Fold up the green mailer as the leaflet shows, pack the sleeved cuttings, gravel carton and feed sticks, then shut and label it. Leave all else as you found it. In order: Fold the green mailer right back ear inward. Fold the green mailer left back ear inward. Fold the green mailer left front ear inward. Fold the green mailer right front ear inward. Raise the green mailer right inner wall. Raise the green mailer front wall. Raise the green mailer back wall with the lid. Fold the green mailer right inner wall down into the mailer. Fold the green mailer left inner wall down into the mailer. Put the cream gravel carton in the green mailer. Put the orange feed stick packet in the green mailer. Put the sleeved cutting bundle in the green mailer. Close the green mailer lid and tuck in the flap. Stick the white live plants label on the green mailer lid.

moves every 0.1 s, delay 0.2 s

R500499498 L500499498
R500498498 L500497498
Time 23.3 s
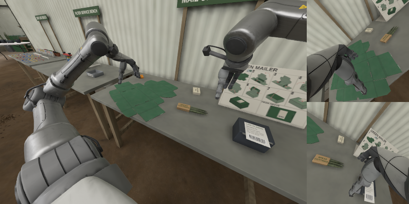C536 R570554351500600500567500574104t509490633i525612635m507613635r489613631e605510262 L464556387500600500433500426104t509510633i525388635m507387635r489387631e385560339 E542536

R500494499e499496502 L500494499e500494500
R500488499e499491502 L500488499e500489500
R500483498e499485502 L500483498e500484500
R500480498e499481501 L500479498e500480500
R500475498e499478501 L500474498e501476501
R500471498e498476501 L500471498e501473501
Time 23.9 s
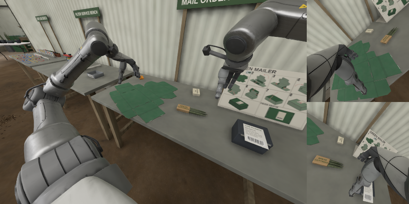C536 R570554351500600500567500574104t509490633i525612635m507613635r489613631e605508262 L464556387500600500433500426104t509510633i525388635m507387635r489387631e385559338 E542536

R501473498e498477501 L500473498e501474501
R501476499e499479502 L500477499e500477500
R500477499e499480502 L500476499e500477500
R500477499e499479502 L500477499e500478500
R500477498e499479502 L500477498e500478500
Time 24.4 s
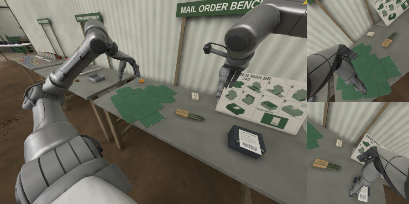C536 R570552351500600500567500574104t509490633i525612635m507613635r489613631e605508262 L464554387500600500433500426104t509510633i525388635m507387635r489387631e385558339 E542536

R500477498e499479502 L500477498e500478500
R500476498e499478502 L500475498e500476500
R500476498e499478502 L500475498e500476500
R500476498e499478502 L500475498e500476500
R500476498e499478502 L500476498e500477500
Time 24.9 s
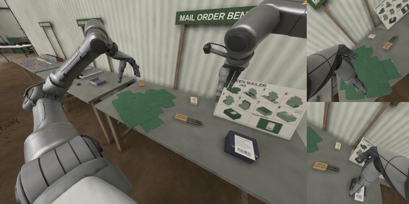C536 R570553351500600500567500574104t509490633i525612635m507613635r489613631e605508262 L464554387500600500433500426104t509510633i525388635m507387635r489387631e385558339 E542536

R500476498e499478502 L500476498e500477500
R500476498e499478502 L500476498e500476500
R500475498e499477502 L500475498e500475500
R500475498e499477502 L500475498e500476500
R500475498e499477502 L500475498e501476501
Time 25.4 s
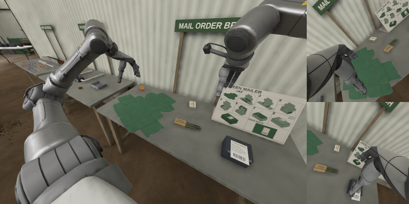C536 R570553351500600500567500574104t509490633i525612635m507613635r489613631e605509262 L464554387500600500433500426104t509510633i525388635m507387635r489387631e385559339 E542536

R500476498e499478502 L500475498e500476501
R500476499e499478502 L500476499e500476500
R500479498e499479502 L500478498e500478500
R500483498e500481502 L500483498e499482499
R501488498e500488502 L500488498
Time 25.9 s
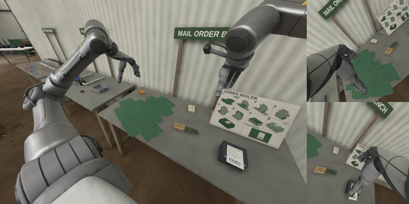C536 R570553351500600500567500574104t509490633i525612635m507613635r489613631e605509262 L464554387500600500433500426104t509510633i525388635m507387635r489387631e385559339 E542536

hold
hold
hold
L500497498 B500501500
B499505499
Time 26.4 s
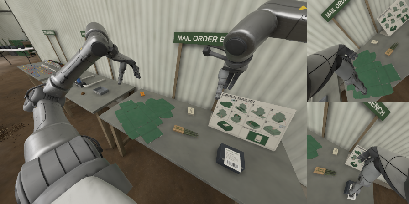C536 R570555351500600500567500574104t509490633i525612635m507613635r489613631e606510262 L464556387500600500433500426104t509510633i525388635m507387635r489387631e385560338 E542536

R499498498 B498510498
R498498499 B497515497
B496519497
B495524496
B494529495
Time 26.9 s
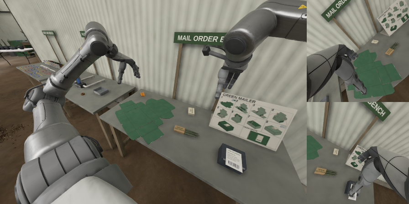C536 R569554351500600500567500574104t509490633i525612635m507613635r489613631e604510263 L463556387500600500433500426104t509510633i525388635m507387635r489387631e383561339 E542536

B493534495
B492537494
B491541493
B491545492
B490549492
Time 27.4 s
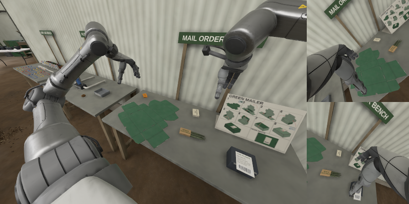C536 R569554351500600500567500574104t509490633i525612635m507613635r489613631e603510263 L464556387500600500433500426104t509510633i525388635m507387635r489387631e383560340 E542536

L500499499 B489552492
B489556491
B489558490
B488560490
B487562490
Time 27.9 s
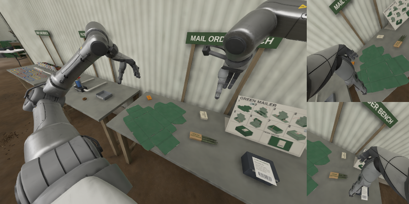C536 R570554351500600500567500574104t509490633i525612635m507613635r489613631e603510263 L464556387500600500433500426104t509510633i525388635m507387635r489387631e382560341 E542536

B487564489
B487565489
B486567489
B486568489
B486568489
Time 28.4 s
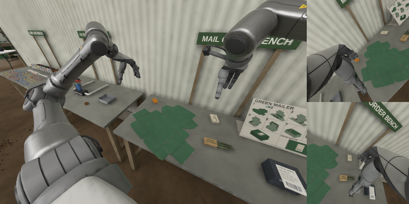C536 R570554351500600500567500574104t509490633i525612635m507613635r489613631e602510263 L464556387500600500433500426104t509510633i525388635m507387635r489387631e382560341 E542536

B487568489
B487567489
B486568488
B486566489
B487565489
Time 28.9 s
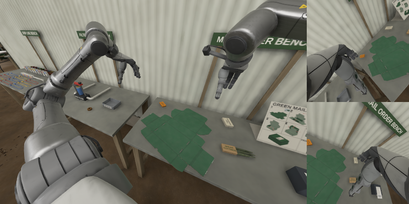C536 R570554351500600500567500574104t509490633i525612635m507613635r489613631e603510263 L464556387500600500433500426104t509510633i525388635m507387635r489387631e382560341 E542536

B488563490
B488562490
B488559490
B488557490
B489553491
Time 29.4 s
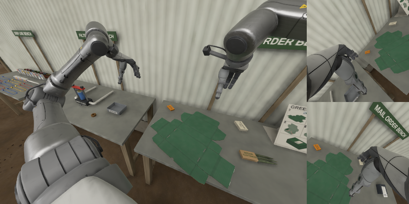C536 R570554351500600500567500574104t509490633i525612635m507613635r489613631e606510262 L464556387500600500433500426104t509510633i525388635m507387635r489387631e385560338 E542536

B490550492
B491547492
B491543493
B492539494
B493535494
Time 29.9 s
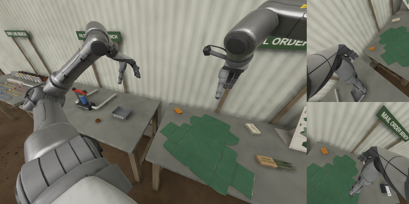C536 R570554351500600500567500574104t509490633i525612635m507613635r489613631e604510262 L464556387500600500433500426104t509510633i525388635m507387635r489387631e384560340 E542536

B494531495
B494526496
B495521496
B496517497
B497512498
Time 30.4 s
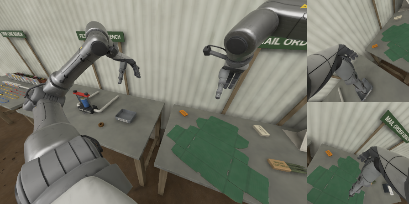C536 R570554351500600500567500574104t509490633i525612635m507613635r489613631e606510261 L464556387500600500433500426104t509510633i525388635m507387635r489387631e385560338 E542536

B499507499
hold
hold
hold
hold
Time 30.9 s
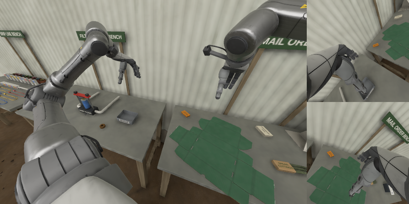C536 R570554351500600500567500574104t509490633i525612635m507613635r489613631e606510261 L464556387500600500433500426104t509510633i525388635m507387635r489387631e385560338 E542536

hold
hold
hold
hold
hold
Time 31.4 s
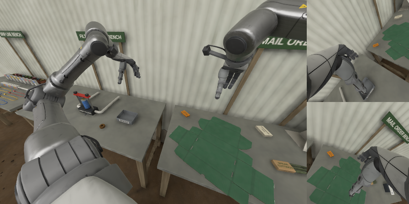C536 R570554351500600500567500574104t509490633i525612635m507613635r489613631e606510262 L464556387500600500433500426104t509510633i525388635m507387635r489387631e385560338 E542536

E488503
E462510
E428520
E397529
E379533
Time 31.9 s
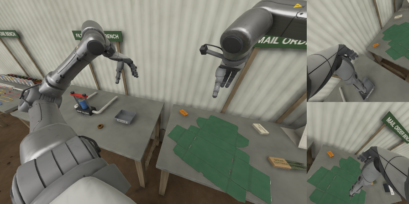C537 R561554356500600500561500579104t509490633i525612635m507613635r489613631e603509270 L452555384500600500439500421104t509510633i525388635m507387635r489387631e377560330 E538537

E379533
E397528
E431519
hold
hold
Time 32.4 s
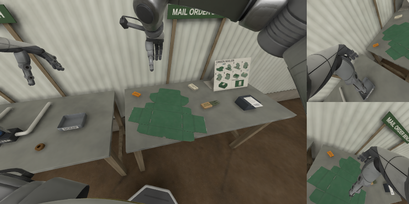C546 R482551373500600500509500600104t509490633i525612635m507613635r489613631e565506323 L376552338500600500491500400104t509510633i525388635m507387635r489387631e342557251 E505546

hold
hold
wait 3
R501500498
R499501495498499502500
R496504491495499505500
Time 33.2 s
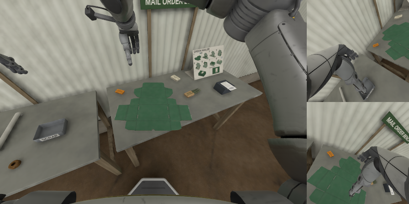C547 R471550371500600500500500600104t509490633i525612635m507613635r489613631e557506329 L368552328500600500500500400104t509510633i525388635m507387635r489387631e341556239 E500547

R493506487492498508500e503507503
R490508482489498511500e505507503
R487508477486498514500e508511504
R484507472483498517500e510515505
R482503468480498520500e512518506
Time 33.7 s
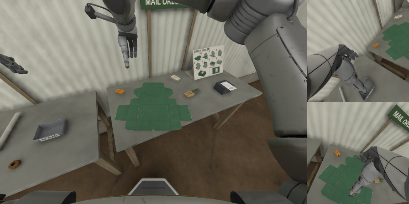C547 R466554365488598487497513599104t509490633i525612635m507613635r489613631e560509330 L368552328500600500500500400104t509510633i525388635m507387635r489387631e341557239 E500547

R481497465476499523500e514520506
R481489464473501526500e516523506
R481480465469504528500e517526506
R484470469466506530500e519526505
R488460476463508531500e522529504
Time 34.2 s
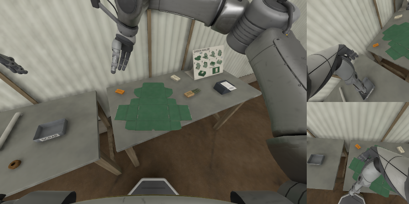C547 R454551347454575452485546587104t509490633i525612635m507613635r489613631e568518333 L368552328500600500500500400104t509510633i525388635m507387635r489387631e341556239 E500547

R493452486459511532500e523532503
R500446501456514532500e523534502
R509443517453517531500e525535500
R519445535450519530500e526535498
R528454551447520528500e526535496
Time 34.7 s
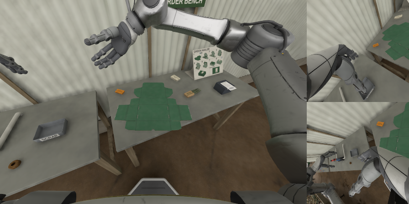C547 R448529339423508436465578552104t509490633i525612635m507613635r489613631e577529333 L368552328500600500500500400104t509510633i525388635m507387635r489387631e341557239 E500547

R537467566445522526500e526536494
R545486578443523523500e525539494
R552507585441523521500e525537491
R557529585440523518500e525534489
R559554579439522515500e524535487
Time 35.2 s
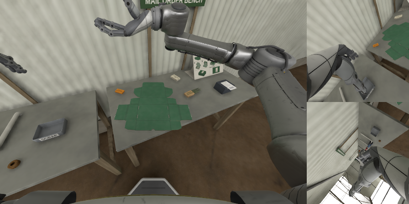C547 R465506374426433507433573490104t509490633i525612635m507613635r489613631e593548330 L368551328500600500500500400104t509510633i525388635m507387635r489387631e341556239 E500547

R560573569439521513500e524533485
R558590554439520510500
R554603535439518507500e522527483
R551608516441516506500e521526482
R547607498443514505500e520521482
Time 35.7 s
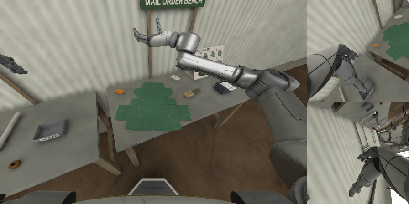C547 R492537411454466582412531464104t509490633i525612635m507613635r489613631e604560323 L367552328500600500500500400104t509510633i525388635m507387635r489387631e341557238 E500547

R546602484445513503500e520515482
R547591473448512502500e520508483
R549578467451512500500e520503483
R551563464454512499500e519498484
R552549462457513499500
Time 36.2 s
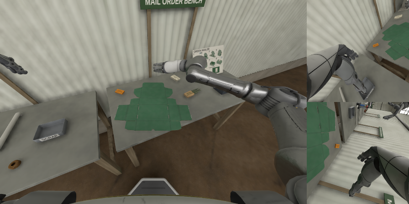C547 R520597408478558578403489480104t509490633i525612635m507613635r489613631e617571311 L367552328500600500500500400104t509510633i525388635m507387635r489387631e341557239 E500547

R553535464462514499500
R550523467466513498500
R545514470471512498500
R538507474476510499500
R531503480481509499500
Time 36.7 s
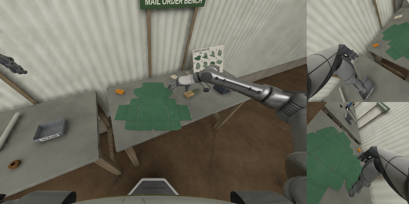C547 R546620388491596527402487512104t509490633i525612635m507613635r489613631e627566302 L367552328500600500500500400104t509510633i525388635m507387635r489387631e341557239 E500547

R523500486486506499500
R514499491492504499500
R507498496496502500500
R502499498
hold
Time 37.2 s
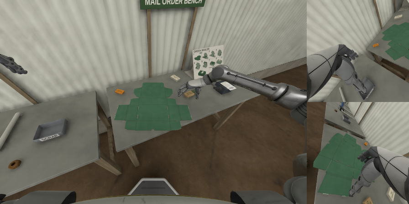C547 R558622378493600502404493527104t509490633i525612635m507613635r489613631e631563299 L367552328500600500500500400104t509510633i525388635m507387635r489387631e341557239 E500547

hold
hold
hold
R501499499
R501498499
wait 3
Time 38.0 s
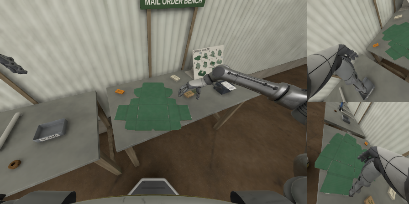C547 R558622378493600502404493527104t509490633i525612635m507613635r489613631e631563299 L367552328500600500500500400104t509510633i525388635m507387635r489387631e341557239 E500547

hold
Li498500500m499510500r500504501
Li495500500m498537491r499525499
Li493500500m499558467r499561478
Li494500500m501550450r500563450
Lm501526461r502538445
Lr502510464
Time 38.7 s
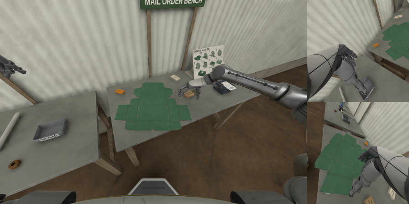C547 R558621378493600502404493527104t509490633i525612635m506613635r489613631e631563299 L367552328500600500500500400077t509510633i518388635m505446603r488447609e341557239 E500547

Lm501502493r501499488
Lm501500495r500500496
Lm500500496r500500498
Lm500500498
Ri499500500m500496500
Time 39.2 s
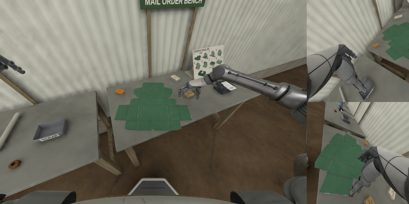C547 R558622378493600502404493527104t509490633i525612635m507613635r489613631e631563299 L367552328500600500500500400073t509510633i517388634m507453581r489457572e341557239 E500547

Ri497500500m499475496r499483501
Ri494500500m499446477r499454491
Ri493500499m500444458r500434460
Rm501466454r501451443
Rm501487473r502480453
Rm501497490r501498478
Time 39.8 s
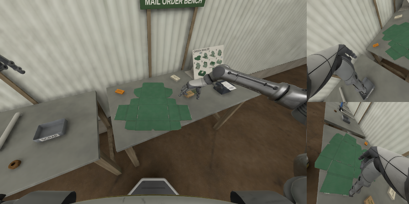C547 R558622378493600502404493527076t509490633i518612634m505553603r488551607e631563299 L367552328500600500500500400073t509510633i517388634m507453580r489457572e341557239 E500547

Rm500498494
Rr500500498
hold
Rm500500499
R501500499t501504501i500492502 L502501500500501500500t500496500i499507501
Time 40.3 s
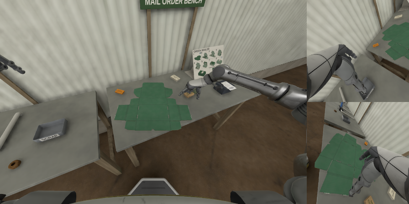C547 R558622378493600502404493527073t509490633i517612634m506547581r489543572e631563299 L367552328500600500500500400073t509510633i517388634m507453580r489457572e341557239 E500547

R500501501t501507501i499489502 L508507505500503500500t501493501i499510501
R499504504t502510500i500487501 L515515513501506500500t502490501i500512501
R497507508t502510500i500489500 L522525521501510500500t501490500i500510500
R496509511t502510500i500490496 L527532526501513499500t502489500i500510497
R494511513t502510497i500490493 L530535529501514499500t502490497i500510494
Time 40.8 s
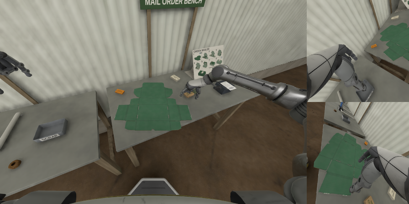C547 R557623380493600502404493527055t510501634i517597636m507547580r489543571e629564301 L372558333500600500492500400056t510499634i516402635m507453580r489457572e341556240 E500547

R494513515t503510493i500490490 L531534529501514499500t502490494i500510491
R493514516t502510490i500491491 L532534529502515499500t502490490i500510491
R493514517t503510491i500496495 L532535529502515499500t502491491i500504495
R493514517t501504495i500497498 L531535529502514499500t501497495i500503497e505514534
R493514517i500499500 L531535530502514499500t500499497
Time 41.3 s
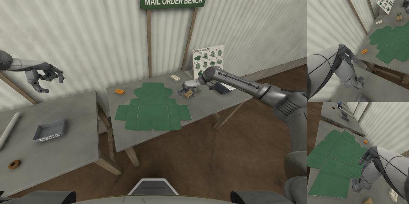C547 R554629387493600501404493527032t514516626i517582624m507547580r489543571e624568305 L386574347501600500469500405032t514484626i516418625m507453580r489457572e341553246 E500547

R493514517501500499500t500500499 L531535530502515498500t500499499
R492515517t500502500 L532535530502515499500i500501500
R492514517t499500503i500498500 L532535530502514499500t499500503i500502500
R493514517t500505501i501494498m500500498r500500498 L532534530502514499500t500493501i501508499m500500498r500499497
R494514517t500499500i500499500m500501500r500500499 L532535530502514499500t500499500i500501500m500499500r500500499
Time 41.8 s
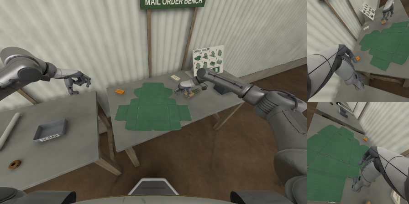C547 R550639397494600501404494526028t514519623i517580623m507547580r489543571e612575314 L403595364502600501444502417028t514481623i517420623m507453580r489457572e347568268 E500547

R493515516t500504498i500498500m500500499 L532535530502515499500t500495497i500504499m500500499r500500499
R493516515t500499499i499504501m500500501r500500501 L532535530502515499500t500502499i499495501m500500501r500500502
R493517513t500500499 L532535530502514499500r500500501
R495520508 L532535530502514500500
R496521504i500501500 L532534529502514500500i500499500
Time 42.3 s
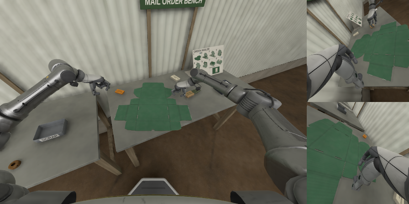C547 R546647406493600501404493526026t515521622i517580623m507547580r489543571e600580320 L419613380505600501425504434025t515478622i517420623m507453580r489456571e359583286 E500547

R497520501 L532534529502514500500
R497517499 L531534530502514500500
R498513498 L531535530501514500500
R499510498 L531534530501514499500
R499508498 L532535529502514499500
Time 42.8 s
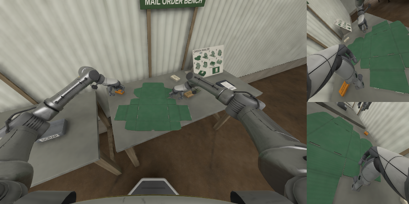C547 R544657407494600502404493526027t515521622i517581623m507547580r489543571e593585321 L434632395505600502411505455027t515479622i517419623m507453580r489457571e378591304 E500547

R499507498 L531536528502514500500
R499505498 L526540521502511500500
R500505498 L520542513501507500500
R500506498 L512538505
R499505498 L507528501
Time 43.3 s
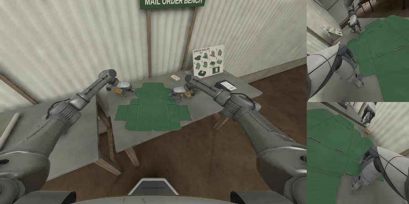C547 R543661407494600502404493526027t515521622i517581623m507547580r489543571e591587321 L448652407507600501404507474027t515479622i517419623m507453580r489457571e401593318 E500547

R498505498 L503521498
R499505498 L501516498
R499505498 L501514498
R500504498 L502512498
hold
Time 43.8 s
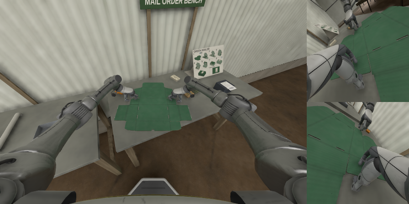C547 R543665407494600502404493526027t515521622i517581623m507547580r489543571e588588321 L450664408507600501404507475027t515479622i517419623m507453580r489457571e409596320 E500547

L500502498
hold
Rt500500501
R498501498 L501502498
R493501498 L506501498
R488500497i500500501e494499504 L511500497
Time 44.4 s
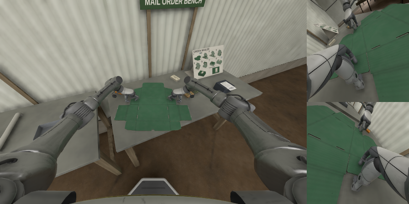C547 R543665408494600502404493527027t515521622i517581623m507547580r489543571e587589322 L450665409507600502404507475027t515479622i517419623m507453580r489457571e410596321 E500547

R486496497t500500501 L514497497
R487491497 L513491497
R488481497 L513481497t501495500
R488472497t501507499 L513472497t502491500
R484469498t502511498 L516470497t502487499
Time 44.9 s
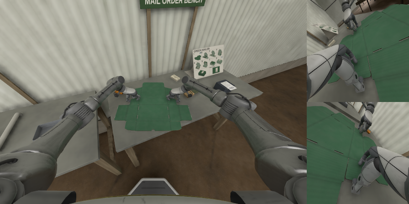C547 R538662407494600502404494527036t513512624i517581624m507547580r489543571e589586321 L455662408506600502403506475036t513488623i517420623m507453580r489457571e409597319 E500547

R480472498t503515498i500500499 L520473497t503485498
R475478498t503517498 L525478498t503483498
R471484498t503519498e489493507 L529484498500500499500t504481497e510494507
R467492498t504520497e484496508 L533491498t504479497
R466500498t503519498 L534500498t504479498
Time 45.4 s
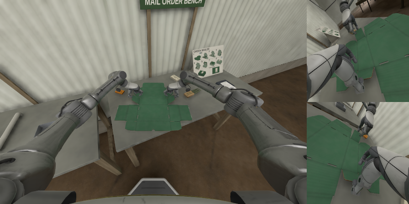C547 R531649408495600502404495526036t513512622i517581623m507547580r489543571e591582324 L462649409506600502403506475036t513488623i517420623m507453580r489457571e408594321 E500547

R467511499t502513500 L533511499
R472516500t500503502 L528516499t500498502
R478519499t500498502 L523518499t499502502
R484520497t499496502 L516520497t499505502
R490523496t499494502 L509522496t499506502
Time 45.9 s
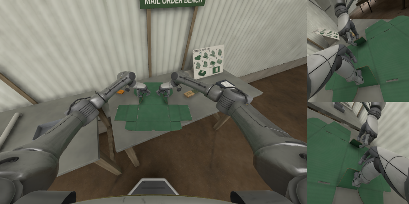C547 R516651407494600501404494526015t517532620i517581623m507547580r489543571e583581326 L477651407506600501403507475015t517467620i517420623m507453580r489457571e415594322 E500547

R494523497t499493502 L505523497t499507502
R498521499t499493501 L502521499t499507501
R499517499t499494501 L501517499t499507501
Rt499495500 Lt499506500
R500505498t499495501 L499506498
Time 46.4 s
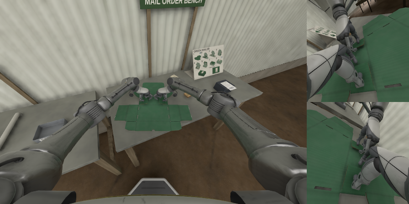C547 R512663408494600502404493526024t515524621i517581623m507547580r489543571e574588326 L481663408507600502404507475023t515476621i517420623m507453580r489457571e423598323 E500547

Rt499494502 Lt499506502
R501505498
Rt499494503 Lt499507503
hold
Rt499493503 Lt498508504
Rt499492504
Lt498509504
Rt498492504 Lt498509504
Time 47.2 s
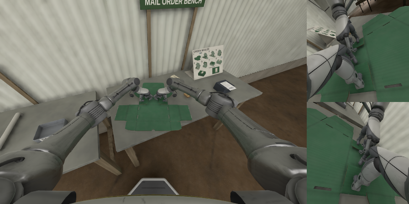C547 R512663408494600502404494526025t515523621i517581623m507547580r489543571e573588327 L481663409506600502403507475024t515477620i517420623m507453580r489457571e424598324 E500547

Rt498491504
Lt498510504
hold
Rt498490503 Lt498511504
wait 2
Rt498489503 Lt498511503
Lt498512503
Ri500500501
R503504498t498488503 L497504499
R503494498 L496494498t498513503
R505482498e514490501 L495481498
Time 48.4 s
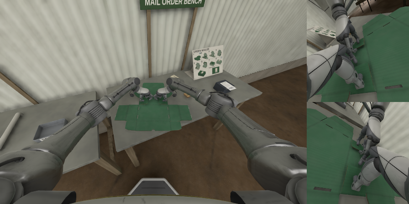C547 R512663408494600502404494526025t515522622i517581624m507547580r489543571e573588327 L482662409506600502403507475025t515478622i517420623m507453580r489457571e425598324 E500547

R505463499e520481502 L495463498t499505501
R506449497t500500499e522476503 L494449497t500499500
R508445493501499501500t501508498i500500499e523476502 L491446492t502492498
R512453487500498501500t502509498e525479498 L487453485500502500500t502490497
R517473474500496500500 L483475471499504500500
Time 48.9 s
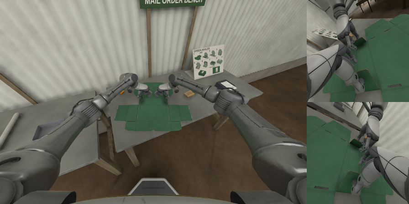C547 R514647407494600502404494526036t513512624i517581624m507547580r489543571e585579326 L479647407506600502404507475036t513489625i517420623m507453580r489457571e414594322 E500547

R520494459499495500500t501504499 L480495458499505499500
R522507451499494500500 L478508450499506499500e460516472
R522508450499494501500 L478509448499507500500
R522509450499493500500 L478509449499507500500
R522510450499493500500e533503474 L478510449499506500500
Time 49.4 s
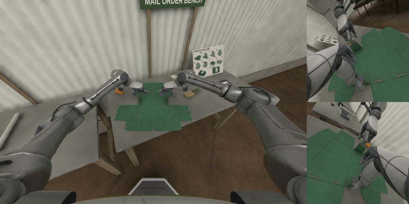C547 R523640390494600503402493519027t515521622i517581623m507547580r489543571e606577316 L470640390507600503402507482027t515480622i517420623m507453580r489457571e393598311 E500547

R522511450499493500500e531499475 L479510449499506499500
R522510450499494500500 L479510449499507499500
R522509451499494500500 L478509449499507500500
R521512452499494500500 L478512450499506500500
R520520458499494500500 L480519455498506500500
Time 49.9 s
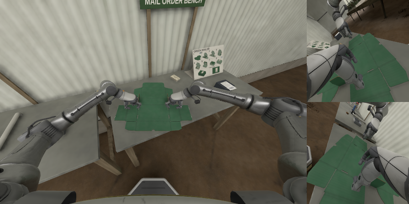C547 R534644365494600502401493508027t515521622i517581623m507547580r489543571e624576302 L459644365507600502401507493027t515480622i517420623m507453580r489457571e376602293 E500547

R517528468499495500500 L482527465498505500500
R512533483 L487532480
R507529495 L493530493
R503518499 L498519499
L499507499
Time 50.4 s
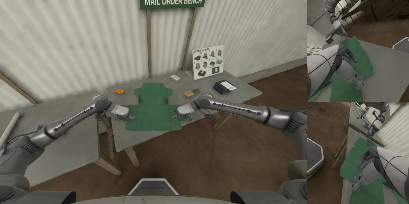C547 R543656350493600501400493501027t515521622i517581623m507547580r489543571e629581294 L450656348507600500400507500027t515480622i517420623m507453580r489457571e369606282 E500547

hold
hold
hold
hold
R499500500
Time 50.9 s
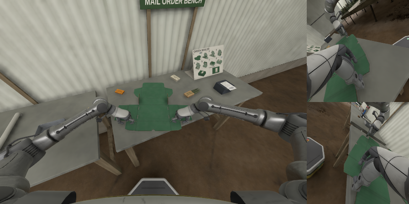C547 R543659350493600500400493501027t515521622i517581623m507547580r489543571e629582293 L450659348507600500400507500027t515480622i517420623m507453580r489457571e370607281 E500547

hold
hold
R500500499 L500500499
R500505499 L500505499
R499511499 L501511499
R499514499 L501514499
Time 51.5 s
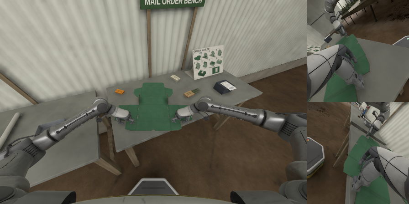C547 R543659350493600500400493501027t515521622i517581623m507547580r489543571e629582293 L450659348507600500400507500027t515480622i517420623m507453580r489457571e370607281 E500547

R499512500 L501513499
R499507499 L501508499
hold
hold
Ri500500501
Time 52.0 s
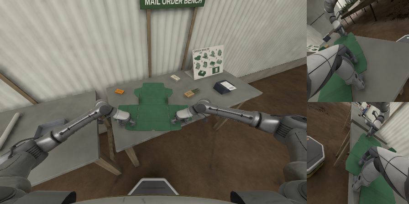C547 R542665350493600500400493501026t515521622i517581623m507547580r489543571e627586293 L450665348507600500400507500027t515480622i517420623m507453580r489457571e371609280 E500547

R499501499t500499501 L501501499t500499501
R494501497 L506501499
R489501496e495502505 L511501499
R487498495e495500506 L513497500
R488493495i500502501 L513492499
R488484495t501505500i500501500 L512483499t501495500
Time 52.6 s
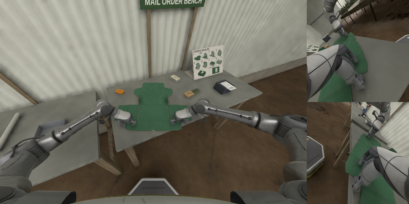C547 R540665350494600500400494501029t514518622i517580624m507547580r489543571e626586295 L452665348506600500400506500029t514481622i517420623m507453580r489457571e373610282 E500547

R488475495t502509499 L512474498t502491499
R486471495t503514498 L515470499t502486498
R481472495t503517498 L519473499t503483498
R476477495t504519498 L524478499t503481497
R472483496t504521497 L528483499t504479497
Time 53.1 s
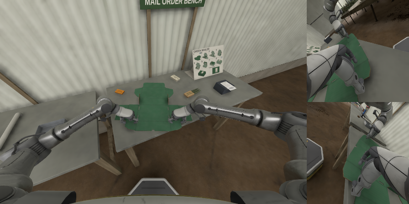C547 R535655348494600501400494501038t513509623i517581624m507547580r489543571e627581296 L458654348506600500400506500038t513490623i517420623m507453580r489457571e373607286 E500547

R468491496t504523497 L532491498t504478497
R467499496t504524497 L533499498t504479498
R467509496t504520499 L532509497t503485500
R471516497t501507502 L528515498t500496503
R477522497t499497504 L522521498t499504504
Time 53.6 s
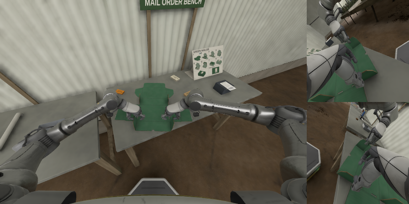C547 R521647348495600501400495500015t517532617i517581624m507547580r489543571e619583304 L471647349506600500400506500014t517466617i517420623m507453580r489457571e381609293 E500547

R483524497t499493504 L516523498t499507504
R490524498t499492503 L510524498t498508503
R494523498t498491502 L506523498t498509502
R497521499t499491501 L503521499t499508501
R499518499t499492501 L501517499t499507500
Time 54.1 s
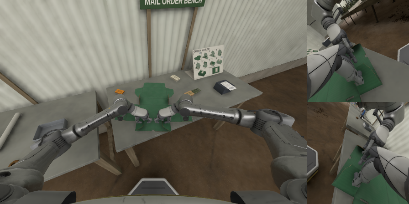C547 R512658347494600500400494501019t516529622i517581624m507547580r489543571e613593304 L480658348507600499400507500019t516472622i517420623m507453580r489457571e388615292 E500547

R500510500t499494500 L499510499t499506500
Rt499495501 L499506499t499506501
Rt499494502 Lt499506502
R501505499t499494503 Lt499507503
hold
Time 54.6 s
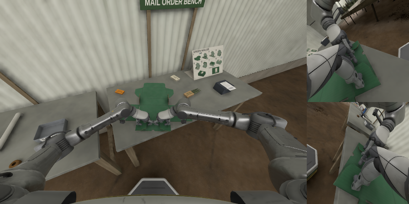C547 R511664348494600501400494501024t515523620i517581624m507547580r489543571e611595305 L481663348507600500400507500024t515477620i517420623m507453580r489457571e389617292 E500547

Rt499493504 Lt499508503
Ri500500499 Lt499508504i500499500
Lt498509504
Rt498492504
Lt498510504
Rt498491505
Lt498511504
Rt498490505i499501501
Ri499502501 Lt498512504i500498500
Rt498489504
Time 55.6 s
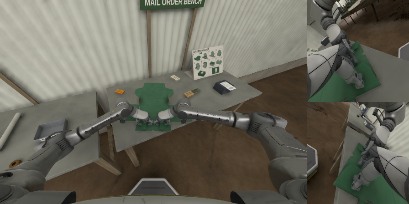C547 R511663348494600501400494501023t515524622i517580623m507547580r489543571e611595305 L481663349507600500400507500024t515477622i517420623m507453580r489457571e389616293 E500547

Rt498488504
Lt498513504
Rt498487504 Li499498500
hold
R501506499t497486504 L498505500t497514503
R502497499i499502499 L497496500
R503485499t497485503e506488503 L496484499
R504468500 L496466499
R505453499t500498499i500499500 L495452499t499505501i500497502
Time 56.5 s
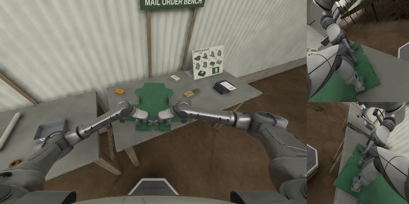C547 R512661347494600500400494501036t513512626i516582623m507547580r489543571e613593304 L480660348507600500400507500038t513489625i516418623m507453580r489457571e388615292 E500547

R508448499t501508498 L494447501t500501504i500493506
R513452502t502511497 L495451506500500500500t499502507i500494508
R522467515 L501466524500498502500t499499507i500493509
R532484527499501500500 L508484541500497503500t499504505i500490506
R537496535499503500500 L514495550499496503500t499505502i500489503e532490533
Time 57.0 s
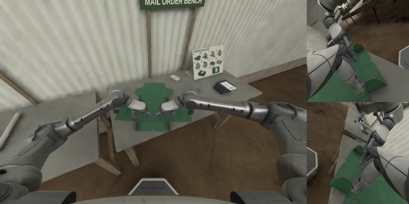C547 R518638350494600501400494501029t514519623i517581623m507547580r489543571e620579306 L478638352506600501400506499046t512494632i516410632m507453580r489457571e385605300 E500547

R539501535t500501500 L514499550500496503500e535491531
R541505530500502500500 L513509544501496503500t499503500
R543508525500502500500 L510521536501496503500
R544512521500503500500 L506537522
R544514520501503499500 L502545508
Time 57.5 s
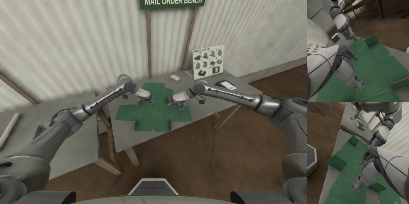C547 R536639364493600500400493504027t515520622i517581623m507547580r489543571e623574303 L484639373501600499400501493057t510499634i516399635m507453580r489457571e397601311 E500547

R545515520501502499500 L499544500
R543516519500502499500 L498534498
R538524515e495509502 L498525499
R530531510 L499520498
R520532504501501499500 L500516499
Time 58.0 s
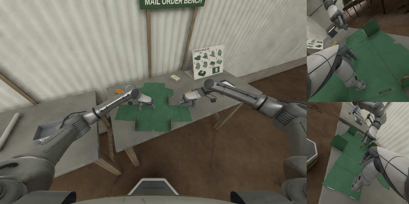C547 R560648376493600500401493508027t515520622i517581623m507547580r489543571e625577300 L485659378500600500400500492057t510499634i516399635m507453580r489457571e405608311 E500547

R511526501 L499514499
R504515500 L498514498t500499500
hold
Li500498500
Lt500498500
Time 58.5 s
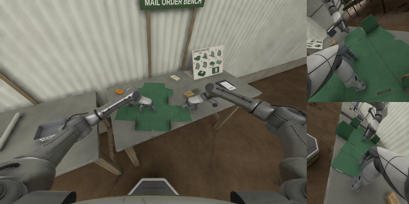C547 R567659378493600501401493509027t515520622i517581623m507547580r489543571e622583301 L485662379501600501400501492058t510501634i516400635m507453580r489457571e406609312 E500547

R499500500 Lt500497500
hold
Li500497500
R499500501 Lt500497501
Lt500496501
Li500497499
hold
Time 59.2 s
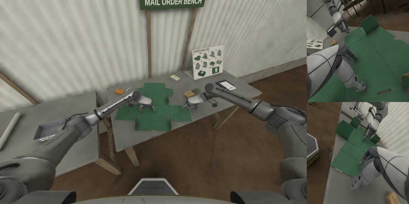C547 R567659378493600501401493509027t515520622i517581623m507547580r489543571e622583301 L485662379501600501400501492058t510501633i516399636m507453580r489457571e406609311 E500547

hold
R500503499 Li500497500
R500507497 Lt501496501
R500510496499501500500
R500510496 Lt501495501i500496500
R500509496500501500500
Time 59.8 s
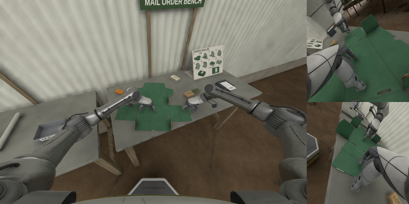C547 R567662377493600501401493510027t515520622i517581623m507547580r489543571e622584301 L485661379500600501400501492058t510500634i516399636m507453580r489457571e406609312 E500547

R499508497500501500500
R495505498500501500500 Lt500497500i499498499
R489502500 Lt500493501i500505501m500500499r500500499
R485500500 Lt500487501i500512501m500500496r500500497
R485496500 Lt501485501i501513501
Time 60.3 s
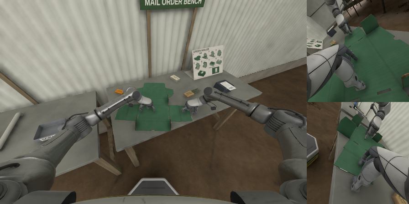C547 R565665376493600501401493511027t515520622i517581623m507547580r489543571e622586300 L485662379501600501400501492058t510500634i516399636m507453580r489457571e406609312 E500547

R488487500e501491504 Lt501485501m500500497r500500497
R490477501t501506499 Lt501484501m500500497r500500497
R488471501t502510499 Lt500486501i500510501m500500497r500500497
R484472501t502512499 Lt500488501i500507501m500500497r500500497
R479476501t502514498 Lt500490501i500506501m500500497r500499497
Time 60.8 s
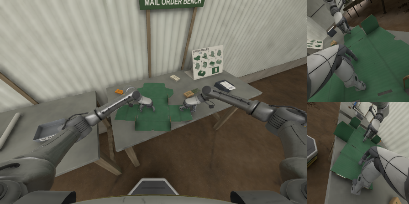C547 R560657376494600501401494512035t513512623i517581623m507547580r489543571e623581301 L485661379501600501400501492058t510501634i516401636m507453574r489456566e405609311 E500547

R475480501t503515498 Lt500491501i500505501m500500497r500499497
R471485501t503517497 Lt500491501m500499497
R468490501t503518498 Lt500490501i500506501r500499499
R467497501t503519498 Lt501487501i501510501m500499498r500499499
R472502500t503515500 Lt501484501i501512501
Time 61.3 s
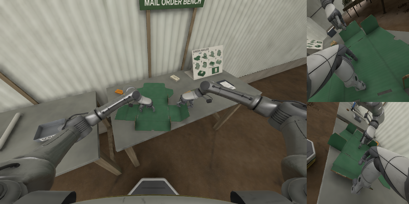C547 R550646377495600501401495512030t515518620i517581623m507547580r489543571e622577305 L485662380501600501400501492058t510501634i516401636m507452570r489455562e406609312 E500547

R491498499t501507502 Lt501483500i501514500r500499499
R513490498500500503500t500500503e510492493 Lt501484500m500500499
R536489498501500508500t499496502 Lt500485501i500513501r500499499
R548496499502500513500t498491501 Lt500489501i500510501
R543512499501500514500t498490501 Lt500491501i500507501
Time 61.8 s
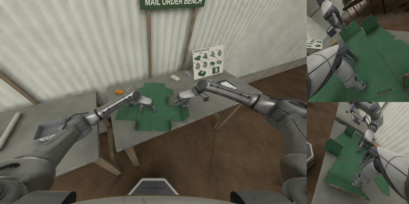C547 R551643376490599502401490511016t517531621i517581623m507547580r489543571e624576303 L486661379501600501400501492058t510500633i517400636m507451568r489454561e406609311 E500547

R528526500501500511500 Lt500493501i500505501m500500501r500500501
R511533500500500507500t499496500 Lt500495501i500503501m500501503r500501502
R501530501t500503500i500499500 Li500502500m500501504r500502503
R494520501t501505500i501495500 Lm500501504r500502504
R491508501500500498500 Lt500492500i500506500
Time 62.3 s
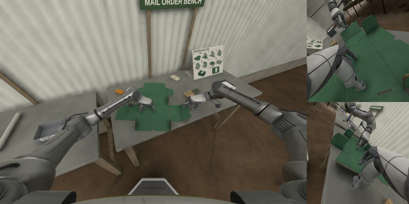C547 R563654376473596503404473511025t515522622i517581623m507547580r489543571e625586296 L485661379501600501400501492057t510500634i516400636m507452571r489454562e406609311 E500547

R489501501500500497500t501505500i501496500e497496506 Lt500492501m500499500r500499500
R489497501500500496500t501504500i500496500 Lt500494501i500504501m500500499r500499499
R490496501500500496500t501504500i500496500 Lt500495501i500503501
R491496500499500496500t501504500i500496500 Li500502500m500500501r500501501
R493495500499500496500t501505500i501496500 Lt500496500i500501500m500500503r500501502
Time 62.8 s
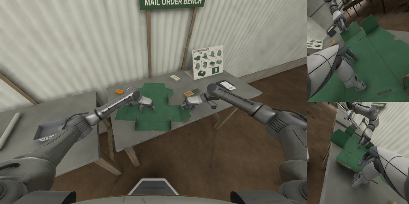C547 R558656376478597503403478511015t516529622i518574623m507547580r489543571e623586299 L485661379501600501400501492058t510500634i516400636m507453572r489455564e406609312 E500547

R493495501500500496500t500499500i501496500
R493495501500500495500t500498500i501496500 Lt500497500m500500503r500500502
R493495500500500495500i500496500 Li500500501r500500502
Ri500496500 Lm500500502
R498499500i500496500 Lr500501502
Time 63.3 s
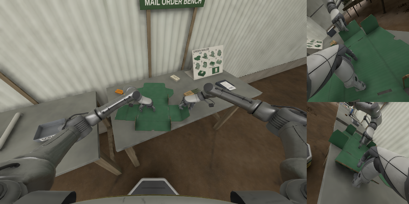C547 R556653376486599502402485511012t516530622i519568623m507547580r489543571e623582301 L485662379501600501400501492058t510500633i516400635m507453576r489456567e406609311 E500547

Ri500496500 Lt500498501m500500502
Ri500495500
Ri500495500 Lr500500501
Ri500495500 Lt500496501i500502500
Ri501495500 Lt500492500i500505500m500500499r500500499
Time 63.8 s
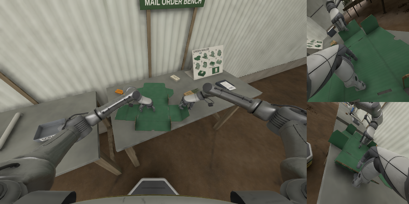C547 R555653376486599502402486511009t516529622i519562624m507547580r489543571e623582301 L485661379501600501400501492058t510500634i516400636m507453578r489457569e406609311 E500547

R497496501499500499500i501495500 Lt500488501i500510501m500500497r500500497
R493486501499500498500t500502500i500498499 Lt500488501i500510501
R488476500500500497500t501506498i501496497m500500498r500500499 Lt500491501i500507501m500500497r500500497
R483470500500500497500t501510497i501493495m500500496r500500497 Lt500493501i500505501m500500497r500500497
R477469500t501512497i502491495e497483510 Li500503500m500500497r500499497
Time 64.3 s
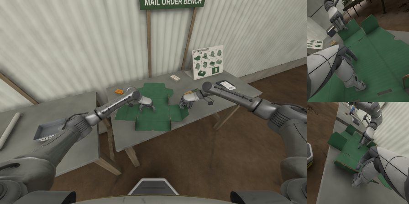C547 R553648377489599502401488511004t516531622i520556623m507547580r489543571e623579302 L485661379501600501400501492058t510500634i516400636m507452575r489456566e406609311 E500547

R472470502t500509498i501494497m500500497r500500497e494485512 Lt500495500
R469475501t500508498i501494498m500500497r500500497e491489514 Lt500493500i500504500r500499500
R466479501t500508498i501493497m500500497r500500497 Lt500494501i500503501
R463484501t500509497i501492496m500500497r500500497 Lt500495501i500502501m500500501r500500502
R460490501t501511497i501490495m500500497r500501497 Lt500496501m500500502
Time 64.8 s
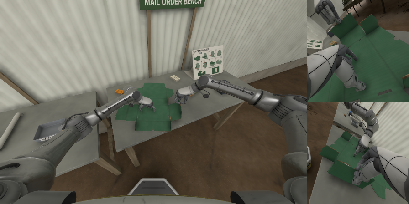C547 R540634377490600502401490511000t517536621i521553622m507547574r489544566e621572308 L485662379501600501400501492058t510500633i516400635m507452572r489455564e406609311 E500547

R462496501t501511497i500490494m500500497r500501497 Lt500497500i500501500m500500503r500500502
R466501501t501511497i500489493m500500497r500501497 Lm500500503r500500502
R474504501t500505499i500495497m500500499r500500499 Lr500501502
R486503501t500499501i501500500m500500501r500499501 Li500501500m500500502r500501502
R495500501t500497501i502502500m500500502r500499502
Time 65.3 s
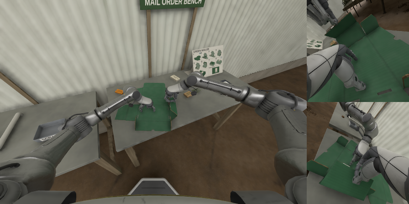C547 R522632377490600501401490511000t518538621i520552623m507547570r489545562e612574315 L486662379501600501400501492058t510500633i516400635m507453576r489456567e406609311 E500547

Rt500496501 Li500501500r500500501
R501496500i501503501 Lt500498501m500500501r500500501
R506491500t500498500i501503501 Li500500501
R511483500t499495500i500505501 Lr500500501
R516476500t499491500i499510500m500500504r500500503e511483496 Lm500500501
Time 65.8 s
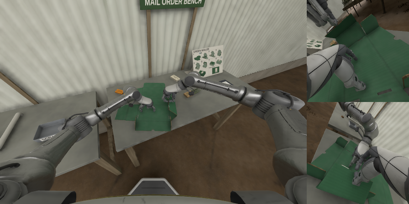C547 R522631377490599502401490511001t517534622i523555624m507547572r489544563e613573314 L486662379500600501400501492058t510500634i516400635m507453577r489456569e406609311 E500547

R519473500t498489500i497515500m500500506r500500505 Lt500498500i500501500
R519479500t498489500i497516500m500500506r500500506 Lt500493500i500505500m500500499r500500499
R514487500t499494500i496511500m500500504 Lt500489501i500509501m500500497r500500497
R507495500m500500503r500500503 Lt500491501i500507501
Rt500501500 Lt500493501i500505501m500500497r500500497
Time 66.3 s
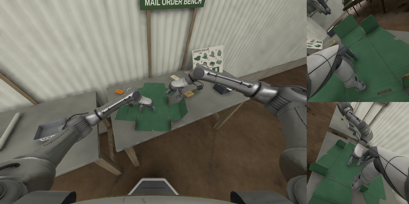C547 R531620377490599502401490511024t515521622i519574624m507547578r489544570e619566311 L485662379501600501400501492058t510500633i516400636m507453577r489456568e406609311 E500547

Rt500502500 Lt500495500i500503500m500500497r500499497
R499500501t500503500 Li500502500r500499498
Lt500496501m500501500r500499501
Rt500503500 Lt500497501i500501501m500500502r500500502
R499500500t500500502i499503503m500500503 Lm500500503r500501503
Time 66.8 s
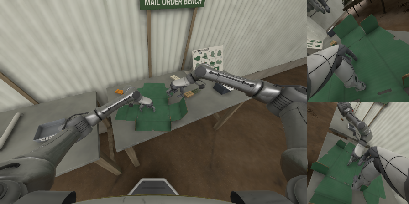C547 R531620377490599502401490511022t515523622i518576624m507547580r489543571e619566311 L485662379501600501400501492057t510500633i516400635m507453573r489455565e406609311 E500547

Rt498492509i500513510m499503519r500498510 Li500501500
Rt495478512i502526512m498517541r499507537
Rt495471508i504530506m499550549r498536556
Rt496476502i506521501m501561534r499565547
Ri506510499r501561522
Rt499494499m501522501r501530504
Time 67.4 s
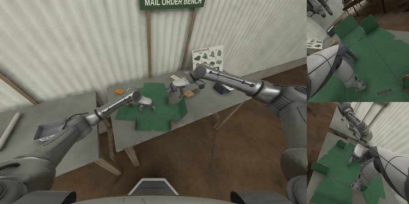C547 R531620377490599502401490511077t510499634i520606636m505578631r488562622e619566311 L485662379500600501400501492058t510500634i516400635m507453576r489456567e406609311 E500547

Rm500507499r501513498
R499500500500501500500 L497513498m500500501r500500501
R493501496500506499500 L496504498
R485501490499513499500 L494492498t500499500i500499500m500500503r500500502
R478500483499519498500 L491474498499498500500t500501500i500499500m500500503r500500503
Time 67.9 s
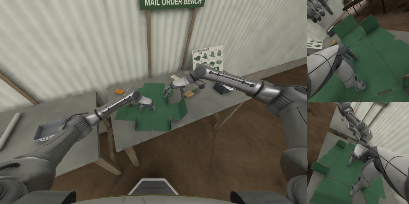C547 R531620377490599502401490512104t509490633i525611635m506613635r489612632e619566311 L485662379500600501400500492057t510500634i516399635m507453576r489456568e406609311 E500547

R473499477499523498500 L488455497498496499500t500502500i500498500m500500503
R470499475499524498500 L483454495494490497500
R469502476498525499500 L477463495489483495500t500501500
R468506479497525498500 L473473495486478494500
R467509480496525497500 L473478495485477494500
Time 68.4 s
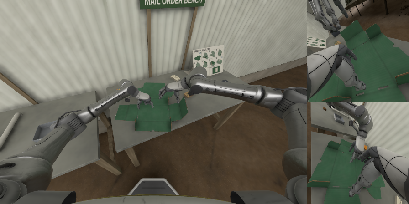C547 R519620367494600502412494547104t509490633i525611635m506613635r489613631e619570309 L480646377503600495402502482059t510500634i516397635m507453580r489456571e397604310 E500547

R465512480496524496500 L474483493485477493500
R463516481495523495500 L475485491486477491500
R460520481493522494500 L477490488487477489500
R459524481491522493500 L480495486488478488500
R460528482491522493500e441521518 L484501484490478486500
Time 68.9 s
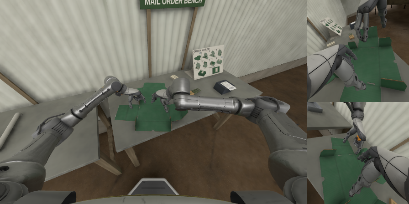C547 R504625358499600496436503577104t509490633i525611635m506613635r489613631e606583315 L468636373519595476415504447059t510500634i516397635m507453580r489456571e387604302 E500547

R463532483492520493500 L486505482492478485500
R474540488495514495500 L488508479493479484500
R487547492497507497500 L490510478493479483500
R498545497 L492512478493479483500
R501536499 L494513478494479483500
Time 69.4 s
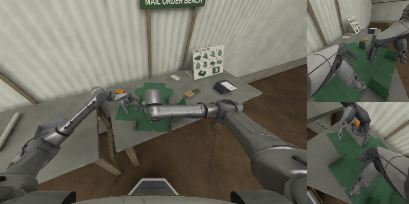C547 R486643349507598480469521593104t509490633i525611635m506613635r489613631e578597321 L461637364555580475447510416059t510500634i516397635m507453580r489456571e378617277 E500547

R501527499501500501500 L493513478494479483500
R501521499 L492512478494479483500
R501518499e500506496 L492512477494479483500
R502516498 L494513477494479483500
R503516498 L499516479494480484500
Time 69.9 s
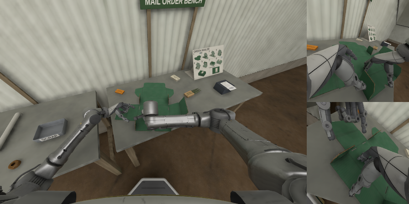C547 R485658350506598481470520593104t509490633i525611635m506611635r489613631e577604317 L457642355582557494486510401059t510500634i516397635m507453580r489456571e383631247 E500547

R503515498m502503502 L504519482494482485500
Ri500503499 L514522489496487490500
Rm502505503 L522523496498493495500
L525521501
Ri500504499m502506504 L523518502
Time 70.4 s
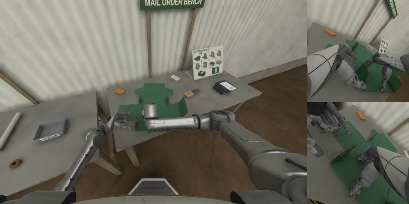C547 R484660351505599486470515594104t509490633i525610636m506610633r489613631e577605318 L459650348592536516517501401059t510501634i516397635m507453580r489456571e402642228 E500547

Rm502508504 L515511505
Rm502509503 L507504509
Ri500499500m502510502 L501498512500500499500
Rm502511502 L500495512500500497500
Rm502512501 L500493511499500495500
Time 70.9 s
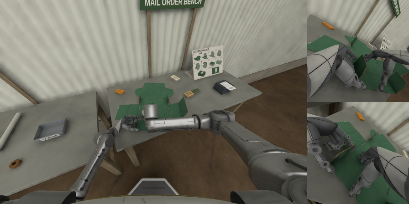C547 R484659351505599487470514594104t509490633i525614634m506609635r489613631e577605318 L467656351592535517518500402059t510501634i516397635m507453580r489456571e408644232 E500547

Rm502513501 L499490510499500494500
L499488511499500492500
Rm502514500 L500486515500500490500t501496500
L500486519499499489500t501495501
Rm502514500 L500486522499499489500t501493501
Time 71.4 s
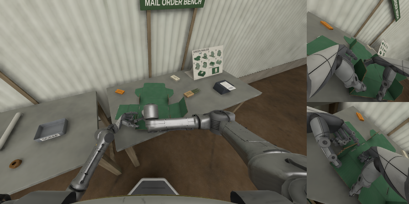C547 R484659351505599487470514594104t509490633i525613634m506609636r489613631e577605318 L467652355595527516518498402063t510504633i516397635m507453580r489456571e406643236 E500547

L500487525499499490500e503500523
Rm502513500 L500490527498500491500t501493501e503499525
L501493529498500494500t501492501
L500496530
L500500529500499499500t501493501
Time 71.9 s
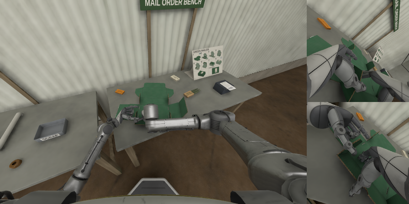C547 R484659351505599487470514594104t509490633i525613634m506612635r489613631e577605318 L467644367598509517517492402062t510503633i516397635m507453580r489456571e406643249 E500547

L500503527t501493501
L501506523
L501507520t501495501
Rm502513499 L500506517
Rm502514499 L500506515t500498501
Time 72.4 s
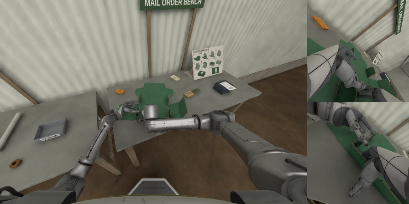C547 R484659351505599487470514594104t509490633i525613634m506612635r489613631e577605318 L468644380598507517518491402056t511498634i516397635m507453580r489456571e407641260 E500547

L500504510t500499501
Lt500500501
Ri500499501 Lt500499500
Rm502515499 Lt500499500
R502514498
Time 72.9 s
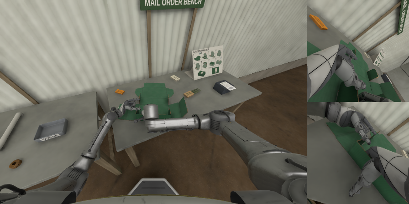C547 R484659351505599487470514594104t509490633i525613634m507612635r489613631e577605318 L468645384598507517518491402058t510500635i516397635m507453580r489456571e408640264 E500547

R502509498
R502501499i500498500
R501494500m502515499
R501488501495500499500 Lt500498500
R501486505498500500500m500505499
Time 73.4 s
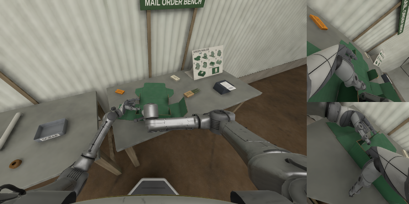C547 R484658350506599484470517594104t509490633i525612635m508618636r489613631e577604318 L468645384598508517518490402059t510500634i516397635m507453580r489456571e408640263 E500547

R503489511502500501500i500501500m498491501
R505497520505500502500m498488501
R506502528508500503500m499488500
R506507526508500503500e505500499
R504510517506500502500 Lt500501499
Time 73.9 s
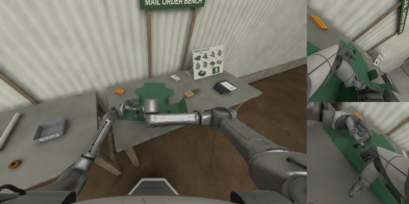C547 R486655356504599486470515594104t509489633i525612635m507617635r489613631e579602318 L468645383598507517518491402058t510499634i516397635m507453580r489456571e408640262 E500547

R503512508
R501514502
R500515500 Lt500502500
R501516499
R501514498m500501501 Lt500502500
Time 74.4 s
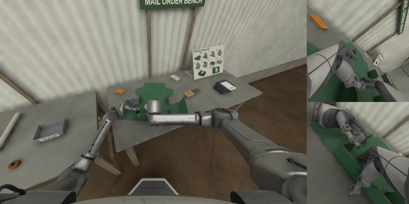C547 R487660363502600493470507595104t509490633i525612635m507612635r489613631e579604317 L468645383598507517518491402057t511499633i516397635m507453580r489456571e408640262 E500547

R502513498m500502502 Lt500502500
Rm500502503
hold
Rm500503503
Rm500504503
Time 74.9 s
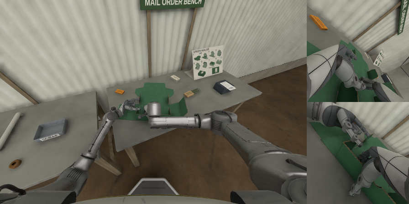C547 R486661365501600497470503595104t509490633i525612635m506611634r489613631e579605317 L468645384598507517518491402059t510501634i516397635m507453580r489456571e408640264 E500547

hold
Rm500505503
hold
Rm500506502 L499498501
Rm500507502 L497489504
L495482511500502502500
Rm500508501 L495481523497505506500t500499500
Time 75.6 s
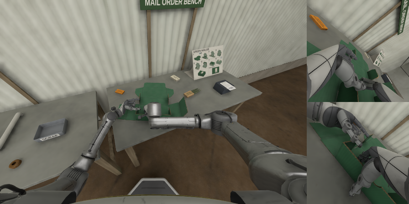C547 R486661365501600499470502595104t509490633i525612635m506610636r489613631e579605317 L468644384598508517518491402060t510502633i516397635m507453580r489456571e407640264 E500547

Rt500501500 L496487532494508509500
Rm501508500 L497492537492510511500
L498497537492510513500
Rm501509500 L498499537492510514500
Rm501510500 L500505532493509512500
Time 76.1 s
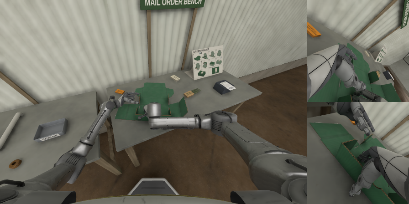C547 R486661365501600499470501595104t509490633i525612635m506611636r489613631e579606316 L466638397598521504508484402059t510501634i516397635m507453580r489456571e402628286 E500547

L504514523495506508500
Rt500501500m501510500 L506525512497502505500
Rm501511500 L508530505
L508530503500500501500
Rm501511500 L507528502
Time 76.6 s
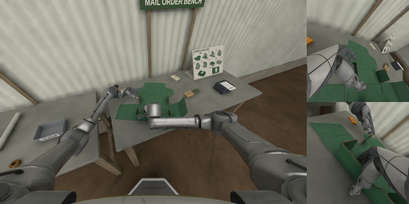C547 R486661364501600499470501595104t509490633i525612635m506611635r489613631e579606316 L467645408593535491499476403059t510501634i516397635m507453580r489456571e406619301 E500547

Rt500501500m501511500 L506521500
Rt500502500 L504511494500499500500
Rt501504500 L502502490500499498500
L500495489500499496500
L500492490499499494500i498507501
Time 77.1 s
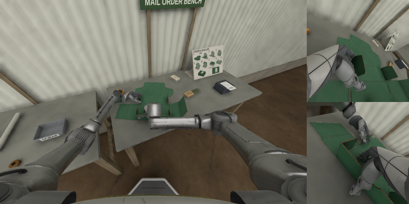C547 R486661364501600499470502595104t509491633i525612635m506614635r489613631e579606316 L470655408593535491500476403060t510501634i517395635m507453580r489456571e410621301 E500547

Rt500501501m501507500 L500490490499498493500i498510502
L500488488499498492500i498513503
L499486484499498490500i498515503
Rm501506501 L500485480499497488500i498516503
L500486477499497489500i497518503
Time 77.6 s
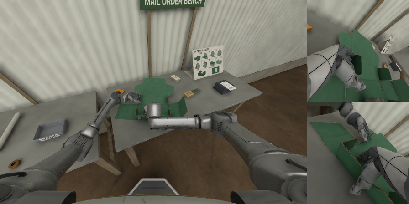C547 R486661364501600499470502595104t509494633i525612635m507615635r489613631e579606316 L470649403597524494500477403063t510501634i518389633m507453580r489456571e407626293 E500547

Rm501505501 L500488475499498490500i497517503
L499491474499499493500i497516502
Rm501504501 L500494472i497512501
L500497472498500497500
Rm501503502 L500500474499500498500i497505500
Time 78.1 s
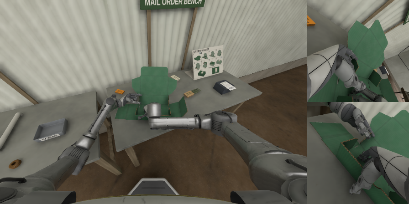C547 R486661364501600499470502595103t509494633i525612635m507615635r489613631e579606316 L470642393600509498500477403057t510501634i517402636m507453580r489456571e404633280 E500547

L499502478i498502500
L499504483i498499500
Rm501502502 L499505485500501501500i498498500
L499506487501501502500i498497499
L499507489504500501500i499497499
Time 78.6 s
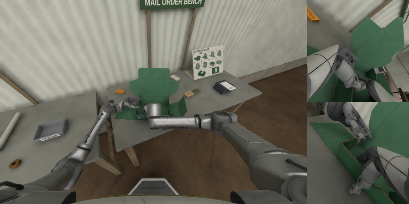C547 R486661365501600499470501595103t509494633i525612635m507615635r489613631e579606316 L469641383600508498500477403055t510501634i515405636m507453580r489456571e402636272 E500547

Rm501502501 L499507493507500500500i499496499
L499508496510500499500i499496499
Rm500501501 L500507499509500499500t501496500i500502499
L500506500505500499500t501494501i500504500
Rm500500502 Lt501494500i500505500
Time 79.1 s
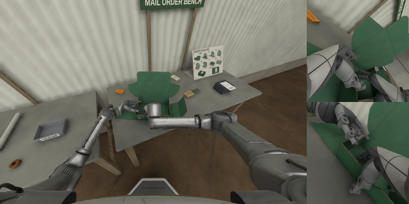C547 R486661365501600499470501595103t509494633i525612635m507614635r489613631e579606316 L469644378600509499500490401058t510501634i516400636m507453580r489456571e403638266 E500547

Rt500497500 L500506500t501494499i500505499
Rt499496500
Rt499496500m501500502 Lt500495501i499507500m500500499
Lt500493501i499509500m500500496r500500497
Rm501499502 Lt500495500i499506500
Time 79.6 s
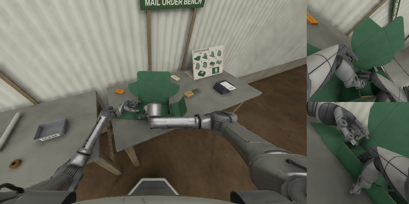C547 R486661365501600499470502595104t509492633i525612635m506614635r489613631e579606317 L469645378600509499500492400046t512492633i518405634m507453580r489456571e403638267 E500547

Lt500498500i499503500m500500497r500500497
Lt499501500i499500500m500500497r500500497
R501506498 Lt499503500i499499500r500499498
R500495498 Li499499500m500500499
R500478498m500498502e500484511 Lm500500501r500500501
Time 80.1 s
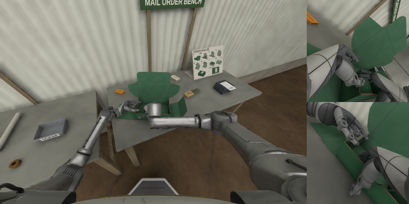C547 R486661365501600499470502595104t509490633i525612635m507614635r489613631e579605317 L469645378600509499500492400039t512487634i518411635m507453575r489456567e403638267 E500547

R500458498e502475515
R502445498m500499499e505471516 Li498498500m500500502
R504441497m500500498e506471515
R511445498500497500500t501506501i500494501m500497499r500497500e514472511
R524452500502491501500t501509501i500490501m500494499r500494500e531471504 Li499500500
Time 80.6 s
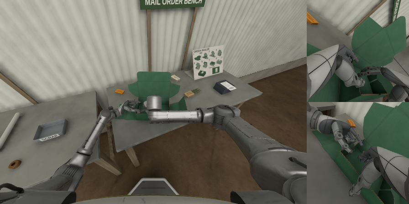C547 R487645363502600494470507595104t509490633i525612635m507612636r489613631e581595322 L469645378600509499500492400041t512488634i518410635m507453576r489456567e403638265 E500547

R537465503503484503500t502511501i500489501m500491500r500491500e549473493 Lm500500499
R547479506505479504500t502511500i500490500m500490500r500490500 Lt499500500
R553491508506476505500t502510500i500490500m500489500r500489500 Li498501500r500500499
R553497509506475505500t502510500i500490500m500489500r500489500 Lm500500499
R552498510506474505500t502510500i500490500m500489500r500489500
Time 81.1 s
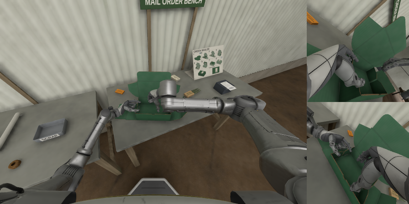C547 R503626365499600500448499585079t511504634i525598636m507601635r489602631e605583316 L469645377600509499500492400041t512488634i518410635m507453576r489456567e403638265 E500547

R550498511506474505500t502509500i500491500m500489500r500489500
R549497512506475505500t500503500i500496500m500495500r500495500 Lt500499500m500500499
R549497513506475505500t500502500i500497500m500495500r500495500
R548497514506476505500t500501500i500498500m500499500 Lr500499499
R545496515506477504500t501511499i500492499m500496499e510475493
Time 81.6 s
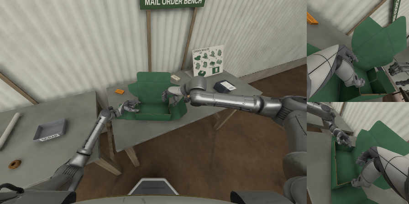C547 R528625370489599508416486553054t513516634i525585636m507586635r489587631e627565303 L469645378600509499500492400040t512488634i517410635m507453574r489456566e403638265 E500547

R542496514506477504500t500501500i500499500m500499500e505503493
R543497512505476505500t500499500e502521493
R546501510505478506500i500504500e499524496
R549509508505483506500e499523495
R549519507505489506500e498524495
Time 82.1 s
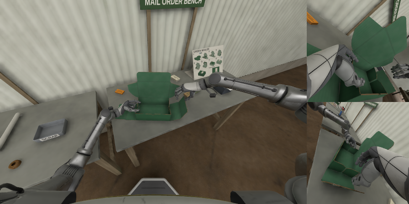C547 R548624377478597512404476517047t513519634i525582636m507584635r489584631e631562299 L469645378600509499500492400039t512487634i517411635m507453574r489455565e403638265 E500547

R541532504504495506500e496527496 Lm500500499
R529543502503498506500
R513552500502499505500
R499550500502499504500
R486532499502500503500
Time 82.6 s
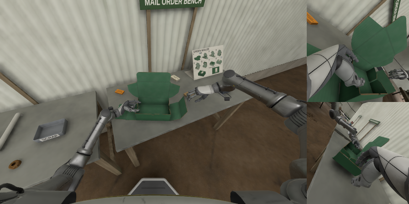C547 R570638380464592515407463498050t513518634i525584635m507584635r489584631e628579296 L469645377600509499500492400039t512487634i517411635m507453573r489455565e403638265 E500547

R478509500e493507505
R474489500501500499500
R472479500501500498500
R471476499502501496500
R469477499503501495500
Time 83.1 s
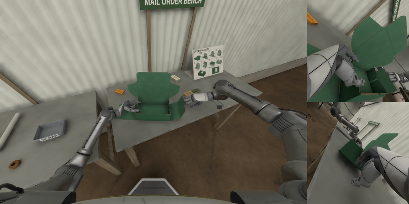C547 R563648381460590517408460496050t513518634i525584635m507584635r489584631e625584297 L469645377600509499500492400039t512487634i517411635m507453573r489455565e403638265 E500547

R467481500505501495500
R465486500507501495500e498487509
R464492499508501495500e496487511
R463496499509502494500m499501500e494489512
R464501499510502494500e492493512
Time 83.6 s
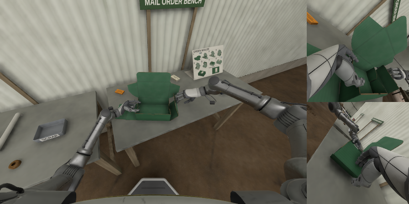C547 R545637381469592525405469495049t513518634i525583635m507583635r489584631e626575300 L469645377600509499500492400039t512487634i517411635m507453573r489455565e403638265 E500547

R464506499511502494500
R466513499512502495500
R470518498512502496500m501500500
R479523498512501498500i500502501
R488524498511500499500t500502500i500499500m500497500r500497500
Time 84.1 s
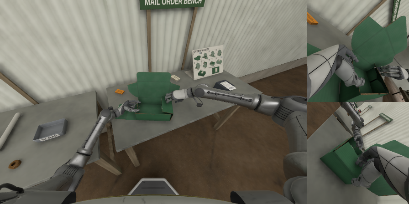C547 R530639382479589540402479494049t513518634i525582635m506584635r489584631e623573305 L469645378600509499500492400039t512487634i517411635m507453573r489455565e403638265 E500547

R497520500509501498500t501505500i500495500m500495500r500495500
R501513503508502497500i500499500m500495500r500495500
R502511504508503497500t500499500m500495500r500495500
R502511505508503496500t500498500m500495500r500495500
R503510505508503496500m500495500r500495500
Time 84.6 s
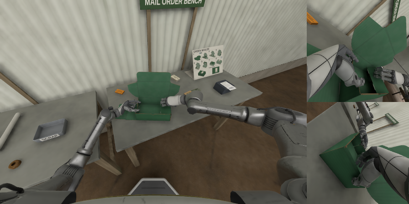C547 R524648383483581556401485492044t514520634i524582636m507579635r489579631e619589301 L469645378600509499500492400039t512487634i517411635m507453573r489455565e403638266 E500547

R504508504508503496500m500495500r500495500
R505507503508504496500m500495500r500495500
R504507503508504496500t500502500m500499500r500498500
R505506504508504496500t501508499i500495499m500498499r500501500
R505506504507504496500t501508499
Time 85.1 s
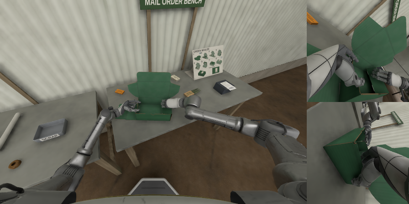C547 R525651385491573568400491496044t513519634i524584636m506574636r489571631e616602294 L469645378600509499500492400039t512487634i517410635m507453573r489455565e403638266 E500547

R504505504507505496500t500507499i500495499m500496499r499500500
R503505503507504496500t500504500i500495500
R502504503506504496500t500504500i500495500m500496499r500498500
R502503503505503497500t500505500i500495500m500496500r500498500
R501504501503502498500t500506499i500494499m500495499r500497500
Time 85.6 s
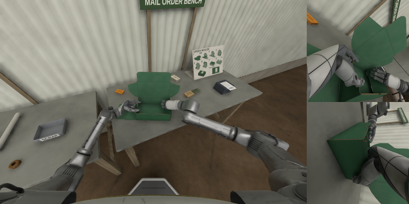C547 R526653387499565576400498501032t515528633i525580635m506572635r488572631e612612288 L469645378600509499500492400039t512487634i517410635m507453573r489455565e403638266 E500547

R502504501t500507498i500494499m500495499r500497500
R503505501t500507498i500493499m500494499r500497500
R503506501t500507498m500494499
Rt500508498i499494499
Rt500509498i499494499m500494498
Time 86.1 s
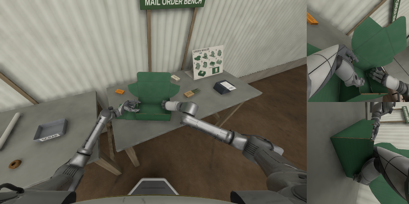C547 R527654388502561579400500503022t516533632i525575635m507569635r488568631e610615287 L469645378600509499500492400039t512487634i517410635m507453573r489455565e403638266 E500547

Rt500510498m500494498
Rt500510497i499494499m500493498
Rt500513497i499492499m500491498r500499500
Rt500514496i499491498r500498500
R502504501t500515496i500490498m499490497r500497500
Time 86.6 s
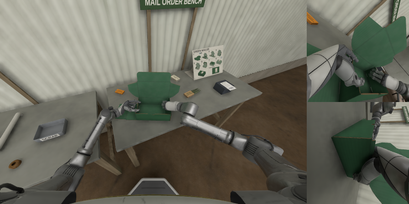C547 R527655388502561579400500503020t516534632i524573635m507568635r488567631e610615287 L469645378600509499500492400039t513486634i517410635m507453573r489455565e404638266 E500547

R502506501t500516495
R503508501t500518494i499490497m499489496r500498500
R503509502t501519494i499489497
R503509502t501520493r500499500
R504510502t501521493m500490497
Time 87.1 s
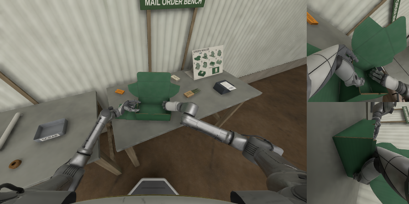C547 R527655388502561579400500503015t516536632i524569634m506565635r489564631e610615287 L469645378600509499500492400039t513486634i517410635m507453573r489455565e404638266 E500547

Rt501522492i499490497m500490497r500499500
Rt502523492i498488497m500490497
Rt502524490i498488496m500489496r500498500
Rt502526490i498487496m500489496
Rt503527489i499487495m500488496
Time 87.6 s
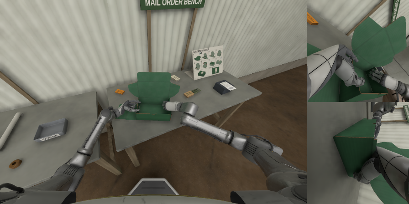C547 R528656389503562578400500504012t516537633i524566634m506564635r489563631e610615287 L469645378600509499500492400038t513486634i517410635m507453573r489455565e404638267 E500547

Rt503528489i499487495r500495498
R503511502t503529488i499486495
R503513502t503529487m499488495r500495498
R503516502t503530486
R504518502t503531485i498487494m499488495
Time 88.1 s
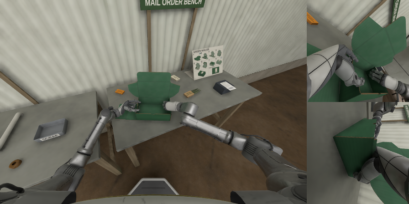C547 R528656389504562578400501504009t516537633i525564634m507562635r488560631e610615287 L469645378600509499500492400038t513486634i517410635m507453573r489455565e404638267 E500547

R504518502t504532485i498487494r500496498
R504516502t504533484i498487494
R504514502t504534484
R503512502t504534483m499489495
R503510502t504535482i498487494
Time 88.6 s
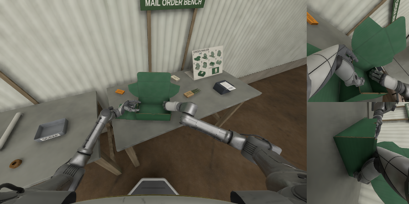C547 R528656389505563578400502505006t517538632i525561632m507560634r488559630e610615288 L469645379600509499500492400038t513486634i517410635m507453573r489455565e404638267 E500547

R503508502t504536482
Rt504536482
R503508502t504536482
Rt504535482
Rt504535482
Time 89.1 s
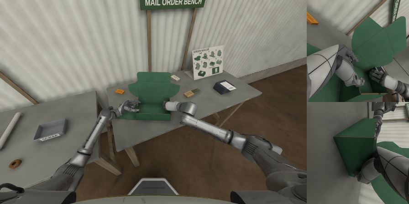C547 R528656389505563578400502505005t517539632i525561633m506560634r488560630e610615288 L469645378600509499500492400038t513486634i517410635m507453573r489455565e404638267 E500547

Rt504535482
R503510502t503530486i498489496m500490496
R503513502t502526489i498492497m500491497r501497499
R503517502t502524490i498493497m500492497
R503521502t502522492i499494498m499493497r500498499
R503523502t502520492i499495498
Rt501520493i500497499m500495498r500499500
Rt501519493i500499499
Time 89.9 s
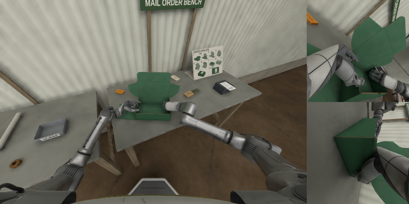C547 R528657390505564577400501506004t517537632i523558632m506558633r489559630e609615289 L469645379600509499500492400038t513485634i517410635m507453573r489455565e404638268 E500547

Rt501519494
Rt501519494
R504522502t501518494i500500501r500499500
R504527502t501518494m499497499
R504529502t501518493
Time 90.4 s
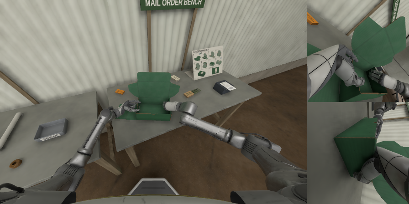C547 R528658389505565576400502506005t516537633i523559632m507558633r489559630e610614290 L469645379600509499500492400038t513486634i517410635m507453573r489455565e404638268 E500547

R504527502t501519493i500500499
Rt501519493r500501500
Rt501519494
Rt501519493
R505522503t501519493r500499500 L505503502t499502500
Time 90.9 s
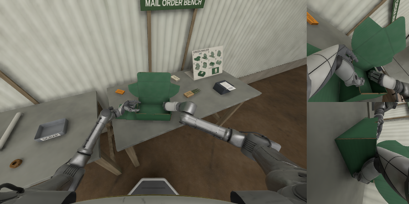C547 R528659389506568573400502506006t516536633i524559632m506558634r489559631e610613291 L469645379600509499500492400038t513486634i517410635m507453573r489455565e404638268 E500547

R505519503t501518493 L511501504t498506500i499496500m500500503r500501502
R504514504t502521493i500497500m500494498 L514497505t498511500i499491500m500500506r500501505
R504510503t502521493r500498499 L511493505t498510500i499490500m500500506r500501505
R504506503t502520493 L500487504502501501500t501497496i500503496m500500504r500501504
R504502503t502520493m500494498 L484482502504503503500t502490493i500511493
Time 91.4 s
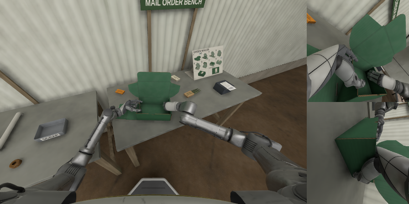C547 R528659388506567574400502506005t516537633i524558632m506558634r489559631e610613290 L473644379600509499500492400052t511496634i516402635m507453578r489456570e405638268 E500547

R503500503t501510497i500499499m500497499r500499500 L475483502507507507500t502489492i500512490
R501498502t500499500i500499500m500499500r500501500 L475490502511511510500t502491492i500509492
R500497501i500499500m500500499 L480496502514515512500t501496495i500504495
R501497500t500499500i499500500r500501500 L483499502515516514500t501497497i500503498
R501496499t500500499i500501499m500501499r500502500 L484500502516516514500
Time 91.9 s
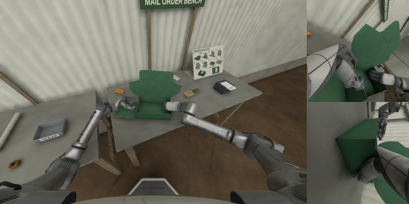C547 R528657388504565576400501504007t516535634i524559633m507559635r489559631e611613287 L463639379597523487485506401030t514482624i516418624m507453580r489457571e397632273 E500547

R500495498t500499500i500502500m500501500r500502500 L485502501516515514500t500498499
R500490495501500500500t499496499i500506500m499506500r500505500 L485502501515515514500t500498500
R499482491498500500500t499491500i501512502m500513500r500511500 L486502501515516515500t500499501i501503499m500500499r500500499
R499470486495499501500t498489501i501516503m500516501r500514501 L486501500515516514500t500499500i500501500m500500501r500499500
R499458480492499501500t498489501i501516502m500515501r500515501 L486501500515516514500i500501500m499500500
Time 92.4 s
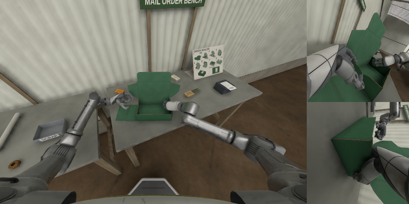C547 R528653386503563577400501504018t515531633i524566633m506566634r489565631e612613286 L454641379582551472456524414027t515480623i517420623m507453580r489457571e392623285 E500547

R499454478490500500500t499494501r500510500 L486502500515515514500t500496499i500503500m500500498r500500498
R496456479489500500500m500504500r500506500 L486502500515515514500t500499500i500499501m500499500r500501500
R490468485485501501500i500501500 L486502500515515514500i500498500m500500501
R482482494480502502500i500499500 L486502500516515515500r500500501
R476495501476502502500 L487503500515515515500t500501500
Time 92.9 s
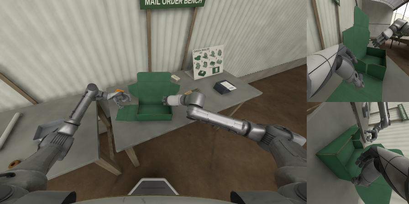C547 R526633377502576565400500504044t514521634i525581635m506580635r489581631e620597294 L446643380558576471428531438026t515478622i517420624m507453580r490457571e389614294 E500547

R472501505474502501500 L486503499515515514500
R471504506474503501500 L486502499515516514500
R472504506475503502500 L487502498515516514500
R473508505475503502500 L487503498515515514500
R475516505476503502500 L487504497515515514500
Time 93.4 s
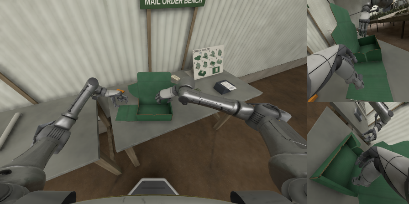C547 R514635377502595531400500508043t514521634i525580635m506580635r489581631e611587309 L438645380532593481410524465027t515479622i517419623m506453581r489457571e387609297 E500547

R480528503482502502500 L485510498514514513500
R489541501490501501500 L484520498512512511500
R496546499 L486527498508508508500
R500542498 L489528499504504504500
R501532498 L494521499
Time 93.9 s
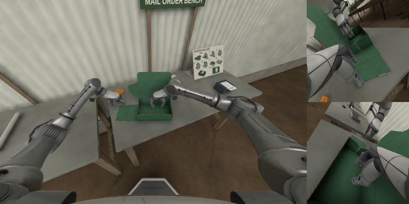C547 R504651378501600499401501511043t514521634i525580635m506580635r489581631e593591319 L429654380508600500401508493027t515479622i517419623m506453581r489457571e384607297 E500547

R501524499 L498511498
R501518499
R501515499500500500500
R502516499
Ri500500501
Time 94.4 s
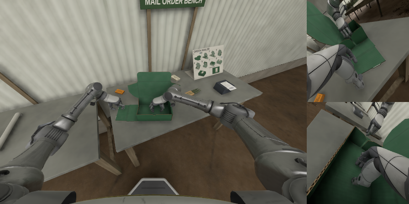C547 R504662379500600500401500512044t514520634i525580635m506580635r489581631e590596318 L427659381507600501400507494027t515479622i517419623m506453581r489457571e385608297 E500547

Ri500501501m500502501
Rt500502500
hold
Rt500503500i500502501
Rm500503501
Rt501504500i500503501 L501499502
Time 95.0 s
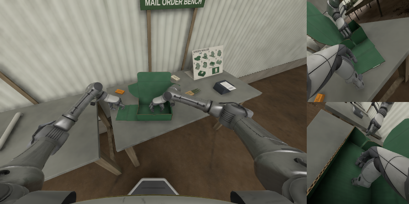C547 R504662380500600500401500512044t513519634i525579635m506579635r489581631e589596319 L427659382507600501400507494027t515479622i517419623m506453581r489457571e385608298 E500547

R503516499500500500500
Rm501504501
hold
Rt501505501
Ri499503502 L500501500
Rm500503502 L501504498500499500500
L502507497
Ri499504501 L504509496500498500500
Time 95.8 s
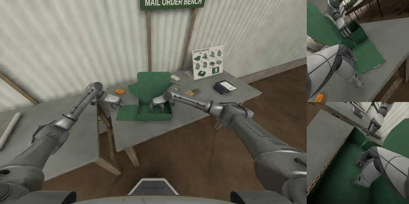C547 R504661380500600500401500512044t514520635i525580636m507581635r489581631e589596319 L427659382507600501400507494027t515479622i517419623m506453581r489457571e385609298 E500547

L504510495500498500500
Rt501505499i499505500 L504510495500498500500
Rt501506499 L504509496500498500500
Ri499505500m499502500 L508506498
Rm499501501 L512502500
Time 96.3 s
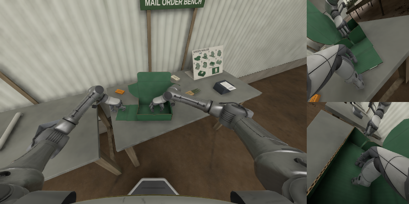C547 R504661380500600500401500512044t513520634i525579636m507582636r489581631e589596319 L429664379507600501401507491027t515479622i517419623m506453581r489457571e385612295 E500547

Ri499505501 L515499501
L515495501
L513487501t501496500
Rt501507500i500506501 L511478501t502491499
Rm500501501 L512473501t502487498
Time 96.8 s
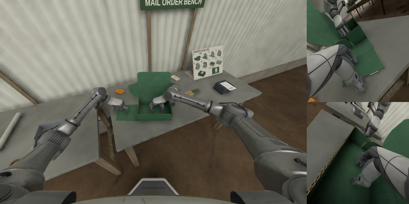C547 R504661380500600500401500511045t513519634i525579635m506581635r489581631e589596319 L434663379506600501401507489036t513488623i517419623m506453581r489457571e387613295 E500547

Rt501508500i500507501 L516473501t503485498
L521477501t503484498
Rt501508499 L525481501
Rt501508499i500507501 L529486501t503483498
Rt502509499i500508501 L532491501t503481498
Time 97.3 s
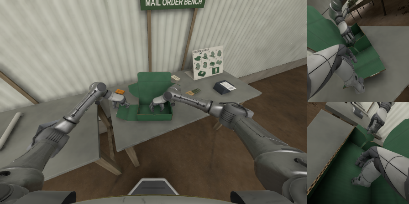C547 R504662380500600500401500512044t513520634i525579635m507581635r489581631e589596319 L439650379506600502401506489036t513489622i517419623m506453581r489457571e386610298 E500547

Rm500500501 L532498501t503481498
L526503501t503483499
L507498500499500498500t502490500
Rm499498501 L486489500500500497500t501496501
Rm499497501 L463489500501500492500t499505502
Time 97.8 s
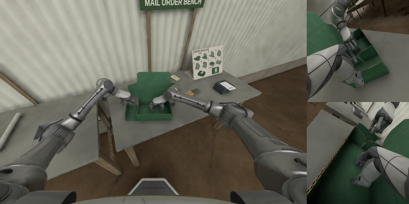C547 R504661380500600500401500511045t514521634i525581635m507583635r489581631e589596319 L452646379506600501401506490015t517468619i517419623m506453581r489457571e390610301 E500547

L451497499501500487500t498512503
L456513500501500486500t498513502
Rm499496501 L471526501501500489500
L489533501500500494500
L499531501500500497500t500497500i500501500
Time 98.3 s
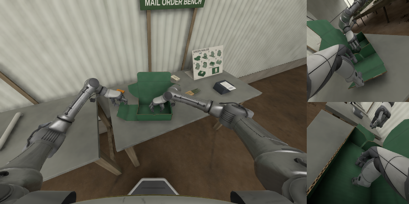C547 R504661380500600500401500511044t514521634i525580635m507582635r489581631e589596319 L436644379521598503403521490023t515475622i517419623m506453581r489457571e383609295 E500547

Rm499496500 L506521501500500500500t501495500i500505500
Ri500507500 L509510501500500502500t501495500
L511501501500500503500t501496500i501504500
L510498501500500504500t501496500i501504500
L509496502499500504500t501496500i501504500
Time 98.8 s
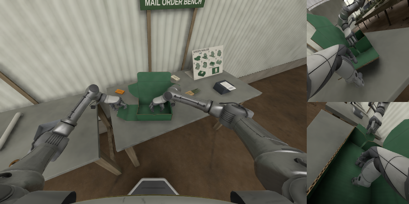C547 R504661380500600500401500511044t514520634i525581635m506581635r489581631e589596319 L435656379526597503404526490019t516474622i517424623m506453580r489457571e386613294 E500547

Rt502509500i500505501 L508496502499500504500t501496500i500504500
Rm500496501 L507496501499500504500t500501500i500504500
L506496501500500504500i500504500
Ri500504501 L506495501500500505500i500504500
L506495501499500505500i500505500
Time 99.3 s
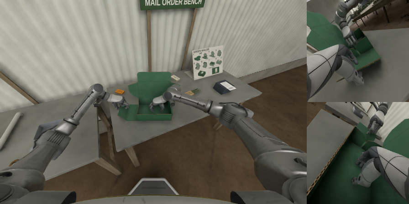C547 R504661380500600500401500512045t514520634i525582635m506581635r489581631e589596319 L439654379519598502402519490013t516471622i518429623m506453580r489457571e386612295 E500547

Rt502510499 L504497501i500505500
Li501505500
Rm501497500 Li501505500
Rt502510498 Li501505500
Ri500503501 Li500505500
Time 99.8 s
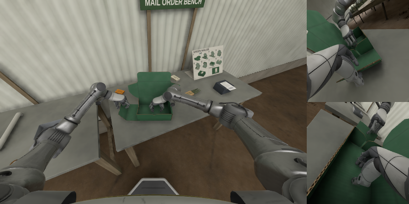C547 R504661380500600500401500512044t514520635i525582635m506580636r489581631e589596319 L440653379514599501401514490012t516472622i519435624m506453580r489457571e387612296 E500547

Rm500498500 Li500505500
L501501500i500505500
Li500501499
Rm499499500 Lt500496499i500503498m500500499r500500499
L500501501t500492498i501506496m500500497r500500497
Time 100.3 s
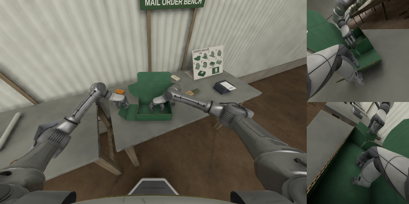C547 R504661380499600500401499512042t514522634i525582636m507579635r489581631e589596319 L441653379514599501401514490009t516473622i519442624m506453580r489457571e386612296 E500547

Ri499502500 Lt501488497i502509495m500500496r500500497
Rt501507499m500501500 Lt500490498m500500496r500500497
Rt501507500 Lt500492499i501506498m500500497r500500497
Ri499501501 L502497500500500501500t500493499i501506498m500500497r500500497
Ri499500501 L506487500500500502500t500492498i501507497m500500497r500500497
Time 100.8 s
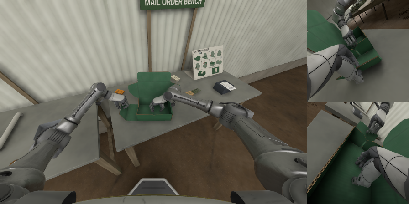C547 R504662380499600500401499511042t514522633i525582635m506579635r489581631e589596319 L441653379514599501401514490000t517465620i521448620m507453576r490457567e387612296 E500547

Rt501506500m500501501 L512477501500500503500t500491498i501509496m500500497r500499497
Rt501506500i499500501 L517471501t500491497i501510495m500500497r500499497
Rm500502501 L521468501t500491497m500500497r500499497
Rt501506500i499500501 L526469501499500501500t501489497i501510494m500499497
L530473501t501489497r500499499
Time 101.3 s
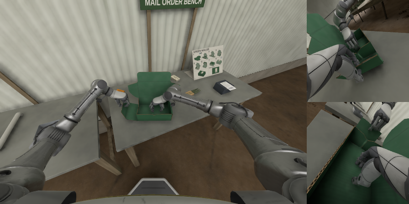C547 R504661380500600500401500512042t514522634i525582636m506579635r489581631e589596319 L446643379511599502401511490000t517463621i522449622m507453571r489456563e387609299 E500547

Rt501505500i499500500m501503500 L534479501500500500500
L536484501t501490497m500499499r499498499
Ri499499500 L538490501t501490496i503511492
L538495501t501489496
L535501501t501489496
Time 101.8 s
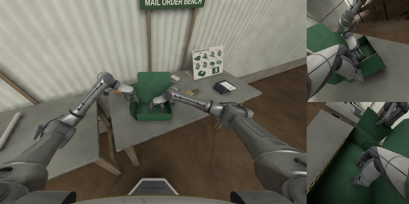C547 R504661380500600500401500512043t514522634i525581635m507581635r489581631e589596319 L462632379510599501401510490000t517463622i520448623m507452568r489454561e394607306 E500547

Rt501505500 L526505501t501493498i502507495
L514505501t500498500i500502499
Rt501504500m499501501 L504502501t500500501i499501499
L500499501
L498495501t500501501i500502499
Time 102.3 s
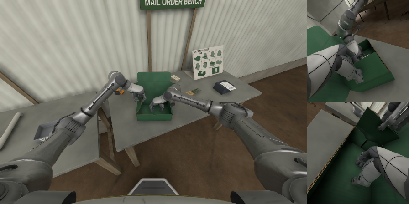C547 R504661380500600500401500512043t514522634i525581635m507581635r489581631e589596319 L474633379510600501401510490000t517464621i523446625m507451568r489453560e400608309 E500547

Ri498498501 L494489501t500501500i500501499
L486481500t500503499i500498499
Rt501504500m500501501 L475475500t499507499i499490499m500500502r500502504
Ri499499500 L465475500t498512499i498483499m500501508r500501505
L457483500t498512500i498483500m500501505r500501506
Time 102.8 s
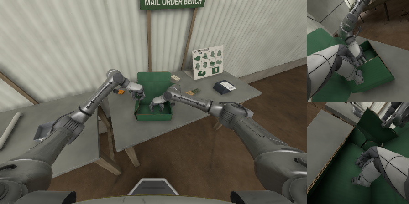C547 R503661380499600500401499511043t514521634i525581636m506581636r489581631e589596319 L470627379510599502401510490004t517468622i520444624m507451568r489453560e396605309 E500547

L457491500i498488500m500501508r501501506
L464496500t499503501m500500506r501501505
Rt501503499 L476497501t500499500r500501504
Rm500501500 L489499501t500498500r500501502
Lt500497500m500500501
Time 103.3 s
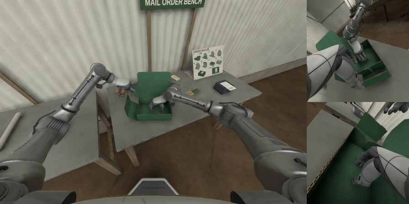C547 R504661380500600500401500511043t514521634i525581636m506581636r489581631e589596319 L451620379511599502401511490026t515481622i517424623m507453578r489456570e385601305 E500547

Rt501504500i499499500 Lt500497500
Lt500497500
Lt500498501i500499501
Rm501501501 Lt499503505i500493507m499500509r500501503
Lt497514511i502480512m498491531r499501520
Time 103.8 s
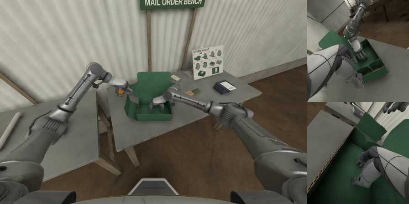C547 R504662380499600500401499511044t514521633i525581635m506581635r489581631e589596319 L449619379511599502401511490022t515477622i517424623m507453580r489457571e385600305 E500547

Rt501505501m501501501 Lt495527511i503474511m499462550r498478550
Lt495527505i505476504m500445542r498449556
Lt497518500i506488500m501452522r500437537
Ri499499500 Lt499509498i505492498m502468504r501451510
Lm501485501r501477499
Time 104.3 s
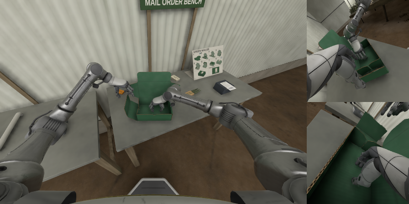C547 R504661380500600500401500512043t514521634i525581635m507581635r489581631e589596319 L450619379510599501401511490077t510501635i520395637m505420631r488438622e385600305 E500547

Rm500500501 Lr501490498
Rt501504500 L497502501500500499500t501496501i500501500m500506500r500501499
L486507502502501497500t501492501i500504500m500511500r500506499
L472513503504503494500t502489501i500507500m500511500r500510500
L458519503506504490500t502489500i500505499m500509500r500511500
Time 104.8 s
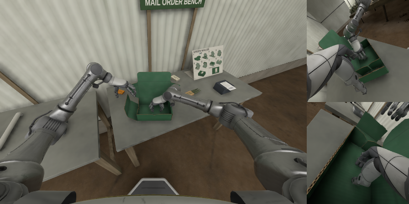C547 R504661380500600500401500512043t514521634i525581635m507581635r489581631e589596319 L449620379512599502401512490099t509508634i525392636m506392635r489390631e384601304 E500547

Rt501503500 L450523504507505488500t502491500m500509500r500511500
L448528504508505488500t502491500i500505499m500510500r500511500
L459534504508505488500t502490500i500507500m500511500r500510500
L482545503506504490500t502490500i500510500m500505500r500505500
R504516498m500501501 L505546502504502493500t501492500i500510500m500505500r500505500
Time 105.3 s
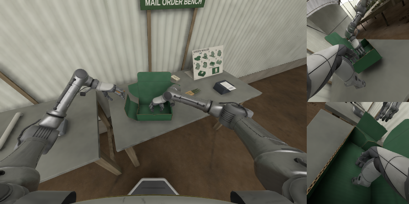C547 R504661380500600500401500512043t514521634i525580635m507580635r489581631e589596319 L427631381530595512405531501070t512491634i524402636m506408636r489408631e378605294 E500547

L522529502503501496500t500497500i500510500m500504500r500505500
Ri500500501 L530506501t500498500i500503500r500504500
L535489500502500503500i500503500
Rm499501501 L537483500503499505500t500496499i500502499m500502499
L538483501505498506500t500501500i500501500m500500499
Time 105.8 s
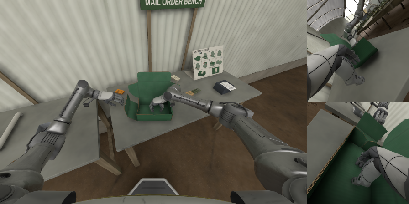C547 R504661380500600500401500512043t514521634i525580635m507581635r489581631e589596319 L431644382540590516409540506051t513483634i524415636m506416636r489415631e384612293 E500547

L539487500507498506500t500501500i501501500m500499500
L540491500508499506500
L541496500509499506500
Rm500501500 L541501500510498506500
L540507499511498505500
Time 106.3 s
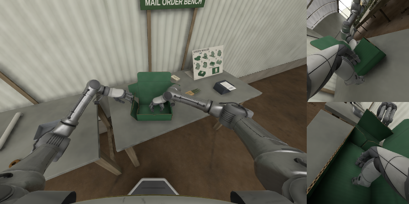C547 R504661380500600500401500512043t514521634i525580636m506581635r489581631e589596319 L452637382529592527404529507049t513482634i525417636m506416635r489416631e389616293 E500547

L538513499512498505500i499499500
L531519499512498504500
L521525499512499502500i500498500e517521484
L512525500511499501500t500497500i501503500m500503500r500503500
L503519502509499502500t501495500i501505500m500505500r500505500
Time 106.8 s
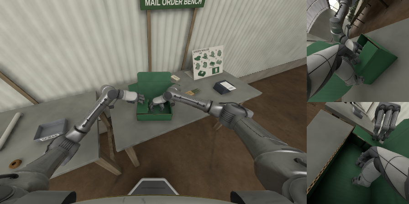C547 R504661380500600500401500512043t514521634i525581636m506581635r489581631e589596319 L469642382520587546402519508049t513482634i524417635m506416635r489416631e397624289 E500547

Rm501500501 L499513503508498503500i500499500m500505500r500505500
L498511505508498504500t500501500i500498500m500505500r500505500
Rt501503499m501500500 L499511505508497504500m500505500r500505500
Ri500500499 L498509505507497504500m500505500r500505500
L498507504507497503500m500505500r500505500
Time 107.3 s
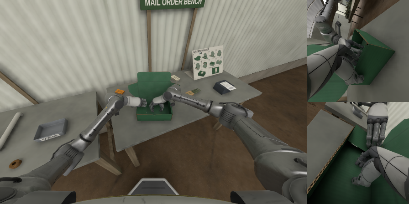C547 R504661380500600500401500512043t514521634i525581636m506581636r489581631e589596319 L471650384516579559401513508044t514480634i525416635m506423635r489422631e400629283 E500547

L498506504507497503500m500505500r500505500
L497506504507497504500t501492499i500504499m500502499r500499500
Rt500509500i499495500m500497500 L497505504507497504500t501492499r500498500
Rt501516498i499491500m499495500 L497505504507496504500t500493499
Rt501520497i499489499m499494499 L498504504507496504500t500496499i499504500m500503499r500501500
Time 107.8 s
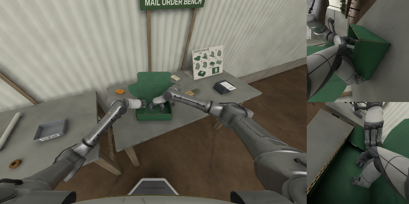C547 R504662380500600500401500512044t514521633i525581635m507581635r489581631e589596319 L469652386508572569400507505040t514478634i525417635m506426635r489427631e402632279 E500547

Rt501518497 L500504504507496504500t500497500i499504500m500503500r500502500
Rt500506499i499492499m500499500 L500503503507497503500t500496500i500505500r500502500
Rt498494502i500497501m500502501 L500503501505498502500t500495500i500505500m500504500r500502500
Rt497491502i500499501m500503501 L500504501503499502500t500494499i500506500m500505499r500502500
Rt497489502i500500501m500504501 L500505502501499501500t500493499i500507499m500506499r500503500
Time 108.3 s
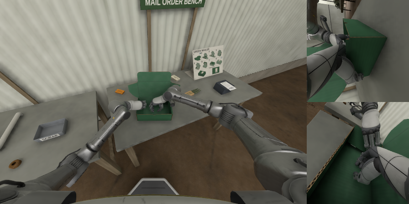C547 R503662380497600500401498512022t517538631i525578634m506575634r489581631e589597318 L469654388500563578400501499030t515471633i525421635m506428635r489428631e406636274 E500547

Rt497488502 L499505502t500493498i500507499m500506499r500503500
Rt497488502i500500501 L498506502t500492498i500506499r500503500
Ri500500501 L497507502t500490498i499506499m500506499
Rt498489502 L497508502t500490498i499507499m500506499r500502500
Rm501502501 L498509502t500489497i499507499m500507498
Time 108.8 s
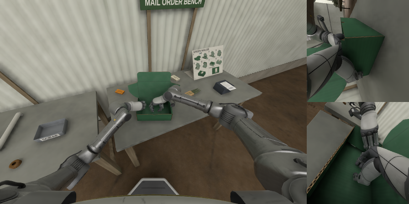C547 R503662380498600500401498512028t516534631i525579634m506578634r489581631e589597319 L468655389499561579400500499021t516466632i525426635m506432635r489432631e406636274 E500547

Rt498490502i500500501 L498509502t500489497m500507498
L497510502t500487496i500507499m500508498r500502500
Rt498490502i500500501m500502501 L497511502t500485495i500507498m500508498
Lt501484495i499509498m500508498r500502500
Ri500500501 Lt501483495i499509498m500508498
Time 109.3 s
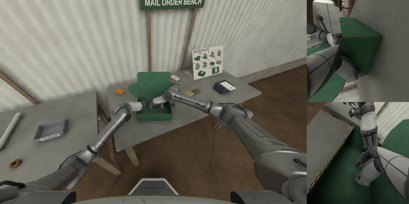C547 R503662381498600500401498512031t516532632i525580635m507578634r489581631e589597319 L468656389498562579400500498015t516464632i525430634m506434634r489434631e406636275 E500547

Lt501482494m500508498r500501500
Lt501481493i499509497m500509497r500502500
Lt502479492i499510497m500510497
L498510502t502478492i499510497
L498512502t502477492i499511497m499510497r500501500
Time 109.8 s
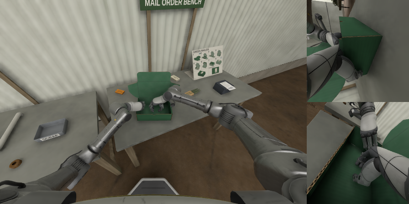C547 R503662381498600500401498512031t516531632i525580635m506578635r489581631e588597319 L467656389497562578400499497012t517463632i524433634m507436634r489437631e407636275 E500547

L498515502t502476491m499510497r500502500
L497517503t502475490i498511496m499510497
Rt498491502 L497519503t502474489i498511496m500510496
L497517503t503473488r500505498
L497515503t503472488i499510496m499509496
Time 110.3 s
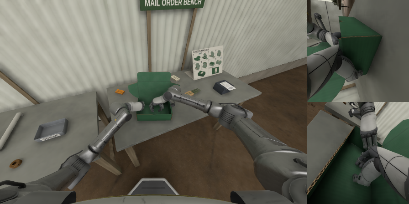C547 R503662381498600501401498512032t515531632i524580635m506579635r489581631e588597320 L467657390497563578400499496009t517462633i524437634m506438635r489438632e407637275 E500547

L498513503t503472488e497501496
L498511503t503471487i499510496m499509497
L498509503t503470486m500510496
L498507503t503469485i499511495
Lt503468485r500504498
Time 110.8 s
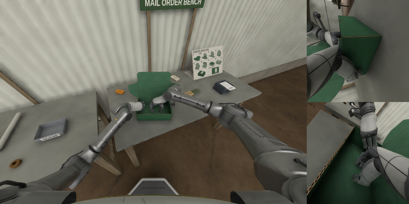C547 R503662381498600501401498512033t515530632i524580635m506579635r489581631e588597319 L467657389496563577400498496006t517461632i524439633m506440634r489440631e408637275 E500547

Lt504467484i499512494
Lt504467483m500511495r500505498
Lt504466482i498513494
L498508502t504467484i498512495
L498511502t503472487i498509496m499509496r500504499
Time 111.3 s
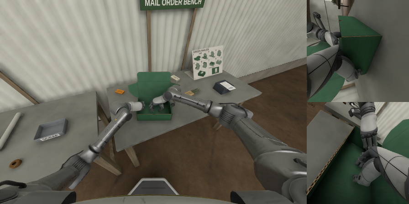C547 R503662381498600500401498512033t515530632i524580635m506579635r489581631e588597319 L467656389496563577400498496005t517461632i524439633m507440634r489440631e408637275 E500547

L498515502t502475490i499507497m499508497r500503499
L498519502t502478491i499505498m499507497r500502499
L498522502t502479492
L498523502t502480493i500504499m499506498
Lt501481493i500502499
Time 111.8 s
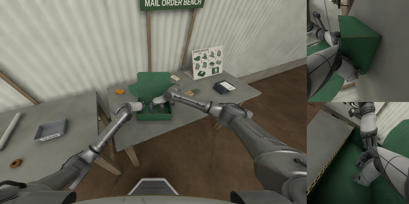C547 R503662381498600501401498512033t515530632i524580635m506579635r489581631e588597320 L467657390495563577400498495005t517461632i523440632m507440634r489440631e408637275 E500547

Lt501482493m500504498
Lt501482493i500501499m500504498
Lt501482494
Lt501482494i500501500
L498524503t501482494m500504499
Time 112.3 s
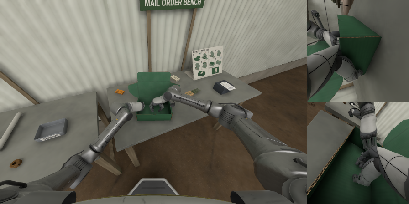C547 R503662381498600501401498512033t515530632i524580635m506579635r489581631e588597320 L467658390495565576400498495005t517462633i524441632m506441634r489440631e408637276 E500547

L497528503t501482494
L497529503t501482494
L497527503t501482494
Lt501482493
Lt501482493
L497525503t501486496m500503499r500501500
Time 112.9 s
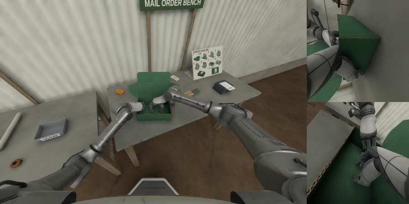C547 R503662382498600501401498512034t515530632i524581635m506580635r489581631e588597320 L467659390494566575400498494005t516463633i524441632m507441634r489441630e408637277 E500547

L497520503t500495499i500500499m500501500
L497514503t500501500i500499500m500499500r500499500
L497507503
L497501503i500499501m500499500r500498500
L497496503t500500499i500498501m500499500r500498500
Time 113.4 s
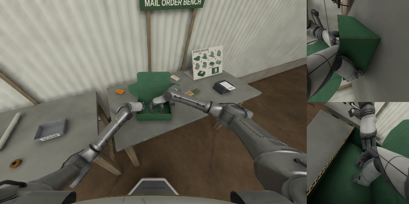C547 R503662381498600500401498512034t515530632i524580635m506579635r489581631e588597319 L467659389495567574400498495008t516465633i524440632m507440634r489440631e408636276 E500547

L497491501t500502500i500497500m500497500r500497500e492498496
L498483496502503498500t499507500i500491501m500490500r500491500e492497498
R504513497 L499475490498502498500t498510501i501484502m500486500r500486501e491496501
R504503497 L501464484495502499500t498512501i501482502m500482500r500485501e490494505
R503489496 L502457480492501499500t500501501i501495502m500496501r500496500
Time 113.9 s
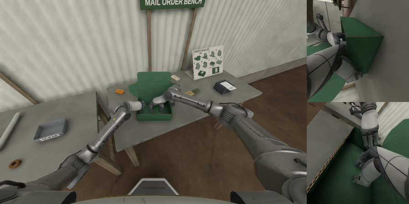C547 R504662380499600500401499512036t515527633i525580635m506579635r489581631e589596318 L467652387498565576400500498024t515471633i524430634m507430635r489430631e406636274 E500547

R502468495 L500452476490499499500t500501500i500498500m500499500r500498500
R501449494t500498500i500501500m500501500 L494453472489497498500t500502500i500497500m500499500r500497500
R503443494501502500500i500501500 L480465468488491495500t499508500i500491500m500493500r500492500
R506448495500505500500t500498500m500501500r500501500 L468480467487486492500t498510500i500489500m500490500r500490500e490502484
R516462496499514500500t499495500i500504500m500504500r500504500 L460490468486482491500t498511500i500489500m500489500r500489500e491506475
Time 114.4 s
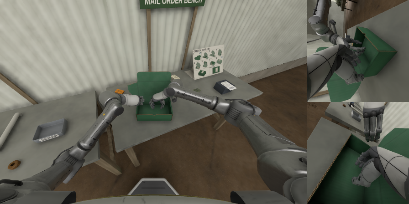C547 R504645377500600500401500513043t514522634i525581636m506581635r489581631e595589318 L463631373497577564400503493042t514478634i525418635m507420635r489420631e399632276 E500547

R525477497499522500500t499492500i500508500m500508500r500508500 L458493468486481491500t498511500i500489500m500489500r500489500e490505474
R533490497500527500500t498490500i500510500m500510500r500510500 L457493468486481491500t498511500i500489500m500489500r500489500e489503474
R534495497500528500500t498489500i500511500m500511500r500511500 L458492468486481491500t499509500i500492500m500491500r500491500e488502476
R533498497500529500500t498489500i500511500m500511500r500511500 L457492468486481491500i500497500e488501477
R533498498500529500500t498490500i500510500m500510500r500510500 L456493468486481491500e488500477
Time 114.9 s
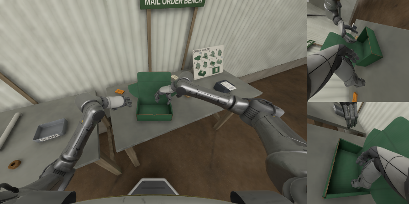C547 R517633376500600500412500548065t512511634i525591636m506592635r489592631e609586311 L442627356494590543409513460076t511494634i525400635m507403635r489403631e393634263 E500547

R533498498500529500500 L456494468485481491500i500502500
R533498498500529500500 L456493468485481491500
R533499497500529500500 L457493468486481491500
R533498497500529499500 L458493469487481492500e489496480
R532498497500528499500 L465494474488484493500
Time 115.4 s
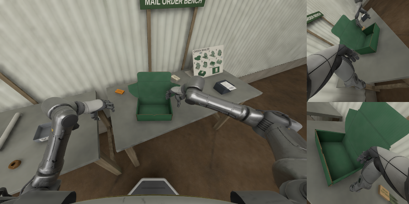C547 R534631376499600500448499585085t510500634i525601636m506601635r489602632e618592300 L420623340499598519430513430079t511497634i525401635m507401635r489401631e386633250 E500547

R533498498500528499500 L473496480491488495500
R533498498499529499500 L485498489495493497500
R533498498499529499500
R533498498500529499500e501504495 L500500499499500500500
R533498497500528499500
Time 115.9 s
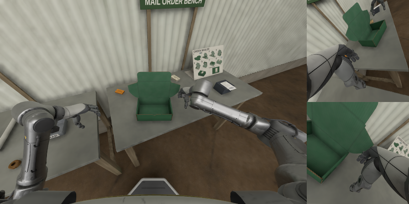C547 R551630375499600500497500600085t510500634i525601636m506601635r489602632e621596294 L409621331505600507444509417079t511497634i525401635m507401635r489401631e383632244 E500547

R533497497499528499500
R533498497499529499500
R533498498500529499500
R532498498500528499500
R529498498499525499500 L500499499
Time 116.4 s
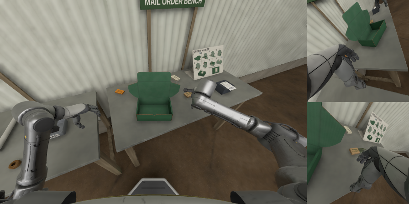C547 R568629374499600501546500589085t510500634i525601636m506601635r489602632e621599292 L409622331505600507444508418079t511497634i525401635m507401635r489401631e383631244 E500547

R523498498499521499500e496501504
R513499498499512499500
R505500499
R500500499499501500500
hold
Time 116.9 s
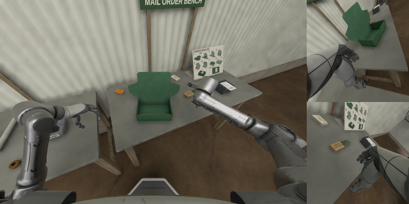C547 R578628373500600500570500572085t510500634i525601636m506601635r489602632e619600292 L409622331505600507444508418079t511497634i525401635m507401635r489401631e383631244 E500547

R500500499500500500500
hold
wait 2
R500499499
R500498498 L500499498
R501498498
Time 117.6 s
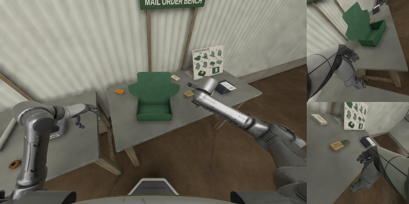C547 R578628373500600500570500571085t510500634i525601636m506601635r489602632e619600292 L409622331505600507444508418079t511497634i525401635m507401635r489401631e383631244 E500547

L499498498
hold
L500499499
hold
B501499501
B505493505
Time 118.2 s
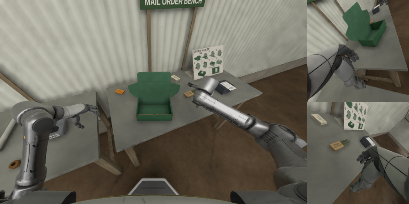C547 R578628373500600500570500571085t510500634i525601636m506601635r489602632e619600292 L409621331505600507444508418079t511497634i525401635m507401635r489401631e382631244 E500547

B511485510
B518477516
B524470522
B529462527
B534456532
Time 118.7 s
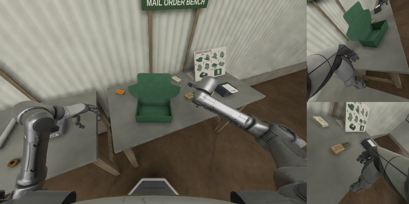C547 R578628374500600500570500571085t510500634i525601636m506601635r489602632e620600293 L409621331505600507444509418079t511497634i525401635m507401635r489401631e383631245 E500547

B538452535
B542448538
B544445540
B545444541
B545444541
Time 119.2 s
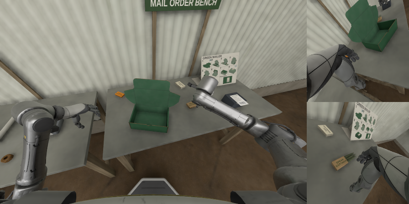C547 R578628374500600500570500571085t510500634i525601636m506601635r489602632e619600293 L409622331505600507444508418079t511497634i525401635m507401635r489401631e383631245 E500547

B544444541
B542447539
B540450536
B536455532
B531461529
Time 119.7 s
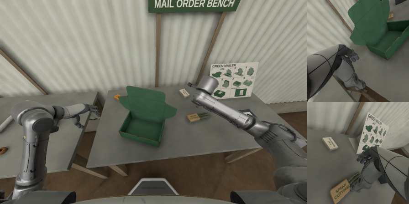C547 R578628373500600500570500571085t510500634i525601636m506601635r489602632e619600292 L408621331505600507444508418079t511497634i525401635m507401635r489401631e382631244 E500547

B525467524
B520474518
B513482512
B507491507
hold
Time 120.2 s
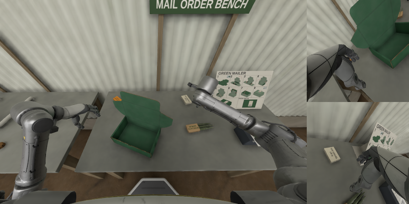C547 R578628373500600500570500571085t510500634i525601636m506601635r489602632e619600292 L408621330505600507444508418079t511497634i525401635m507401635r489401631e382631243 E500547

hold
hold
hold
hold
hold
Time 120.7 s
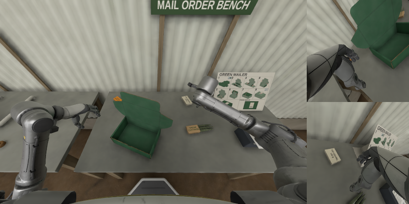C547 R578628373500600500570500571085t510500634i525601636m506601635r489602632e620600292 L409621331505600507444508418079t511497634i525401635m507401635r489401631e383631244 E500547

hold
hold
R498500508500504500500
R496503519500508500500
R492505532500513500500
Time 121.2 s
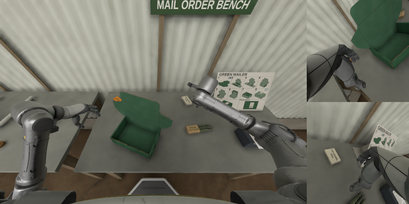C547 R578628374500600500571500570085t510500634i525601636m506601635r489602632e618600293 L409621331505600507444508418079t511497634i525401635m507401635r489401631e382631244 E500547

R490506540500517500500
R489506545501519500500
R490507546501520499500e454491539
R490508545501520499500e451487538
R490510543501519499500e449485535
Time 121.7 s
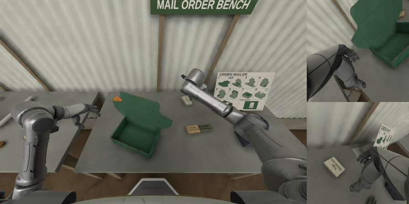C547 R574632395499600499589501546085t510500634i525601636m506601635r489602632e599599310 L409621331505600507444508418079t511497634i525401635m507401635r489401631e383631244 E500547

R492521533502514500500
R496532520502509500500
R499534508
R501526502
R501515499501500499500
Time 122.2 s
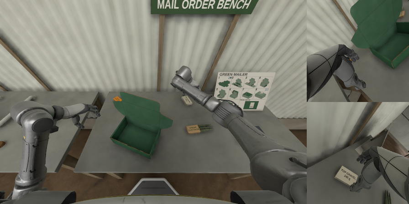C547 R570643409500600499597501526085t510500634i525601636m506601635r489602632e581597320 L409621330505600507444508418079t511497634i525401635m507401635r489401631e383631244 E500547

hold
hold
hold
R501508499
R501517499t500501500i500499500m500498500r500499500
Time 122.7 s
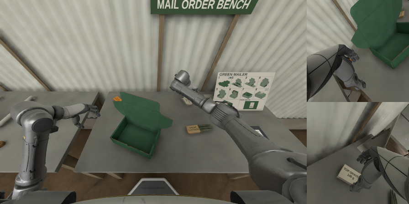C547 R570647410501600500597499526085t510500634i525601636m506601635r489602632e580598320 L409621331505600507444508418079t511497634i525401635m507401635r489401631e383631244 E500547

R500522498t501505500i500496500m500495500r500496500
R500522498
R500520498t500501500i500501500m500499500r500496500
R501515499t500506500i500497500m500498500r500494500
R500508499t500501500i500499500r500499500
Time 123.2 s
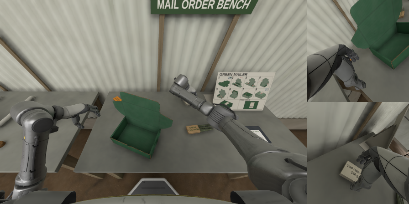C547 R570657409500600500597500526077t511505634i525598636m506597635r489599631e577601319 L409621331505600507444508418079t511497634i525401635m507401635r489401631e383631244 E500547

R501503499t501504500i500496500m500495500r500498500
R501501499t501504500i500496500m500495500r500495500
Rm500495500r500495500
R500500499t501504500i500496500m500495500r500495500
R500500499t501504500i500496500m500495500r500495500
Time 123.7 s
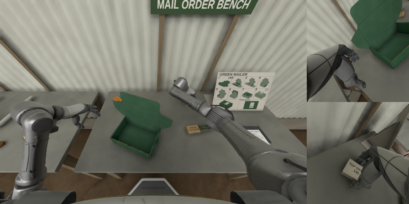C547 R570661410500600500597500526066t512510634i525594636m506592635r489591631e575602318 L409621331505600507444508418079t511497634i525401635m507401635r489401631e383631244 E500547

R500501499t501504500i500496500m500495500r500495500
Rt501504500i500496500m500495500r500495500
R501500498t501504500i500495500m500499500r500495500
Rt501504500i500495500m500501500r500495500
Rt500499500i500495500r500499500
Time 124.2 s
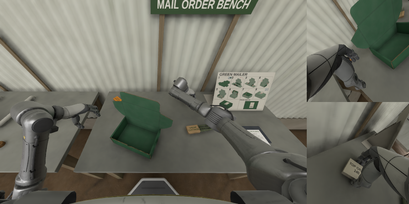C547 R570661410500600500597499526055t513515634i525587636m506585635r489585632e575602318 L409621331505600507444508418079t511497634i525401635m507401635r489401631e383631244 E500547

R501499499i500495500
Rt500504500i500499500m500498500r500499500
Rt501510499i500498499m500497499
R500494499t501515498i500496499m500496499r500498499e502494502
R501484499t501513498
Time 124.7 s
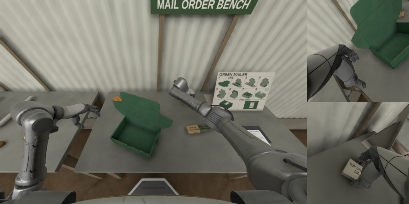C547 R570661410500600500597500526054t513514634i525584636m506586635r489584632e575602318 L409621331505600507444508418079t511497634i525401635m507401635r489401631e383631244 E500547

R502472494t501512499i500493500m500496500
R503465483t501511499i499493499
R506466471t500511499
R508473460t501512499r500498500
R510480453t501512499m500497499
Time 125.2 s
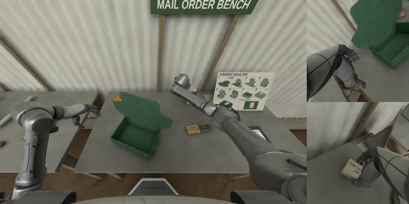C547 R571649404501600501596499526051t513516634i525584635m506584635r489584631e585602316 L409622330505600507444508418079t511497634i525401635m507401635r489401631e383631244 E500547

R509483453t501512498e537504478
R508483454499500501500t501512498e553473488
R509483453t501512499e560451494
R510485455t500512499e551450494
R508488463t500512499e534463494
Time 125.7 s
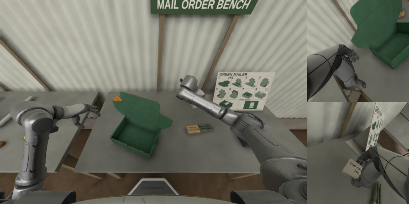C547 R574640383500600502596499527051t513516634i524584635m506584635r489584631e602602307 L409621331505600507444508418079t511497634i525401635m507401635r489401631e383631244 E500547

R505491476t500512499e519476497
R502495488t500512499e508488499
R501498496t500512499
R500499499499500500500t500512498
R500499499499500500500t500512498
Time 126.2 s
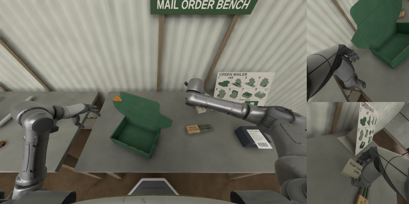C547 R577636370500600501596500526051t513516634i524584635m506584635r489584631e618586304 L409621331505600507444508418079t511497634i525401635m507401635r489401631e382631244 E500547

Rt500512498 B499502498
Rt500512499 B495509493
Rt500512499 B490519485
Rt500512499 B484530476
Rt500512498 B479540467
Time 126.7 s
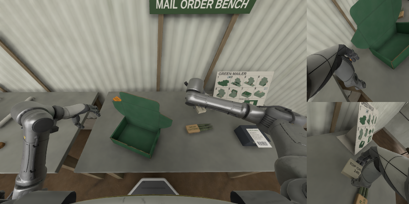C547 R576637370499600500596501526051t513516634i524584635m506584635r489584631e617585303 L408621330504600507444508418079t511497634i525401635m507401635r489401631e381631243 E500547

Rt500512498 B474549460
Rt500512498 B471555455
Rt500512499i500494500 B469559452
Rt500512499 B469561450
Rt500512499 B469561450
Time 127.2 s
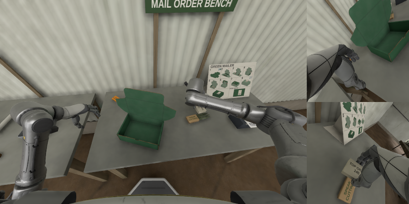C547 R577636370500600500596500526051t513516634i524584635m506584635r489584631e618585304 L409621331505600507444508418079t511497634i525401635m507401635r489401631e382631244 E500547

Rt500512498 B470560451
Rt500512498 B472555456
Rt500512498 B475549460
Rt500512499 B478540467
Rt500512499 B483531474
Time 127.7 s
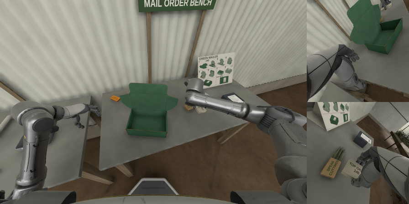C547 R577636371500600500596500526051t513517634i525584636m506584635r489584631e619586305 L409622331505600507444509418079t511497634i525401635m507401635r489401631e383631245 E500547

Rt500512499 B489520484
Rt500512498 B495510492
Rt500512498
Rt500512498
Rt500512499
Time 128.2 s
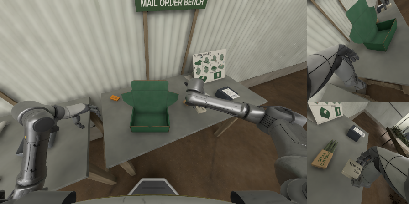C547 R577636371500600500596500526051t513517634i525584636m506584635r489584631e619585304 L409622331505600507444508418079t511497634i525401635m507401635r489401631e383631245 E500547

Rt500512499
Rt500512499
Rt500512498
Rt500512498
Rt500512498
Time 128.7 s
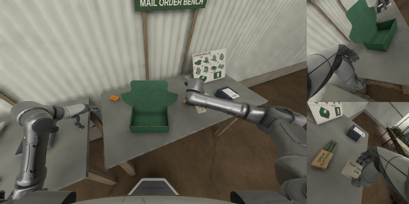C547 R577636370500600500596500526051t513516634i525584636m506584635r489584631e618585304 L409621331505600507444508418079t511497634i525401635m507401635r489401631e383631244 E500547

Rt499512499
Rt499512499
R498497494500496500500t499512499e503494500
R493496484500489500500t499512498e512482497
R489494472500482500500t499512498e520468495
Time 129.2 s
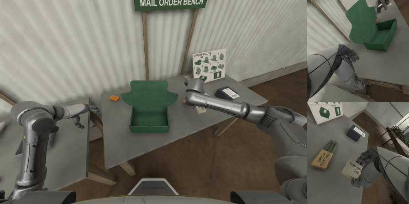C547 R577636370500600500596500528051t513516634i525584636m506584635r489584631e619585304 L409621331505600507444508418079t511497634i525401635m507401635r489401631e383631244 E500547

R485492463500476500500t499512498e524461492
R482491458500472500500t499512498e521469489
R479491458499471500500t499512499e518482486
R471493464499472501500t499512499e508494492
R460494473499474501500t499512499e496502504
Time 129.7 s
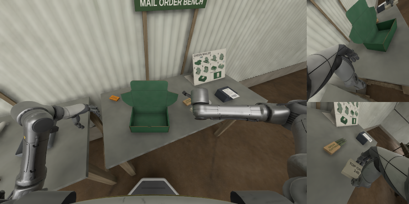C547 R568633353501600501576499565051t513517634i525584636m506584635r489584631e629571299 L409621331505600507444508418079t511497634i525401635m507401635r489401631e382631244 E500547

R451496484499477500500t499512498e482509518
R445497495500482500500t499512498e470513528
R442498502500486501500t499512498e463514532
R442498505500488501500t499512498e459511533
R442499505500488500500t499512499e456510532
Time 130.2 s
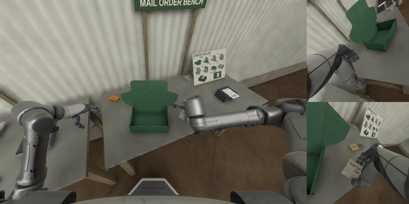C547 R544632346500600500548500588051t513517634i525584636m506584635r489584631e619575308 L409622331505600507444508418079t511497634i525401635m507401635r489401631e383631244 E500547

R442499504500488500500t499512499e455509529
R443498504500488501500t499512499e455507525
R443498505500488501500t499512498e455504523
R443498505500488501500t499512498e455502521
R443498505500488501500t499512498e454501518
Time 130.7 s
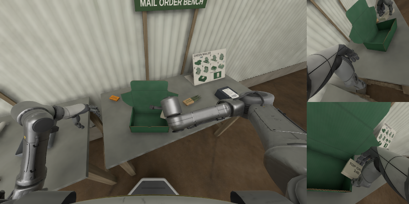C547 R514632349501600500528500596051t513516634i525584636m506584635r489584631e596579323 L409622331505600507444508418079t511497634i525401635m507401635r489401631e383631244 E500547

R443498505500488501500t499512498e455501515
R444499505501488501500t499512499e455498513
R447503505501489501500t499512499e458499510
R454512505501490501500t499512499e463504505
R467523504500493501500t499512498e473511500
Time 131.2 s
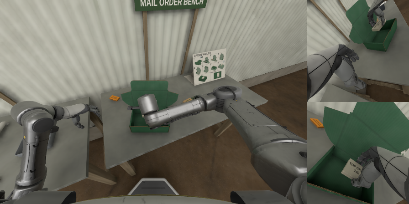C547 R485632352501600500507500600051t513516634i525584636m506584635r489584631e572579331 L409622331505600507444508418079t511497634i525401635m507401635r489401631e383631244 E500547

R484533503500496501500t499512498e486518495
R496540503t499512498e496526490
R501542502t499512498e500530487
R502538502t499512499e500525489
R503529501t499512499e500517492
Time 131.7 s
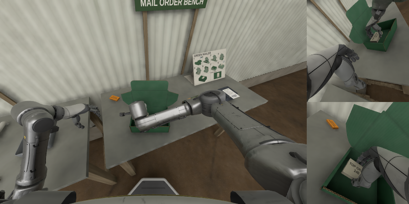C547 R475649354501600499500501600051t513517634i525584636m506584635r489584631e564589328 L409622331505600507444508418079t511497634i525401635m507401635r489401631e383631244 E500547

R503520500t499512499e500510495
R502515499t499512498
R502511499t499507499i500496500m500498500r500499500
R501505499t500501500i500499500m500499500r500499500
R501500499t500499500i500501500m500501500r500501500
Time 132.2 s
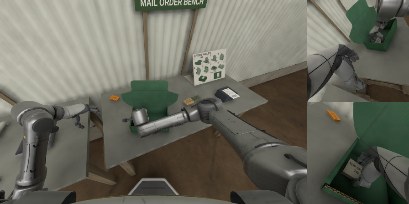C547 R475660355500600500500500600052t513516634i525584636m506584635r489584631e563594325 L409622331505600507444508418079t511497634i525401635m507401635r489401631e383631244 E500547

hold
Rt500499500i500501500m500501500r500502500
Ri500501500m500501500
Rt499496500i500505500m500504500r500505500
Rt499494500i500507500m500507500r500507500
Rt499495500
Rm500503500
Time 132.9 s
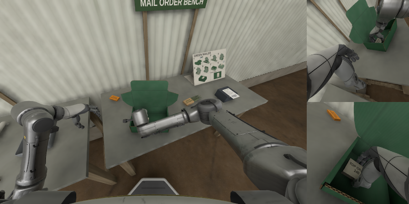C547 R475661355500600500500500600062t512511634i525590636m506590635r489590631e563595325 L409622331505600507444508418079t511497634i525401635m507401635r489401631e383631244 E500547

hold
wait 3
R501487498 L501500510500499500500t500498500i500502500m500503500r500503500
R501473497 L501502522500498500500t500498500m500501500
R501458497e502479510 L502505537499497501500t500490500i500506500m500503500r500502500
R503450496t500498500i500503500m500503500r500503500e504474512 L502506546499497501500t500499500i500501500m500501500
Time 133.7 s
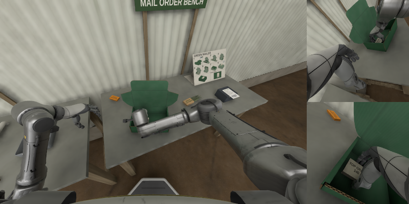C547 R475657355500600500500500600068t512509634i525593636m506592635r489593631e564593326 L409622334505600507445508417077t511496634i525402635m507402635r489402631e383631248 E500547

R512448494500498500500t499495500i500506500m500506500r500506500e513473510 L503506551499496501500t500495500i500503500m500503500
R523454491500497500500r500506500e525477506 L502506552499496501500t499503500i500498500m499500500
R539469489501495500500e541483499 L503506552500496501500
R551485487501494500500e554487492 L503506552500496501500m500499500
R558493486500493500500e562488485 L503506552500496502500
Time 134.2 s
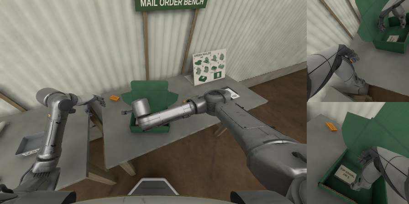C547 R481634352499600501497499600077t511504634i525598636m507598635r489599631e575581329 L410626358504600503450505414071t512492634i525405635m506404635r489403631e387628268 E500547

R559495486500493500500e563488480 L503506552500496502500
R558495487501493500500e564486475 L502507553500496501500
R558496487501493500500e563484469 L501507553500495501500
R558495487500493500500e561479464 L501506553500495502500
R556496486500493500500 L502506550501496502500
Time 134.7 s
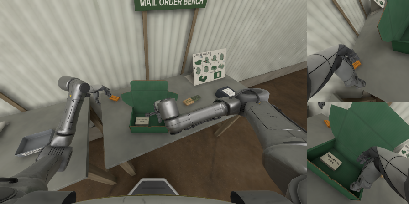C547 R506631346499600503486497599079t511504634i525599636m506598635r489599631e600576321 L410629382502600501455502411073t511494634i525404635m507404635r489403631e391622285 E500547

R544496489500494500500 L502504540501497501500
R533496492500496500500 L501503529
R525497493500497500500 L500503524501498501500
R522497494501497500500e517459489 L500503523501498501500
R529497493501496500500e511426496 L501509522500498500500e507491512
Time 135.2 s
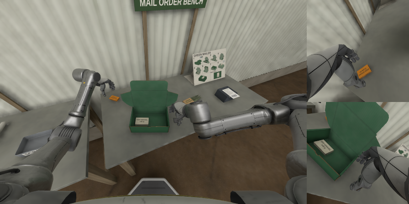C547 R530629340498600503476496597079t511504634i525599636m506598635r489599631e625568303 L410632405501600500460500408073t511494634i525404635m507404635r489403631e397613301 E500547

R539495492500496500500e515422484 L501522520500498500500e514493514
R547495489499495500500e524447462 L500531517
R552494488500494500500e530467446 L501530510501499501500
R556495487501493500500e531476436 L501525502
R557494487501493500500e525477434 L500515498
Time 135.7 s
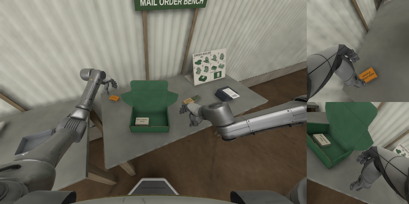C547 R550627336498600505467495594079t511504634i525599636m506598635r489599631e639538285 L411642417501600499463499407073t511494634i525404635m507404635r489403631e404608309 E500547

R557494487500493500500
R556495487500493500500
R555495488500493501500
R555495488501493501500
R552495488501494500500
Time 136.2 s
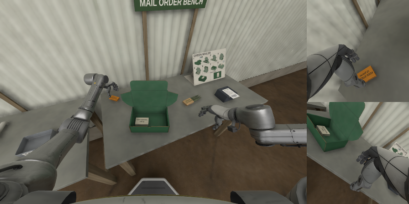C547 R579625330497600506456493589079t511504634i525599636m506598635r489599631e648528252 L410648417500600500464500407073t511494634i525404635m507404635r489403631e404610309 E500547

R541496490500495500500
R529497493500496500500
R523498494500497500500
R523498494500497499500
R522497494500497499500
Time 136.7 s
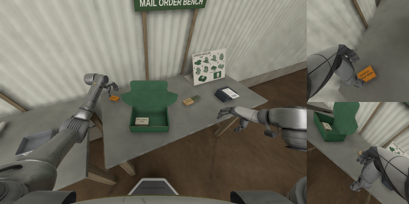C547 R600623326495600507448492585079t511504634i525599636m506598635r489599631e647523238 L410648418500600500464500407073t511494634i525404635m507404635r489403631e404610309 E500547

R520497494
R519497494500498499500
R515497495500497500500
R508497497
hold
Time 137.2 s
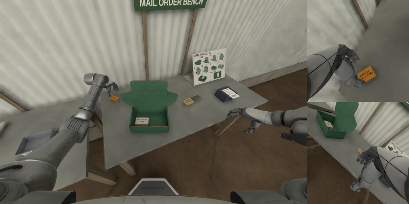C547 R612622323496600507444491583079t511504634i525599636m506598635r489599631e645517235 L410648418500600500464500407073t511494634i525404635m507404635r489403631e404610309 E500547

hold
hold
hold
hold
hold
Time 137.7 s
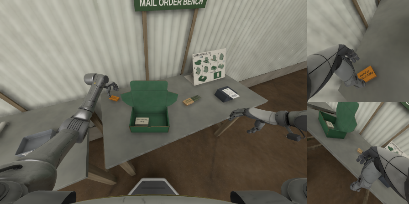C547 R613622323495600507443491582079t511504634i525599636m506598635r489599631e645517234 L410648418500600500464500407073t511494634i525404635m507404635r489403631e404610309 E500547

hold
L498507497
L497516496i500502500m500502500r500502500
L497523496t500497500i500505500m500505500r500505500
L497522497
L498520497
L499516497t500497500i500503500m500503500r500503500
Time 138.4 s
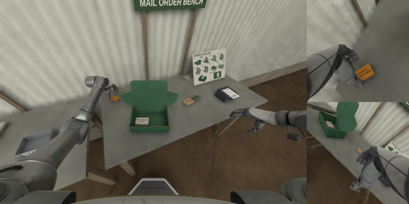C547 R613622323495600507443491582079t511504634i525599636m506598635r489599631e645517234 L410655417500600500464500407069t511493634i525407635m507407635r489407631e405612307 E500547

L500509498i500505500m500505500r500505500
L499504499t500498500i500505500m500505500r500505500
Lt500497500i500505500m500505500r500505500
L499500499i500505500m500505500r500505500
L500500499t501497500i500505500m500505500r500505500
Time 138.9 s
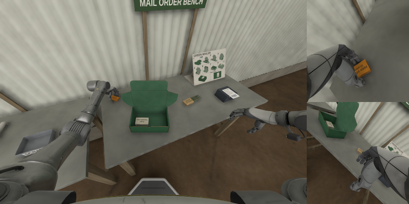C547 R613622323495600507443491582079t511504634i525599636m506598635r489599631e645517234 L409661416500600500464500407059t512489634i525414635m507413635r489413631e406613307 E500547

Lt501496500i500505500m500505500r500505500
L499500499t501496500i500505500m500505500r500505500
L499500499t501495500i500505500m500505500r500505500
L499500499t501495500i500505500m500505500r500505500
Lt501495500i500505500m500505500r500505500
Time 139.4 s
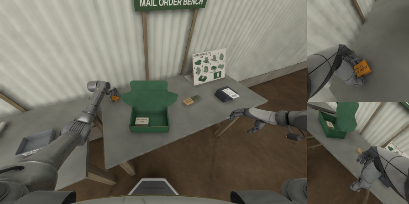C547 R613622323495600507443491582079t511504634i525599636m506598635r489599631e645517234 L409661416500600500464500407046t513484634i525421635m506421635r489421631e406613307 E500547

Lt500498500i500501500m500501500r500505500
Lt501493499i500502499r500501500
L499498499t501488498i500504499m500501499r500502499
L499491499t501486498i500505499m500502499
L499480498t501488498i499506499m500503499
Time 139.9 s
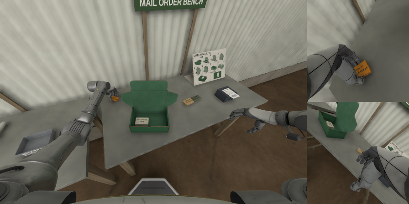C547 R613622323495600507443491582079t511504634i525599636m506598635r489599631e645517234 L409661416500600500464500407042t513482634i525424635m506424636r489424632e406613307 E500547

L499468494t501487498i499508499m500505499
L499460489t501487498
L500458481t501487498r500502500
L500461475t501487498
L499471476t501487498
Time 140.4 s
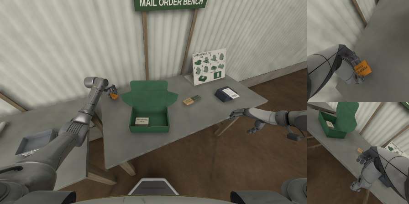C547 R613622323495600507443491582079t511504634i525599636m506598635r489599631e645517234 L409648414499600501464500407040t513481634i525425636m507424635r489424631e401613304 E500547

L499479482t501487498r500503499
L499489490t501487498
L499495496t501487498
Lt501487498r500502500
Lt500487498
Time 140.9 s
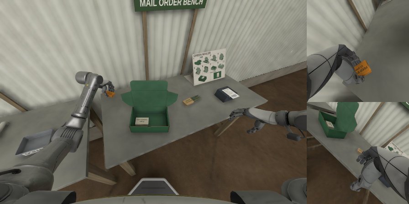C547 R613622323495600507443491582079t511504634i525599636m506598635r489599631e645517235 L409637405499600501464500407040t513481634i525425636m507424635r489425631e398615300 E500547

L500499497t500487498
L500498487500499499500t500487498r500503499
L501497475500498499500t500487498
L502497460500496500500t500487498
L504495450500496500500t500487498
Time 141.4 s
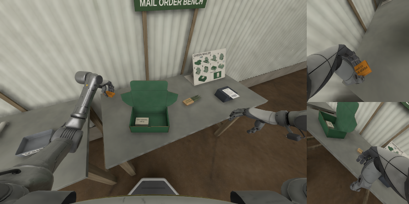C547 R613622323495600507443491582079t511504634i525599636m506598635r489599631e645517234 L410636402500600500465500407040t513481634i525425636m507424635r489425632e397618296 E500547

L505495445499496500500t500487498r500502500
L505495444499495500500t500487498e499523463
L504496444499495500500t500487498e501521463
L505496444499495499500t500487498r500503499
L505495444499496499500t500487498
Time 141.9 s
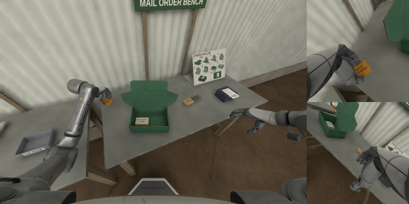C547 R613622323495600507443491582079t511504634i525599636m506598635r489599631e645517235 L412634377499600501472501404040t513481634i525425636m507424635r489424632e395630277 E500547

L507495445499496500500t500487498
L515495449499495500500t500487498r500502499
L527496457499495499500t500487498
L541498474498495499500t500487498
L550499491498496500500t500487498r500501500
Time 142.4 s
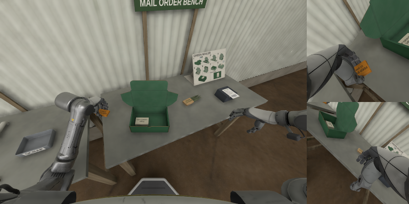C547 R613622323495600507443491582079t511504634i525599636m506598635r489599631e645517235 L417631350500600501481501402040t513481634i525425636m507424635r489425631e398637259 E500547

L555500502499497500500t500487498e536507521
L556499506500497500500t500487498
L555499506500497500500t500487498
L555499505500497499500t500487498
L554499505500498499500t500487498e521496523
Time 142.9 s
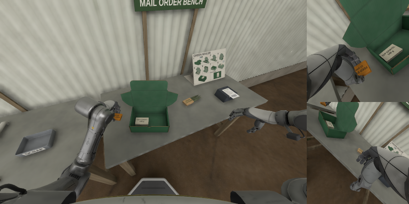C547 R613622323495600507443491582079t511504634i525599636m506598635r489599631e645517235 L440631347500600500487500401040t513481634i525425636m507424635r489424631e411641265 E500547

L555499506500498499500t500487498e510491529
L553500506500497500500t500487498e509488531
L553500506500497499500t500487498e510486534
L554499506500497499500t500487498e510483537
L554499506500497499500t500487498e514481537
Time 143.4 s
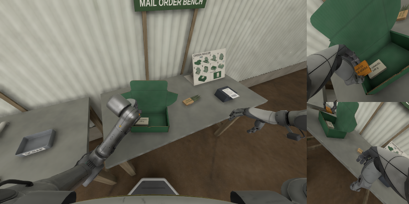C547 R613622323495600507443491582079t511504634i525599636m506598635r489599631e645517235 L469631350499600500493500400040t513481634i525425636m507424635r489424631e422638278 E500547

L554499506500497499500t500487498e516478538
L551503506500498499500t500487498e514475538
L542513505500498499500t499487498e506478531
L529525504t499487498e500485520
L514534503t499487498e494496505
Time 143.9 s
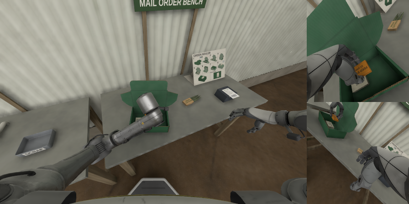C547 R613622323495600507443491582079t511504634i525599636m506598635r489599631e644517235 L499633354499600500498500400040t513481634i525425636m507424635r489424631e429626300 E500547

L504539502t499487498e493504494
L499540502500499499500t499487498e493509488
L498538502500499499500t499487498e498513483
L498530501t499487498e500512484
L499520500t499487498
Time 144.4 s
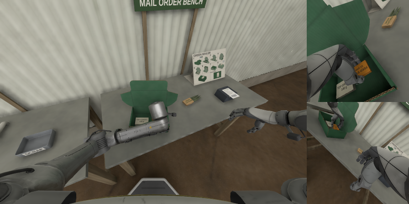C547 R613622323495600507443491582079t511504634i525599636m506598635r489599631e644517235 L505651356499600500500500400040t513481634i525425636m507424635r489424631e427628297 E500547

L499514499t499487498
L498512498t499490499i500505499m500503499
L498507499t500497500i500502500m500501500r500501500
Lt500501500i500499500m500499500r500499500
hold
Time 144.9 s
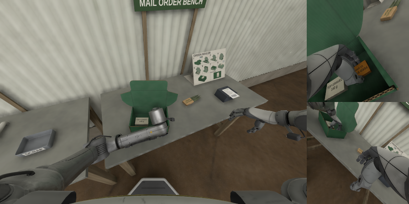C547 R613622323495600507443491582079t511504634i525599636m506598635r489599631e644517235 L505661356500600500500500400040t513481634i525425636m507424635r489424631e426630293 E500547

Li500499500m500499500r500498500
Lt500500499i500499500m500499500
Lt500502500i500497500m500497500r500497500
Lt499506500i500492500m500492500r500492500
Lt499506500i500490500m500491500r500490500
Lt500503500r500493500
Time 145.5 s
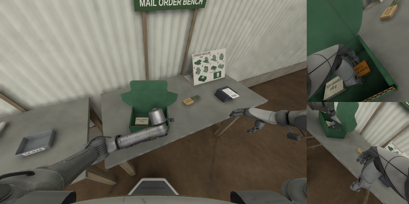C547 R613622323495600507443491582079t511504634i525599636m506598635r489599631e644517235 L505661356500600500500500400049t513485634i525420636m507420636r489419632e426630293 E500547

Lt500499500
Lt500497500
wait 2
R493500509t500497500i500503500m500503500r500503500 L500487498
R487502521500501499500 L500473497
R480505534499501499500m500503500 L499457496e505490514
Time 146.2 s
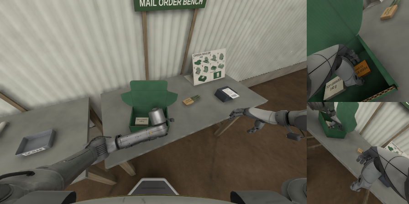C547 R613622323495600507443491582079t511504634i525599636m506598635r489599631e644517235 L505661356500600500500500400057t513486634i525412636m507413636r489413632e426630294 E500547

R476506542499501500500 L497449496t500501500i500499500m500498500r500498500
R474506548499502499500e506532542 L488447494500502500500t499505500i500495500m500494500r500494500
R473505549e502531545 L476453492500505500500t499508500i500492500m500491500r500491500
R472504549500502499500 L460467489501508500500t498510500i500490500m500490500r500491500
R473505548500502499500 L448481488501509500500r500494500
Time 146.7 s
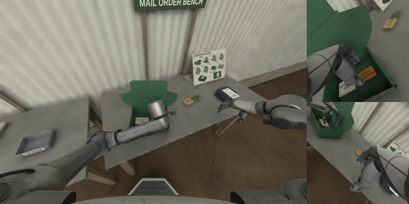C547 R602625343496600504445494583085t510501634i525601636m507602635r489602631e647531254 L502638354500600501498501400063t512488634i525409636m507409636r489409632e425626300 E500547

R473505548 L442490488501510500500e441496482
R473506549500501499500 L441492488501511500500e437492478
R474506549500502499500 L442492488501511500500e437489474
R474506549499502499500 L442491488501510500500e439486470
R474506548 L442491488501510500500
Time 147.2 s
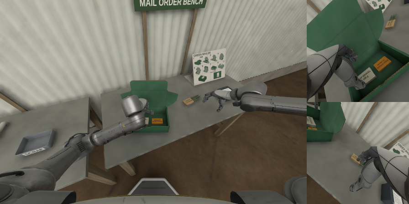C547 R590628368497600503447496584085t510501634i525601636m507602635r489602631e643545277 L476630349501600503481503402080t511497634i525401636m507401636r489401632e397623290 E500547

R473505548500501498500 L442491488501511500500
R474506548500502498500 L442491488501511499500
R475508547 L442491488501510499500
R479520539500501499500e467519539 L442492488501510499500
R484531528500501499500 L443492488501510500500
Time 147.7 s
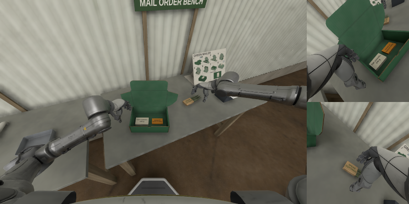C547 R577632393499600500449499586085t510501634i525601636m507602635r489602631e630555300 L447625343503600505462506407080t511497634i525401636m507401636r489401632e366610269 E500547

R492535514 L443491488502510500500
R498530504 L446491489502510500500
R502518499 L454492490501508500500
L466493492501506500500
L481496496
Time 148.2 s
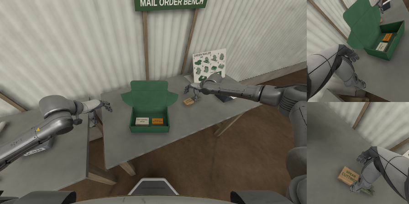C547 R572647403500600499450500586085t510501634i525601636m507602635r489602631e622564308 L419621338504600507446508416080t511497634i525401636m507401636r489401632e347585244 E500547

R500500499 L493499498500501500500
hold
hold
L501499499
hold
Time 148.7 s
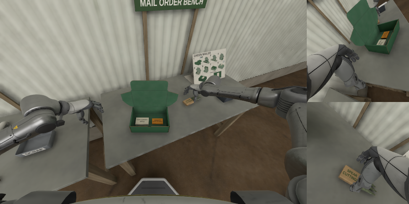C547 R572648403500600500450500587085t510501634i525601636m507602635r489602631e622564308 L412620337505600507443509418080t511497634i525401636m507401636r489401632e345580240 E500547

L501499499
R501498499 L502500498
hold
hold
L500499499
hold
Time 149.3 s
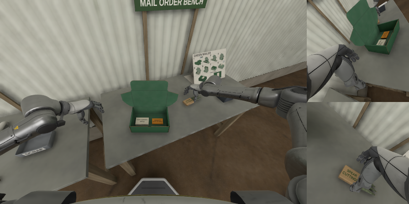C547 R572647403500600500450500587085t510501634i525601636m507602635r489602631e622564308 L412620337505600507443509418080t511497634i525401636m507401636r489401632e345581241 E500547

R500504499
R500512498
R500520498t500501500i500499500m500497500r500497500
R500523499t501503500i500497500m500495500r500495500
R500522499
R500517499t501503500i500497500
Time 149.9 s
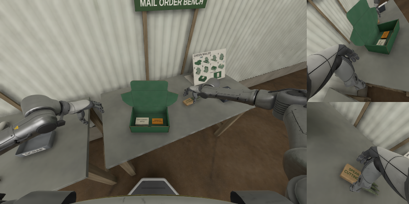C547 R572653403500600500450500586083t510501634i525601636m507600635r489601631e621567309 L412620337505600507443509418080t511497634i525401636m507401636r489401632e345581241 E500547

R500512498t500503500i500497500m500496500r500496500
R501506498t501503500m500495500r500495500
Rt501503500i500497500m500495500r500495500
R500500500t501503500i500497500m500495500r500495500
Rt501503500m500495500r500495500
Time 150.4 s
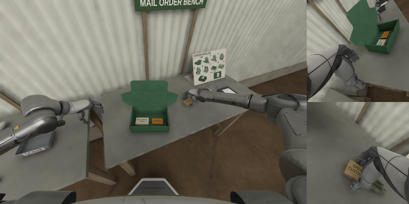C547 R572660403500600500450500587071t511507634i525596636m506593635r489593631e619572309 L412620337505600507443509418080t511497634i525401636m507401636r489401632e345581241 E500547

R500501499t501504500i500497500m500495500r500495500
Ri500497500m500495500r500495500
R500501498t501504500i500497500m500495500r500495500
Rt501504500i500497500m500495500r500495500
Rt501504500i500497500m500495500r500495500
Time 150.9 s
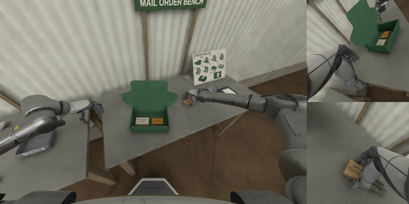C547 R572661403500600500450500587060t512511634i525591636m506585635r489585631e619573309 L412620337505600507443509418080t511497634i525401636m507401636r489401632e345581241 E500547

Rt500499500i500496500m500498500r500495500
Ri500496500m500501500r499500500
Ri500496500m500501500r500501500
R500494499t500501500i500495500
R500485499i500494500
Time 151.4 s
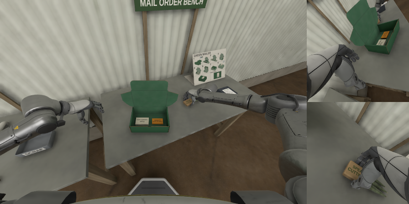C547 R572661403500600500450500587057t512511634i525586636m506583636r488582632e619573309 L412620337505600507443509418080t511497634i525401636m507401636r489401632e345581241 E500547

R501472496i500494500e507481500
R502462491i500494500
R502458483i500493500
R502460474i500493500
R503467472i500493500
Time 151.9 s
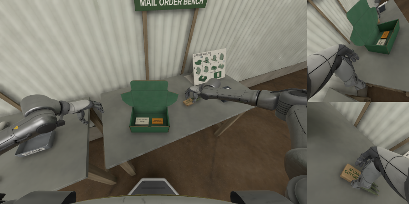C547 R573647400500600501450500587051t512512634i525576636m506583636r489583632e625564306 L412620337505600507443509418080t511497634i525401636m507401636r489401632e345580241 E500547

R503475476i500493500
R502484484i500493500
R501493492i500493500
Ri500493500
Ri500493499
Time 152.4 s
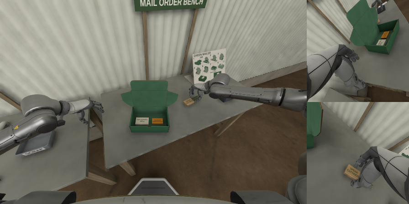C547 R574636391500600501450499587046t512512634i525566636m506583636r489583632e632557299 L412620337505600507443509418080t511497634i525401636m507401636r489401632e345580241 E500547

Ri500493499
Rt500504500i500498499m500499500r500499500
Rt501509499i499497499m500497499
Rt501505500i500497500m500496500r500496500
Rt501506500m500495500r500495500
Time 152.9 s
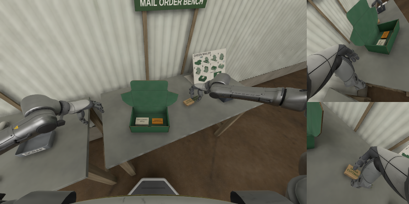C547 R574636391500600500450500587039t513514634i525558635m506583636r489582632e632556298 L412620337505600507443509418080t511497634i525401636m507401636r489401632e345580241 E500547

Rt501505500m500495500r500495500
Rt501506500m500495500r500495500
Rt501505500m500495500r500494500
Rt501505500m500495500r500494500
Rt501505500m500495500r500494500
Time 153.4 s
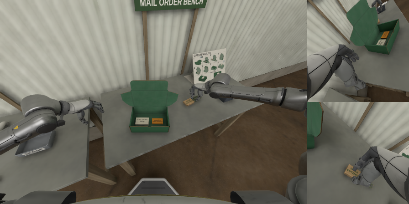C547 R574636391500600500450500587023t514525634i525554635m506574635r489574632e632556298 L412620337505600507443509418080t511497634i525401636m507401636r489401632e345580241 E500547

Rt501505500m500495500r500494500
Rt501504500m500495500r500494500
Rt501505500m500495500r500494500
Rt501504500m500495500r500494500
Rt501504500m500495500r500494500
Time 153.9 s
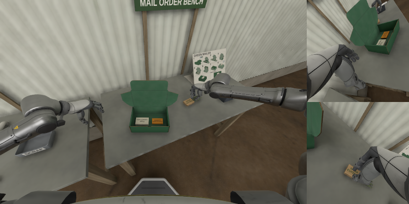C547 R574636391500600500450500587013t515532634i525554635m506566635r489564632e632556298 L412620337505600507443509418080t511497634i525401636m507401636r489401632e345580241 E500547

Rt501504500m500495500r500494500
Rt501504500m500495500r500495500
Rt501504500m500495500
Rt501504501m500495500
Rt500500501i500508500m500505499r500507500
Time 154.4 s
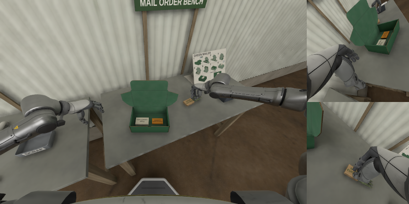C547 R574636391500600500450500587002t516538634i525554635m506559636r489556632e632556298 L412620337505600507443509418080t511497634i525401636m507401636r489401632e345580241 E500547

R500500500t499496500i500513501m500510500r500512500
R500502501t499492499i500514500m500513500r500512500
R500502502t498490499i500512500m500511500r500512500
R500502502t498489500i500511500m500511500r500511500
R500503503t498489500i500511500m500511500r500512500
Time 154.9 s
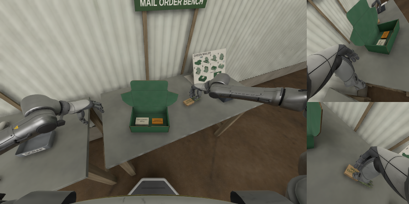C547 R574637392500600500450500587021t516532634i525569635m506570635r489569632e631557299 L412620337505600507443509418080t511497634i525401636m507401636r489401632e345580241 E500547

R499504503t498489500i500511500m500511500r500511500
R499505504t498489500i500511500m500511500r500511500
R500505505t498488500i500511500m500511500r500511500
R500506506t498489500i500511500m500511500r500511500
R500506506t498489500i500511500m500511500r500511500
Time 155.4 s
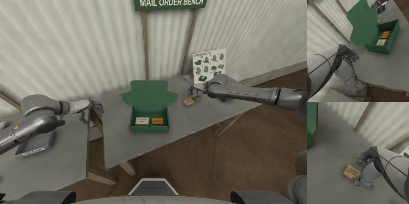C547 R573639394500600500450500586056t513515634i525587636m506587635r489588632e630559301 L412620337505600507443509418080t511497634i525401636m507401636r489401632e345580241 E500547

R499507507t498489500i500511500m500511500r500511500
R500507507
R500507507
R500506506
R500506506
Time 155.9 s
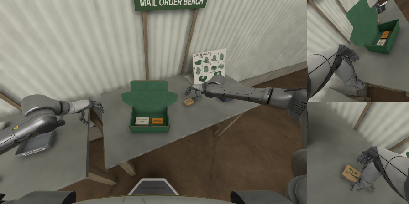C547 R573643398500600500450500586084t510501634i525601636m506601635r489602632e627561304 L412620337505600507443509418080t511497634i525401636m507401636r489401632e345580241 E500547

R500505506
R499505505
R500504504
R500503502
R500502502
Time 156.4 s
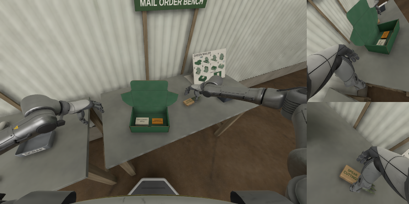C547 R573646401500600500450500587085t510500634i525601636m506602635r489602632e624564306 L412620337505600507443509418080t511497634i525401636m507401636r489401632e345580241 E500547

R500502502
R500502501
hold
hold
hold
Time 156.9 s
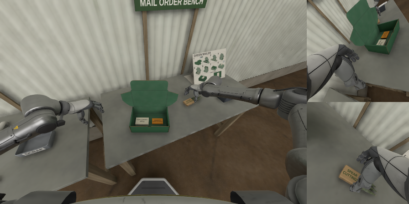C547 R573648402500600500450500586085t510500634i525601636m506602635r489602632e623565307 L412620337505600507443509418080t511497634i525401636m507401636r489401632e345580241 E500547

R502507500
R502516500i500499500m500498500e493508505
R503522500t501503500i500496500m500495500r500497499e492511505
R502522500i500496500e492514504
R502520500t501503500i500497500r500496500e492513504
R501515500t500501500r500496500
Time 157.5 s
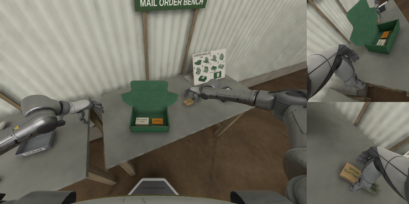C547 R574656403500600500450500586079t511503634i525598636m506598635r489600631e621569308 L412620337505600507443509418080t511497634i525401636m507401636r489401632e345581241 E500547

R500509499t500506500i500497500m500498500r500493500
R500504498t500502500m500497500r500498500
Rt501503500i500495500m500495500r500496500
R500500499t501503500i500495500m500495500r500495500
R501501499i500495500m500495500
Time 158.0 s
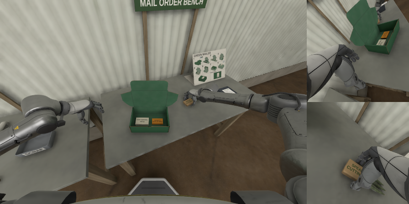C547 R574661403500600500450500586071t511507634i525594636m506594635r489594631e619572309 L412621337505600507443509418080t511497634i525401636m507401636r489401632e345581241 E500547

Rt501504500i500495500m500495500r500495500
R500501499t501504500i500495500m500495500r500495500
Rt501504500i500495500m500495500r500495500
Rt501504500i500495500m500495500r500495500
Rt501504500i500495500m500495500r500495500
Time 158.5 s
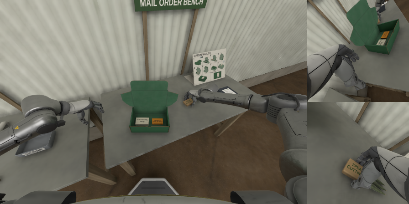C547 R574662403500600500450500587057t512512634i525586636m506586635r489585631e619572309 L412620337505600507443509418080t511497634i525401636m507401636r489401632e345581241 E500547

Rt500499500i500495500m500495500r500495500
Rt500502500i500499500m501500500r499500500
R500498498t501508500i500498500r500499500
R500490498t501514499i500497499m500500499
R500479498t501513499i499495499m499497499
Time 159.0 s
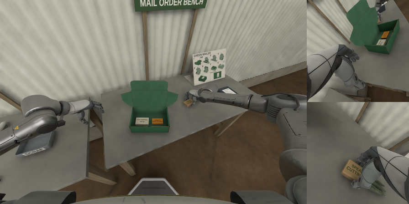C547 R574661403500600500450500587053t512513634i525582636m507583635r488582631e619572309 L412620337505600507443509418080t511497634i525401636m507401636r489401632e345581241 E500547

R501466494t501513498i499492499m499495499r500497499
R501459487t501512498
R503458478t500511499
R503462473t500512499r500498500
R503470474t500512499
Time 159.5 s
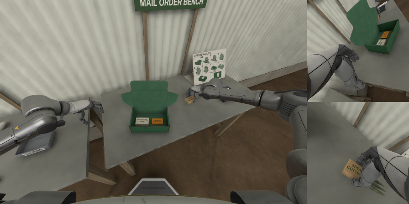C547 R574646398500600500450500587049t513516634i525581636m506582635r489581631e626563304 L412621337505600507443509418080t511497634i525401636m507401636r489401632e345581240 E500547

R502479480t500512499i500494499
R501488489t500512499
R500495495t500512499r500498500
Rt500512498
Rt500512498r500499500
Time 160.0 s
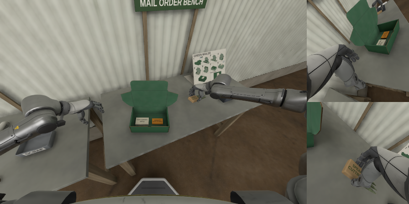C547 R575637391500600500450500587049t513516634i525581635m506582635r489580631e632557298 L412620337505600507443509418080t511497634i525401636m507401636r489401632e345581241 E500547

R500498497t500512498m501496499r500499500
R498497488500502499500t499511499e503499496
R495497476500504498500t499511499r500499500e508499489
R492496461501506498500t499511499r500499500
R490494450501507498500t499511498r500499500
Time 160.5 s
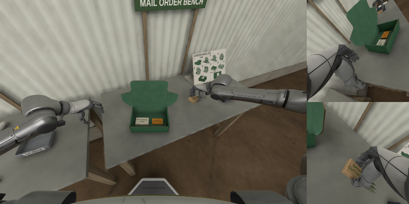C547 R574636386501600500452501588049t513516634i525581635m507582635r489578631e634557295 L412620337505600507443509418080t511497634i525401636m507401636r489401632e345581241 E500547

R489493445501508497500t499511498r500499500
R488494444500509497500t499511498r500499500
R487495445500509497500t499511499
R484495447500509497500t499511499
R474495454500508497500t499511499r500499500e498512501
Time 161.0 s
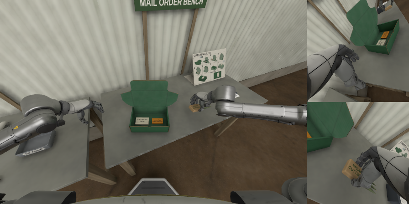C547 R569633360506600502466501594049t513516634i525581635m507582635r489578631e642559282 L412620337505600507443509418080t511497634i525401636m507401636r489401632e345580241 E500547

R463496464500508497500t499512499e487522519
R452497480500507497500t499512499e475530537
R446499494499506497500t499512498r500498500e463535549
R443500503499505498500t499512498e455532553
R443500505500504498500t499512498e449529551
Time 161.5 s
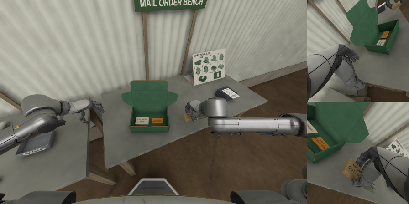C547 R549631346511599502479501598049t513516634i525581635m507582635r489577631e634571292 L412620337505600507443509418080t511497634i525401636m507401636r489401632e345581242 E500547

R443499505501504498500t499511499e445524548
R444499504501504498500t499511499
R445498504500504498500t499511499
R445499504500504498500t499512498
R445499505501505499500t499512498r500498499e437511529
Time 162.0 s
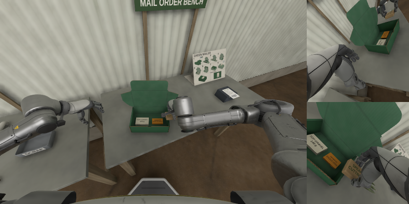C547 R521631349515599501487501599049t513516634i525581635m507582635r489577632e606584315 L412620337505600507443509418080t511497634i525401636m507401636r489401632e345580241 E500547

R445499505501505499500t499512498e438507525
R445498505501504499500t498512499e437505520
R445499505501504498500t498512499e437505515
R447502505501504499500t498512499r500499500e439504510
R451507505501504499500t498512498e445504505
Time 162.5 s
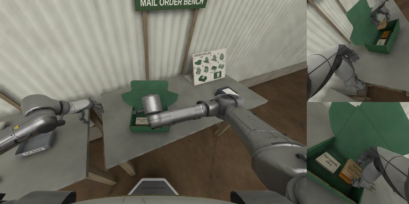C547 R492631352518598500496501600049t513516634i525581635m507582635r489577631e574588327 L413620337505600507443509418080t511497634i525401636m507401636r489401632e345580241 E500547

R465518504501503500500t498512498e460508499
R480530504t498512498e478511495
R494537503t498511499r500498500e492515493
R500537503t498511499e498515492
R502530501t498511499e500513493
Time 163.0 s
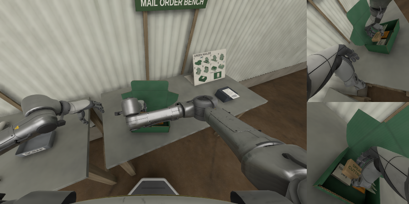C547 R476643355519598500500500600049t513516634i525581635m507582635r489577631e556592327 L413620337505600507443509418080t511497634i525401636m507401636r489401632e346581241 E500547

R502521500t498512498r500498499e499509495
R502515499t498512498e499506497
R502512499t498509499i499495499m500497500
R502507499t499503500i500498500m500499500r500499500
R502503499500500500500t500500501i500501500m500501500r500500501
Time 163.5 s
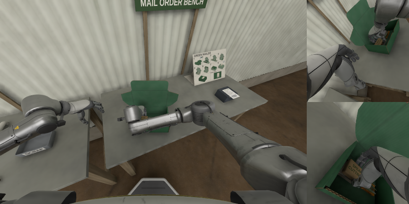C547 R476654355519598500500500600049t513516634i525581635m507582635r489577631e556597324 L413620337505600507443509418080t511497634i525401636m507401636r489401632e346581241 E500547

Rt500500499r500501501
Rt500501500i500501500m500502500r500502501
R502502499t500500499i500501500r500503501
Rt500498500i500503500m500503500r500505501
Rt499495500i500508500m500507500r500511501
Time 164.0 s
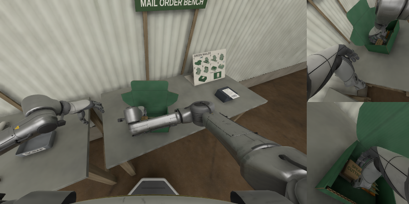C547 R476654355519598501500499600054t512513634i525583635m507584635r489577631e556597325 L413621337505600507443509418080t511497634i525401636m507401636r489401632e345581241 E500547

Rt499494500i500509500m500508500r500518501
Rt500497500r500521500
Rm499503500
Rt500501500r500501500
Rt500501500r500495500
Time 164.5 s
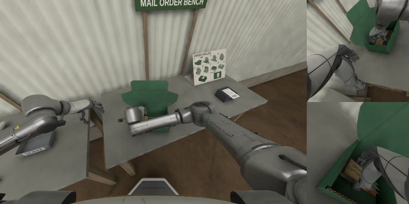C547 R476655355519598500500500600068t512508634i525592635m507592635r489599631e556597324 L413620337505600507443509418080t511497634i525401636m507401636r489401632e345581241 E500547

hold
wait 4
R501499500
hold
hold
hold
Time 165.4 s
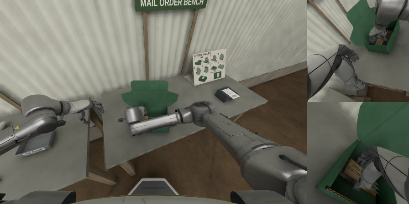C547 R476655355519598500500500600067t512509634i525592635m506593635r489594631e556597324 L413620337505600507443509418080t511497634i525401636m507401636r489401632e345581241 E500547

R501488498
R502474496
R502458495
R503450494502499501500t500499500i500502500m500502500r500501500e503480511
R506446494506495504500t499495500i500505500m500505500r500505500e513477511
R512448495511491506500t499492500i500509500m500508500r500508500e526478509
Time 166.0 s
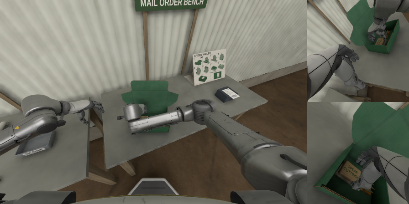C547 R477643354519598501500499600067t512509634i525592635m506593635r489594631e558592327 L413620337505600507443509418080t511497634i525401636m507401636r489401632e345581241 E500547

R517453496515487509500t498490500i500510500m500510500r500510500e537480505
R519458496517485510500t498490500i500511500m500511500r500510500e544481502
R520459497518484511500t498490500i500510500m500511500r500509500
R520461497517485511500t499492499m500508500r500508500
R518467497515487509500i499504499
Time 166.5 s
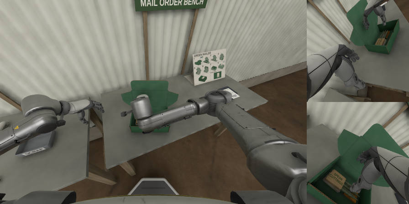C547 R483619353503597526482475595095t510496634i525607636m506606636r488607631e576582329 L413620337505600507443509418080t511497634i525401636m507401636r489401632e345581241 E500547

R514473497513489508500e537489491
R508483498508493505500i500501500e523492494
hold
hold
hold
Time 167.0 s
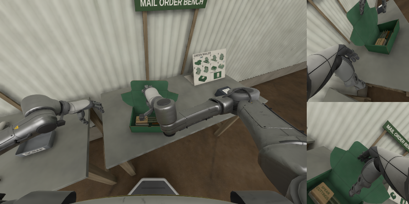C547 R488605353484588544470453583104t509490633i525613635m506612636r488613631e591578326 L412620337505600507443509418080t511497634i525401636m507401636r489401632e345581241 E500547

hold
hold
hold
R502500498
hold
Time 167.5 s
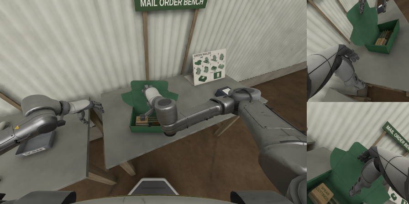C547 R488605353484588544470453583104t509490633i525612635m506612636r488613631e591578325 L413620337505600507443509418080t511497634i525401636m507401636r489401632e345581241 E500547

hold
hold
B496500500
B483502500
B467503501
B455504501
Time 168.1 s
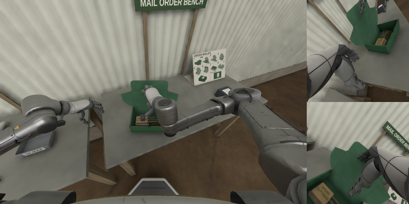C547 R488606353484588544470453583104t509490633i525612635m506612636r488613631e591578323 L413621337505600507443509418080t511497634i525401636m507401636r489401632e345580239 E500547

R500495492 B453504501
B460504500
B476502500
hold
L502502507
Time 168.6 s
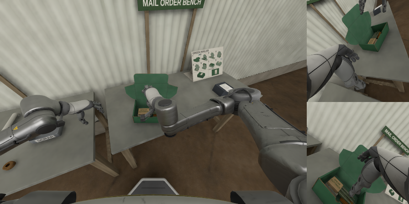C547 R488605354484588545470452583104t509490633i525612635m506612636r488613631e591578328 L413620337505600508443509418080t511497634i525401636m507401636r489401632e345581243 E500547

hold
hold
hold
hold
hold
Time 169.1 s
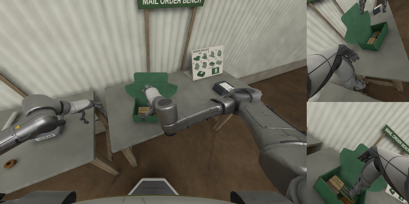C547 R488606353484588544470453583104t509490633i525612635m506612636r488613631e591578324 L413620337505600507443509418080t511497634i525401636m507401636r489401632e345580240 E500547

hold
hold
hold
R504495506506497503500 L504497506502499499500
R507492515513494507500 L508495517503497499500
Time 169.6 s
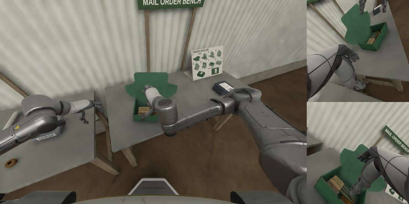C547 R488606353484588544470453583104t509490633i525612635m506612636r488613631e591578325 L413620337505600507443509418080t511497634i525401636m507401636r489401632e345581241 E500547

R512492523518492510500 L514492530504495498500
R513491527520490511500e535507478 L518490538506494497500
R513490528522489512500e532507477 L519489541507493497500
R512489529522489512500 L518489542507493497500
R511489534520490510500 L518489542507492497500
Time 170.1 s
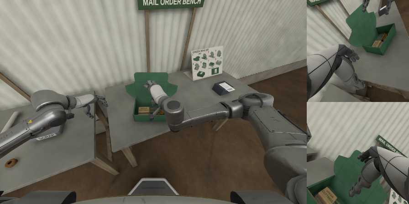C547 R491601364467571562469430564104t509490633i525612635m506612635r488613631e606581316 L418617350508599514449516415080t511497634i525401636m507401636r489401632e351592255 E500547

R510489542516492508500e508507491 L519490542508492496500
R507490547510495505500e499499502 L518490542508493496500
R503492546e493495508 L517490541507493497500
R501499539501499501500e488499509 L514491533506494498500
R501506529e489504506 L511493523505495498500
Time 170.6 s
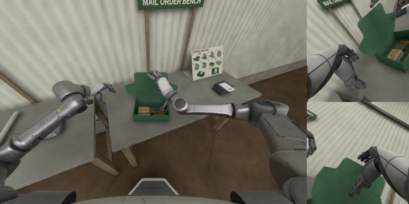C547 R495595383451548573473412539104t509490633i525612635m506612635r488613631e610583312 L426613371511596525461528412080t511497634i525401636m507401636r489401632e361602270 E500547

R501513508e493509501 L506496511
R501515489e499511495
R500513475e504511492
R500510471e505510491
R500513471i500494502e505512490
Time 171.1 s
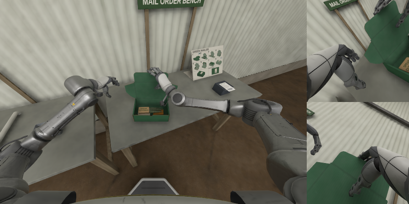C547 R495600392450547573473412538104t509490633i525617633m506612635r488613631e607586312 L431610382512594532468534412080t511497634i525401636m507401636r489401632e368606278 E500547

R500518474i500490504e504513490
R500524477i499487505e502514491
R500528482i499482507
R500535488i498476509
R500540495i498473510
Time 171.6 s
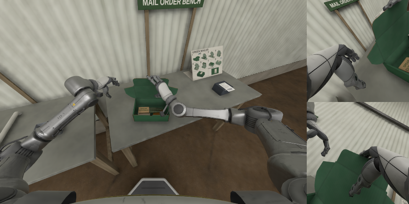C547 R495605380449545573474411537104t509489633i526627628m506613635r488613631e609591309 L431610382512594532468534412080t511497634i525401636m507401636r489401632e368607279 E500547

R500535499i498478506e494513496
R501531500e493509498
R501528503i499490502e492508500
R501525505i498495501e492507501
R501516504i499498500
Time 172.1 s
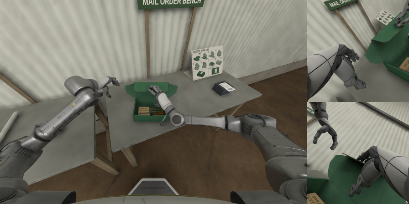C547 R495623376449546573473411538102t509490633i525604637m506613635r489614631e607600305 L431611382512594532468534412080t511497634i525401636m507401636r489401632e368606278 E500547

R501508502i500503499
Ri500507499r500495502
R501499498i501510498m500497500r500494502
R501491492i501508498r500493502
R501481485m500497500r500493502
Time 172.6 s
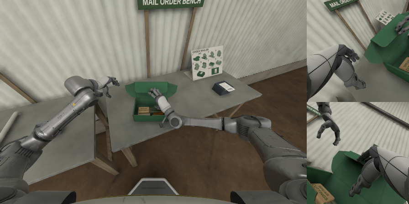C547 R495628378450546573473411537104t509490633i524606637m507615635r489617630e605601305 L431610382512594532468534412080t511497634i525401636m507401636r489401632e368606278 E500547

R506470475i500502499r500493502
R512462469t501505501i500501500m500498501r500497501e523486491
R520459468498501499500t501508501i500498499m500499500r500501500e528479490
R527462474495502498500t502510500i500495499e531473489
R536473494490504495500t501505500i500492500r500502499e532464491
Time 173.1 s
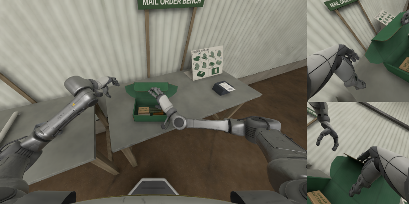C547 R498615367450547572473412539101t509493633i525609636m507611635r489611632e615595301 L431610382512594532468534412080t511497634i525401636m507401636r489401632e368606278 E500547

R543485514485506492500t501504500i500496500e530454495
R548493526482507491500t501503500i500495500e527447497
R549495528481508490500t500505500i500499500m500498500r500499500e522445498
R548495528481508490500t500501500r500498500e517443499
R548495528481508490500t500502500i501500500m500498500r500495500e512441500
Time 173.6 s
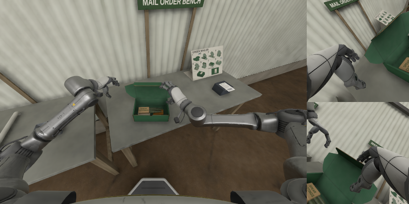C547 R519607370463569562468427561087t511502634i524600635m507611635r489613631e629572297 L431610382512594532468534412080t511497634i525401636m507401636r489401632e368607278 E500547

R548495528481508490500t500506500i500496500m500498500r500492500
R546496527482507490500t500510500i500494500m500497500r500490500
R538496523485506491500t500510500i499494500m500496500r500492500
R529496517488505493500t499495500i500502500r500499500
R515497508m500495500r500499500
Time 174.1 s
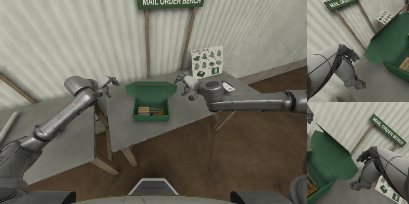C547 R544606383483590539467457584075t512510634i525595636m507607635r489603631e633545297 L431610382512594532468534412080t511497634i525401636m507401636r489401632e368606278 E500547

R505498502m500494501r500498500
hold
R500499499500501500500m500497500
hold
hold
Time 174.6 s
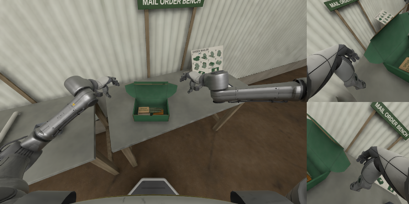C547 R550605386488594532468465588079t511504634i525598636m507600636r489599631e632541297 L431610382512594532468534412080t511497634i525401636m507401636r489401632e368606278 E500547

hold
hold
R499499499
L499499499
R499499499
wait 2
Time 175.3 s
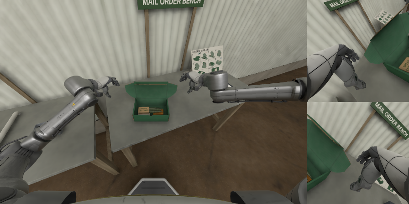C547 R549605386488594532468466588079t511504634i525598636m507599635r489599631e632541298 L431610382512594532468534412080t511497634i525401636m507401636r489401632e368606278 E500547

hold
R499502509 L503500510
R498505521e489503515 L507500523
R496509536e482507523 L511501538
R494512544e478510527 L513502547
R488516543 L515502550
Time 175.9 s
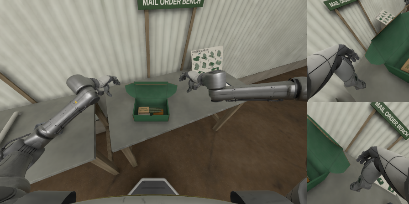C547 R549607393488594532468466588079t511504634i525598636m507599635r489599631e628542303 L432611389512594532468534412080t511497634i525401636m507401636r489401632e372606286 E500547

R481516536 L519503546
R475514519 L526508530
R474509504 L531511513
R478504491 L529509497
R484500483 L522502489
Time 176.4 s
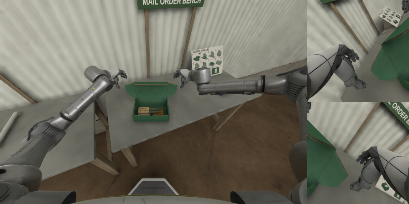C547 R540615409488594532468466589079t511504634i525598636m507599635r489599631e617550314 L443614409512594531467533411080t511497634i525401636m507401636r489401632e386606300 E500547

R488499478e500501500 L515500482
R488499476e501499499 L512499477
R485499477 L513499476t501494501
R484500479t501505501 L515500478t501493501
R481500482t501506501 L518500480t501493501
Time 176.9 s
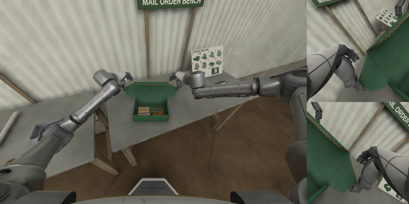C547 R533616401488594532468466588083t510500633i525598636m507599635r489599631e617550314 L451616402511594532467534412084t510501633i525401636m507401636r489401632e388611298 E500547

R479500484500500500500 L520500482t501493500
R477500489t501505501 L522500487t501494500
R477500492501500500500 L524500490t501495500
R478502490504500500500e489510508 L523501490504500500500
R483504485509500500500t500502500r500499500 L520503487508500500500i500501499
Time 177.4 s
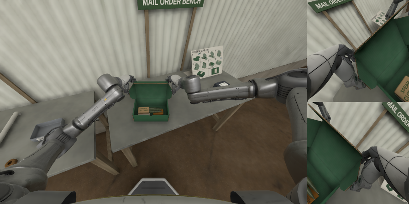C547 R525616394489594532468466588079t511503634i525598636m507599635r489599631e615552316 L459616395512594532467534412078t511496634i525401636m507401636r489401632e391614296 E500547

R489506479513500500500t500505500i500497500m500498500r500496500 L513506481512500500500
R494508476515500500500t500509500i500495500m500497500r500495500 L507507477514500500500t500498501
R497511476516500500500t500510500i500494500m500497500 L502510475516500499500
R498514477516500500500t500508500m500497500e502535490 L501513476517500499500t500499500
R499516479516500500500t500505500i500495500m500497500r500496500e500534490 L500516478517500500500
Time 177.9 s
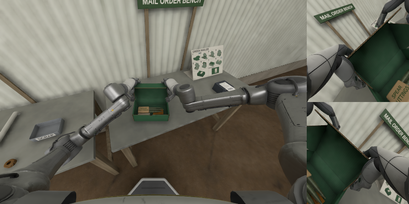C547 R518617386489586549468450580074t511507634i524597635m507597635r489595631e614565315 L467617387511587548467549419077t511495634i525402635m507401636r489401632e397626285 E500547

R499518480516500500500t500502500i501497500r500496500e499533490 L500518480516500500500t500501500
R499520482516500500500t499500500m500499500 L500520482516500500500
R499521484515500500500t499499500i500500501 L500519483516500500500t500502500i500500501
R500522486514500500500t499498500 L500520485516500500500
R500520488513499500500m500501500 L500519488514500500500
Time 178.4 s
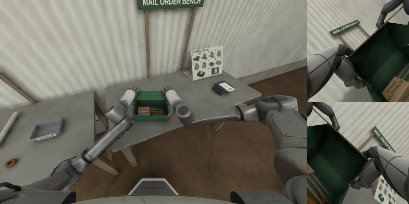C547 R518625378489569572468429563068t512510634i525594635m507594635r489591631e613582310 L467625378512570571467570436078t511495634i525401635m507401636r489401632e405640260 E500547

R500514494508499499500t500498500 L500514493508500500500t500501500
R500508499503500499500 L500508498i500502500
Ri500498500 Li500503500
Lt500496500i500502500m500501500r500502500
Lt500491501i500503501m500502500r500504500
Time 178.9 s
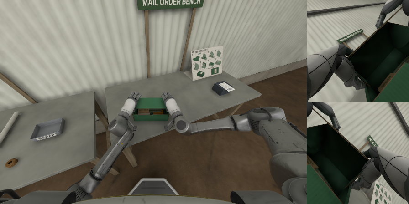C547 R517630375488557581468420551073t511507634i524597636m507595635r489590631e612590308 L467631375512558581467579448080t511497634i525400635m507401636r489401632e416646247 E500547

R501500500 Lt500489501i500504501m500503500
R511498500i500499500 Lt500493500
R521494499499500500500t500498499m500498500r500501500e517485494 Lt499498499i500503500m500500499
R526485496494500500500t500500499m500499500r499500500e524474492 Lt499502499i500501500
R523475492488500501500t500505500i500496500m500498500r500501500e526465492 Lt499502500m500498500
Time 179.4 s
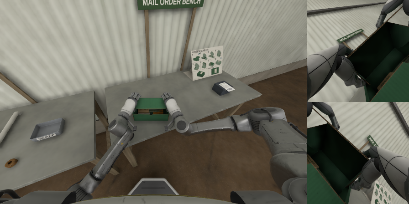C547 R520630374488558581468421552073t511506634i524596635m507595635r489590631e615587306 L468631374512558581467579448072t512491635i525401636m507404636r489405632e416645247 E500547

R513470489484500501500t501511500i500493500m500496500e522462495 Lt499502500
R503468487482500501500t501503500i501497500m500497500e514462500 Lt499502500i501500500
R497468486481500501500t500502500i500499500m500499500e509460504 Lt499502500
R495469486480499501500t500498500e505459505 Lt499502500
R491470487480499500500 Lt499501500
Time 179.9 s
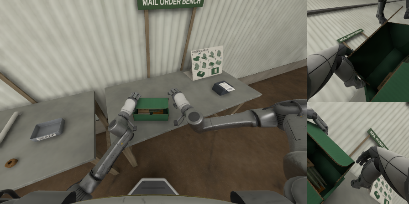C547 R528618369487575565469435569062t512513634i525591635m506591635r489591631e625568304 L467631374512558581467579448077t511495634i525400635m507402635r489405632e416645247 E500547

R486473489482500500500 Lt499501500i499500500
R471484493486500499500 Lt499499500i499501501
R457496499490500499500e461492536 Lt499498500i500502501
R447503502493500498500e451499541 Lt500495500i500504501m500501500
R448505503495500498500e451503536 Lt500491500i500507500m500502500
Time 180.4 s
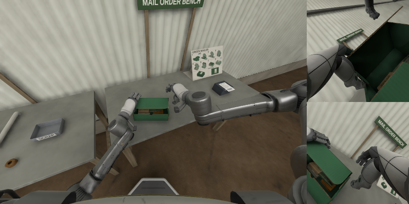C547 R519608364486591539468458585063t512511634i524591635m506591635r489591631e617554314 L467631375512558581467579448080t511496634i525399635m507402635r489405632e415645247 E500547

R459507503497500499500e460505526 Lt500490500i500507500
R474509505498500499500e472506516 Lt499494500i500504500
R488511506 Lt498499500i500501501
R496512506 Lt498502500i500500501m500499500
R499514505 L500503500t498503500i500500501
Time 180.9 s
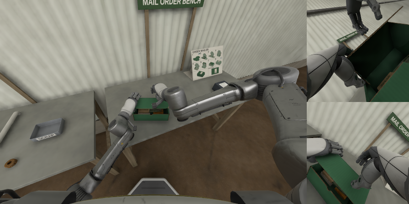C547 R499611366489594532468466588063t512511634i524591635m506591635r489591631e600556326 L468631374512558581467579448071t512491634i525403635m507403635r489405632e416645247 E500547

R500515505 L499506500t498503500i500501500m500498500
R500517506 L498506500t499502500i500501500
R501517506 L497505500t499501500
R501517505e498510499 L497506499t499497500i500504501m500501500
R500515505 L498507499t500493500
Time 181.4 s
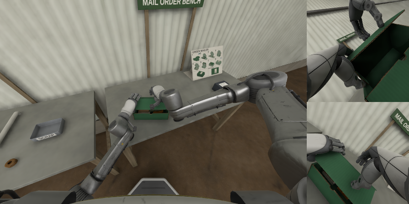C547 R498619369489594532467466588065t512510634i524591635m506591635r489591631e599562326 L467633375512557581467579449079t511496634i525399635m507402635r489405632e417646245 E500547

R500514505 Lt500495500
R500514504 L499503500t500496500i499504500m500502500r500502500
R500513504497500499500t500502501 Lt500499500m500502500r500503500
R499511503493500498500t500502501 Lm500503500r500504500
R499509502491500497500 Lr500504500
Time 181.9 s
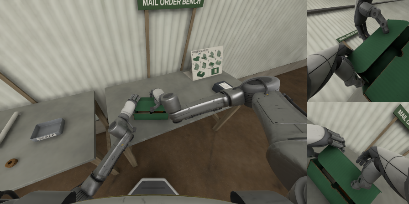C547 R498627371489594532468466588065t512510634i524591635m506591635r489591631e598566326 L466635374512558581467579448069t512489634i525404636m507403635r489406632e418646245 E500547

R499510500492500497500 Lm500502500
R499511497495500498500 Lt499506500i500498500m500497500r500492500
R500513495497500499500t501503500i501498500 L499498500t500501500i500499500m500502500r500501500
R501514494500500500500e499508499 L495492500t501497500i500502500m500505500r500505500
R501513494502500500500m500499500 L487486499t500497500m500505500r500504500
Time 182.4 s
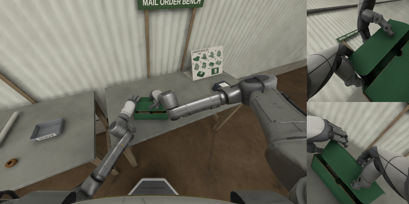C547 R498632371493598520467479592066t512509635i524592635m506591635r489591631e596565327 L466635375512558581467579448068t512489634i524404636m507404635r489406632e418646245 E500547

R500510495t501504499i501497501 L473485499m500505500r500503500
Rt501504499m500497500 L462489499t501497500i500503500m500505500r500505500
Ri501494501m500495500 L462493500t501497500m500505500
Ri501493501 L471495500m500505500r500505500
Ri501492500m500494500 L485498500t501496500i501503500m500505500r500506500
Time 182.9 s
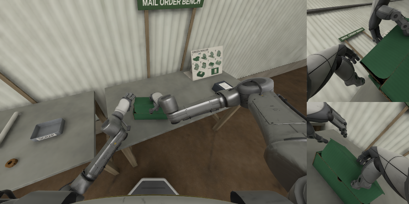C547 R498634370492597523467475591067t512511634i525595635m506594635r489591631e596567327 L454630375512558581467579448059t513486634i524408636m507413635r489414632e403642246 E500547

Ri501491500m500493500 L494499500m500505500r500506500
Lt501496500i500503500m500505500r500506500
R500507497i501490501m500493501 Lt501496500i500504500m500505500r500506500
Rt501504501m500492501 Lt501496500i500504500m500505500r500506500
Ri500489501 Lt501496500i500505500m500505500r500506500
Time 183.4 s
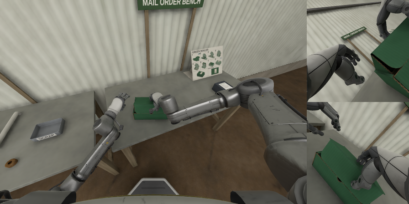C547 R498634370492597524468475591067t512510633i525594635m506593635r489591631e596568326 L449629375512558581467579448048t513481634i525412636m507421635r489423632e400641245 E500547

Rm501491500 Lt501495500i500506500m500505500r500506500
Rt501505500i500489500 Li500506500m500505500r500506500
Ri501488499m501491499 Lt501495500i500507500m500505500r500506499
Lt501495500i500507500m500505500r500506499
Ri500488499m500490498 Lt501495500i500507500m500505500r500506500
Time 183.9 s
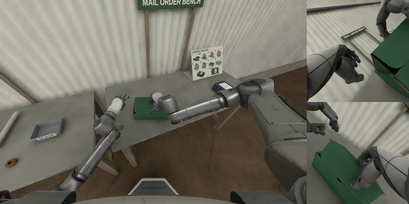C547 R498633370492597524468475591067t512510634i525593636m506593636r489591631e596567326 L449629375512558581467579448033t514474634i525420636m507429635r489433632e400641245 E500547

Rt501506500i500487500 Lt501495500i500507500m500505500
Rm500490499 Lt501495500i500507500m500505500r500505500
Rt501507500 Lt501495500i500507499m500506500r500506500
Ri500486499m501489498 Lt501495500i500507499m500506500
Lt501495500i500507500m500506500
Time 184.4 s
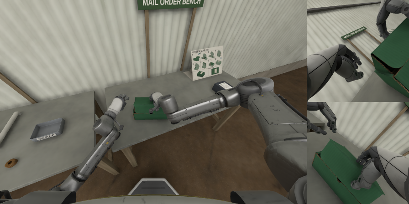C547 R498634370492597524468475591067t512510634i525593635m506592636r489591631e596567326 L449629375512558581467579448016t516467634i525431636m507436636r489441631e400641245 E500547

Rt501508500i500485499 Lt501495500i500505500m500506500
Lt501495500i500505500
Rm500488499 Lt501495500i500506500
R500505497i500485500 Lt501495500i500505500
R500501497497498499500t501509500i500484500 Lt500498500i500502500
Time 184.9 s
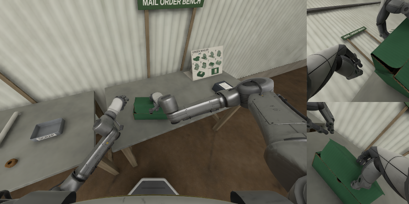C547 R498634370492597524468475591066t512510634i525592635m507592635r489591631e596567326 L449629375512558581467579448001t517460634i525440636m507445636r489445632e400641245 E500547

R500498499i500484499 Lt500495499i499503499m500501499
R500496502497498499500t502510500 Lt501491497i499506498m500503499
R500496505t502511500 Lt501488496i498507497m500503498
R500497507498499499500i500492499 Lt500495498i499503498m500501499
R500499506i499495499 Lt500498499i499502499
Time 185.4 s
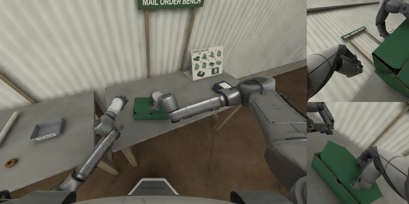C547 R498633370492597521466477591058t512510634i525585635m507583635r489591631e596566326 L449629374512558581467579448000t518455634i525444636m507446635r489445632e400641244 E500547

Rt502510499i499497500m500502500 Lt500498499
Ri499499500m500504500 Lt500497499
Ri499500500m500506501 Lt500497499
Ri499501500m500507501
Rt501506500m500506501
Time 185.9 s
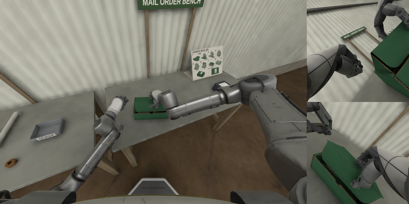C547 R498632373492598520465479591055t512513634i525585635m507584634r489591631e596564327 L449629374512558581467579448000t518455634i525444635m507446635r489445632e400641245 E500547

Rt501505500i500501500
Rt501504500
Rt501503500i500501501
hold
R501502500501499500500t500502500i500501500
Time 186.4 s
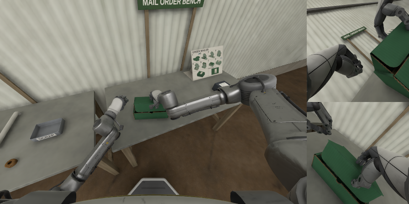C547 R498632373492598519465479591058t513515634i525588635m507590636r489591631e596564327 L449629374512558581467579448000t518455634i525444635m507446635r489445632e400641244 E500547

R501506500501498500500t500501500
R501509500501497500500
R501511500501497500500t500501500
R501509499t500501500
R500506499500499500500t500501500
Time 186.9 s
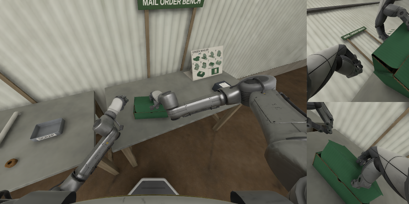C547 R498634373492598521463478590061t512513634i524590635m507591636r489591631e596566326 L449629374512558581467579448000t518455634i525444635m507446635r489445632e400641245 E500547

R500503499t500501500
Rt500501500
Rt500501500
R500501500497499499500t500500501e497493503 L497497497498500500500e485493505
R498501500492498497500t500499500i501499500e492483507 L491494492492501501500e456478512
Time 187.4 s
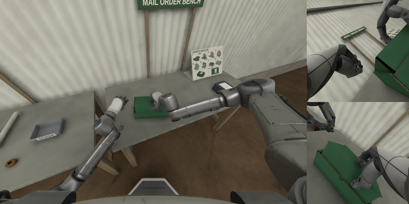C547 R498636373491597521462477590062t512512634i525591635m507591636r489591631e597567326 L449629374512558581467579448000t518455634i525444635m507446635r489445632e400641245 E500547

R497502500488498494500 L483491487486503503500
R496505499485499493500t500501499m500500499 L478489483481504504500
R496507497484499493500 L475488481478504504500
R497508495485499493500t500501500 L476487480477504504500
R500510495489499495500t500500501e482485508 L477487480477504505500
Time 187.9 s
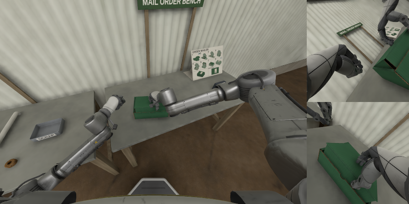C547 R498637372498600504459495591063t512511634i525590635m506591635r489591631e591557330 L442626369512574566462565434000t518455634i525444635m507446635r489445632e369619253 E500547

R501510496494500497500m500500501e490493504 L477487480477504505500
R501507498t500499500e494502502 L476487480477504505500
R502504498 L477487481477504505500
L478487482478503504500
Ri499500501 L481490485481503503500
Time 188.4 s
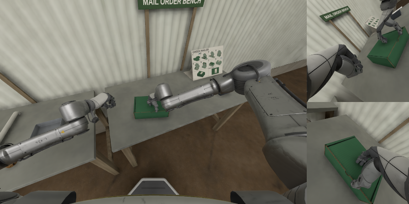C547 R497641370504600491459510591063t512511634i525590635m506591635r489591631e587554332 L429621357508595532453532417000t518455634i525444635m507446635r489445632e347577261 E500547

L486492489486502502500
L493495494493501501500
R502497499m500499500
R503487499i500501500
R510478498503500501500t500503500i500498499m500497500r500497500
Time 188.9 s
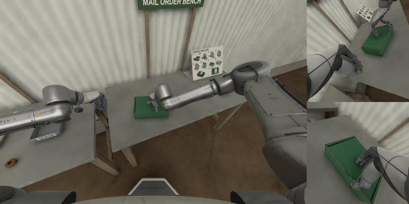C547 R497641370504600492459509591064t512511634i525590636m506591635r489591631e587554332 L421618351505600508450509414000t518455634i525444635m507446635r489445632e344559263 E500547

R526475493509501503500t501506500i500495499m500494500r500493500
R540478489513502506500t502509500i500492499m500491500r500490500e550503477
R549483487516503507500t502511500i500490500m500489500r500489500e557512469
R551487487517503507500t502510500i500489500m500489500r500490500e557517463
R550489487517503507500t501508500i500496500m500495500r500495500e555520458
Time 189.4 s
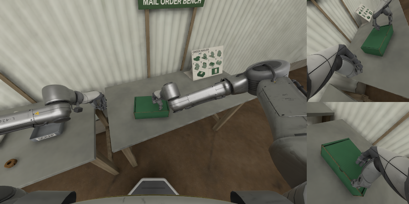C547 R508631368499600504460495592049t513518634i525584635m506583635r489583631e605553323 L422618351505600508450509414000t518455634i525444635m507446635r489445632e344558263 E500547

R549489487517502507500t500502500i500496500m500496500r500496500e552516454
R549489487518502507500t500502500i500497500e550516449
R546490488516502507500t500502500i500497500e542511451
R538493490513502506500t500499500i500499500e531509459
R526495493509502504500t500501500e521505471
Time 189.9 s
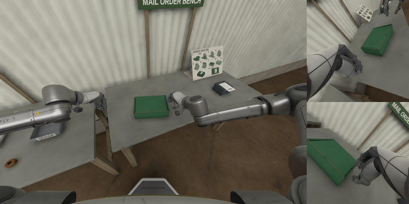C547 R532625363488593534467464587032t515526634i525574635m506574635r489574631e630561300 L421618351505600508450509414000t518455634i525444635m507446635r489445632e344558263 E500547

R513498496505501502500e510504485
hold
hold
hold
Re501505498
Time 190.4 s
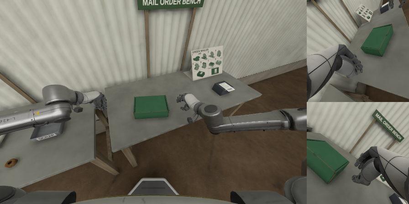C547 R541623362484588544470453583030t515527634i525574635m506574635r489574631e635562292 L421618351505600508450509414000t518455634i525444635m507446635r489445632e344559263 E500547

Re503517491
Re503528486
Re502534483
Re501536482
R500499499e499536482
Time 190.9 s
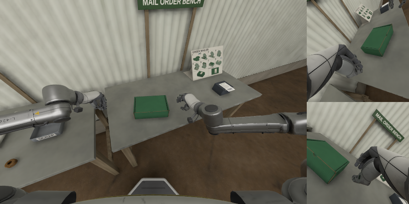C547 R541623362485588544470453583030t515527634i525574635m506574635r489574631e637571287 L421618351505600508450509414000t518455634i525444635m507446635r489445632e344559263 E500547

Re497537482
Re494538482
Re492539481
R504500499e492535480
R514501499502500501500e500520477
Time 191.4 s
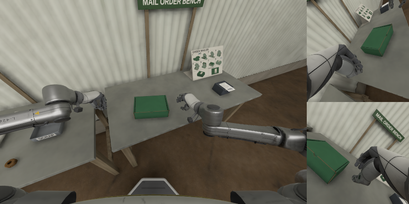C547 R541623362484588544470453583030t515527634i525574635m506574635r489574631e635590278 L421618351505600508450509414000t518455634i525444635m507446635r489445632e344559263 E500547

R526502499505501501500e510504472
R540504500507501502500
R549505500508501503500
R554505501509501503500
R555505501509501503500
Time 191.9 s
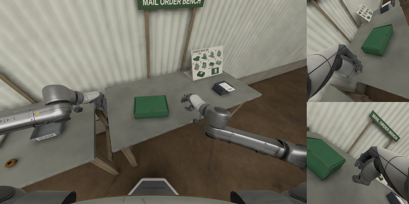C547 R553624362483585550472447580030t515528634i525574635m506574635r489574631e640593260 L421618351505600508450509414000t518455634i525444635m507446635r489445632e344559263 E500547

R554506501508501503500
R554506501508501503500
R554506501509501503500
R555506501509501503500
R554507501509502503500
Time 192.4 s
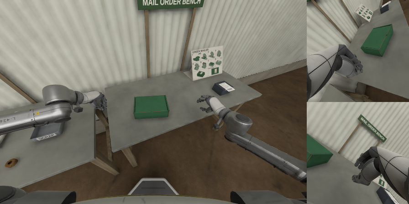C547 R580627364479576562476435572030t515528634i525574635m506574635r489574631e637603236 L421618351505600508450509414000t518455634i525444635m507446635r489445632e344559263 E500547

R554507501509502503500
R554507500509502503500
R554505501508501503500
R554505501508501502500e482520507
R553505502508502502500e485516513
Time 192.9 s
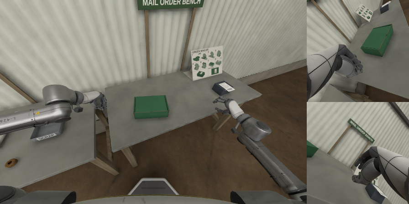C547 R608630364477564573480423561030t515528634i525574635m506574635r489574631e625619228 L421618351505600508450509414000t518455634i525444635m507446635r489445632e344559263 E500547

R552506501508502503500
R549505501508501503500
R541504501507501502500
R528502501505501501500
R514500500
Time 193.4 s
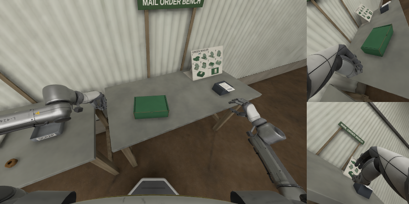C547 R634632365475552582485415550030t515528634i525574635m506574635r489574631e620624236 L421618351505600508450509414000t518455634i525444635m507446635r489445632e344559263 E500547

R504499500500501500500
hold
hold
hold
hold
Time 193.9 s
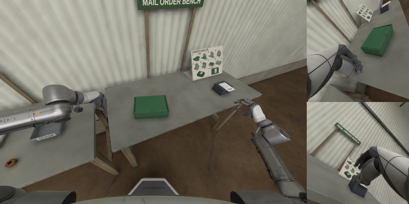C547 R640633366476550583486413548030t515528634i525574635m506574635r489574631e620623238 L421618351505600508450509414000t518455634i525444635m507446635r489445632e344559263 E500547

hold
L500499499
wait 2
B501499500
B504492502
B511481505
B518469508
R504504502 B524459510
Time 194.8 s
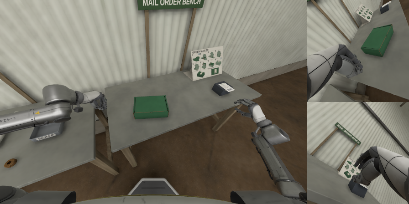C547 R640632366476550583486413548030t515528634i525574635m506574635r489574631e621623237 L422618352505600508450510414000t518455634i525444635m507446635r489445632e344559264 E500547

B528450512
B532445514
B533443514
B532445513
B530448513
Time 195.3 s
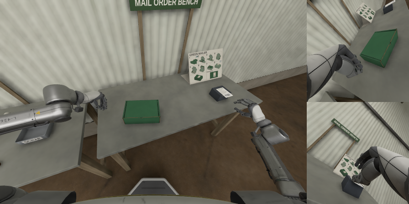C547 R640633366476550583486413548030t515528634i525574635m506574635r489574631e620623238 L421618351504600508450509414000t518455634i525444635m507446635r489445632e343559264 E500547

B526455511
L498499498500500500500 B521464509
B515475506
B508487504
L496500498
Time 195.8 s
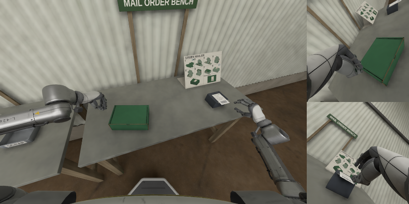C547 R639633366475550583486413548030t515528634i525574635m506574635r489574631e619623237 L421617351504600508450509414000t518455634i525444635m507446635r489445632e342558262 E500547

hold
hold
hold
R502501501
hold
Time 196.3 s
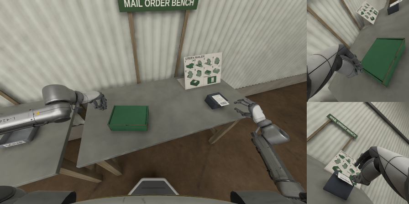C547 R640632366476550583486413548030t515528634i525574635m506574635r489574631e620624238 L421618351504600508450509414000t518455634i525444635m507446635r489445632e344559264 E500547

hold
hold
hold
hold
R499504504
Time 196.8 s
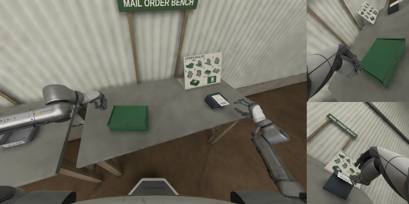C547 R640633366476550583486413548030t515528634i525574635m506574635r489574631e620623238 L421618351504600508450509414000t518455634i525444635m507446635r489445632e344559264 E500547

R498509509
R497517512
R496522512
R497522509500501500500
R498517506
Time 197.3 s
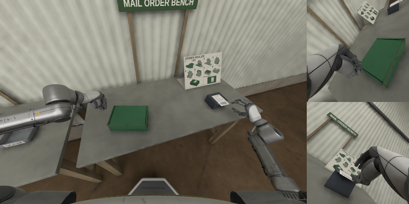C547 R639639371476550583486413548030t515527634i525574635m506574635r489574631e618625244 L421618351504600508450509414000t518455634i525444635m507446635r489445632e344559263 E500547

R499509502
hold
hold
hold
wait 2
R498502505
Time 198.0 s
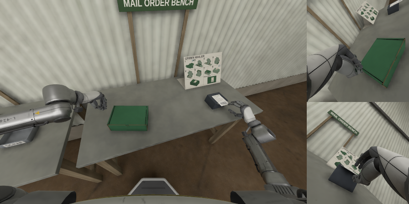C547 R638644372476550583487413548030t515528634i525574635m506574635r489574631e615627247 L421618351504600508450509414000t518455634i525444635m507446635r489445632e344559263 E500547

R497505510
R496506514500499500500
R496503514
R496501512
R496500511
R497499510
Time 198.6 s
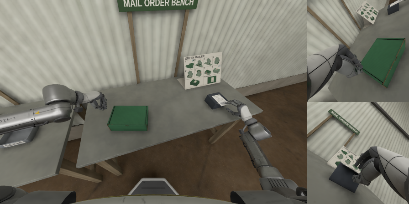C547 R637646378475550583486413548030t515528634i525574635m506574635r489574631e614626254 L421618351504600508450509414000t518455634i525444635m507446635r489445632e344559263 E500547

R497498509
R498499505
hold
hold
Rt500501500i500499500m500498500r500499500
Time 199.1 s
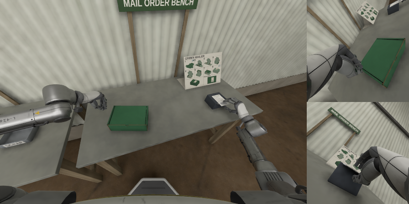C547 R636647383475550583486413548030t515528634i525574635m506574635r489574631e613626258 L421618351504600508450509414000t518455634i525444635m507446635r489445632e344559263 E500547

Rt501505500i500496500m500495500r500495500
Rm500495500
Rt501504500i500495500m500495500r500495500
Rt501504500i500495500m500495500r500495500
Ri500495500m500495500r500495500
Rt501504500i500495500m500494500r500495500
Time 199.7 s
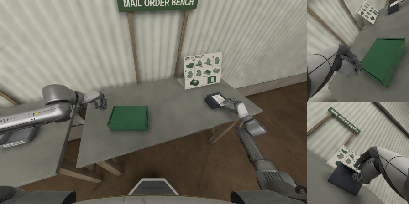C547 R636647383475550583486413548019t516533634i525569635m506567636r489568631e613626258 L421618351504600508450509414000t518455634i525444635m507446635r489445632e344559263 E500547

Rt501504500i500495500m500494500r500495500
Ri500495500m500494500r500495500
Rt501504500i500495500m500494499r500495500
Rt501504500i500495500r500495500
Ri500495500m500500499r500496500
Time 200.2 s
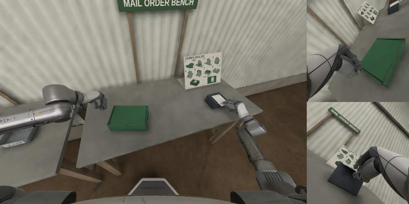C547 R636646383475550583486413548005t517538634i525561635m506559636r489560631e613626258 L421618351504600508450509414000t518455634i525444635m507446635r489445632e344559263 E500547

Rt500502499i500498499m500498499r499495500
Rt501508497i499496498m500496498
Rt501515494i498493496m500494497r500497499
Rt501516494i498492496m500494497r500496498
Rt501514495m499493497
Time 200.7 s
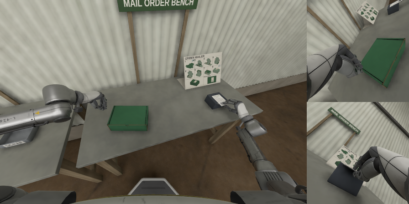C547 R636646383475550583486413548001t517541634i525557635m507558635r488555632e613626258 L421618351504600508450509414000t518455634i525444635m507446635r489445632e344559263 E500547

Rt501513495i499493497
Rt500513496r501496498
Rt500513496i499494498
Rt500513495
Rt500513495
Rt500513495
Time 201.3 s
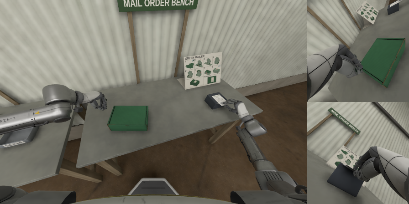C547 R636646383475549583486413547000t517542633i525557634m506557635r489555631e614626258 L421618351504600508450509414000t518455634i525444635m507446635r489445632e344559263 E500547

R500500499t500513495
R500496499t500513495
R499491500t500513495
R499487500t499513496
R499484499t499512496m500495498
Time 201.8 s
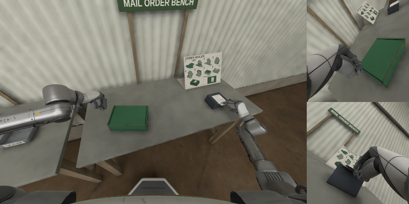C547 R636645383476550583486413548000t517543633i524556634m506556635r489555631e614626257 L421618351504600508450509414000t518455634i525444635m507446635r489445632e344559263 E500547

R500482497t499512496r500499500
R501480495t499511495i499493497m500494497
R502478495t499511496
R501477494502500500500t498511496r500499500
R502474491503500501500t498511496
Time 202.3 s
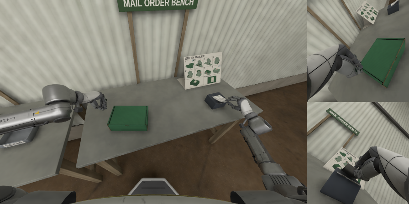C547 R636636382476550583486413548000t518544633i525556634m506556635r489552631e618624253 L421618351504600508450509414000t518455634i525444635m507446635r489445632e344559263 E500547

R503470488505500501500t498511496
R503470487506500502500t498511496
R503474488505500502500t498511496
R501484493503500501500t498511496
R501493497t498511496
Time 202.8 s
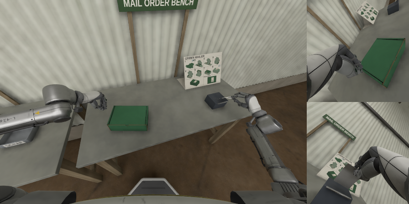C547 R637622377475543586488410542000t518544633i525556634m506556635r489551631e620623247 L421618351504600508450509414000t518455634i525444635m507446635r489445632e344559263 E500547

Rt498511496
R500499499501499500500t498511496
Rt497511496
Rt497511496r500499500
Rt497511496
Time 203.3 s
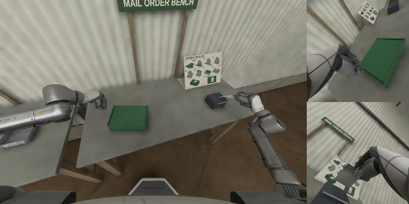C547 R637620377474542587488409540000t518544633i525556634m506556635r489551631e620623247 L421618351504600508450509414000t518455634i525444635m507446635r489445632e344559263 E500547

Rt497511496 B497507500
Rt497511496 B491519500
Rt497511496r500499500 B483533500
Rt497511496 B478544499
Rt497511496 B474552499
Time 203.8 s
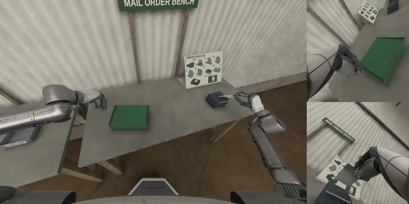C547 R636621376474542587488409540000t518544633i525556634m506556635r489550631e618622245 L420617351504600507450508414000t518455634i525444635m507446635r489445632e341558262 E500547

Rt497511496 B472555500
R500501501t496511496 B472555500
Rt496511496 B475551500
Rt496511496 B479543499
Rt496512496i499494498 B484532500
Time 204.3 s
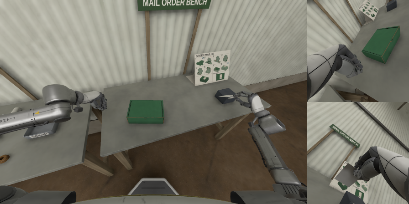C547 R637620377474542587488409540000t518544633i525556634m506556635r489550631e623623248 L421618351504600508450509414000t518455634i525444635m507446635r489445632e347559265 E500547

Rt496512496 B490519500
Rt496512496
Rt496512496
Rt496512495
Rt496512495i498493497
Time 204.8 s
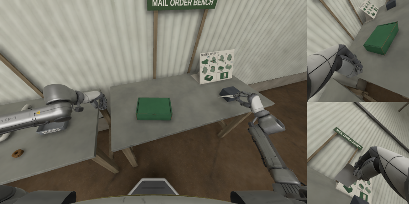C547 R638620377474542587488409540000t517544633i525556635m506555635r489550631e621623247 L422618352504600508450509414000t518455634i525444635m507446635r489445632e344559264 E500547

Rt496512495
Rt496512496m500494498
Rt496512496
Rt496512496
Rt496513495
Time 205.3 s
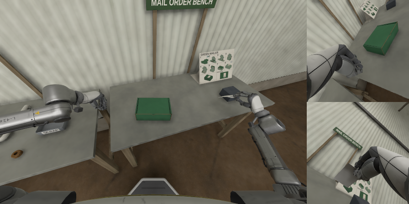C547 R637620377474542587488409540000t517543633i525556635m507555635r489550631e621623247 L421618351504600508450509414000t518455634i525444635m507446635r489445632e344559264 E500547

Rt496513495
Rt496513495
Rt495513495i499493498e508493497
Rt495513495e517484493
Rt495513495e522479492
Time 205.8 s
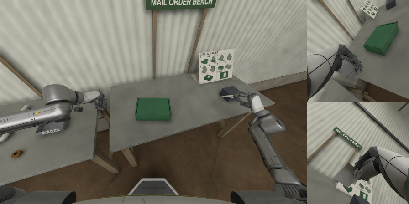C547 R637620377474542587488409540000t517543634i525556635m507555635r489550631e621622246 L421618351504600508450509414000t518455634i525444635m507446635r489445632e344559263 E500547

Rt495513495m499494497e522477493
Rt495513495e521476494
Rt495513495e521475496
Rt495513495e520474498
Rt495513495e520472500
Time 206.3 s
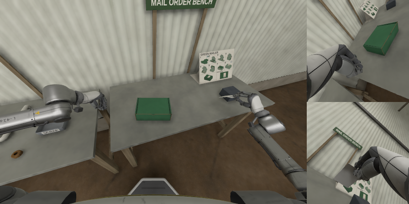C547 R637621377474542587488409540000t517543634i525555635m506555635r489550631e630613243 L421618351504600508450509414000t518455634i525444635m507446635r489445632e344559263 E500547

Rt495513495e519469502
Rt495513495e519467505
R499498499t495513495e518465508
Rt495513495e517463511
R498498499t495513495e514464513
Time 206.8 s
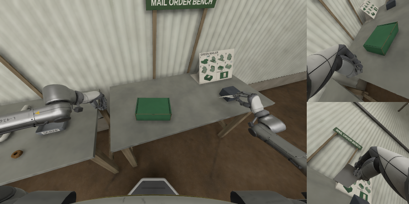C547 R637621377474542587488409540000t517543634i525555635m506555635r489549631e640598242 L421618351504600508450509414000t518455634i525444635m507446635r489445632e344559263 E500547

R490498499t495513495e508478507 L503500501500501500500
R478499498499501500500t495513495e502496499 L507501503500502500500
R462499498499503500500t494513495e496514489 L512502506500503500500
R451499498500503500500t494513495 L515503508500504500500
R445499498500503500500t494513495 L520504510501506500500
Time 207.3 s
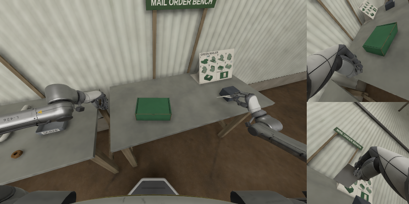C547 R629621376476542587489409541000t517543634i525555635m506555635r489549631e645587243 L424618353504600507448509415000t518455634i525444635m507446635r489445632e344561266 E500547

R444499498500503500500t494513495e476547485 L523505512501507500500
R445499497500504500500t494513495e471549488 L524505513500507500500
R445498497501503499500t494513495e478534497 L525504513500507499500
R443497497501503499500t494513495 L525505513500507499500
R444499497500503499500t494513495 L525505513501507500500
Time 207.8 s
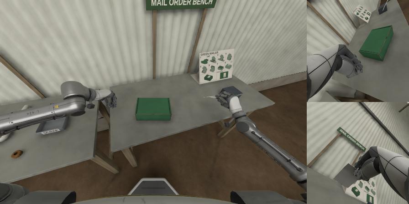C547 R601621376482542589492409541000t517543634i525555635m506555635r489549631e634608237 L436621359505600507438509422000t518455634i525444635m507446635r489445632e350570278 E500547

R445500497499503500500t494513495 L524505513501507500500
R445501497499503500500t494513495 L525504513501507499500
R445499498500503500500t494513495 L525504513500507499500
R445499498500502500500t494513495 L524504513501507500500
R444499498500502500500t494513495e477522525 L524505513501507500500
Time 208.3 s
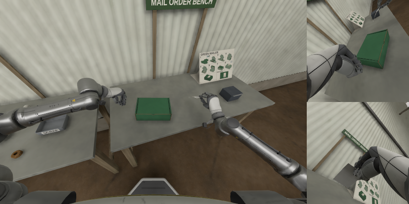C547 R573621375488542590494409541000t517543634i525555635m506555635r489549631e632610248 L449624366507600506429509430000t518455634i525444635m507446635r489445632e358576290 E500547

R444500497499503500500t494513495e472526524 L525505512501507500500
R444500497500503500500t494513495e467528523 L526504512500507499500
R445499497500503500500t494513495e464527523 L525504513500506499500
R445499498500503500500t494513495e459527522 L525504513500506500500
R445499498500503500500t494513495e456526521 L525505513501507500500
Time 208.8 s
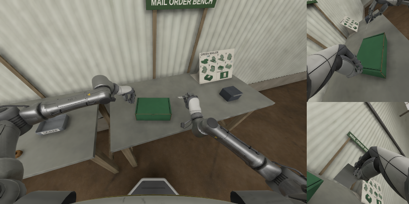C547 R545621375493542590497409542000t517543634i525555635m506555635r489549631e617623259 L462627373508600506421510440000t518455634i525444635m507446635r489445632e368579301 E500547

R445499497500503500500t494513495e453525519 L524505513501507500500
R444499497500503500500t494513495e450523517 L524504513501507499500
R445499497500503500500t494513495e448520515 L522503511501506500500
R447500497500503500500t494513495e448517513 L520503509500505500500
R455499497500502500500t494513495 L516502507500504500500
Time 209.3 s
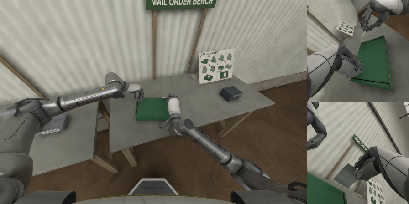C547 R516621374498542591499409542000t517543634i525555635m506555635r489549631e592635268 L474630380509599505414510450000t518455634i525444635m507446635r489445632e379580311 E500547

R466499498500502500500t494513495 L511502505
R482499499t494513495 L507500502501501500500
Rt494513495 L503499500
R500499499t494513495
Rt494513495
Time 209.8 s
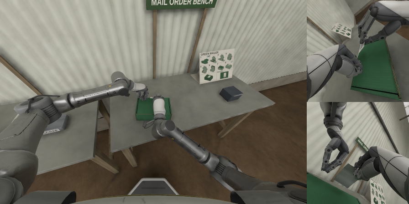C547 R502621374501542591500409542000t517543634i525555635m506555635r489549631e578639271 L479631383509599505412510454000t518455634i525444635m507446635r489445632e384581315 E500547

Rt494513495
Rt494513495
R502499499t494513495
Rt494513495
Rt494513495
Rt494513495
Rt494513495
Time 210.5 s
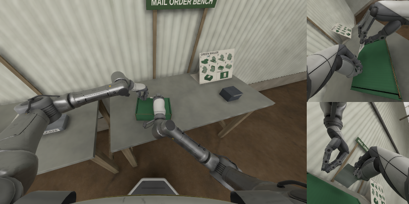C547 R502621374501542591500409542000t517543634i525555635m506555635r489549631e578639271 L479631383509599505412510454000t518455634i525444635m507446635r489445632e384581315 E500547

Rt494513495
R501503498t494513495
R502510498t494513495
R503515497t494513495 L505500500
R504517496499500500500t494513495 L515502502
R503517493498500500500t494513495 L528504504
R502516491496500500500t494513495 L541506506
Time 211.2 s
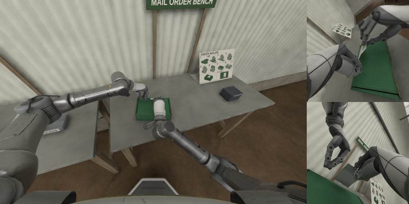C547 R503625373501542591500409542000t517543634i525555635m506555635r489549631e579640269 L481631383509599505412510453000t518455634i525444635m507446635r489445632e386582316 E500547

R501514490495500500500t494513495 L543508507
R501514491495500500500t494513495 L535509506
R500514492494500500500t494513495 L524511503
R499513494492500500500t494513495 L513512501
R499510496493500500500t494513495 L506514499
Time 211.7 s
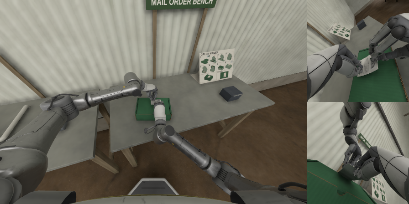C547 R503634369501549587500413549000t517543634i525555635m506555635r489549631e579641265 L498635387509600504412510454000t518455634i525444635m507446635r489445632e401586322 E500547

R500505497496500500500t494513495 L501514499
Rt494513495 L500514499
R500499499t494513495 L500513499
Rt494513495 L500514499
Rt494514495 Lt500494498i499505498m500502499
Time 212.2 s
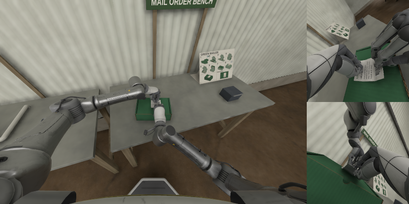C547 R503638368501556583500417556000t517543634i525555635m506555636r489549631e579641265 L501641387509599505412511454000t518455634i525444636m507446635r489445632e403590322 E500547

Rt494514495 Lt501490497i499507497m500503499
Rt494514495 Lt501491497
Rt494514495 Lt501491497
Rt496508497i499497498m500496498 Lt501491497
Rt500501500i500499500m500499500 Lt501491497
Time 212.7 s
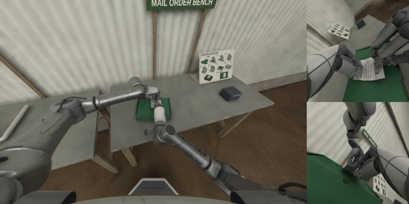C547 R503638369501555583500417555000t517543634i525555635m506555635r489549631e579641266 L501642388509599505412511454000t518454633i525444635m507446635r489445632e404590323 E500547

Rt500499500i500501500m500501500r500501500 Lt501491497
Lt501491497
Rt500499500i500502500m500501500r500502500
Rm500502500r500502500
Rt499495500i500505500m500505500r500505500
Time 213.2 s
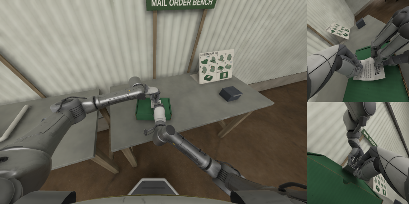C547 R503638369501556583500417556000t517541634i525556635m506556636r489550631e579641266 L501642388509599505412511454000t518454633i525444635m507446635r489445632e404590323 E500547

Rt498490500i500509500m500511500r500509500
Rt498488500i500509501r500514501
Rt498490500m500506500r500513501
Rt499493499i500503500
hold
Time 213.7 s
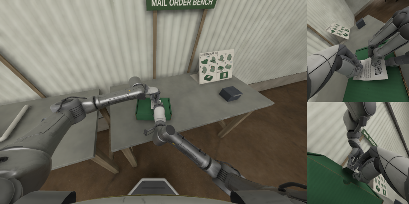C547 R503638369501555583500417555019t515531634i525566636m506567636r489563631e579641266 L501642388509599505412511454000t518454633i525444635m507446635r489445632e404590323 E500547

R502499499497500500500
R502499498491500500500t500499500
R502498497486500501500
R502498496483500501500t500500501
R502498495481500500500t500500501
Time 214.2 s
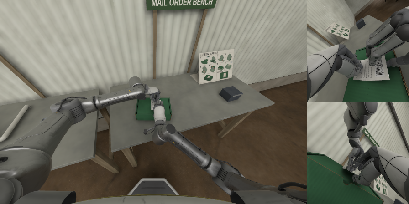C547 R503638369501561579501421561023t515529633i525568635m506567636r489568631e579640269 L501642388509599505412511454000t518454633i525444635m507446635r489445632e404590323 E500547

R501497493480500500500 L501513499500500500500
R501497491480500500500
R500497489481499500500
R501499491484499500500t500501500e492496512 L501513499
R501499493487500500500t501503500e490500506
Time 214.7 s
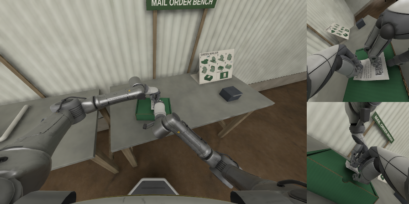C547 R503638365501583556501444583021t515530634i525568635m506568636r489568631e578637277 L501642388509599505412511454000t518453633i525444635m507446635r489445632e404590322 E500547

R501498491490500500500t501504500e488503499
R501497487492500500500e487506492
R501496484495500500500t500501500e488507488
R501496483e493506489
R501496487
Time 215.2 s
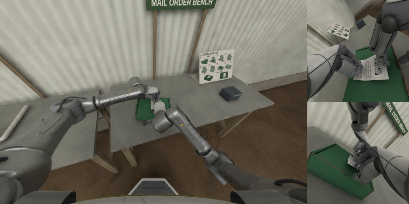C547 R503638359500592539501461592018t516534634i525568635m506568636r489568631e572639275 L501642388509599505412511454000t518453633i525444635m507446635r489445632e404590323 E500547

hold
hold
hold
hold
hold
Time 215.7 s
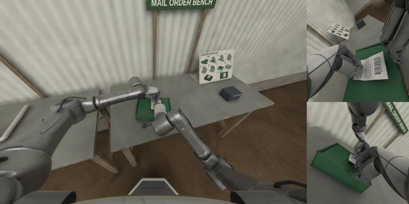C547 R503636355500593538501462593018t516533634i525568635m506568636r489568631e572640274 L501642388509599505412511454000t518453633i525444635m507446635r489445632e404590323 E500547

R502501501
hold
hold
R501500501
hold
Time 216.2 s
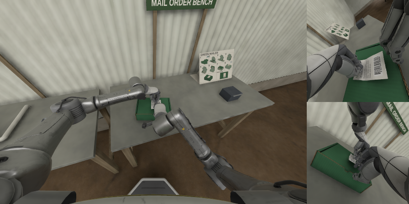C547 R503637355500593538501462593018t516533634i525568635m506568636r489568631e572640274 L501642388509599505412511454000t518453633i525444635m507446635r489445632e404590323 E500547

R502500501
R509499506502503500500
R517498512506506499500
R527498520509509499500
R534498525512511499500
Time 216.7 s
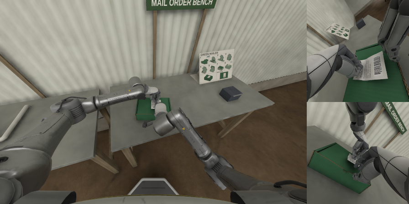C547 R506636357502591541504459591018t516533634i525568635m506568636r489568631e573640273 L501642388509599506412511454000t518453633i525444635m507446635r489445632e404590323 E500547

R535499525512512499500
R530502521511510499500
R520508514507507499500 L501511498
R510515507 L501508498499501500500
R503518502501501500500e499504490 L501505498
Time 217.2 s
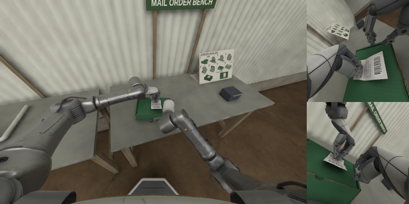C547 R521636368512582555518443581018t516533634i525568635m506568636r489568631e579640270 L501642388509599505412511454000t518453633i525444635m507446635r489445632e404590323 E500547

R501517500 L501502497500501500500
R500511498 L501502491t501491497
L500502484t501491497
Rt498491503 L499502480t501491497
Rt498489503 L499502477t500492497e490504493
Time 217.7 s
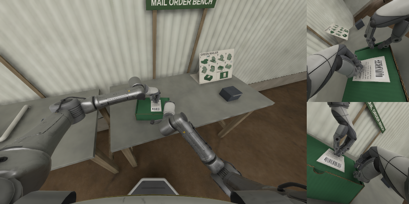C547 R522642368512582556519443580010t517541632i525568635m506568636r489568631e578641266 L501641385509599505411511455000t518453633i526444635m507446635r489445632e402590321 E500547

Rt498487503 L500502476t500492497
Rt497485503 L500502477t500492497
Rt497484504 L500501477t500492497
Rt497483504 L499501477t500492497
Rt497481504 L499501477t500492497
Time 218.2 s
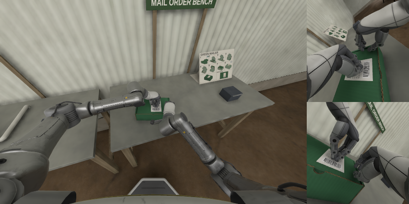C547 R522642368512582556519443580011t517541632i525568635m506568636r489568631e578641266 L501642375509599505411511455000t518453633i526444635m507446635r489445632e398593318 E500547

Rt496480504 L499499479t500492497
Rt496479504 L498487483t499500499i499499500m500495500r500493501
Rt496478504 L494473488499499500500t496518501i501483501m501478502r500484501
R500498500t496477503 L478471492499496500500t495531501i500472500m501469501r500472501
R502489500t496475503i500501500m500501500r500501500 L459478492500493500500t495530501i500474500m499478500r500473499
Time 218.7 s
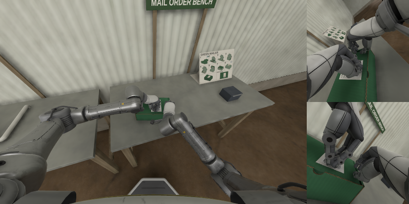C547 R522641369512582556519442580012t517540633i525568635m506568636r489568631e578641267 L499637364509599505412511454001t517457633i525440636m507439636r489438632e392594314 E500547

R509479496501500499500t495472502i500504500m500505500r500504500 L446485491500491500500i499482499m499485498
R519472489502500499500t496475499i500508500m500508500r500508500 L443486490499490501500m499493499
R531472483503500499500t499491498i500510500m500510500r500510500 L444487489499490501500
R538478481504500499500t501504498i500511500m500511499r500511500 L445487490499490501500
R541483481504500499500t501506499i500511500m500511500r500511500e535493479 L445489491499490501500
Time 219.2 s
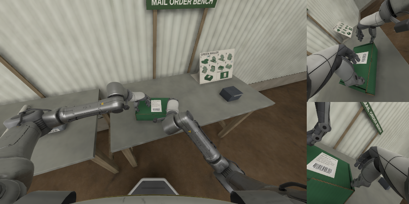C547 R529631365513581558518441578051t512508635i525575635m506575636r489576632e585639266 L474628360508599506420510441059t512487634i525411635m507412635r489411631e372587301 E500547

R540485482503500499500t500502500i500510500m500510500r500510500e534492478 L444489491499490501500
R533487485503501499500e528491481 L444489491500490501500
R524490488t500499500e522492486 L444488491500490500500
R513494493 L444488491499490500500
R506498497501500500500 L445489491499490501500
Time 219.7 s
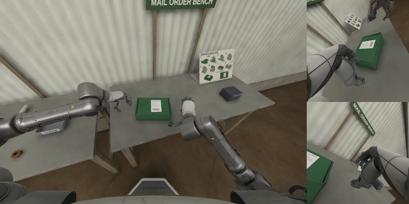C547 R546624357514577562518436575060t512512634i525588635m506588635r489589632e601635256 L445622356507600507431510428059t512487634i525411635m507412635r489411631e353574281 E500547

L454490493499492501500
L465492494500494501500
L481495496
L493498498
hold
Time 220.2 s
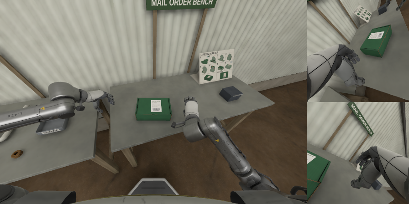C547 R548623357514576563517435574060t512513634i525588635m506589635r489589632e602634255 L424618353505600507441509420059t512487634i525411635m507411635r489411631e345560266 E500547

L501500499500499500500
hold
hold
L501499499
hold
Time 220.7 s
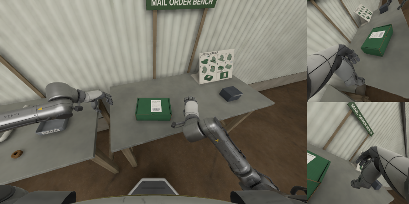C547 R548623357514576563518436574060t512513634i525588635m506589635r489589632e602634255 L424618353505600507442509419059t512487634i525411635m507411635r489411631e345560266 E500547

hold
R501499498 L502499500
hold
hold
hold
R500500499
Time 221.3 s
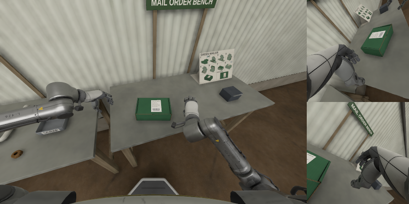C547 R548623356514576563518436574060t512513634i525588635m506589635r489589632e602634255 L424618353505600507442509419059t512487634i525411635m507411635r489411631e345560266 E500547

hold
hold
hold
hold
hold
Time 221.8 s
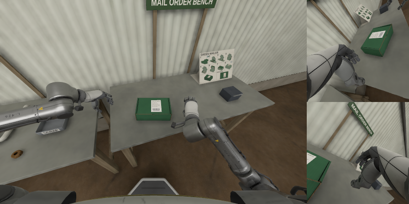C547 R548623356514576563518436574060t512513634i525588635m506589635r489589632e602634255 L424618353505600507442509419059t512487634i525411635m507411635r489411631e345560266 E500547

hold
hold
hold
hold
hold
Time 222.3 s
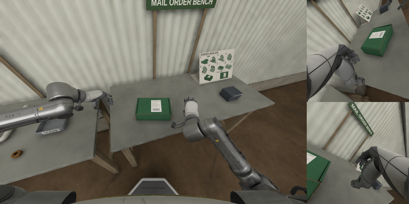C547 R548623356514576563518436574060t512513634i525588635m506589635r489589632e602634255 L424618353505600507442509419059t512487634i525411635m507411635r489411631e345560266 E500547

done
